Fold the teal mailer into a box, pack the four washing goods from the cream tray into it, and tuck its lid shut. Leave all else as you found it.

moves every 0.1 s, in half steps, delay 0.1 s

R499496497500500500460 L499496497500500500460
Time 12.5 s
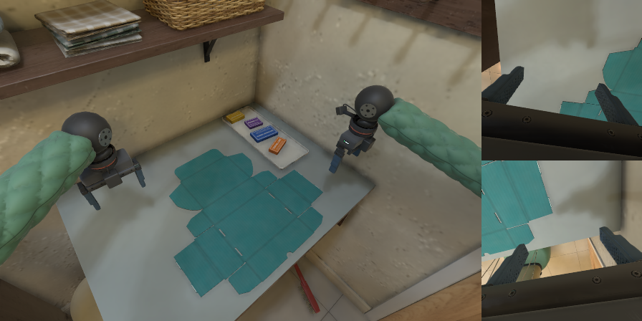C547 R586643381500600500578500562110e679609297 L425643345500600500578500562110e403582220

R476502502501500498460e490486537 L522502493500500500460
R438512508503498497460e470486564 L556512483500498500460
R412516516506498496460e437506567 L580520477500498500460
R499504497498500499460 L477492505500502500460
R499504497500500500460 L440482515500502500460
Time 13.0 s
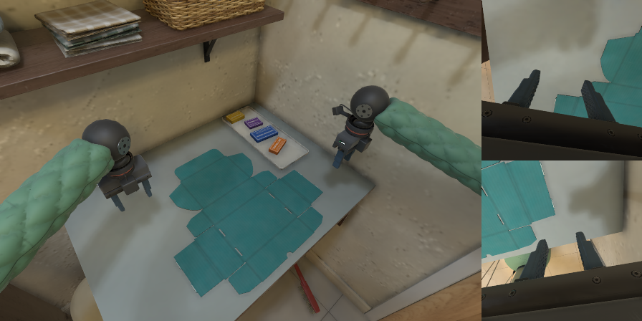C547 R584643381501600500578500562033e679607300 L436646342500600500578500562054e405585220

R496502499500500500476 L459484507500500500460
L506500496500500500476
hold
Re485510506
Re468528493
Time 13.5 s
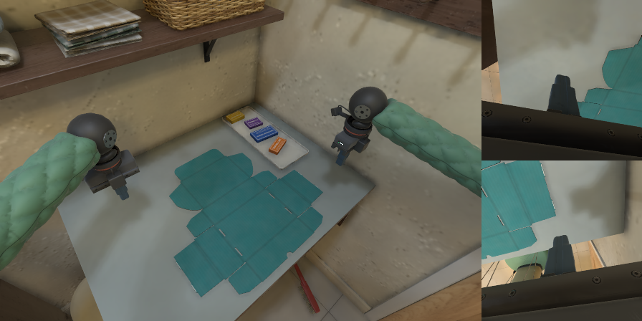C547 R583644381500600500578500562000e678608299 L427643345500600500578500562000e404583220

R499496496e455544484
Re448548480
Re446548479
Re449540482
hold
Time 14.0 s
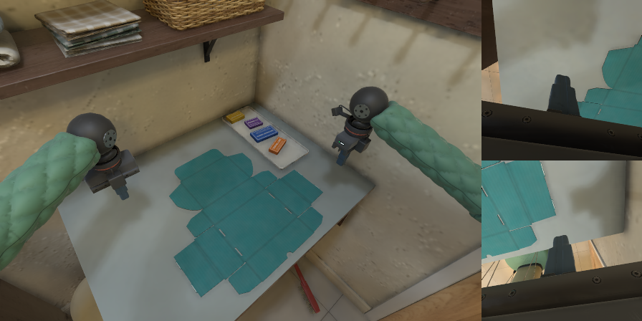C547 R583644381500600500578500562000e670617293 L427643345500600500578500562000e404583220

hold
hold
R453506507503500497500e496472562 L542508487
R406516516504498495500e495442613 L584520476500498500500
R389520521504498493500e467454615 L600528473
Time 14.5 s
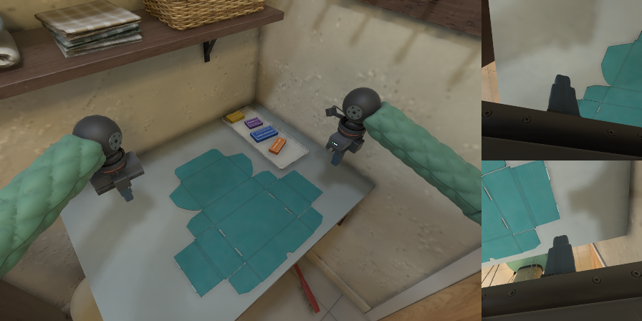C547 R574646383503600501578497563000e668614302 L436645342500600500578500563000e405586219

R391522522506498496500e425494582 L600524475500498500500
R385522520506498496500e396524555 L603526472501498498500
R386520518506496496500e385528545 L601524469
R388518519506496494500 L601522469500498500500
R394518519506498494500 L596522474500498500500
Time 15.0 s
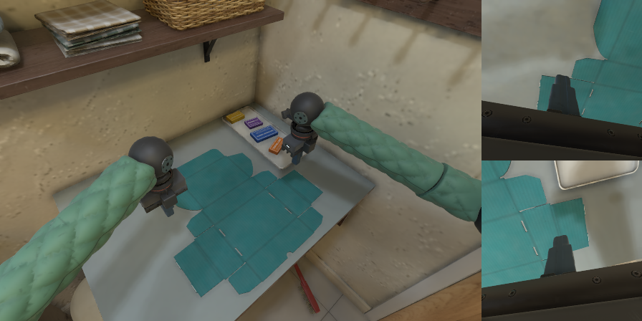C547 R548652388507600505576491564000e651615315 L460652337500600500577500564000e411593219

R432510513 L561514483
L522502493
hold
hold
hold
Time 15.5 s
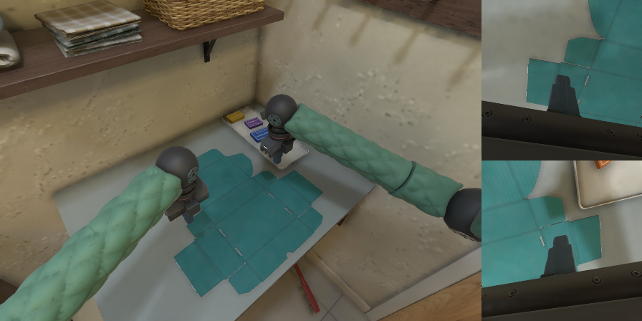C547 R536655391510599507576488564000e637618319 L471655334500600500576500565000e416598220

hold
R499496496 L497498497
R499494496
L499496496
hold
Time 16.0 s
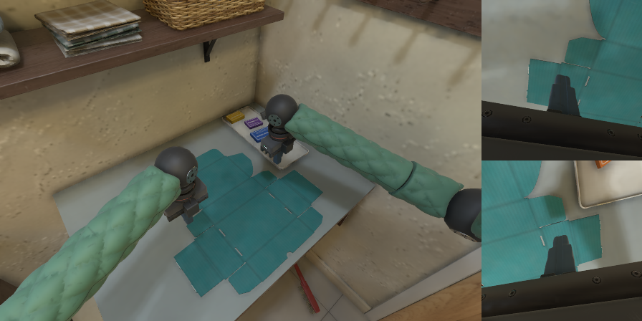C547 R536654390510599507576488564000e637618319 L470655334500600500576500565000e416598220

hold
hold
R506524515 L490526505
R510554533502498501500 L482556511502498501500e514508509
R513570542 L479572512e516512510
R512568540 L480570510
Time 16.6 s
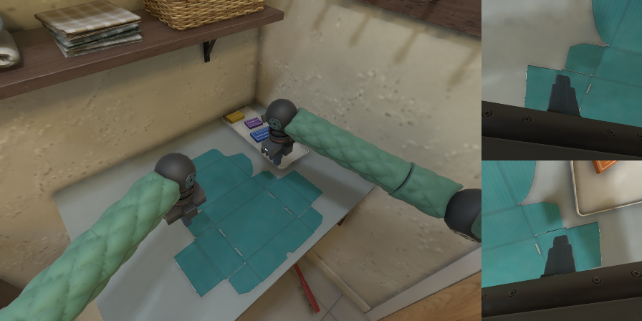C547 R537662395509599508575488565000e637618319 L468662336500600500576500565000e417599220

R511570529 L482572502
R511568518 L485566499
R506558506 L492556497
R499540497 L501540498
R492520491 L508520503
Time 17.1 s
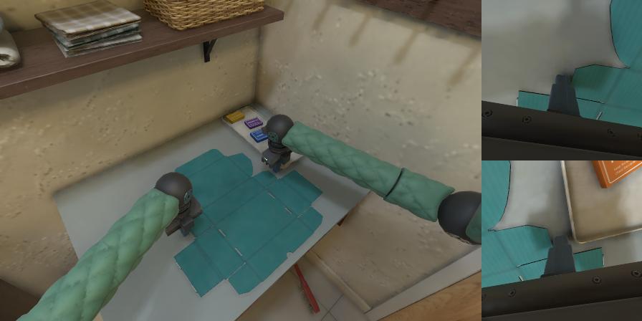C547 R539680402509599508575488565000e634619318 L464680337500600500576500565000e421604219

R489500490 L510500508
R489494490 L514494509
R490482492 L510484508
R487458487 L514458509e499486521
R485442482 L516440510e496480524
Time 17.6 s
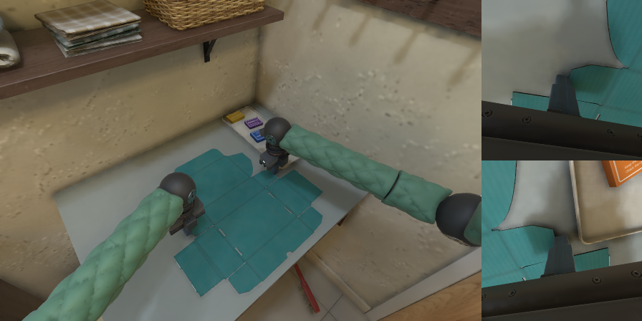C547 R538678400510599509575487565000e633620318 L466678339499600499576501565000e422603222

R495466490 L506462500
R511502506 L490502486
R514534509 L486536485
R505542504 L494544494
R496526494 L506526502
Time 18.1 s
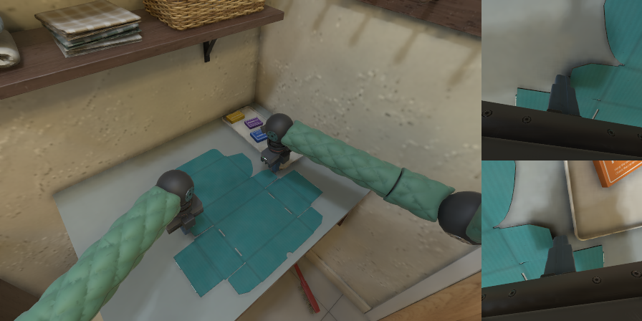C547 R539680401509599508575488565000e633620318 L465680338500600500576500565000e422604220

R492494491 L507496504
R486464485 L514466509
R478444478499500502500 L523442514
R463440466492498512500 L537436528e510482544
R452448456483500519500 L548446538
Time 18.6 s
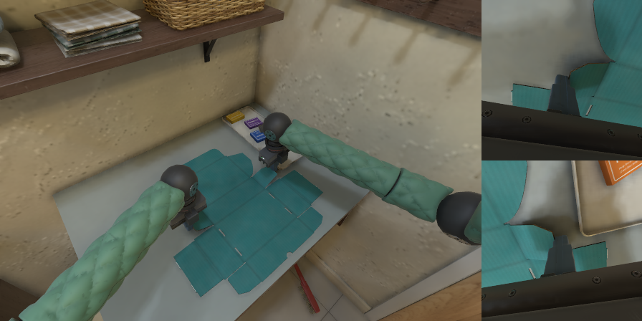C547 R536673398509599508575488565000e633620318 L468673340499600500576501565000e422603222

R437468443482500521500 L565464552506500494500
R430492438485500518500 L573490559511500487500
R432516441486500516500 L567516557513498486500
R438538445487500514500 L560538548513500486500e555520531
R459550460 L541550529e546516526
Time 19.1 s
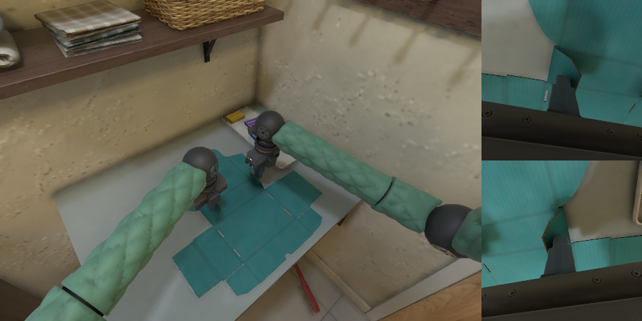C547 R519671385492599493575511565000e626625313 L485671355508599507575490565000e431604233

R477544475 L523544514503500497500e537510521
R504496499503500499500 L498498493499500502500
R527450520506500496500 L472448476496500505500
R550434540509500492500 L449432457493500508500
R562446547508500490500 L442448442492500510500
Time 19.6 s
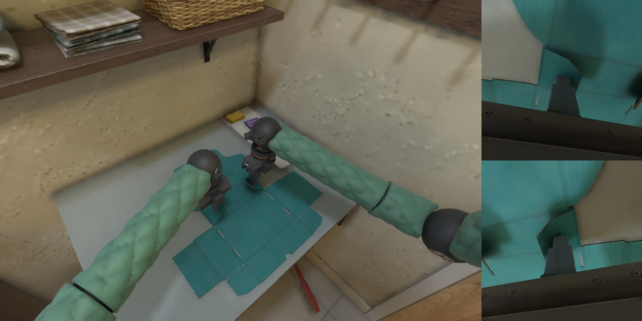C547 R519672384492599494575510565000e625626311 L485671355508599507575490565000e434605235

R570466530508500490500 L456468432492500510500e455486470
R568482506507500492500 L479484432493500508500e469492473
R547494497 L493494453
L500496481
hold
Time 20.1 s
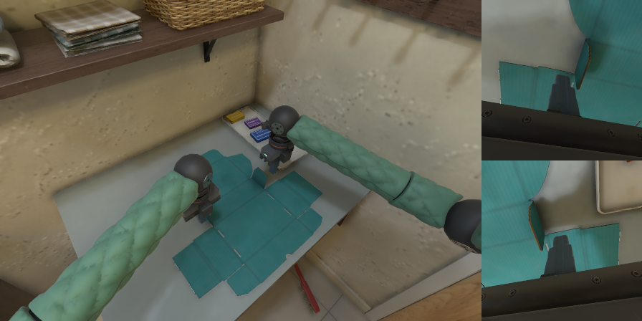C547 R534666389498600499576502565000e636621314 L477666341501600502576498565000e423602225

hold
L498498499
hold
hold
hold
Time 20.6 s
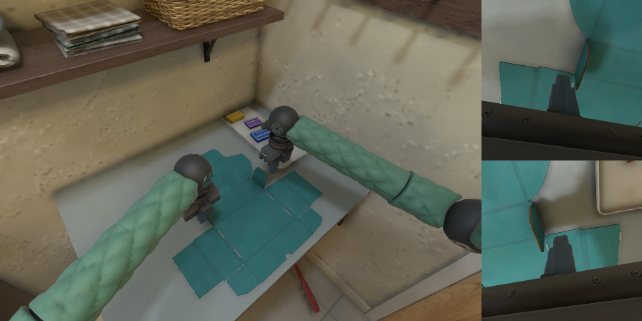C547 R534666389498600499576502565000e636621314 L477666341501600502576498565000e423602225

R501496496 L501496498
L501496498
hold
hold
R499496497e480508497
Re466522482
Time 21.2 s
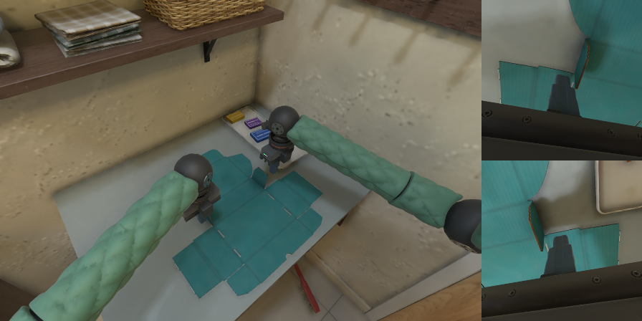C547 R534666389498600499576502565000e636621314 L478666341501600502576498565000e423602226

Re455532472
Re452532469
Re450530468
Re460520480
hold
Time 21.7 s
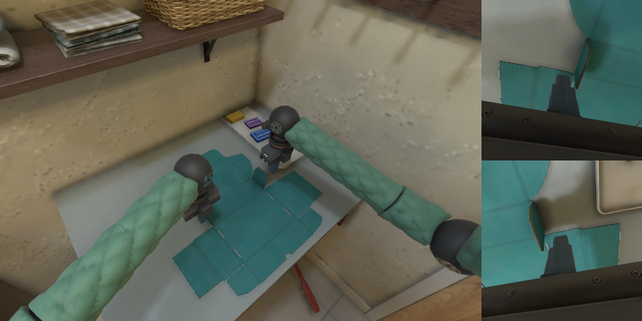C547 R534666389498600499576502565000e628629306 L478666341501600502576498565000e423602225

hold
hold
hold
hold
R538504469503500497500 L519504451
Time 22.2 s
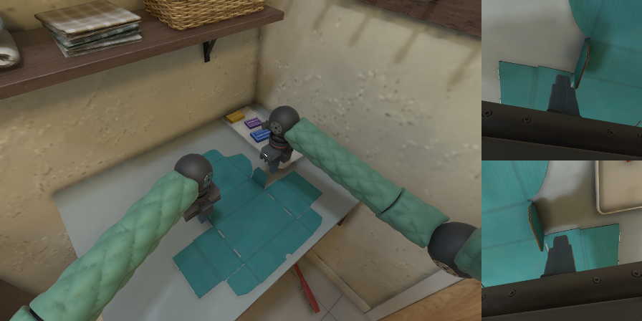C547 R534666389498600499576502565000e627630305 L478666341501600502576498565000e423602226

R580512441506500494500 L539512405
R600514424507500492500 L549518382499500502500e489528435
R600512424507500492500 L548516383497500501500e491522440
R595518427504500493500 L547520387e495524439
R591524432504500493500 L545524393e499526441
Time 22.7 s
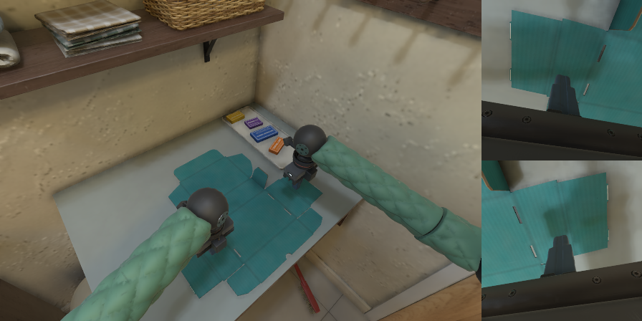C547 R555670374504600505576494565000e647630292 L488669317500600501576499565000e421607211

R588538433505500491500 L546538397e505528442
R581546437505500491500 L544548407497500501500e511528449
R545542461 L530546445e514520473
R515534482 L513536479
R492518491 L506520502
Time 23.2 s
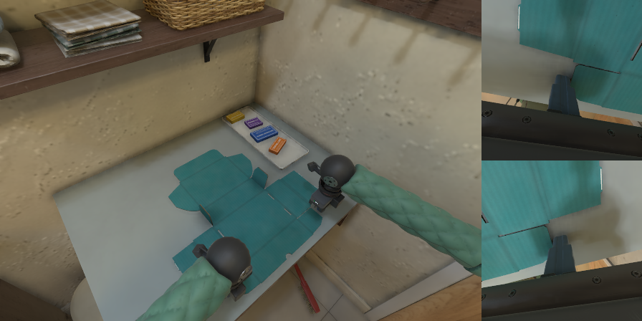C547 R573680360509599508575488565000e666626277 L498680296500600500576500565000e422614197

R486502491 L508502509
R487494489 L509494510
R489484490 L509484510
R487458487 L513458511
R484442484 L518442510
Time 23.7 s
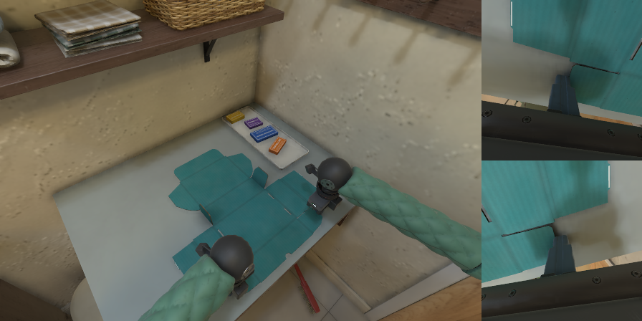C547 R572677359510599509575487565000e666626277 L500678298499600499576502565000e423615199

R494468492499500502500 L504466499
R511504506 L488504485
R514534509 L486534485
R504542501 L496544494e506506496
R496526494 L504528501
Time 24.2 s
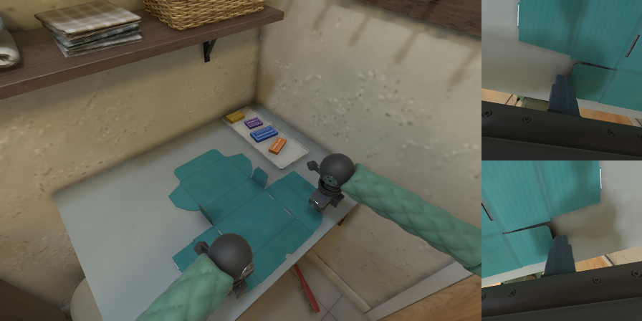C547 R573678360510599508575487565000e666626277 L499679297500600499576501565000e422614197

R492496491 L506498506
R486466487 L513466511
R476444477499500502500 L522444516
R465440467490500511500 L535438527
R452448456483500519500 L548444538503500497500
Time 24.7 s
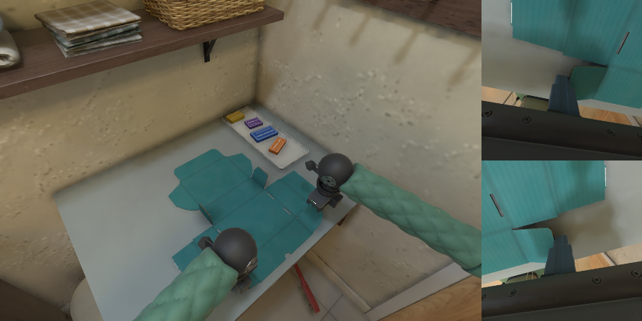C547 R569673357509599508576488564000e665627277 L502673299499600499576501565000e424614200

R438470445482498521500e457528477 L563464551507500492500e536506557
R428490437485500518500 L573488559510500489500e544512551
R432516441486500516500 L566514554513500487500e545518535
R440538446488500515500 L558540545513500486500e547524518
R459552460493500508500 L540552531e538520511
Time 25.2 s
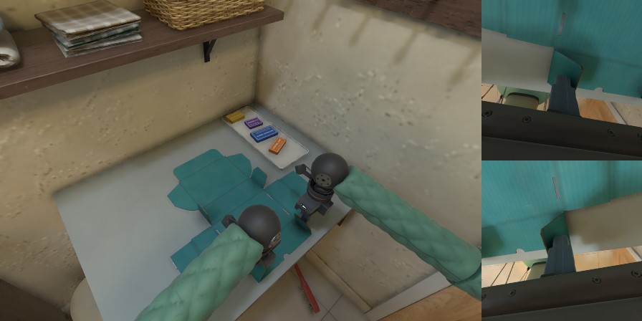C547 R553671344492599493575510565000e656633270 L518671313508600506576490565000e433617212

R477546475 L522546516
R503498499503500499500 L498496495499500502500
R525450519506500496500 L474448476496500505500
R550434540507500492500 L451434458495498509500
R558444547508500490500 L442446448492500510500e451474483
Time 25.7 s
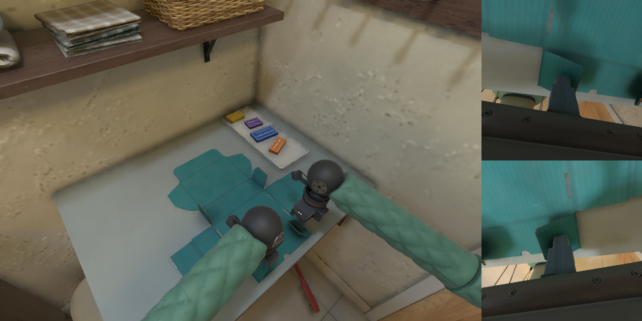C547 R553671343492599494576510565000e655634268 L519671314508599507576490565000e436618213

R545440536510500489500 L454444457490500511500e458472498
R527434520510500489500 L471436473490500509500e475474517
R513454506 L487454487494500506500
R504482501
hold
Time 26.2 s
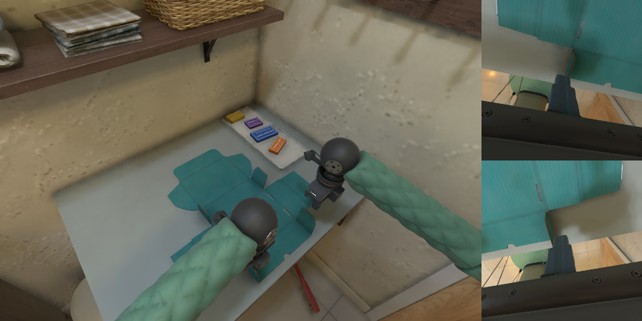C547 R561659350500600500576500565000e661629276 L510659307500600500576500565000e427613212

hold
hold
hold
R498496495501524503540 L514498547510500489500
R496496494501550504540 L526500596519500477500
R494498494500562506540 L536506616522502472500
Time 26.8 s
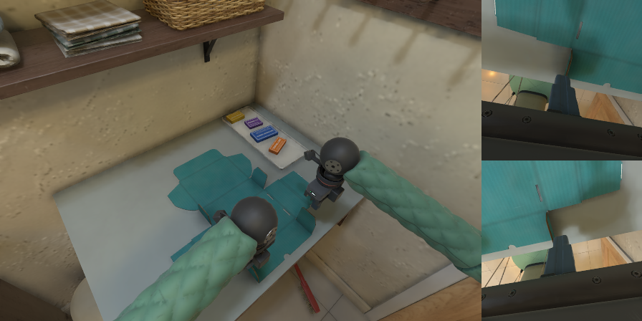C547 R561659350499600501583501555000e656633271 L512659313506600505576493565000e430614215

R493496496502560507540 L539518608524502474500e540512533
R494496494502560507540 L549536597526500473500e547520523
R494496492502562507540 L559552586524500472500e557530513
R494498492502560507521 L563562570524500472500e564536505
R494498492502560507500 L561566563524500474500e564534503
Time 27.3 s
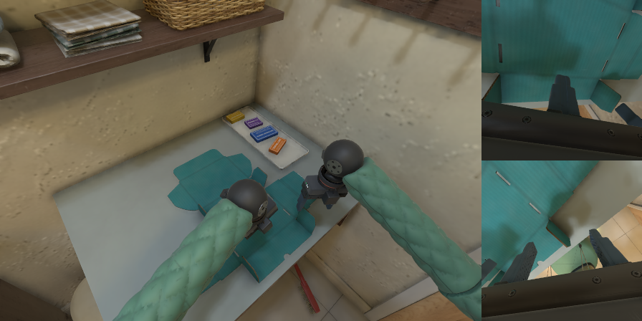C547 R559659349493600503599507508090e644640258 L523667338527594522572465560000e440618219

R494496494502562507500 L542564538517500482500e550526502
R494496494502560507500 L516550514
R493496496502560507500 L505540504
R493496496502560507500 L504536501
R493498496502560507500 L504536501
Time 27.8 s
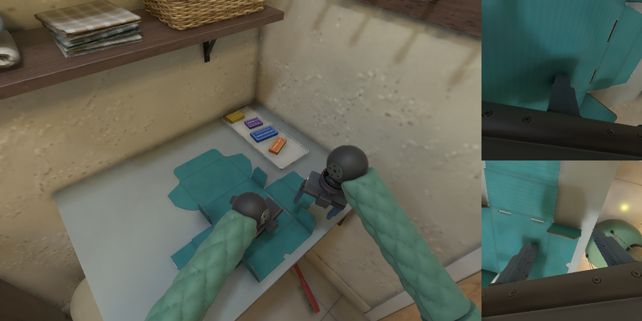C547 R558658347489599509585514449092e621646238 L532680347539586532566450555000e450624219

R495506496500554506500 L504536501
R497540501501536504500
R501572504
R501566504
R498538506
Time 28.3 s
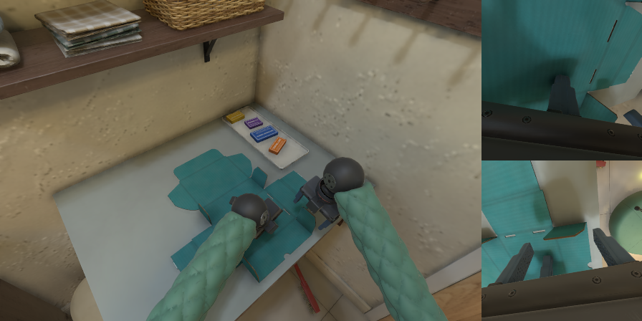C547 R557666347489598514563517424092e611647229 L532680347539586533566449555000e450624220

R492512510
R488496515
R488486517499500497500
R490478516497500497500
R486472523496500499500
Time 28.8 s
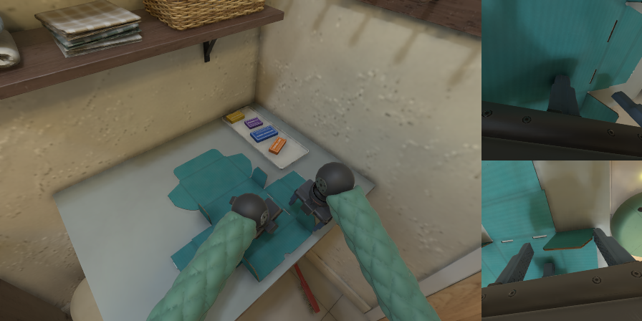C547 R554670349490599513563517424092e609647231 L532680347539586533566449555000e450624220

R480470529496500499500
R471470536499500497500e476504557
R465476541499500497500
R460486548498500499500
R457496553498500499500
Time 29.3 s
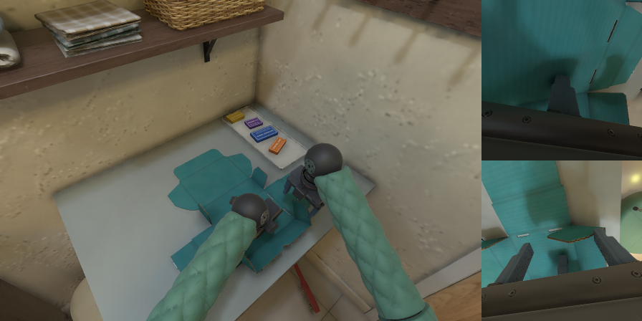C547 R549663356494599509564510424093e603648244 L532680347539586533566449555000e450624220

R457508551498500499500
R464516543497500501500 L504528501
R475518530499500502500 L506482496501498503500
R488516517 L508430490504498501500e480492495
R497510503 L513388487509496499500e474486495
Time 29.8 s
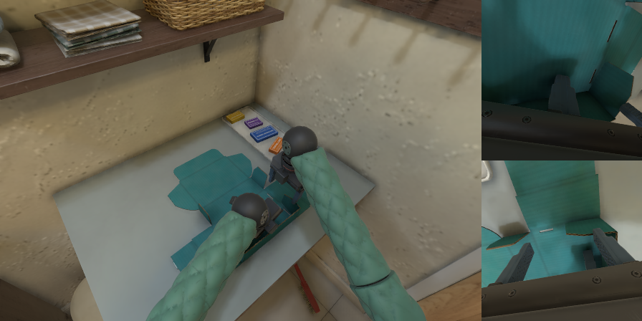C547 R539663368497600504564505423091e594647258 L532679347539586533566449556000e450624219

R501506498503498503500 L518382483511496498500
R499506496 L530432474511496499500
L534484469508498501500
L526526479
R499502502 L513544494501500498500
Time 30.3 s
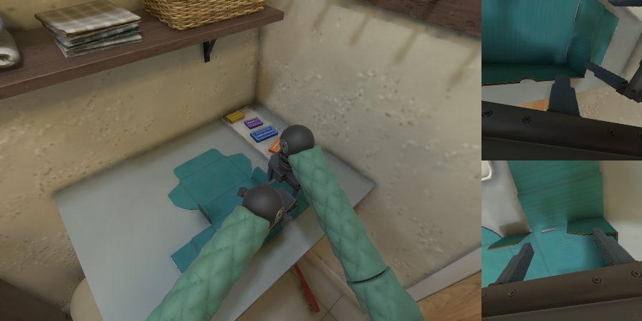C547 R538664368497600504564505424092e593647258 L538660342538583541564444553000e449625215

R488478515502500501500 L504532501
R474456531501500498500
R459464552499500497500e461486576 L502526501
R451490563495500496500e458482581
R449510569e453478577
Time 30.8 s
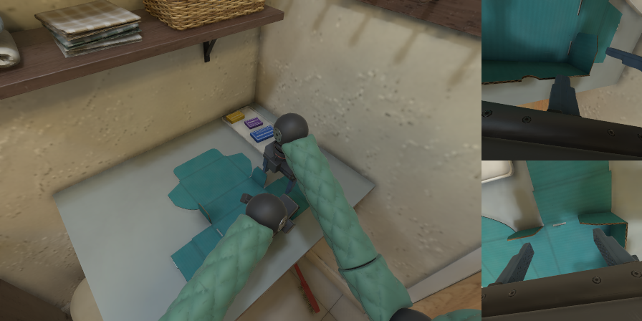C547 R533658375498600503564503424092e588645267 L539663342539582542563443552000e449626214

R450512565496500499500e467474578
R470506538e490482554
R492500512500500500500
hold
hold
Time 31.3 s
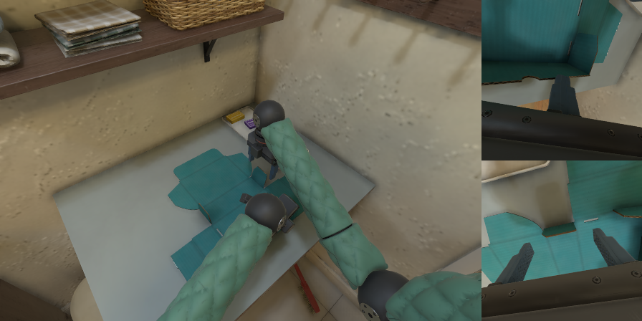C547 R523660387500600500564500423092e583640282 L539663342539582542563443552000e449626214

hold
R500498500
R501500503
R501500503
hold
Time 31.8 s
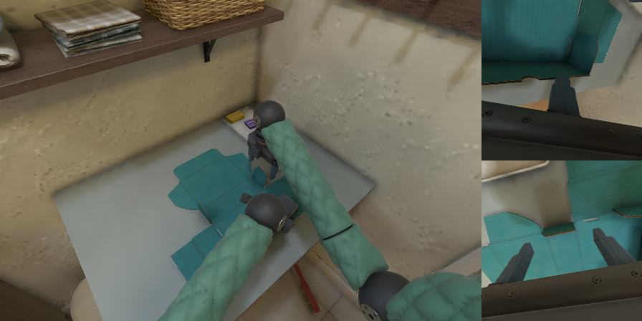C547 R523660387500600500564500423092e582640282 L539663342539582542563443552000e449626214

hold
hold
R503538503e507500504 L506530500
R504574506e535502514 L506536500
R506568502e539502516
R509538499
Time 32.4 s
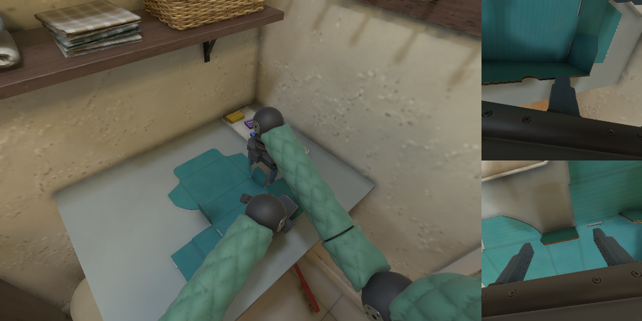C547 R523668388500600500564500423092e586641282 L539663342539582543563443552000e449626214

R510512491
R514498484
R514484484498500499500
R514478484
R519472481
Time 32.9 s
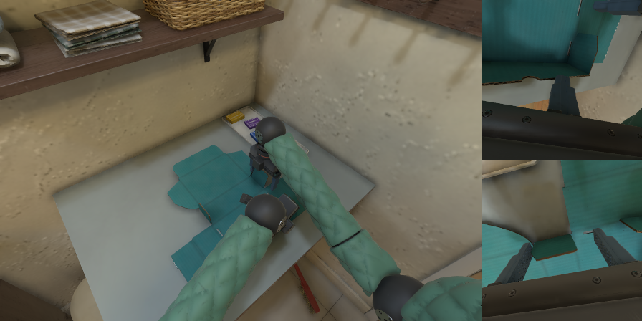C547 R526672386500600500564500423093e590642280 L539663342539581543563442552000e449626214

R524470472497500497500 L506536500
R531470464495500496500
R536476455493500496500
R541486448493500496500
R544494445494500494500
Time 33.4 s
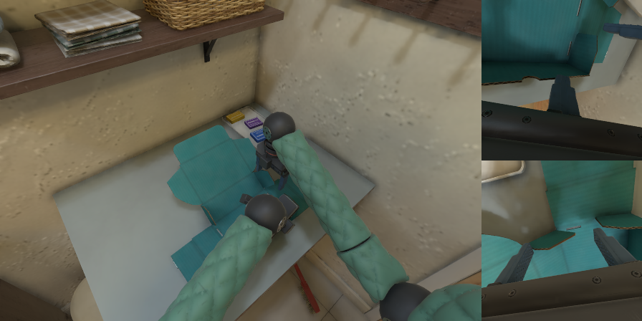C547 R531664379501600500564499423093e594643276 L539663342539581543563442552000e449626214

R543508449492500493500e531506472
R536516455e527506476
R526526469496500499500e522506474
R515530482501500503492 L504532501
R506526487501500503500 L496508499e494494506
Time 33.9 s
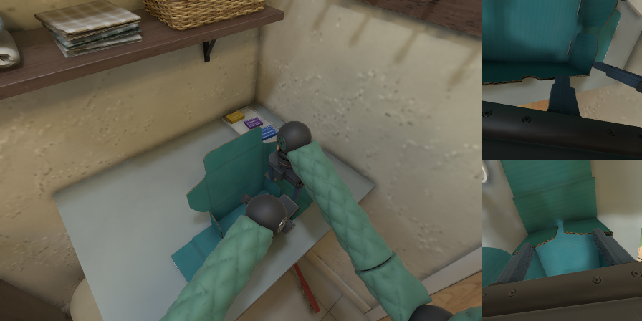C547 R540663368502600499564498423091e602646266 L539663342539582543563443552000e449626214

R500522487500500500500 L477480492495500502500e475486504
L436468472489502509500e446472496
R497520490 L394468451482504515500e422460488
L381478440481506519500e415454482
L377488439481508519500e417452478
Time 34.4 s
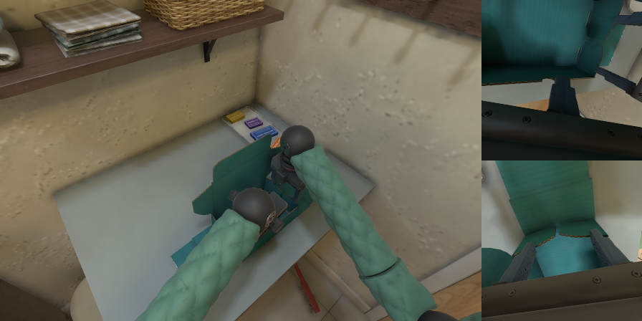C547 R541664367501600500564499423083e603646264 L527658337534587536567450555000e439621212

L375496438478508520500e421452473
L373502438478508520500e426452470
L377504439479508518500e431454468
L378506437479506518500e435454467
L382518438480506521500e443458468
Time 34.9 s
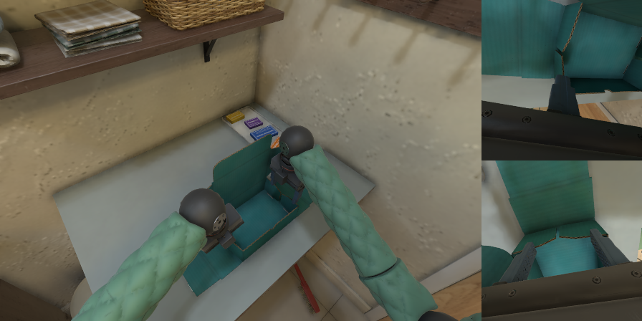C547 R540664366502600500564499424083e604646264 L494658321521596518578473557000e419609203

L386534438480506521500e452464467
L390552439479508518500
L403560444482506517500
L445538464488504511500
L482514485
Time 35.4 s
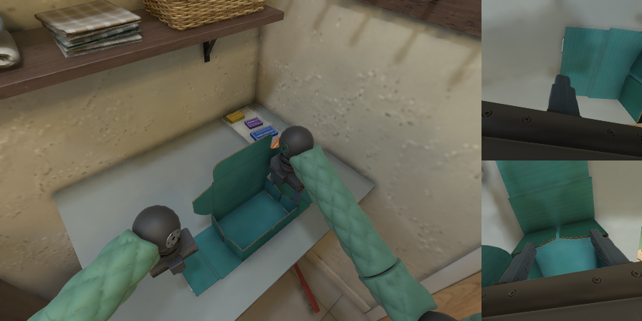C547 R540664366502600500564499424083e604646264 L465668305505600500583496555000e407601193

hold
L504498501499500502500
hold
R499520496501500504506 L504504501
L507530504
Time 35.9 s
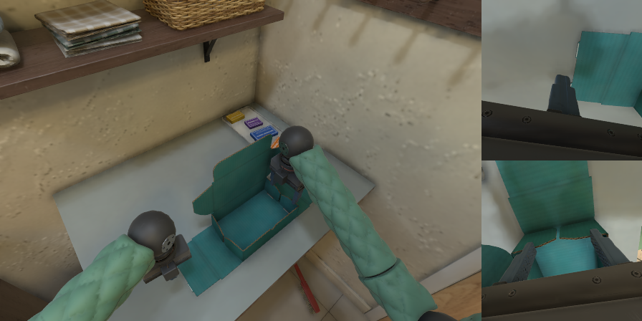C547 R540664366502600500565499424083e603646264 L462670304502600497584500554000e406600193

L511556506
R499522496499502502500 L509554505
L507536504e511508510
L508514507503500503500
L510500508505500504500
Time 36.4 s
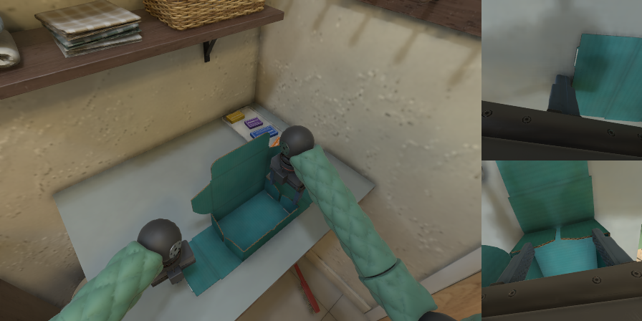C547 R540664366501600500565499424089e603646264 L464681305502600497584500555000e410604194

L512496508515500505500
L508490507527500507500
L507482504545498511500
L509478503559496514500
L513474505564492511500
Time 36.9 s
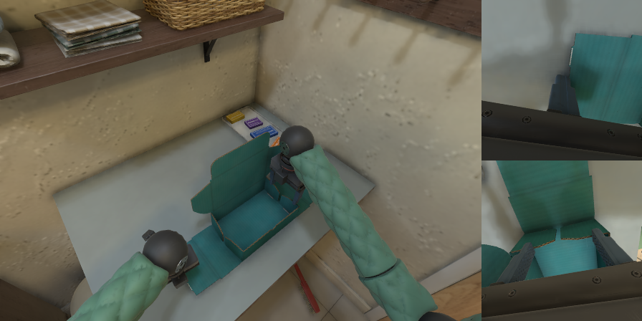C547 R540664366501600500565499424088e603646264 L465680306495599516583495555000e410605188

L516474508559490506500
L517484506545486492500e518524434
L516496503528482480500e517518451
L512500502520480473500e519518458
L513502500516480472500e520520460
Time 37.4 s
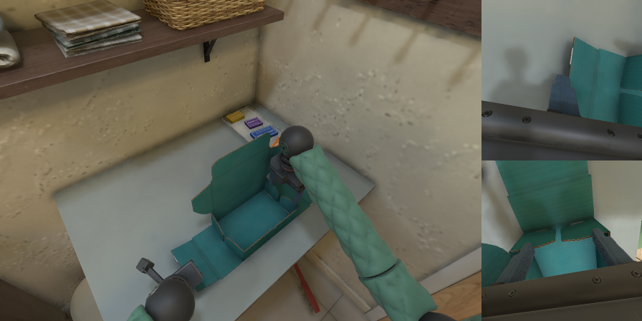C547 R540664366501600500565499424089e603646264 L467676307490582556574468559000e414612166

L511500499511488480500e513512475
hold
hold
hold
L518490510503508491500
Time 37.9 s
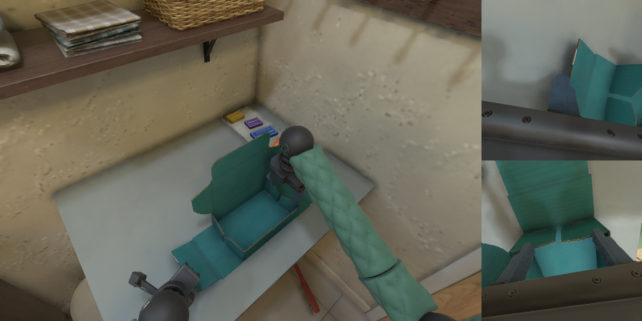C547 R540664366501600500565499424089e603646264 L467676307494579561565457562000e416613162

L526480524507516486500
L534468554506514487500
L537462578505506491500e505504572
L541462571508500488500e512510557
L538472549512500485540
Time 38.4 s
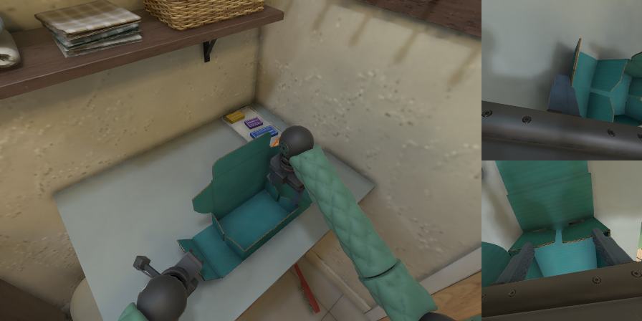C547 R540664366501600500564499423089e603646264 L473671316506576564566449555000e415612170

L528484524510500491540
L510492508505500498540
L502496501503500499540
L502498501500500500531
L502498501500500500500
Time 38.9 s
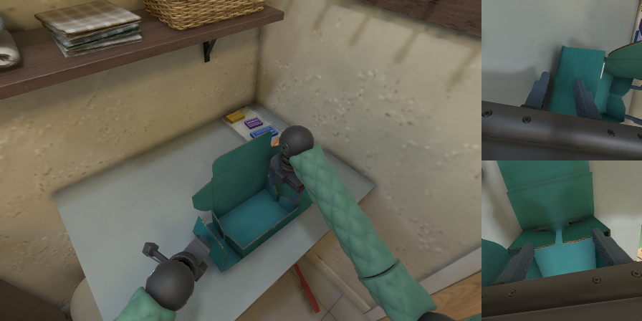C547 R540664366501600500564499423089e603646264 L477667323511572568562441552055e417614173

L508496507
L536484529496500507500
L566470554491498514494e535518590
L581474566486498516500e546518613
L571494558483500518489e547514609
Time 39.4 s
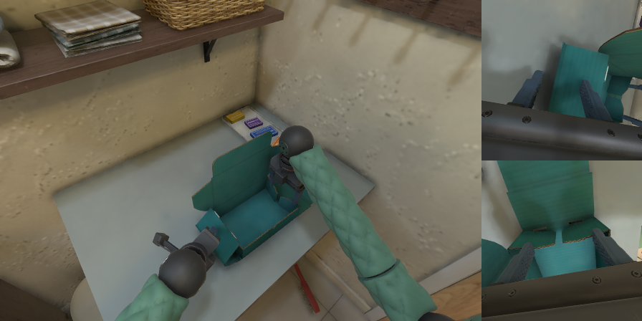C547 R540664366501600500564499423089e603646264 L486663330506575565565447554058e423617188

L553518542480500523500e545510598
L530532523478500528490e537502584
L508532509474500531500e528494573
L494532500474500531496e522490565
L491534497475500530500e520490558
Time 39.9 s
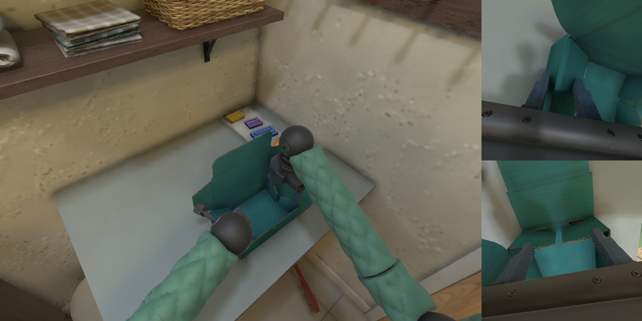C547 R540664366501600499564499423089e603646264 L495669338487586549575476562033e432617209

L495538496478500526500e524494553
L497538497482498521500
L497530497488498515489
L496516494493500508500
L487512487495500502490
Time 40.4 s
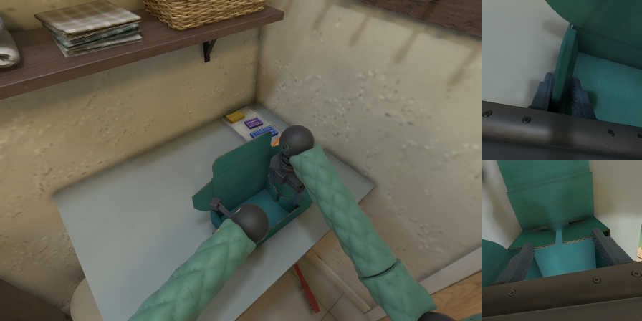C547 R540664366501600499564499423089e603646264 L495676338472589537577498564026e436617217

L484508484495500502490
L484504484494498504490
L486504487494498504490
L489506490495498502491
L492506493495498502493
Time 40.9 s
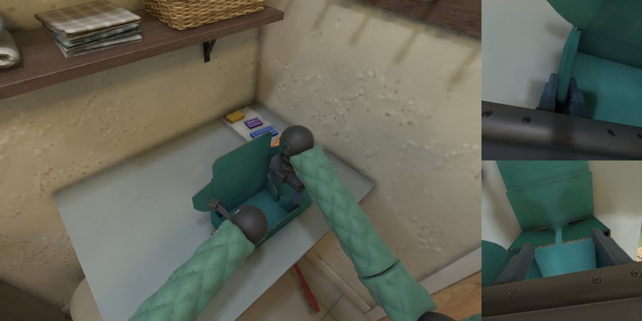C547 R540664366500600499564499423088e603646264 L493675337472589537577498564012e435617216

L492506493497498503494
L494506494497500501495
L494506494497498501495
hold
hold
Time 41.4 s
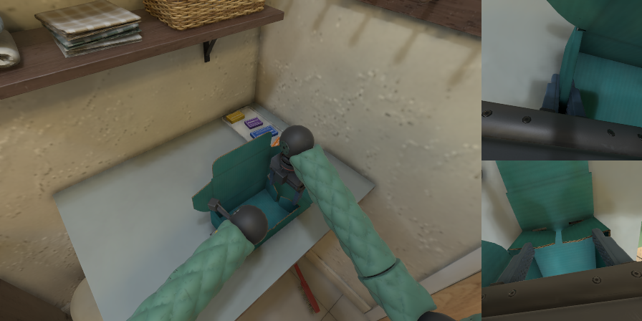C547 R540664366501600499564499423089e603646264 L493676337471589536577500563009e435616216

L496520501504500506505
L496532505511502510500
L496546505515500512500e510510497
L497552503513500511500
L497546501510500508505
L498550499512500508500
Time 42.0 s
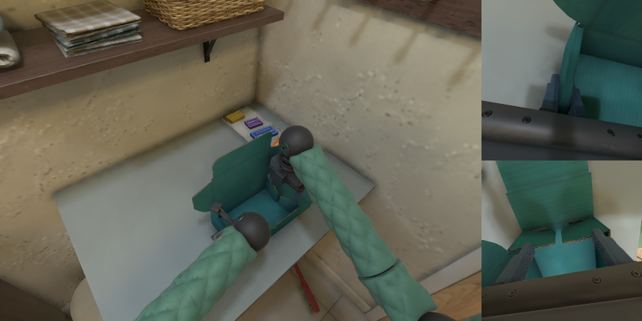C547 R540664366501600499564499423089e603646264 L492678337467585541578501562010e435617216

hold
hold
hold
R501504498 L497530501507500504490
R503484497 L497514501504500501500
R508464490 L497506501500500500500
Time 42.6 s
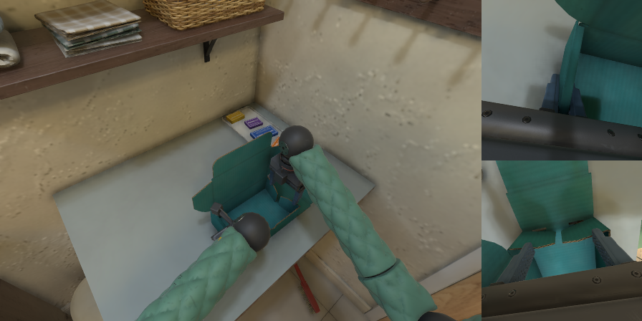C547 R540664366501600499564499423089e602647264 L493679337467586540578500562009e435617216

R512450483501494503460 L497502501499500497500
R501464496502470501460 L490500492
R486484516502446501460 L481500481e485490488
R476498528500434500460 L464500471e472488478
R473502531500430500460 L445500464e462486464
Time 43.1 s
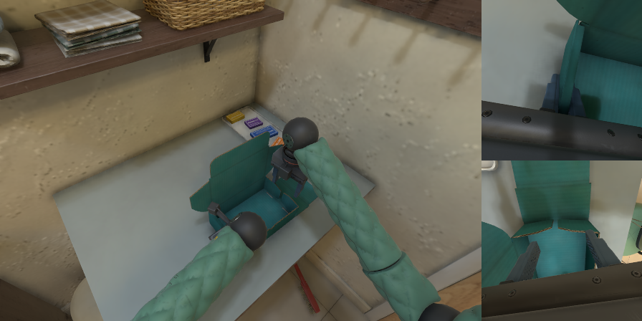C547 R540657366500600500578500438060e608645269 L491679336468586539578500562009e434617214

R473502531500430500460 L425500460e451484452
R473500531500432500476 L410500461500500500500e447478450
R473500529500430500500 L394500470e446472454
R474500531499430502500 L387500484e449468464
R476502532499432502500 L391500498e455468476
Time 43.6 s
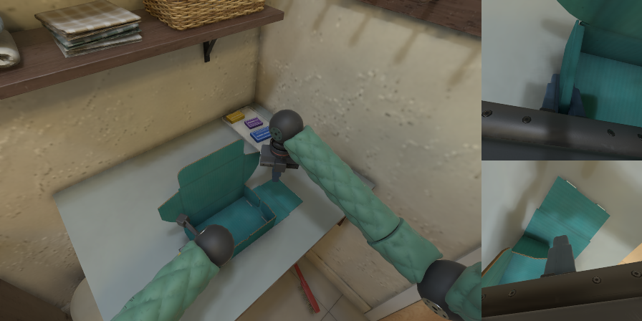C547 R532658376501600500600499504000e619637293 L467679327469586539578500562009e418610199

R476506532499432502500 L398500507e464470488
R484524528498438499500 L422500511
R492544529496444499500 L447500507
R497554527496448499500 L474500502
R498550525496452499500
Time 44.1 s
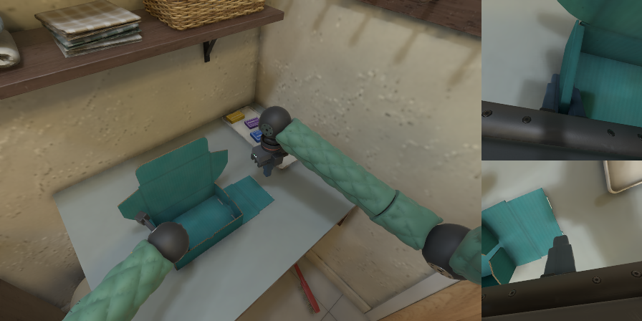C547 R528664384501600499584499554000e624630305 L448679329469586539578500562009e412605196

R499532515498470499500
hold
hold
R499496496500500500500
hold
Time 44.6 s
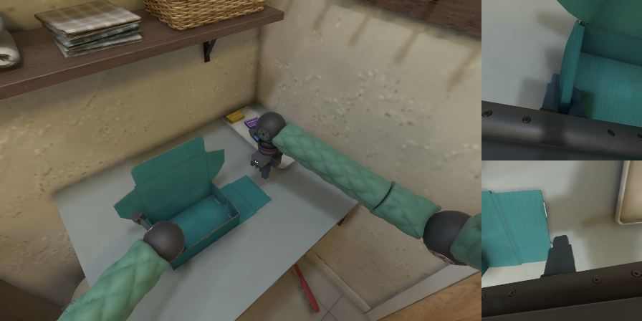C547 R527671387503600497570500572000e625627310 L446679329469587539578500562009e411604196

R499504497
R493530496
R486554493
R488550492
R492532493
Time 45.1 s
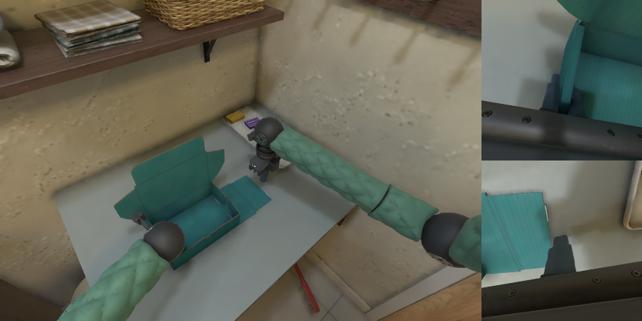C547 R526677387503600497570500572000e623628309 L446679329469587539578500562009e411604196

R494514492501500503500
R491502490504500506500
R489496490508500513500
R491490490512500525500
R492484491519502543500
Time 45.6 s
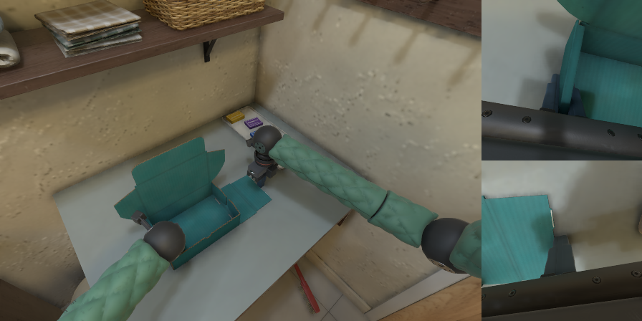C547 R524681386496600502570501572000e626630304 L446679329469587539578500562009e411604196

R491478490525504555500
R489474488526508560500
R487474487518510557500
R489486488503516546500
R493496489487520532500
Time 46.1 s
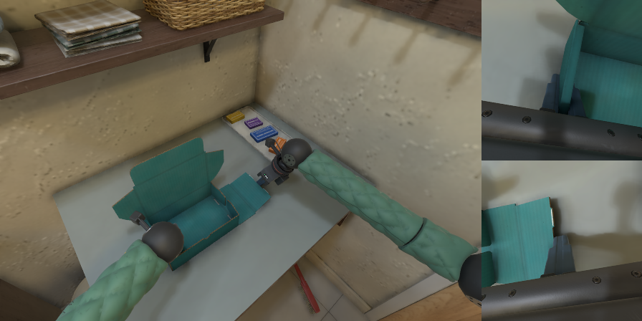C547 R522676384456588520570519569000e639635287 L446679329469587539579501562009e411604196

R495502490477522524500
R496500488475518523500 L503498503
R486490485478504520500
R473480480482490515500
R439468479489488509500
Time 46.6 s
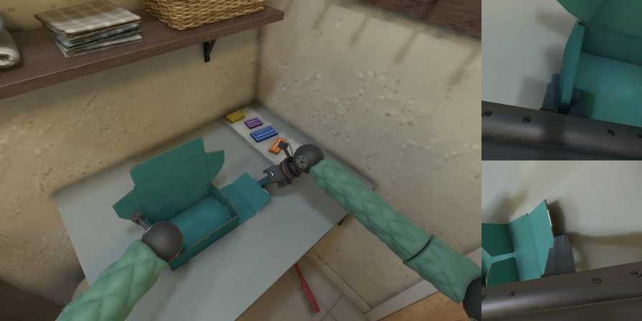C547 R521675383439578513571547553000e636638280 L445679329469587539579500562009e411604196

R415462482494494506500
R422462475490498511500
R443472470488500515540e451512496
R468484476492500512540
R489490490498500506540
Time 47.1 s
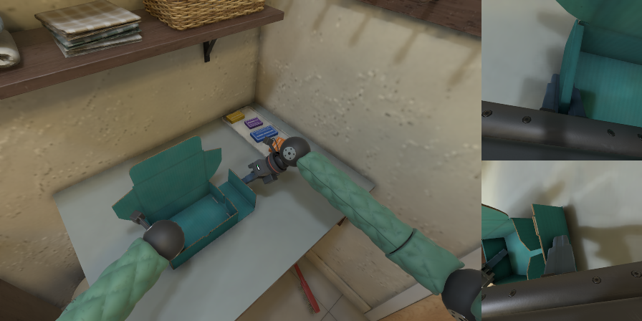C547 R506668378433574503565556551000e627639281 L446679329468587537577501564009e411604196

R499494497499500502540
R501496498499500502537
hold
hold
hold
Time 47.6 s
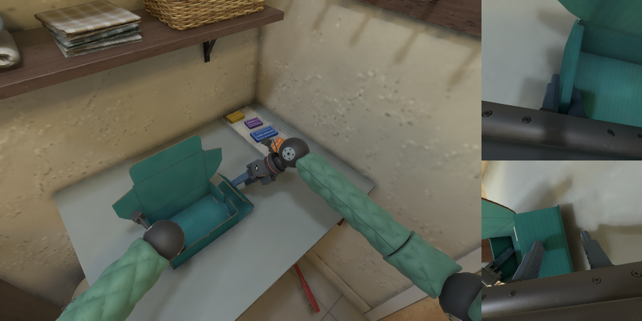C547 R505667376431572502563559551057e626640281 L446679329468587538577501564009e411604196

R493494496503500499500
R465482471506500494500
R435470448510500489495
R420474437512500483500
R427490441515500480490e443510493
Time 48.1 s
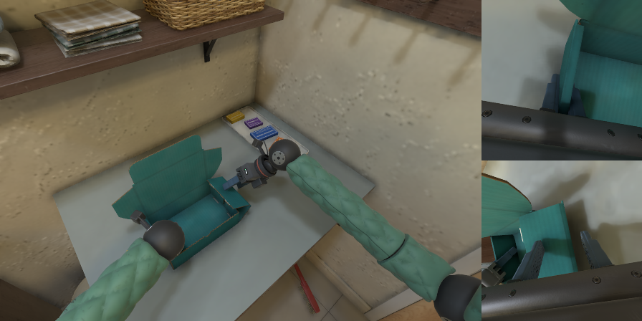C547 R496664370435576505566553554057e623641280 L446679329468587538577501563009e411604196

R447514457519500477500
R471532473522500474489
R490536492526500469500
R501534504524500468495
R502540507523500470500
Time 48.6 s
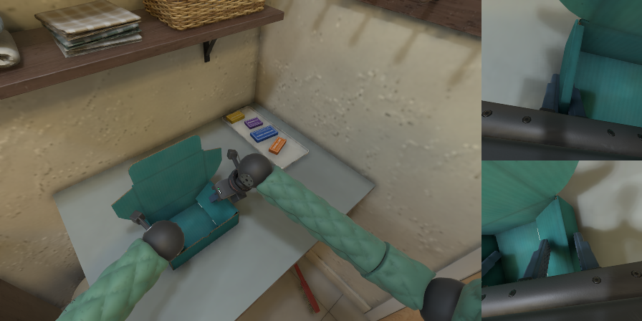C547 R487668363455586523576523561034e615642279 L446679329468587538577501563009e411604196

R501544503519500475500
R502542501515500480497
R504536501509500486490
R506520502504500495491
R509512503501500498490
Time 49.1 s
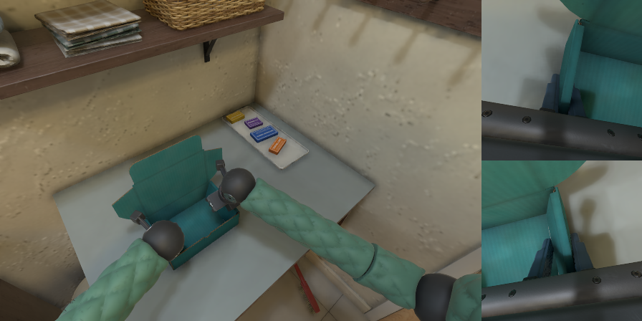C547 R487676364471589535578500563028e612642281 L446679329469587538578500563009e411604196

R513508505501500498490
R514504507501500496490
R513504506501500496490
R511504506502500494490
R508506503502500494490
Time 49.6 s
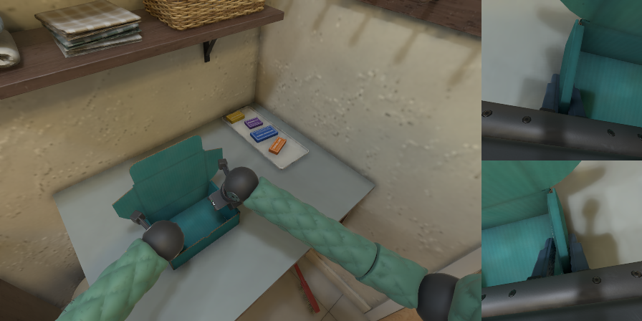C547 R488676364469589534578503563020e613642281 L446679329469587538578500563009e411604196

R508506503502500494490
R506506502502500494491
R506506502502500494492
R502506501501500496494
R501506498501500498495
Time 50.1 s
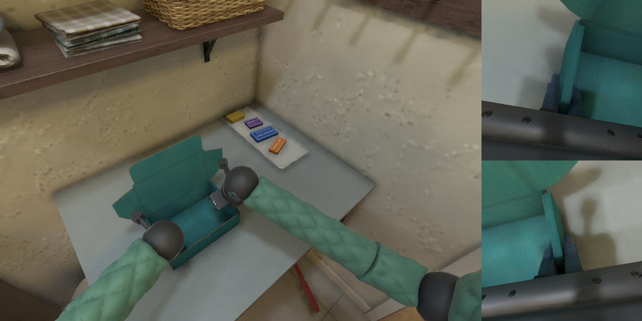C547 R489676365471589535578500563009e613641281 L446679329469587538578500563009e411604196

R501504498500500500495
R501500498
R501496498
hold
hold
R501514498504500506505
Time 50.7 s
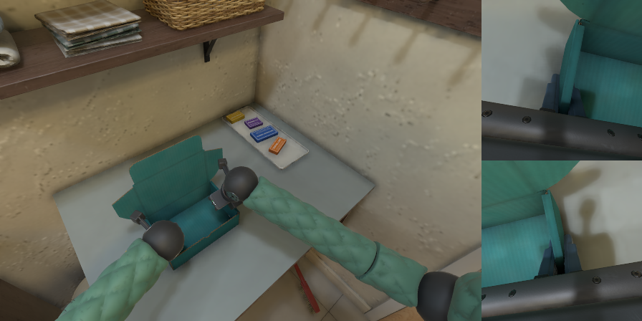C547 R489676365471589536578500563009e613641281 L446679329469587538578500563009e411604196

R500532500511498510500
R500546500515498512500
R501556498515498512500
R503550497509498510505
R504552495508500507500
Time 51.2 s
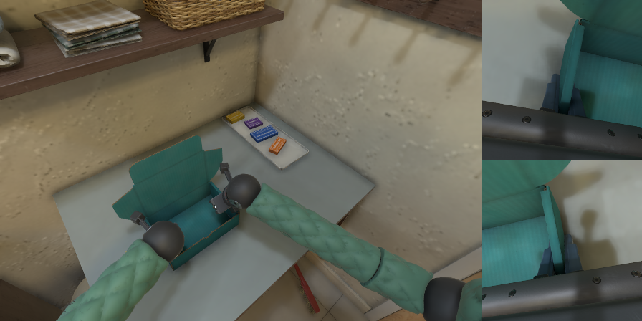C547 R488678365467585541577499564010e615642279 L446679329469587538578500563009e412604197

R504552495
R502500501500500500500 L502500501500500500500
L502492501
hold
R503498499 L503492499
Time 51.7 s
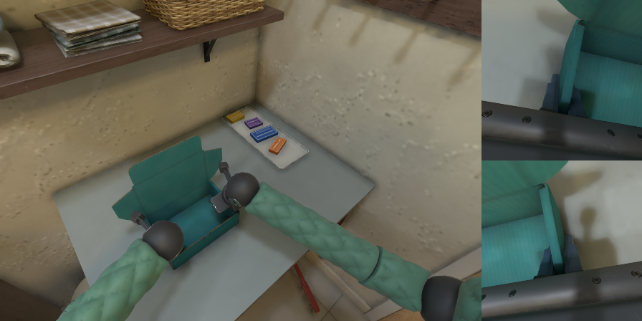C547 R488678366468586539577499564009e615642280 L446678329469587538577500563009e411605196

hold
hold
hold
hold
hold
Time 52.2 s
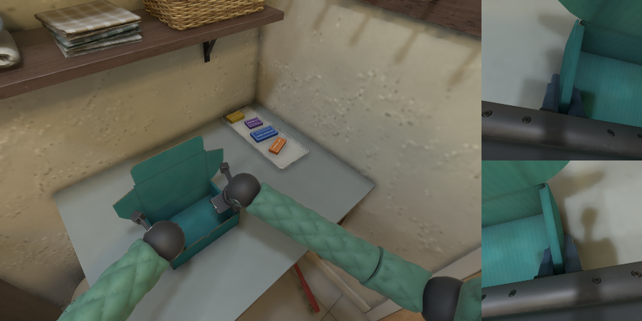C547 R489678365467586540577500564009e615642279 L446678329468587538577501563009e411604196

hold
R500500500503500503517 L503496499498500499517
R500500500501500503500
R503498499502500501500
R503496499500500500500 L501492498
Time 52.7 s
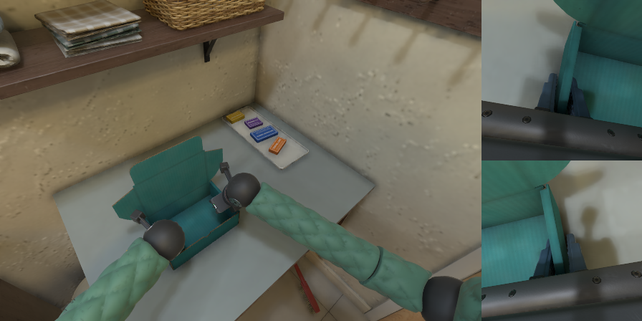C547 R489678365467586539577500564026e615642279 L446678329468587538578501563026e411604197

R503484497498500499500 L501480496
R510448491 L508446490
R518412483500504500500 L515416480e478474497
R534396488494522500500 L521408469495504496500e471466498
R548398502487540502500 L524420460486508493500
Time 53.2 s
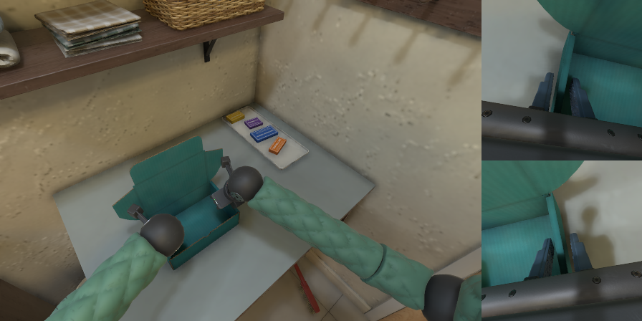C547 R490669364468587539578500563026e616641280 L447668328469587538578501563026e408601195

R571440528482550504500 L524436449482510492500
R593482555482554504540 L525448439482510490500
R599506574482554504540 L527464429482510490500e477478475
R592506584482552502540 L529472421482510492504
R571506596482552502530 L529478417482510492500
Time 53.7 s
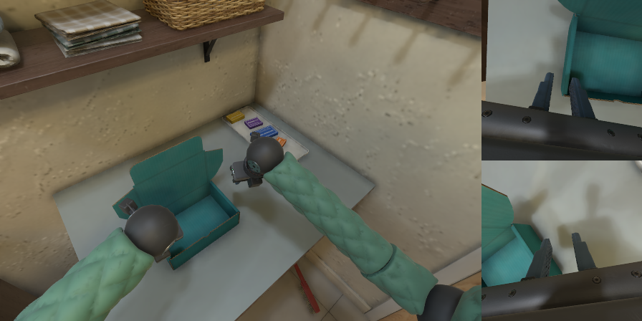C547 R512656375483592535597511520053e611643276 L455651311479594526583503555026e400593188

R550506606482552502500 L525482422482510492500
R535506614482550502500 L513490450
R527506617484550503500e422472581 L507496479494502498500
R524508614484550503500e425466584
R524506616484550505500e425458590
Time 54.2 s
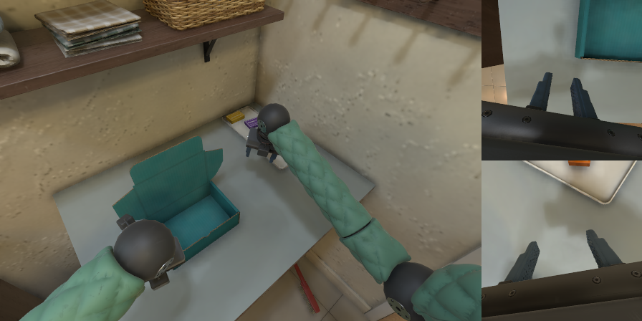C547 R522658401494596526596513477073e596639288 L459648298485597518586504550030e398592184

R524504616484550505500
R525504612484548503500
R523504612484548503500
R522502613484550503500
R524502614484550503500
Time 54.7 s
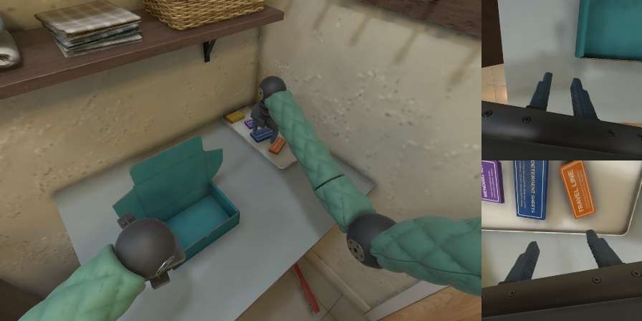C547 R528661432499599511576508435073e579626311 L459648299485597517586505550030e398592184

R522502607486546504500
R513500566493530502500
R506496521
hold
hold
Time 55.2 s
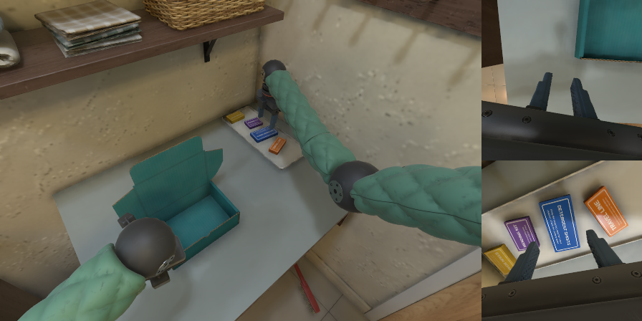C547 R532663453499600501552502414073e571610330 L459648299485597517586505550030e398592183

R499496496500500500500
hold
R500498500 L500502500
L498504499
hold
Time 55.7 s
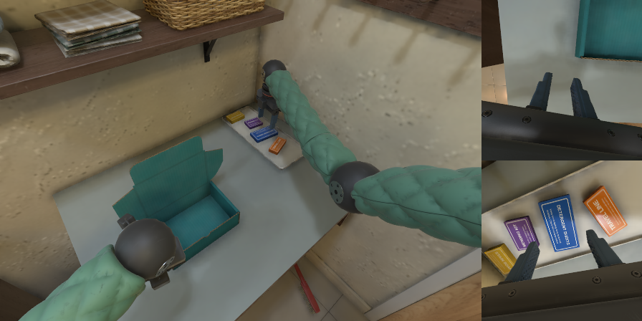C547 R532663453499600501552502414073e570610331 L459648299485597517586505550030e398592183

hold
hold
R503496497 L503498499
R509496499 L504498501 B500500502
R515496499500502500500 L506498502500502500500 B500499504
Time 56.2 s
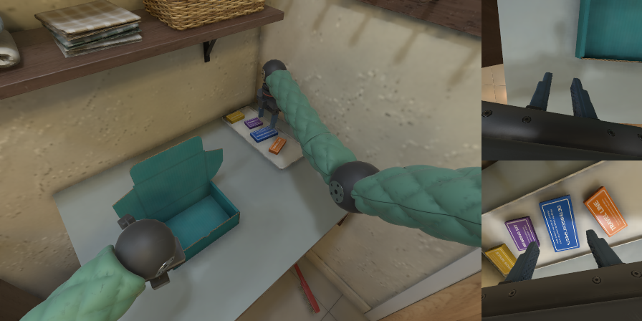C547 R532662453499600501552502414073e571610331 L459649299485597517586505550030e398592183

R520496498 L507498504 B500498506
R527498496500502500500 L510498508500504500500 B500498508
R535498497500504500500 L514496509500504500500e503498522 B501498510
R539496498500506500500 L516496510500504500500e502498524 B501498511
R544494500500506500500 L516498514500506500500 B500497513
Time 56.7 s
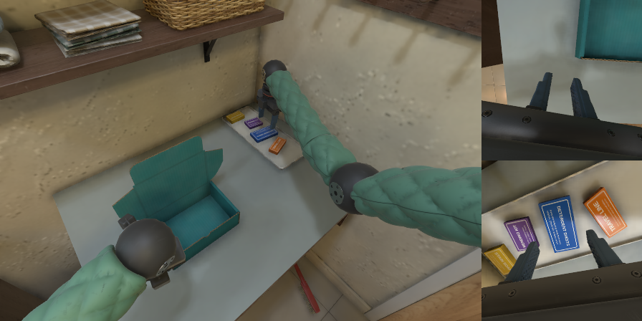C547 R532663453499600501552502415073e571611331 L459649299485597517586505550030e400593183

R549496498500506500500 L518498515500506500500 B500497515
R558496499500506500500 L520496515502506501500 B501497516
R562496498500506500500 L524498517502508501500 B501496517
R562494498500508500500 L523498519500508500500 B501496519
R569496496500508500500 L524498521500508500500 B501496521
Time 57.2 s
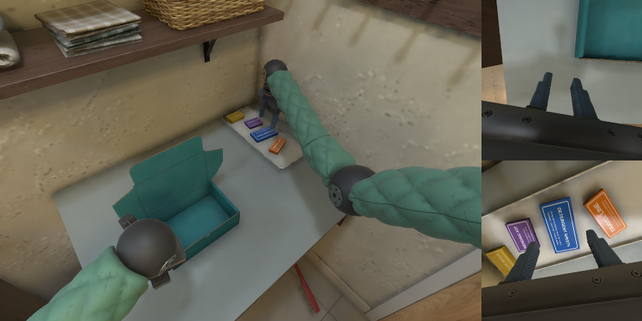C547 R533662454499600501552502414073e571615332 L459649299485597517587505550030e404594180

R572496499502508501500 L526498522501508498500 B501495521
R575496498501510498500 L529498520501510498500 B500495522
R577496497501510498500 L528496522500510500500e508500539 B500495523
R580494496500510500500 L530496523500510500500e508500543 B501495523
R584496497500510500500 L530498525500510500500e509502541 B501495524
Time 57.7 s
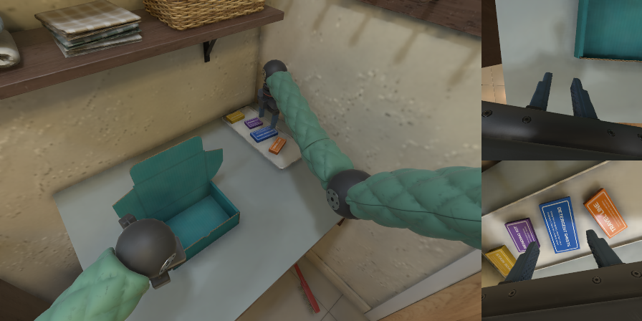C547 R533663453499600502552502414073e572618332 L459649299485597517587504550030e408595178

R580496500500510500500 L531498526500510500500e511504542 B501495525
R583496499500510500500 L531498526500510500500e512504540 B501494525
R584496497500510500500 L532498524500510500500e512504540 B501494525
R585496498500510500500 L532498524502510501500e510504539 B501495525
R584496497500510500500 L532496524502510501500 B501495524
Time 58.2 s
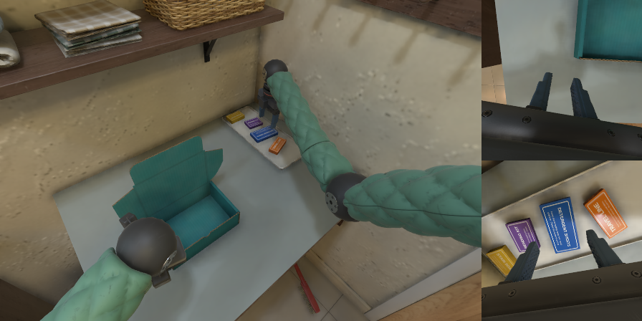C547 R533663454499600501551502414073e572623333 L459649299485597517587505550030e415596175

R579494498501510498500 L530496525500508500500 B501495523
R579496498500508500500e539502505 L528496524500508500500 B501495524
R577496499500508500500e539502505 L528498522500510500500 B501495523
R577496499500510500500e535502503 L527498520500510500500 B501495522
R569496496500508500500 L527498520500508500500 B501495521
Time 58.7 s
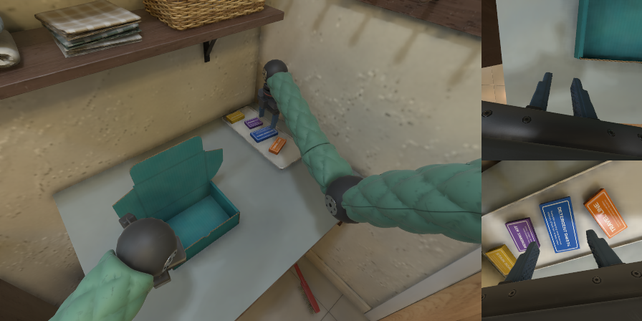C547 R533663454499600501552502414073e573625333 L459649299485597517587505550030e419597173

R566496497500508500500 L525496519500508500500 B501496520
R562496498500508500500 L523496519502508501500 B500496518
R558494499501506498500 L521496518503506499500 B500496517
R554496497501506498500 L521498513501506498500 B501496516
R549496498500506500500 L517498512500506500500 B501497514
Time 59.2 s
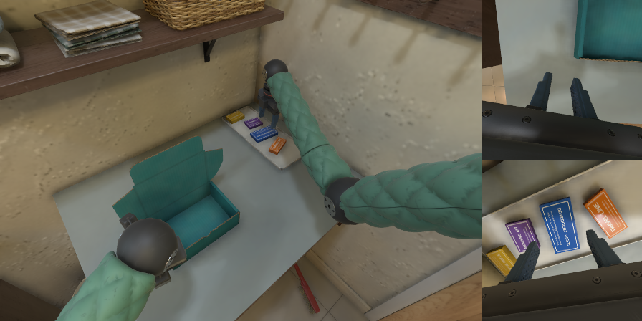C547 R533662454499600502552502414073e573628334 L459649299485597518587504550030e424598171

R540496499500504500500 L515498512 B500498512
R537496498500504500500 L514498509500504500500 B500498511
R528494497500504500500 L513496506500504500500 B500498509
R522496497 L509496505 B500498507
R518496498500502500500 L508498503500502500500 B500499505
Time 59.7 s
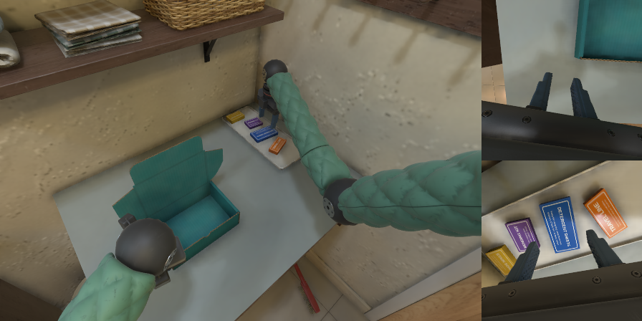C547 R532662454499600501552502414073e573628334 L459649299485597517586504550030e427599170

R513496498 B501499503
L503498499
hold
hold
hold
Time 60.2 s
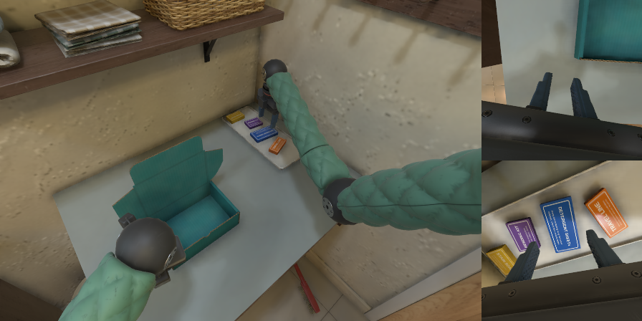C547 R532663454499600501552502414073e572629334 L459649299485597517586504550030e427599170

R498536495498498499497
R494576494
R493580496499498497500
R498550499
R501524498
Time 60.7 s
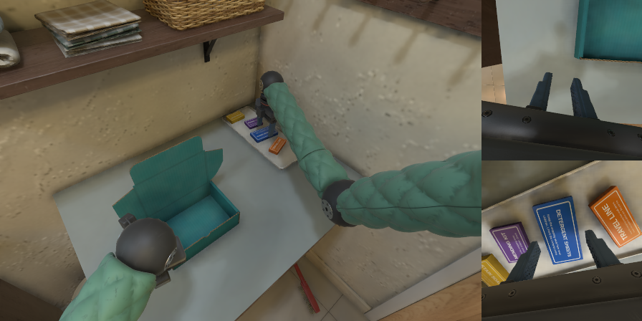C547 R531675453500600500553500415070e572629334 L459649299485597517586504550030e427599170

R501510496502500501497
hold
R501498496500500500497
hold
R501496498500500500497
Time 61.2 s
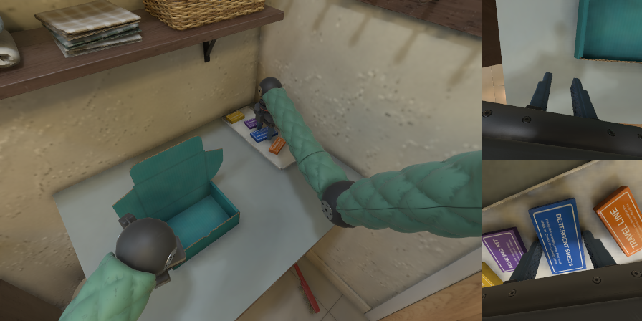C547 R532679453500600500553500415064e572629333 L459649299485597517586504550030e427599170

hold
R501496498500500500497
hold
R501496496502500501497
hold
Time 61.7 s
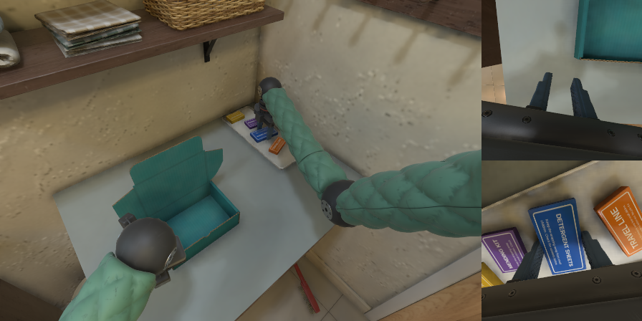C547 R531679453500600500553500415057e572629333 L459649299485597517586504550030e427599170

hold
R501496498
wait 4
R501496496
hold
hold
R501496496
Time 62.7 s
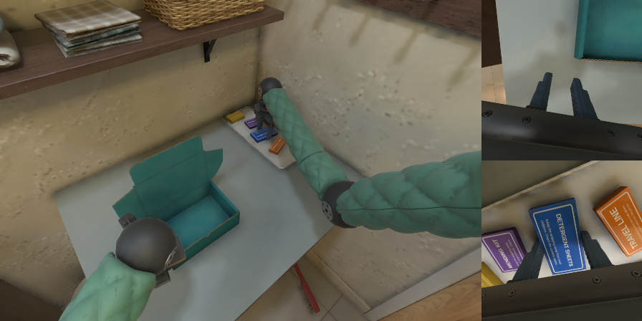C547 R532679453500600500553500415057e572630333 L459649299485597517586504550030e427599170

hold
R501488492500496500500
R499450472500474500500
R497414446500450500500
R491422410500438500500
R483454384500436500500e561524451
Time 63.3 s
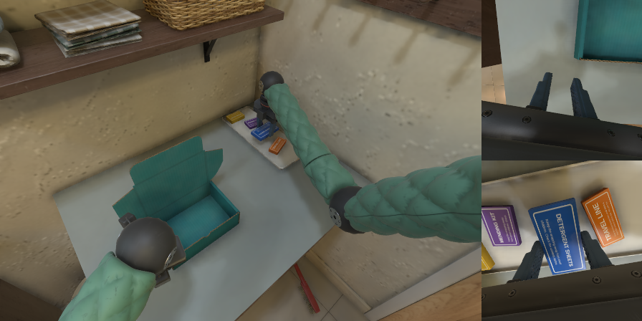C547 R531668446500600501571500430057e577631330 L459649299485597517586504550030e427599170

R475474371498434499500e564524444
R474480373498436499500e559518451
R472484372498436499500e559516452
R472486372497436501500e559510457
R474484373497436501500
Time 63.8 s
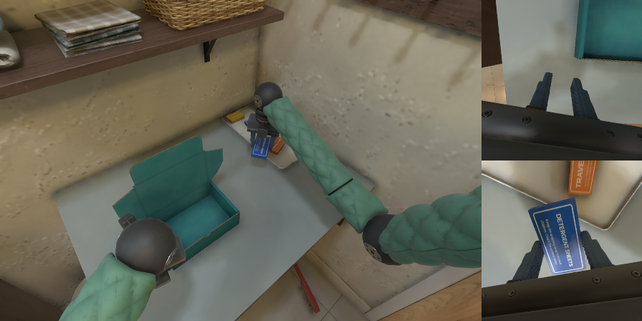C547 R524662413501600501598500482057e595638314 L459649299485597517586504550030e427599170

R471482368498434499500
R468482371498436499500
R458482376497436501500
R438484386499434502500
R419484398500438500500
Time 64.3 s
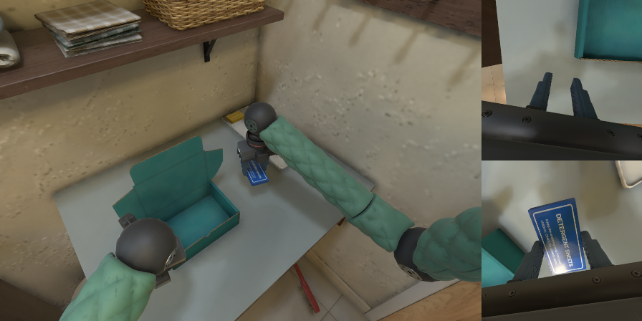C547 R515658380500600501592500540057e611638306 L459649299485597517586504550030e427599170

R408488411498458499500
R400492415497476501500
R398494416
R400494417
R398494416500500500500
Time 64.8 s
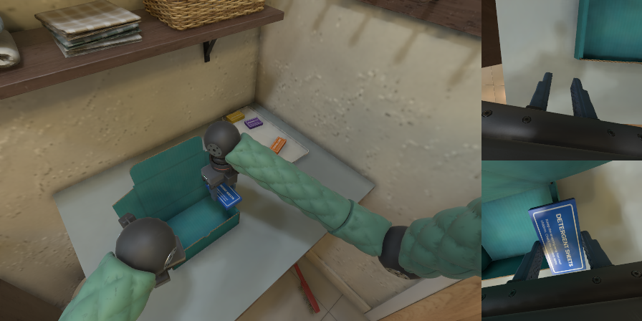C547 R490657357500600500577500563057e602639307 L459649299485597517586504550030e427599170

R400496417
R404514423
R414538430
R442574453
R473602474
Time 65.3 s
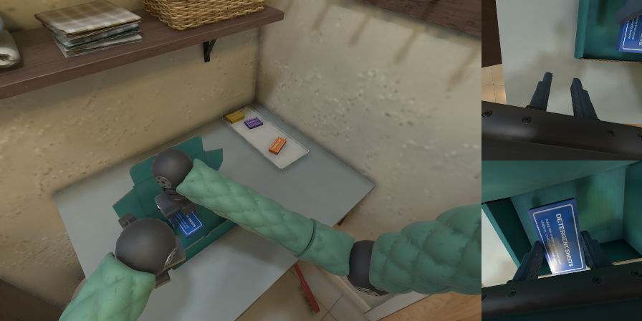C547 R464665337501600500577499563057e580643298 L459649299485597517586504550030e427599171

R494592492
R501560496
R503524499
R503506499
hold
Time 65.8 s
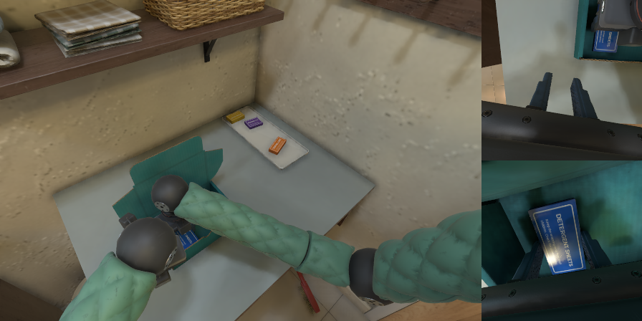C547 R463680335500600500577500563057e581644296 L459649299485597517586505550030e427599171

hold
R501498498500500500511
hold
hold
hold
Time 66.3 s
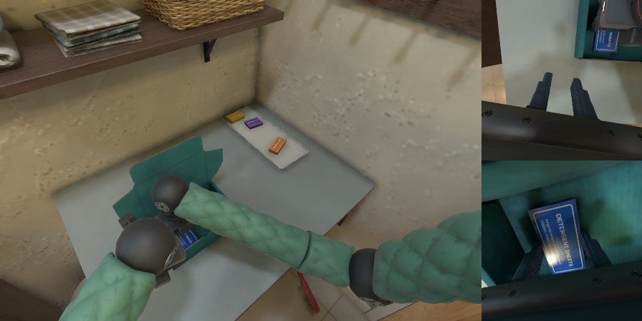C547 R463680335500600500577500563066e581644296 L459649299485597517586504550030e427599171

R503488499
R503442499502512501500
R506394502502524501500
R521380513500528500500
R543394529500530500487e485498512
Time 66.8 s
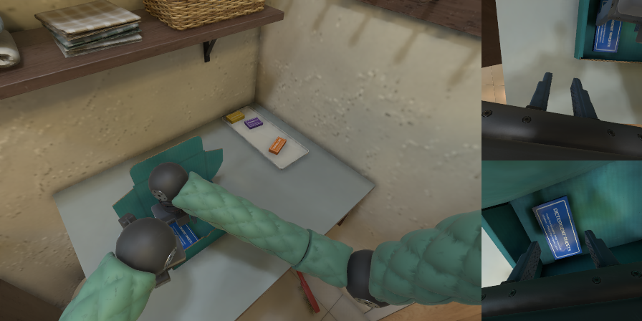C547 R464666336500600501584500554068e579644295 L459649299485597517586504550030e427599171

R569434551500530500500e517498518
R590476569500530500500e542498514
R602496577498530499500e551496507
R607500581500530500500
R602500577501530498500
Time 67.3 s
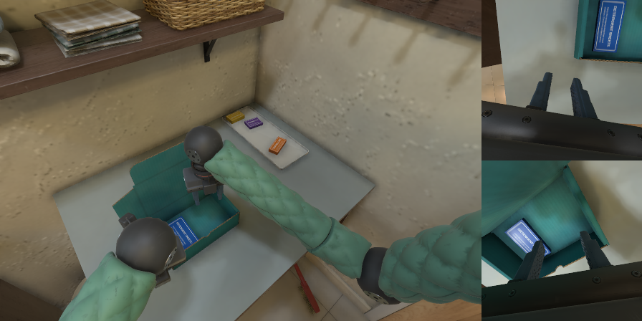C547 R485654353499600500596501529055e587644296 L459649299485597517586504550030e427599171

R604502578501530498500
R602502579500530500500
R603504582503530499500
R593504587503530499500
R586506595500530500500
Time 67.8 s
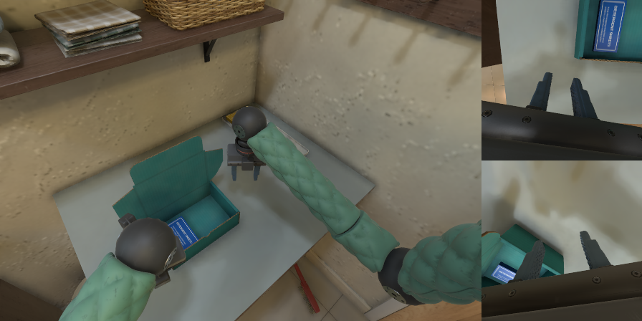C547 R512656375500600500600500502055e600643296 L459649299485597517586504550030e427599170

R572508603500530500500
R564510609501530498500
R559510611503530499500e488486559
R557508612503528499500
R557508612502528501500
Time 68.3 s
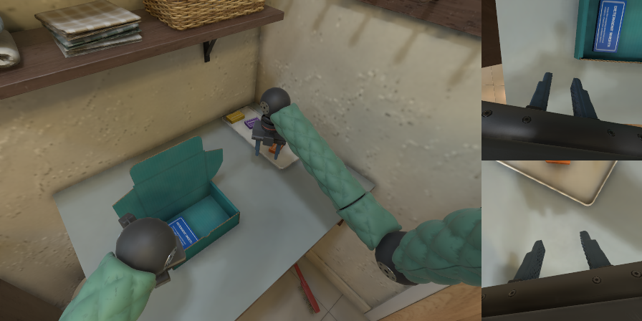C547 R531660407500600500596500472055e600640307 L459649299485597517586504550030e427599170

R560508616502530501500
R558510615503530499500
R554508607501528498500
R532504566502518501500
R512498521
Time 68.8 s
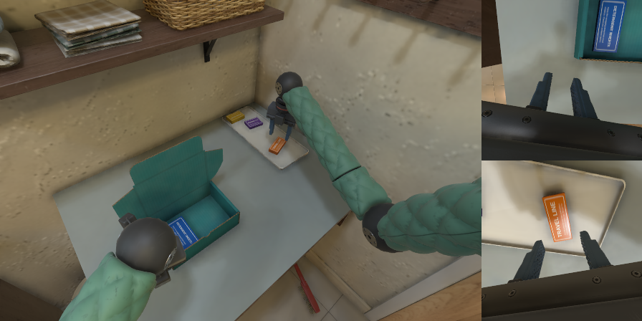C547 R544663434500600499587500450055e596635321 L459649299485597517586504550030e427599170

R501496498
R499494496501500498500
hold
hold
hold
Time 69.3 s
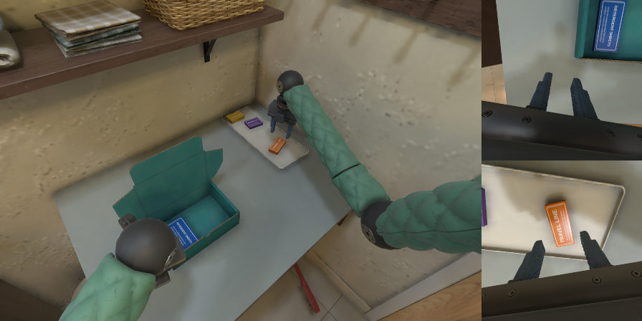C547 R544663435500600500586500449055e595635322 L459649299485597517586504550030e427599170

hold
R501538498502498501497
R501576498
R501576496
R501550498500500500500
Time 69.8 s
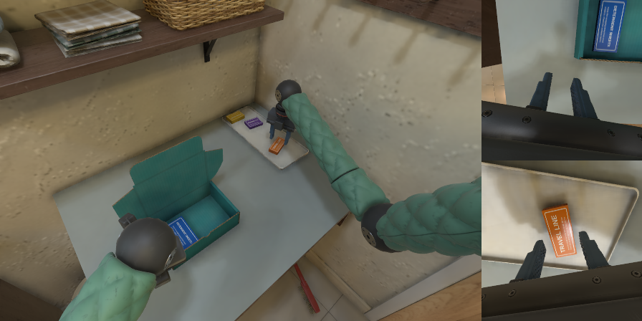C547 R544673435500600500587500450052e595635321 L459649299485597517586504550030e427599170

R501526498
R501512498500500500497
R501502498
R501498498502500501497
hold
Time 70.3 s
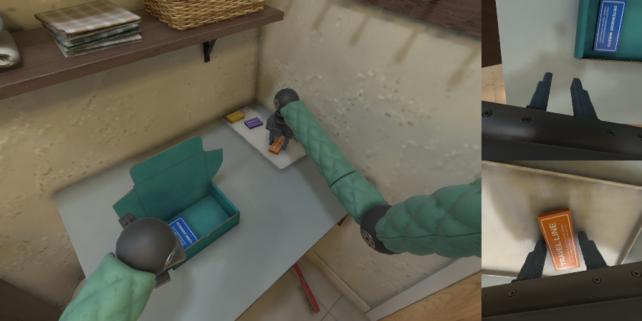C547 R544680435500600500587500450046e595636319 L459649299485597517586504550030e427599170

R501496496500500500497
hold
R501496498500500500497
hold
R501496498500500500497
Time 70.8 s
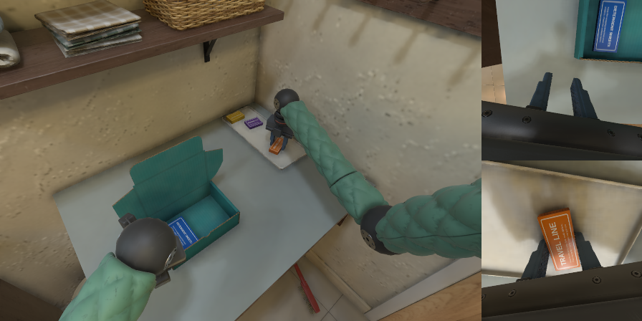C547 R545680435500600500587500450039e595636319 L459649299485597517586504550030e427599170

hold
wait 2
R493450477500480500500e520494509
R485412452500458500500
R469418424502450501500
R454450400500450500500
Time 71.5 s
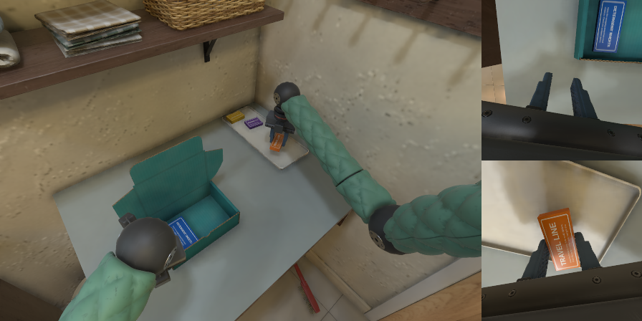C547 R541667427500600501596500472039e602636318 L459649299485597517586504550030e427599170

R446470386498450499500
R442478385497448501500
R442482385499448502500
R444482386500450500500
R442480385498450499500
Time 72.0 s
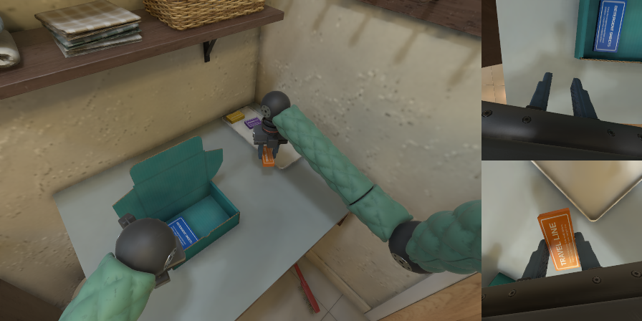C547 R528662400500600501599500513039e609637310 L459649299485597517586504550030e427599170

R440480391498450499500
R432482396497450501500
R421482399497450501500
R412484411500458500500
R404486416500468500500
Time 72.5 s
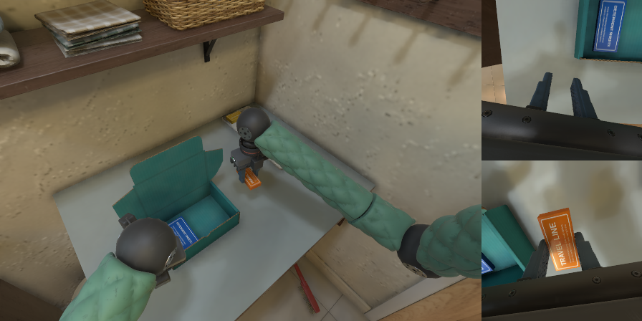C547 R510658373500600500584500555039e613637308 L459649299485597517586504550030e427599170

R401490418
R403496420499494502500
R407514426
R417538434
R447574457
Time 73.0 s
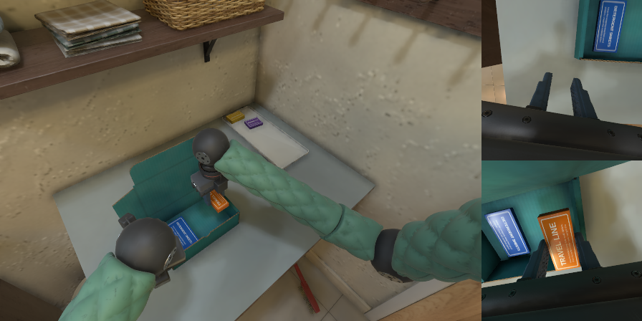C547 R482661351500600501577499564039e594641304 L459649299485597517586504550030e427599170

R476598477
R496590492
R501560496
R501526498
R501504498500500500500
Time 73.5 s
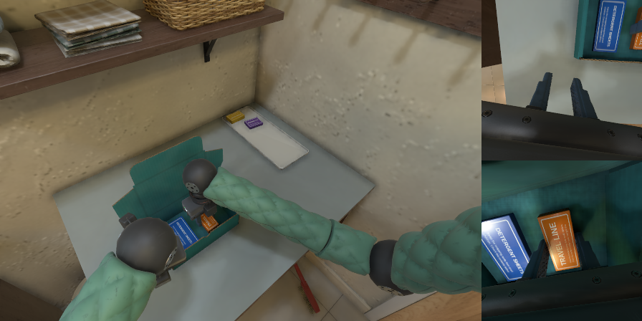C547 R479680349500600500577500564039e594643300 L459649299485597517586505550030e427599171

hold
hold
R503498499500500500511
hold
hold
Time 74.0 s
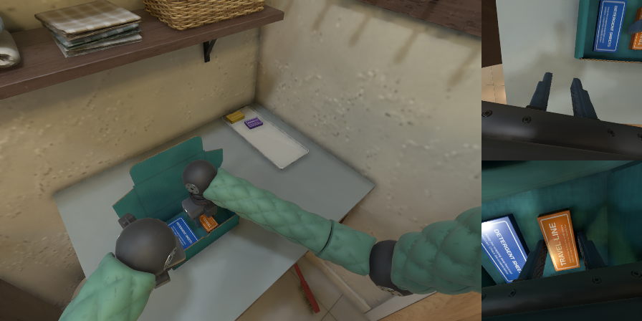C547 R479680349500600500577500564050e594643300 L459649299485597517586504550030e427599170

hold
R501488498
R501446498502500501500
R506400502
R518382510501500503500
R533392522501500503536
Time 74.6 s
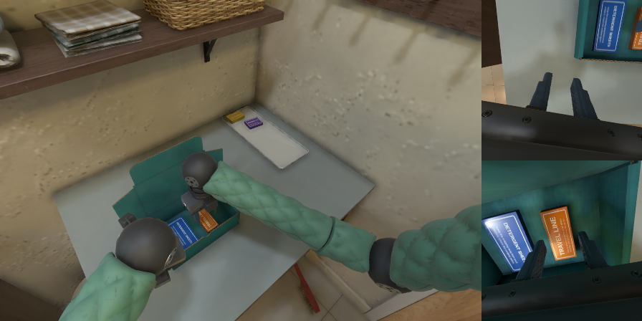C547 R479670349500600501577500564050e594642302 L459649299485597517586504550030e427599171

R561432544
R586470563
R597494574502500501500
R597502575
R593504574
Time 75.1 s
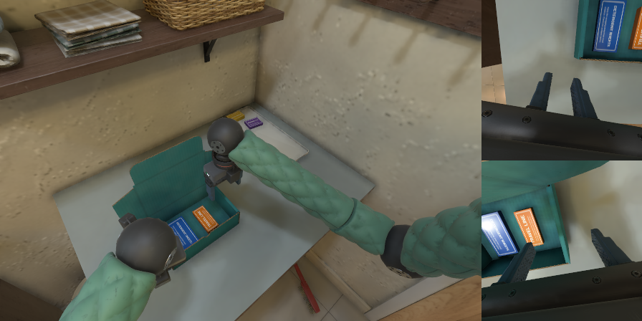C547 R496655363498600502577500564086e606638309 L459649299485597517586504550030e427599171

R591504580502500501500
R568506591
R540508605502498501500
R512508614
R493508620502500501500
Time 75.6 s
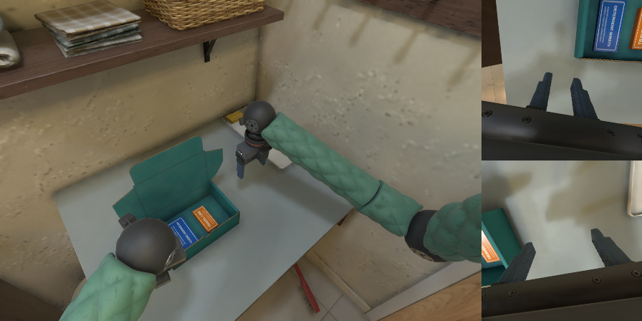C547 R516658390497600503576500565086e617631320 L459649299485597517586504550030e427599170

R481508618504500501500
R481508618
R483506619504500501500
R483506619
R481506618504500501500
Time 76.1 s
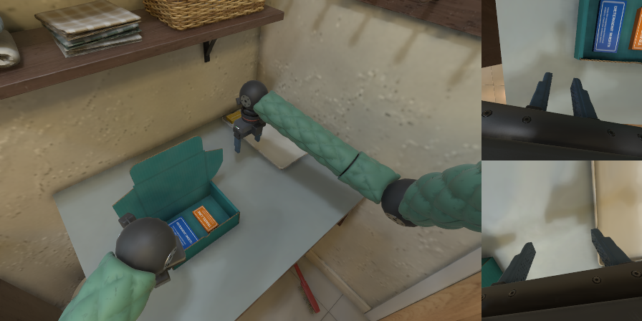C547 R511661419497600504576500565086e608626335 L459649299485597517586504550030e427599170

R481508618
R481508616504500501500
R481508616
R481506618503500503500
R481506618
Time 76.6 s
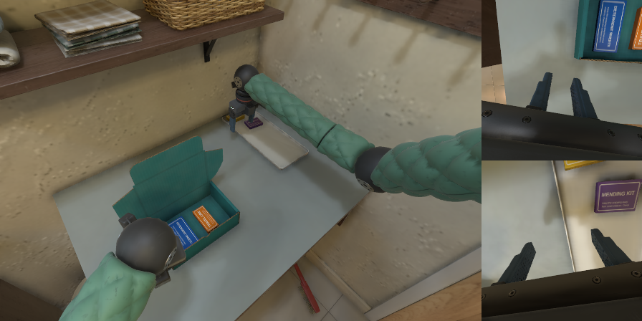C547 R506664451496600505576500565086e592616353 L459649299485597517586505550030e427599170

R482506614504498501500
R482504608
R489500568504500501500e428440549
R497496522e464468524
hold
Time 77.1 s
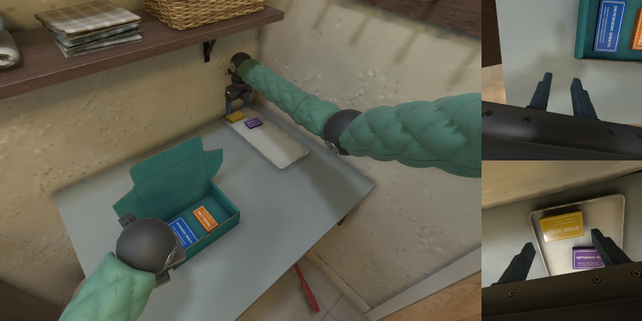C547 R501667479494600505576501565086e573600368 L459649299485597517586504550030e427599170

hold
hold
hold
R497498497
R497498497
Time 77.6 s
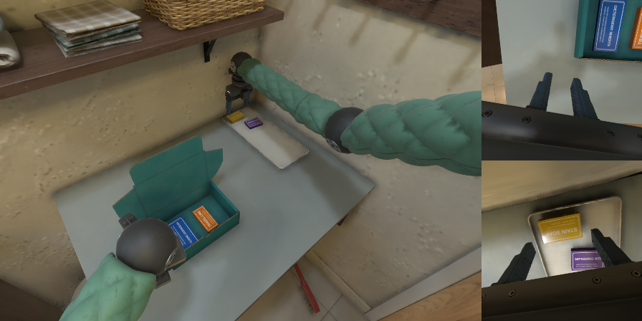C547 R501667479494600507576500565086e573600368 L459649299485597517586504550030e427599170

hold
hold
R501494496
hold
R501506496500502500497
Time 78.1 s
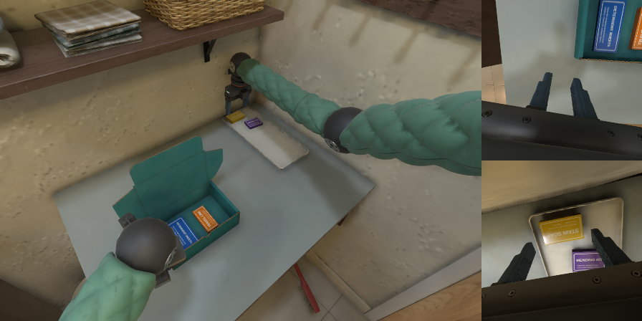C547 R501667479494600507576500565086e573600368 L459649299485597517586504550030e427599170

R503532497500504500500
R505548498501506498500
R503546497
R501534496
R501518496
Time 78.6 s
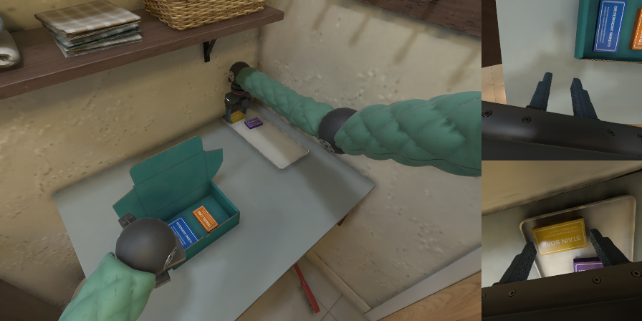C547 R501678479495600507578500563083e569600368 L459649299485597517586504550030e427599170

R503506497502500501497
hold
R502496494500500500497
hold
R501496496500500500497
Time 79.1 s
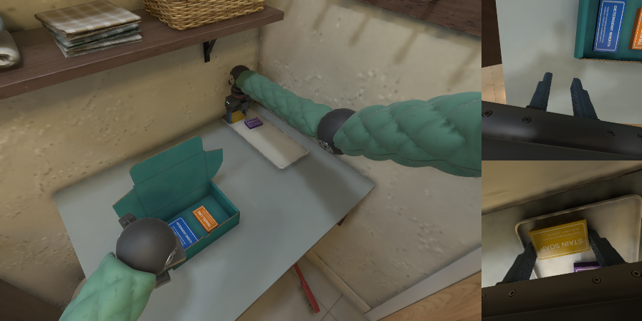C547 R501680479495600507578499563077e569601368 L459649299485597517586504550030e427599170

hold
R501496498500500500497
hold
R501496496
hold
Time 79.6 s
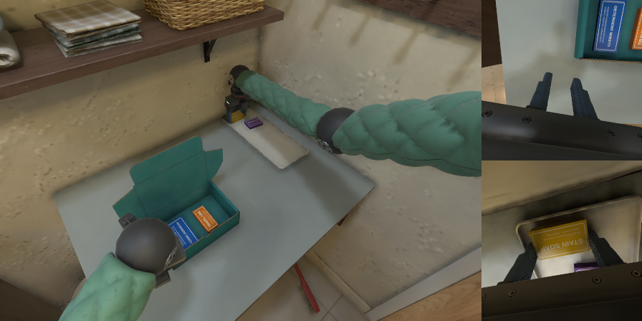C547 R501680479495600507578499563074e568600368 L459649299485597517586504550030e427599170

hold
R510456470
R518418443
R524422413
R521450389
R520474374
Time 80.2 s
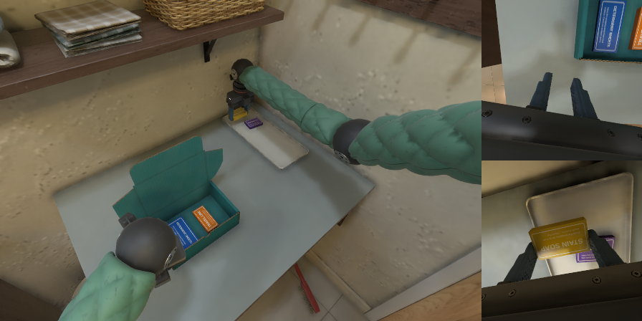C547 R504668469495600507578499563074e583607362 L459649299485597517586504550030e427599170

R519482371
R518488373
R516488374499498502500
R518488373
R519486369
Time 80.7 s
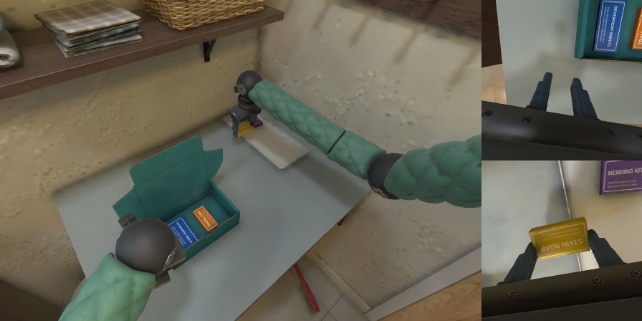C547 R509664437495600508578499563074e604619345 L459649299485597517586504550030e427599170

R519486371498500499500
R518486373
R519486371
R516486372
R509486374
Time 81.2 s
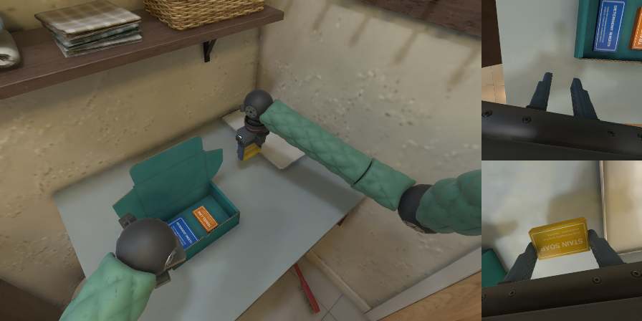C547 R514661403495600508577499563074e619627327 L459649299485597517586504550030e427599170

R499486375
R471486382
R440486393e454530467
R415486403e429532478
R409490414e420530485
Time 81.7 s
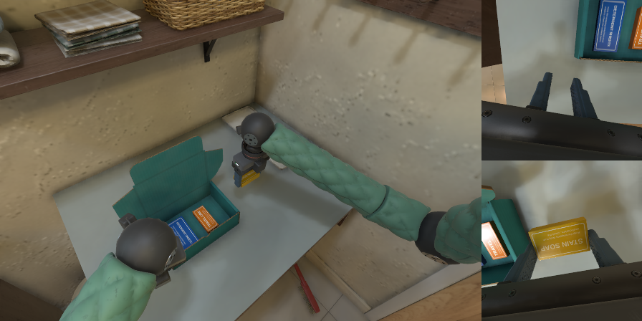C547 R507658370495600507577500563074e618635311 L459649299485597517586504550030e427599170

R405492419e413526487
R401496418e408526483
R401494419e405522482
R403496420
R405502421
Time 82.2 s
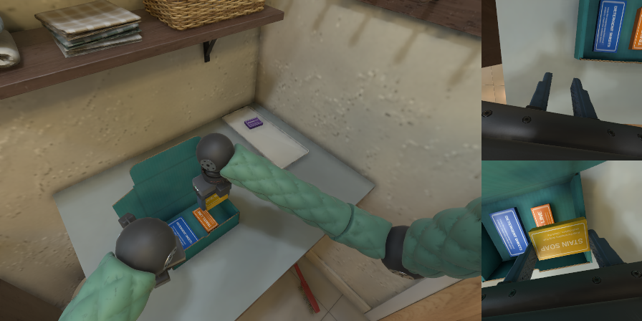C547 R481657348495600507578499563074e596641306 L459649299485597517586504550030e427599170

R409518426
R432554445
R459588465
R485586482
R498558493
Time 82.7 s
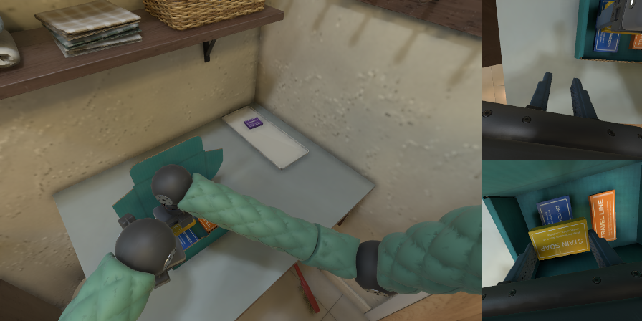C547 R463668335495600507578499563074e585643299 L459649299485597517586504550030e427599171

R504528499
R503508499
hold
hold
R501500498500498500510
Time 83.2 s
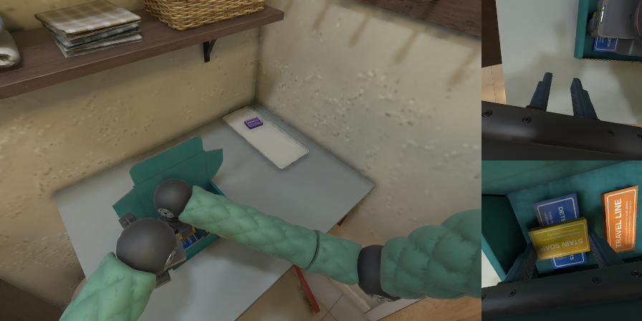C547 R463676334495600507577500563074e586644297 L459649299485597517586504550030e427599171

hold
hold
hold
R503490499500502500500
R504446499500514500500
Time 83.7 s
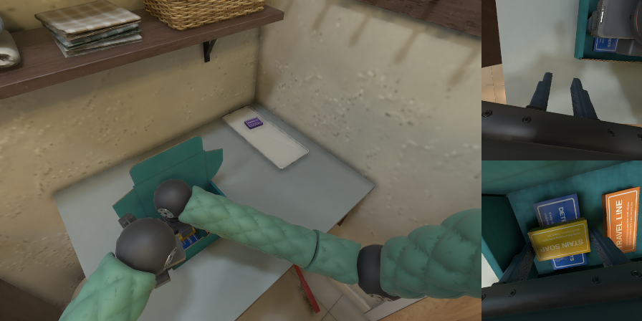C547 R463677334495600507577500564084e586644298 L459649299485597517586504550030e427599171

R508400503499528502500
R527392520499534502500
R553408542498536499500
R580448563498536499500
R594482577498536499480
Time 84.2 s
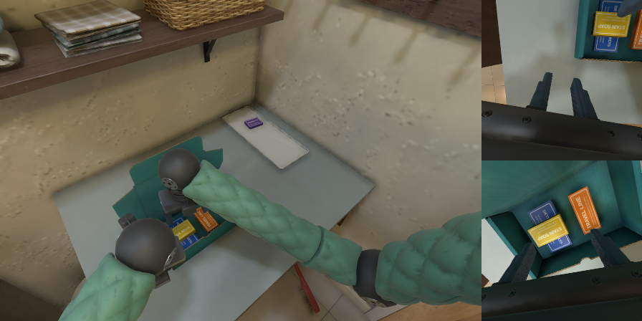C547 R471655341496600507591501541084e583644295 L459649299485597517586504550030e427599171

R601500581498536499500
R599502582498536499500
R599502581500536500500
R601502581500536500500e534496505
R599500581500536500500e529496508
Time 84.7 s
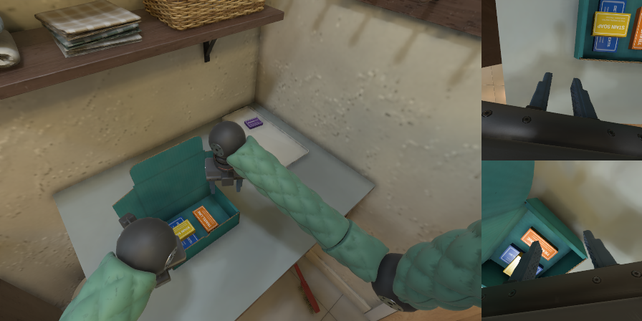C547 R497656363497600505600502509064e595644293 L459649299485597517586504550030e427599171

R596502584498536499500e520494511
R580504595498536499500
R560506609498536499500
R533506619500536500500
R515506623500536500500
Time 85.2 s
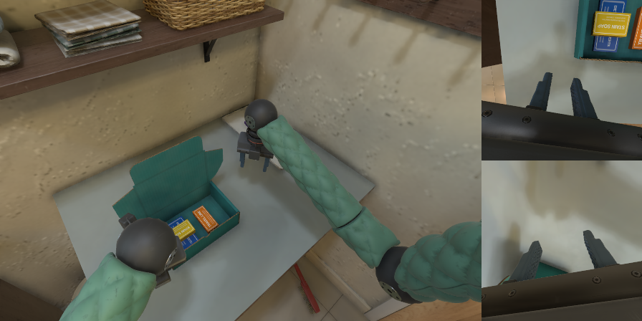C547 R518658392499600504596502473064e596642299 L459649299485597517586504550030e427599170

R507504627500536500500
R506504625500534500500
R505502628500534500500e437470591
R504502624500534500500e439466591
R505502627500536500500e437458592
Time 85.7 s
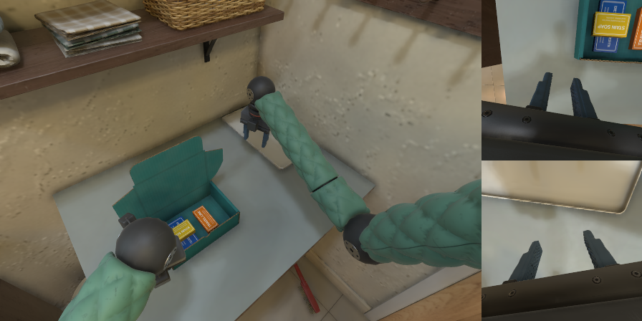C547 R519660423500600502584501446064e583638315 L459649299485597517586504550030e427599170

R503504626500536500500e436452594
R503502626500536500500
R505504628500536500500
R503502626500534500500
R505502620501532498500
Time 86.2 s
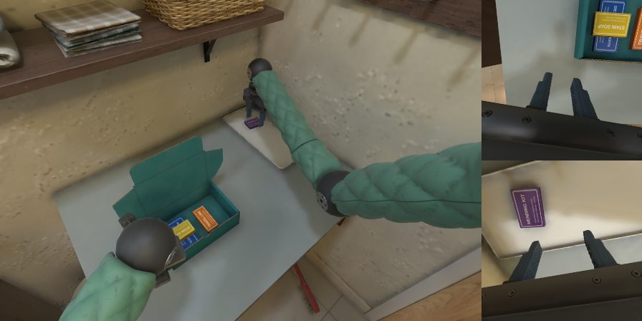C547 R520663457500600500562500421064e568626338 L459649299485597517586504550030e427599170

R502498579503522499500
R500494525
R500492500
hold
R501496498500500500500
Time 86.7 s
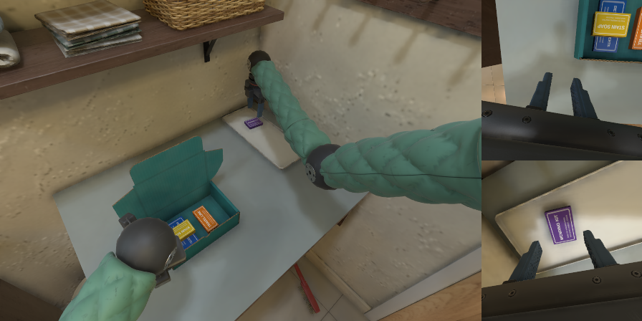C547 R521663471500600500551500414064e562616351 L459649299485597517586504550030e427599170

hold
R500516500500500500497
R501554498
R501574496
R501564496
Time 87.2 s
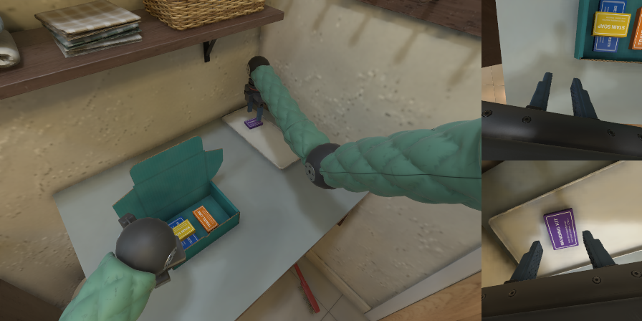C547 R521671472500600500551499414061e561615351 L459649299485597517586504550030e427599170

R501536496
R501516496
R501506496502502501497
hold
R501496498500500500497
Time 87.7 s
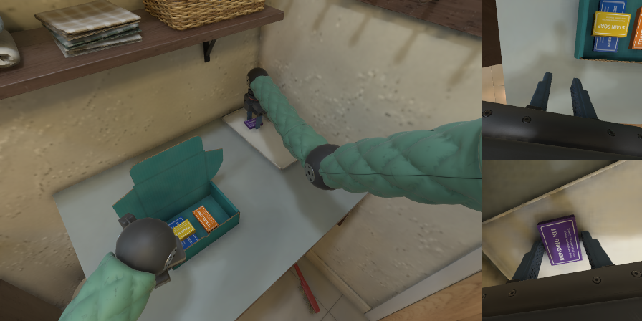C547 R521680471500600500550500414058e561616351 L459649299485597517586504550030e427599170

R501496498
R501496498500500500497
hold
R501494496500500500497
hold
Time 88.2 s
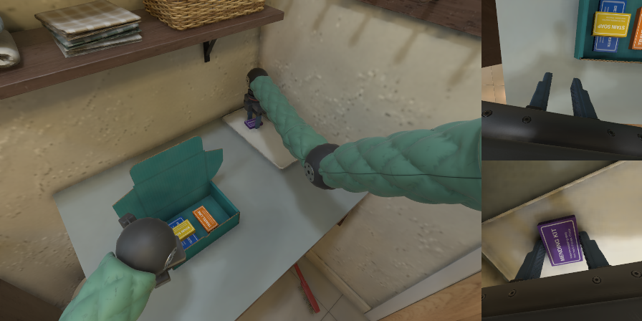C547 R521680472500600500551500414050e561615351 L459649299485597517586504550030e427599170

R501494496500500500497
hold
hold
R501496498
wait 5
R503494497
hold
R503494497
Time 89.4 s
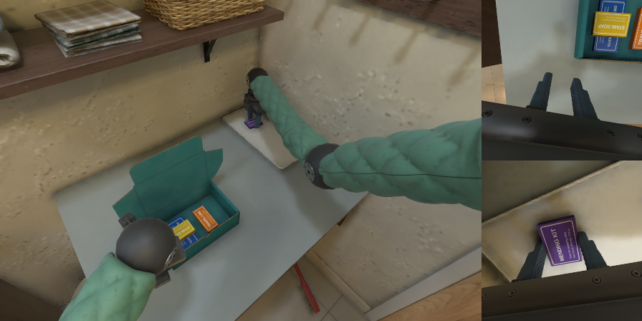C547 R521680472500600500551500414049e561615351 L459649299485597517586504550030e427599170

R501494496
hold
R500490494502498501500
R505456474502480501500
R509422448500460500500
R507426418500450500500
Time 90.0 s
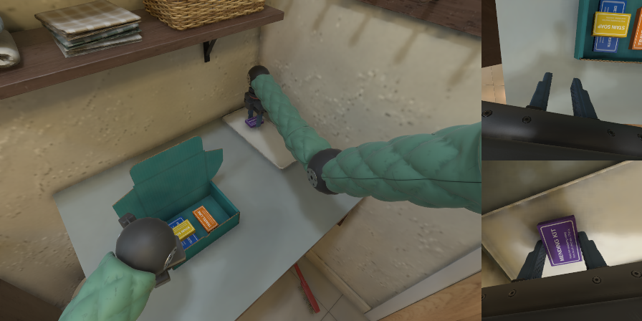C547 R522674468500600501559500419049e563618349 L459649299485597517586504550030e427599170

R499450392500446500500e556546443
R494474375498446499500e560546436
R493482373498446499500
R491488372497446501500
R492488375497446501500
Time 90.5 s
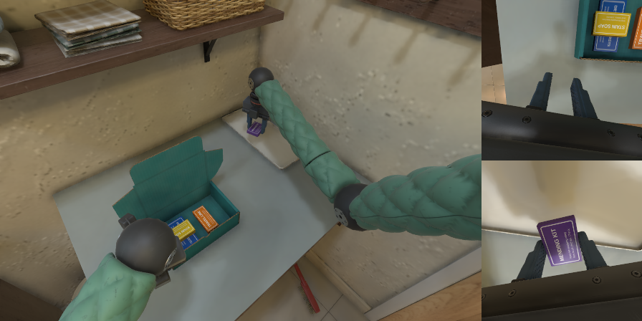C547 R521664440500600501590500455049e580631332 L459649299485597517586504550030e427599170

R493488373498446499500
R493486373498446499500
R493486373497446501500
R493486373498446499500
R492486375498446499500
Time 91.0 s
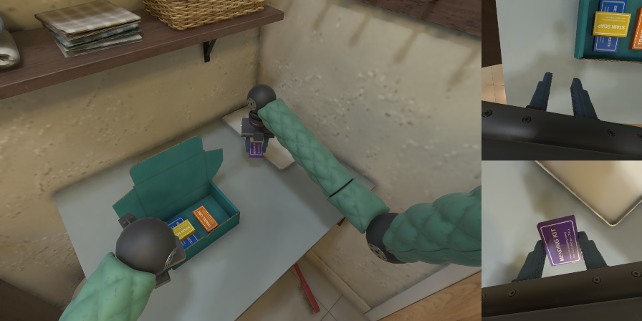C547 R519661404500600501600500508049e601638313 L459649299485597517586504550030e427599170

R488486373498446499500
R474486379497446501500e546496484
R455486385497446501500
R431486398500450500500
R416488412500456500500
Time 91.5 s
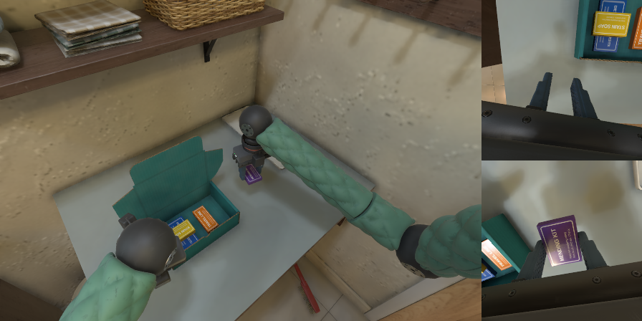C547 R512658376500600500587500550049e612637307 L459649299485597517586504550030e427599170

R404490416497472501500
R403492420497490501500
R404500423
R407514426
R431550442
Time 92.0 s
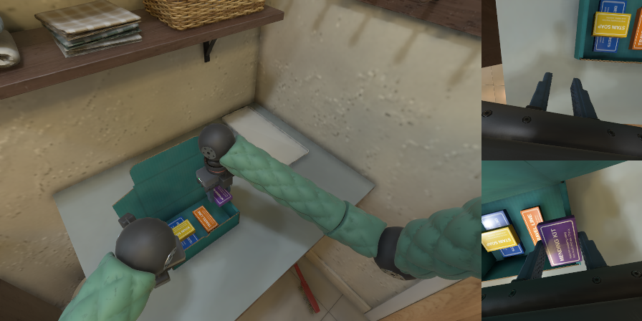C547 R484659353500600500577500563049e595641306 L459649299485597517586504550030e427599170

R459584465
R482584483
R498558495
R503528499
R501508496
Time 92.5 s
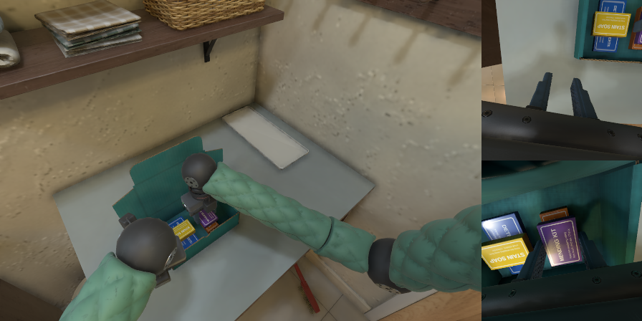C547 R479675349500600500577500563049e593642301 L459649299485597517586505550030e427599171

hold
hold
R501496498500500500511
hold
hold
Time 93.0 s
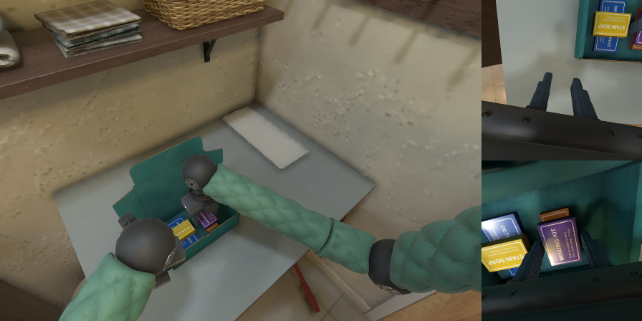C547 R479676349500600500577500563060e594642301 L459649299485597517586504550030e427599170

hold
R503490499 L498494499500502500500
R506450502502498501500 L483476507497520501500
R511404506502492501500 L465456516494540500500
R519390513500470500500 L452446522492552499500
R527404520498446499470 L450448521490554499500
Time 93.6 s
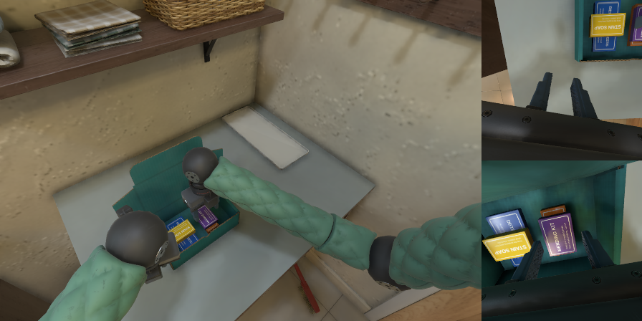C547 R480666350500600500576500565060e594642303 L455645301487598517593506537030e423594172

R536418525500434500500 L452448522489554501500
R542422527500430500500 L454448524489554501500
R542424527501428498500 L456450529492554499500e468432538
R539424528501430498500 L455454533492554499500
R531426538498430499500 L456464542491554501500
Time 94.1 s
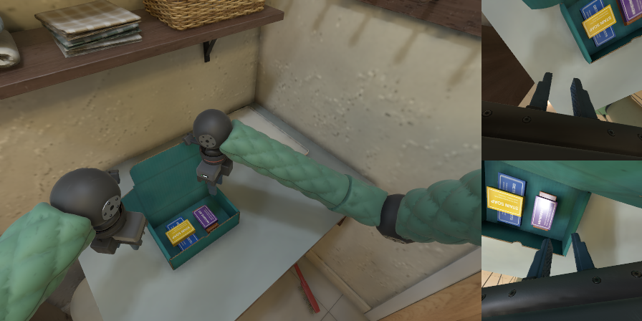C547 R489642358500600501521499598030e607627333 L441631309496599512598506483030e412572182

R524432548498430499500e519432593 L462474550491554501500
R508442562500430500500 L467480560489554501500
R494458572500432500500 L470486562489554501500
R484468577500432500500 L472490562492554499500
R480470576500432500500e482434576 L473490560494552500500
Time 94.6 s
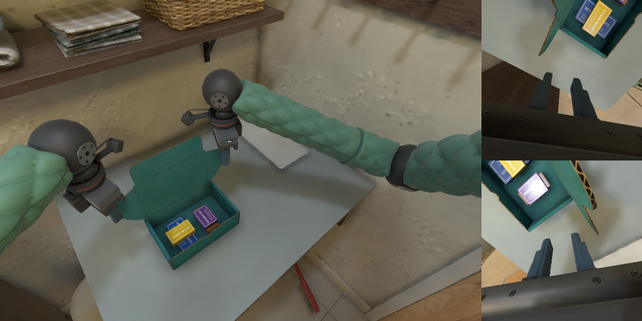C547 R492629371500600500465500594030e611612352 L432626323499600504581503441030e411563196

R488480547500456500500 L483492537496532501500
L496494511
L501494496502502501500
hold
hold
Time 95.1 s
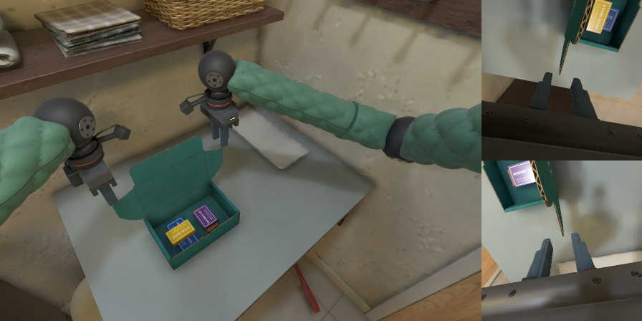C547 R489626382501600500436500577030e610602363 L428625332500600500564500423030e413558205

hold
hold
R499500502
R499500502 L503496499
hold
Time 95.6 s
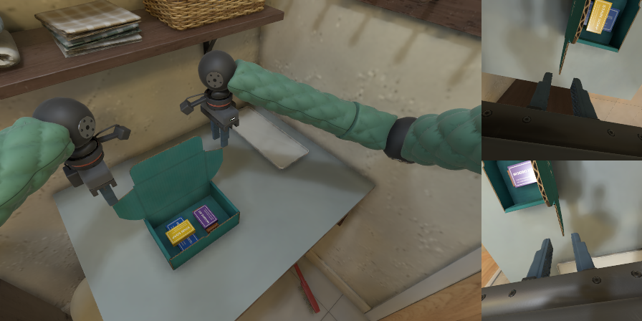C547 R489626383500600500437500577030e610602363 L428625332500600500564500423030e413558206

hold
hold
hold
R503528497498500499488e502480518 L504530499498500499488
R502558494498500499485e513464530 L506562502496502499485
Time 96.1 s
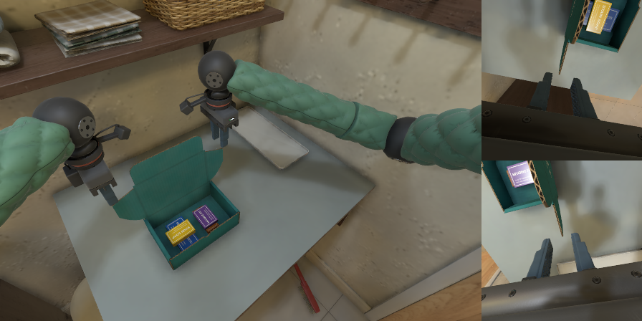C547 R489626383500600500437500577030e610602363 L428625332500600501564500423030e413558206

R502564494e507478517 L508568501
R500550494 L504550499500500500487
R500526494 L503528497
R500508494500500500485 L502510494500498500486
R502500494500504500500 L502500494500496500500
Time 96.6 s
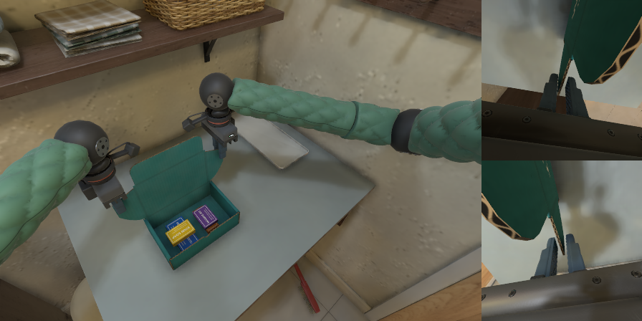C547 R489640382501600499437501577005e614598365 L429640333501600499563498423004e417565208

R504500493500510500500 L504500493500490500500
R509500486500526500500 L510500489499474502500
R513500481500544500500 L516500484499456502500
R513500475502556501500e501512490 L523500482500444500500e509520499
R510500470502564501500e500514487 L525500481500436500500
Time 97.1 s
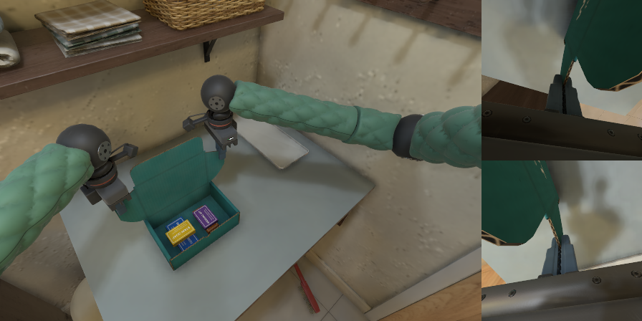C547 R490640380501600499452501587002e614601362 L431640331500600499576499435002e417567206

R509500467500568500500e497512490 L529500484500432500500
R505500468500568500500e493514489 L530500487500432500500
R501500466501568503500e493508496 L533500490500434500500
R499502466501566503500e494510492 L532502492502436501500
R499504466504564506500 L536504493508434503500
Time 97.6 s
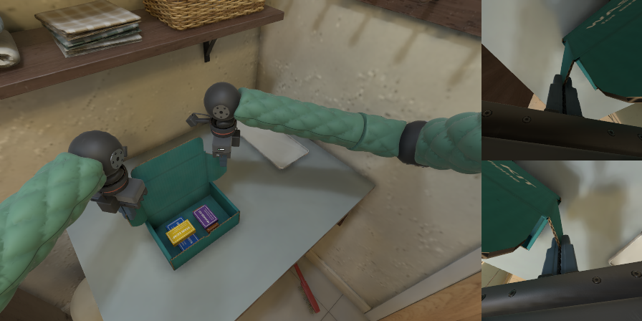C547 R492640372499600501516499599002e618603360 L439640328499600501600501496002e420575202

R498506463507562511500 L536506493511436506500
R498510461510560514500 L536508493515440505500
R498512461512558519500 L536512493521444507500
R500518462517552525500 L535516491528450510500
R504522463521542531500 L534522486533458514500
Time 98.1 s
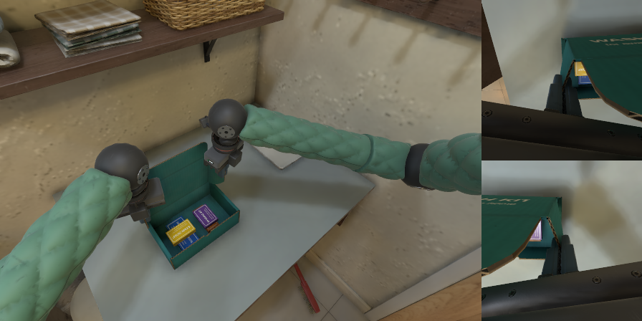C547 R491642364491599511561497579002e620613347 L447642327490599511589504545002e424585197

R510530465528530535500 L529530483540470520500
R513538468534518537500 L526538479544482526500
R516544472540510537500e574530384 L522544478548492531500e525554433
R516544478543504536500e568526382 L518546479546498533500e526550437
R514542484540500533500e557518395 L512544483542500531500e531550445
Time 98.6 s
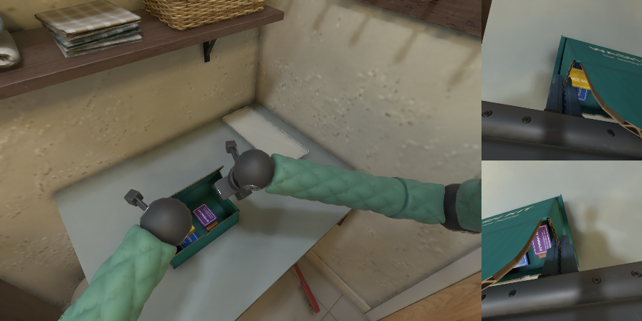C547 R494651356465584542579502561002e637622322 L454650323465584541575499566002e430599182

R510538489537500528500e542514409 L509540486536500529500e535548453
R507524492522500516500e518510443 L505524491524500517500e524530472
hold
R500500500
hold
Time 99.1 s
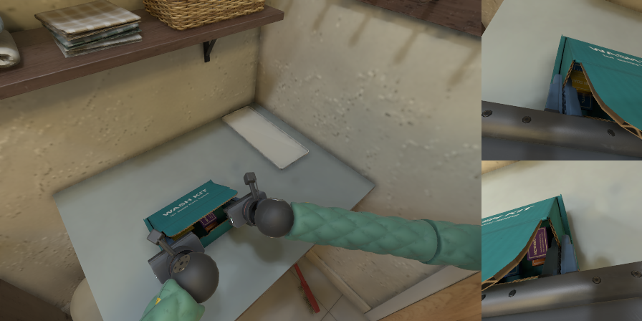C547 R496658353450563560578503562002e648624303 L456658321451563560576498565002e436608172

L501498496502500501512
L504494493
L508488488
L522470474
L524454460500500500500
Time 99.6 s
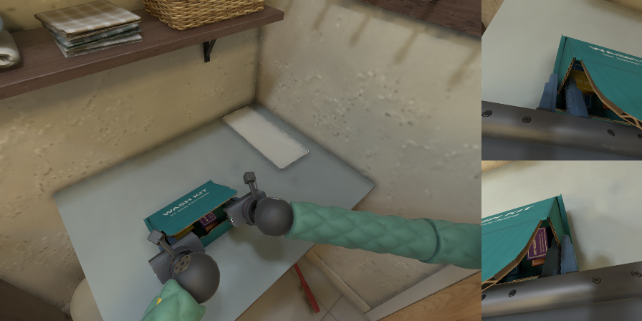C547 R496659354451563560578503562002e648624303 L457657320450563560576498565014e436609171

L487460440497502503500e471476456
L440474433493508508486e449450440
L421478460483524513500e428422463
L427478503471538516500e422404511
L437476536464546517500e420390549
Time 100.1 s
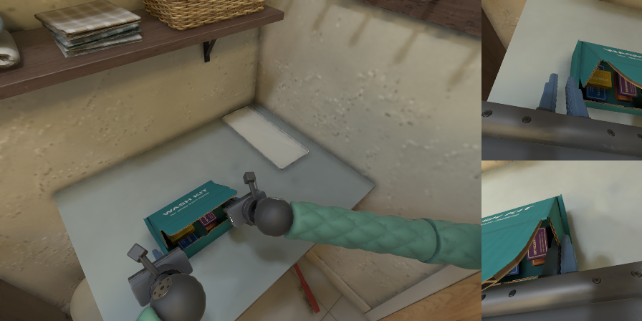C547 R496659353451563560579502562002e648624303 L448649308453565560583508556000e423594162

L449478550463548517500e429384571
L463482557463548515500e444388584
L473484560463548515500e459392596
L489492564463550517500e474400607
L500500568463550517500e491408619
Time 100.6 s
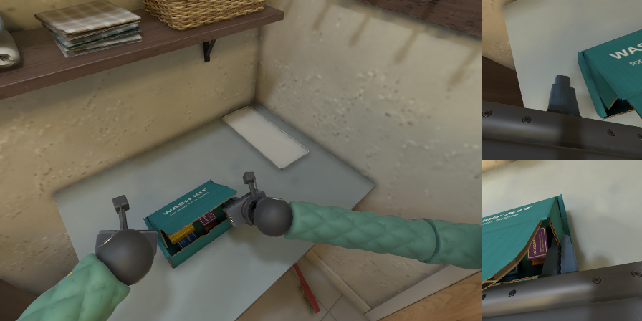C547 R496659354451563560578502562002e648624303 L437646321466577554594532514000e410571178

L511508567463548515500e506420625
L517510567463550517500e520426627
L520512566464550517500e531438625
L522512567465548516500
L532520568468544514500
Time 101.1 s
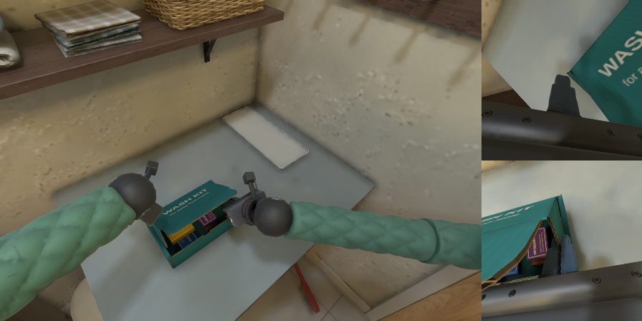C547 R496659354451563560579502562002e648624302 L439649342475589537579541454000e414547216

L544530568473538512500
L558544564483526507500e574526597
R501496496499500502512 L565552558489516502500e577540584
R503494492 L547552535496510501500e561544557
R508486488 L516542510
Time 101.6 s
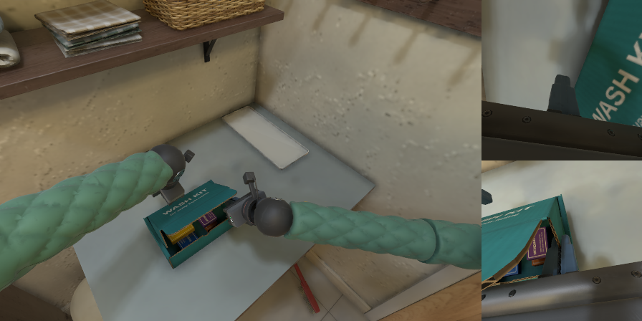C547 R496659354451563560579502562002e648624302 L451659358478594526561534429000e428550237

R517468474 L499532497
R526452460502498501500 L497526497
R522442436506496502500e523494482 L496522501
R511438413507498504486e511506462 L497520503
R494438405509498505500e493518447 L497512501
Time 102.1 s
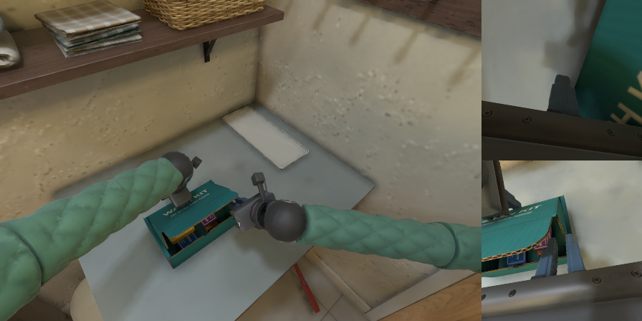C547 R501648343449561560577502563014e654623295 L452669361478594526560534428000e433557239

R479438408511498506500e476526445
R452442418511498506500e444542453 L499502497502498501500
R434450433511498504500e422552467
R450468460e439536486
R481488487
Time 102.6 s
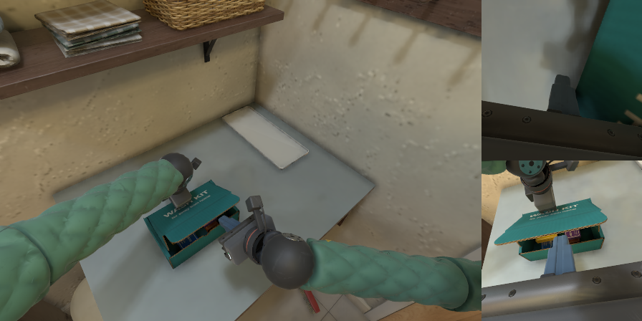C547 R492635323446554564577500564000e645630284 L452669361479594525561533428000e434557240

R501496498499500502500
hold
R501498498
R492508506 L501498496502502501500
R483516513500502500500 L502498494
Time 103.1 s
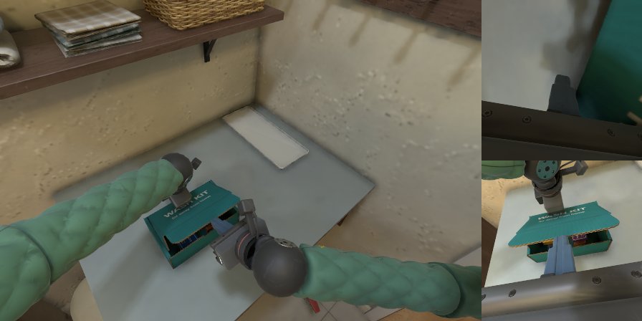C547 R489634322445553565577500564000e642632283 L452670361478594525561533428000e434557240

R485518514498502499500 L501498496
R491518508
R496524505495500496500
R499530502494500494500 L506500494502500501500
R499536502491500490500e485506518
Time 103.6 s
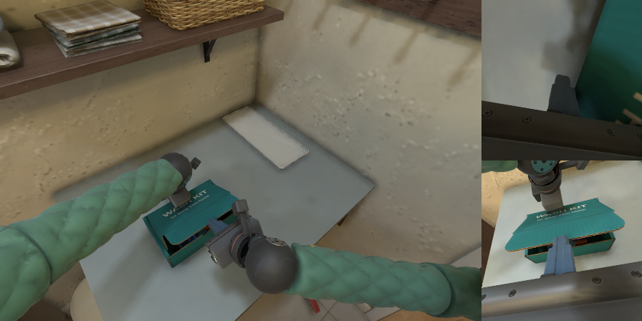C547 R487638323447556564577501564000e640633283 L452670361478594526560534427000e434557240

R499544502487500489500e482506521
R496546505484500486500
R496544505482500485500
R493538508484500486500
R492536510485500488500
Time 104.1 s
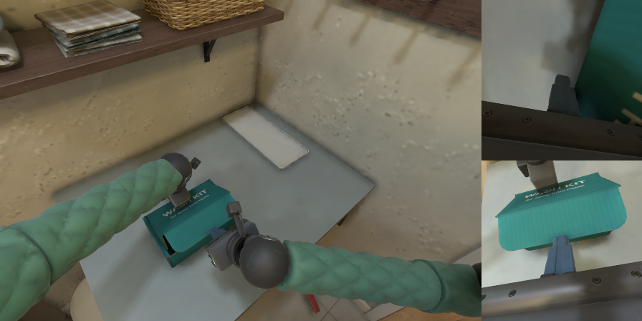C547 R488648322453568557577500563000e637634285 L452670361479594525560533427000e434557240

R489534513484500486500
R485528518480500485500
R481522525479500482500e440514545
R478514528479500482500
R478502528481498483500
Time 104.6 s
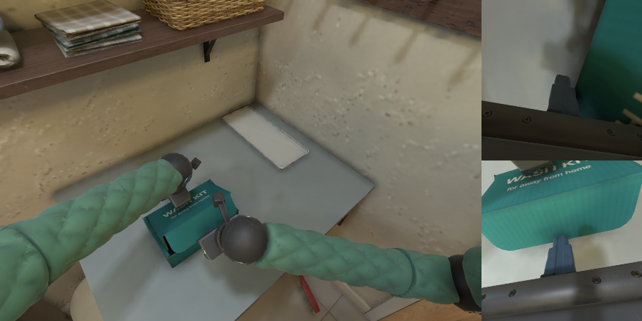C547 R485657327464582544577500563000e627637291 L452669361479594526560533427000e434557240

R479496524482500485500 L504502495
R490504511487500489500 L503510499
R501514498 L500522500
R509518492495500496500 L499530502
R510516491493500496500 L497530501
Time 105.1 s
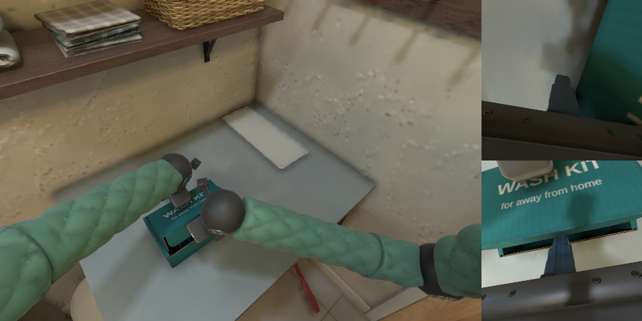C547 R481660331474591531577500564000e617639296 L452672362479594525560533427000e436559240

R506510494
L501512496
hold
hold
R505454491496500494500
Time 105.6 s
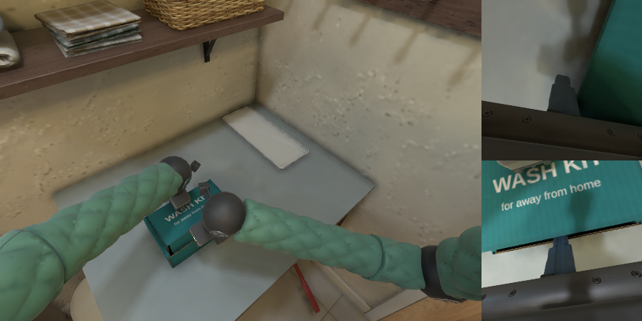C547 R482662330476593529577501564000e617639296 L451674363480595525560532427000e437561241

R507418486489500490500
R492432504484500486500
R480474523480500485500
R482520521487500489500
R494550506
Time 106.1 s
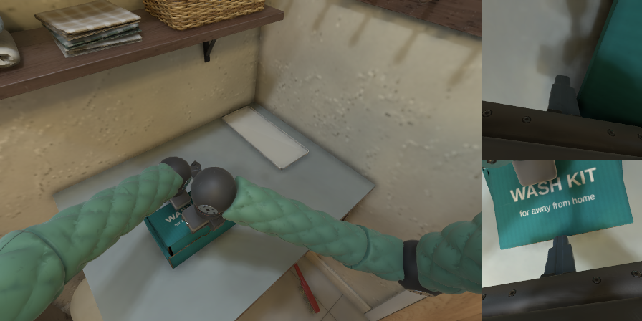C547 R480651332485597517577501564000e604641300 L451675363480595525560532427000e437561241

R503556499
R503542499
R501530498
R501520498
R501508496
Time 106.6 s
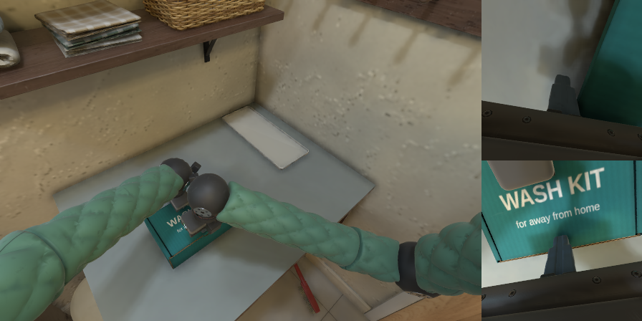C547 R480663332486598516577500564000e607641298 L451675363479594526560533427000e437561241

hold
hold
R507476498502500501500e497498514 L492444493506478496500e485478495
R513448500503500503540e500496519 L483394488510454489500e458454479
R523434501505500504540e509492518 L475374468512446485500e442450459
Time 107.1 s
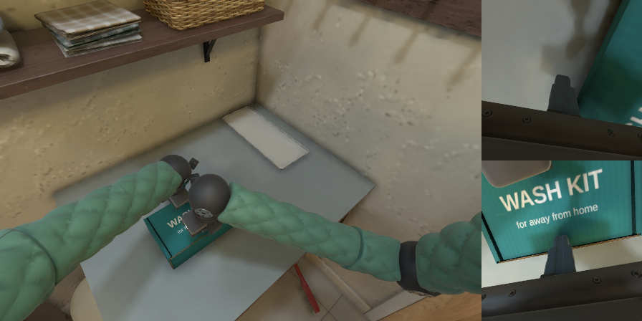C547 R480660333486598517577500564000e607641299 L450668362478594526568534435000e435559240

R535440502505500504540 L473388442512444483540e439462439
R547446505505500504540 L468408415512442483540e431472417
R552456507505500504540 L469434394510444484540e434490401
R558462509505500504540 L469446381510444484540e438500390
R559466512505502504526 L476452380512444483540e446504386
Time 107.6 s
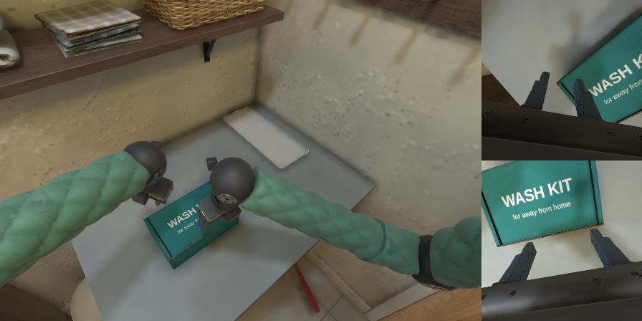C547 R491647334482596521577501564094e616638301 L442645342479595525595526481049e417548220

R560472510505500504500 L492464377512444483540e454512387
R560472510505500504500 L509474374510444484533
R562470511507500504500 L528484370510442484500
R558472509 L535488381510448484500
R537482504504500501500 L526494424506468489500
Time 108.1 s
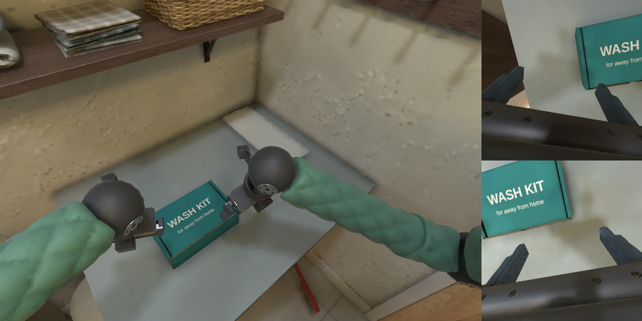C547 R507639338478594525577501564110e633633300 L444637310480595524594512533110e405552189

L510496472
L501500496500498500500
hold
hold
L501496496
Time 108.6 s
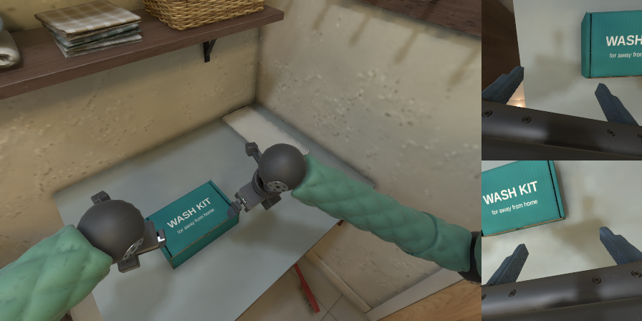C547 R510638339478594526577500564110e638631300 L446637304480595524590508542110e405556180

hold
R504494495 L502494494
R503494492 L501494492e499494504
R503496492
hold
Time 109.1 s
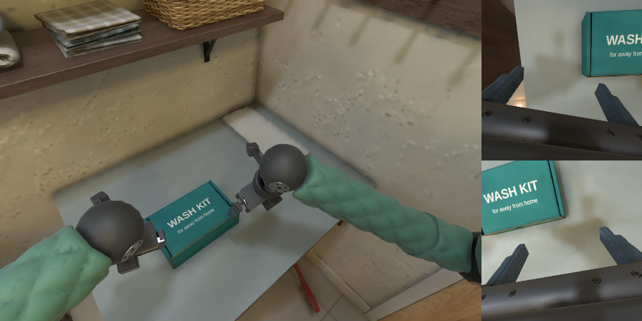C547 R510637338478594527577500564110e638630300 L446637303480595524591508542110e404556180

hold
hold
hold
hold
hold
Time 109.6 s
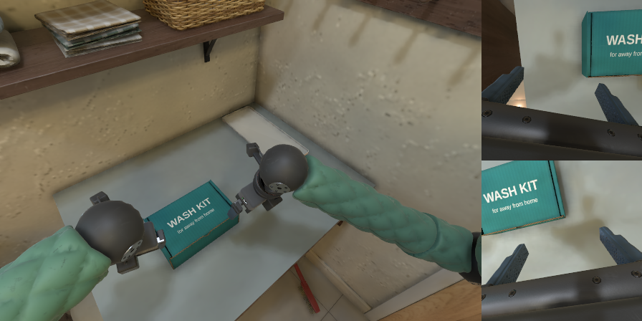C547 R510637338478594526577500564110e638631300 L446637303480595524591508542110e404555180

hold
hold
hold
hold
hold
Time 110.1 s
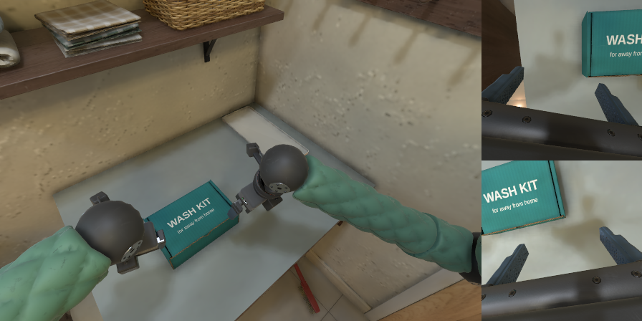C547 R510637338478594527577500564110e638631300 L446637303480595524591508542110e404555180

done
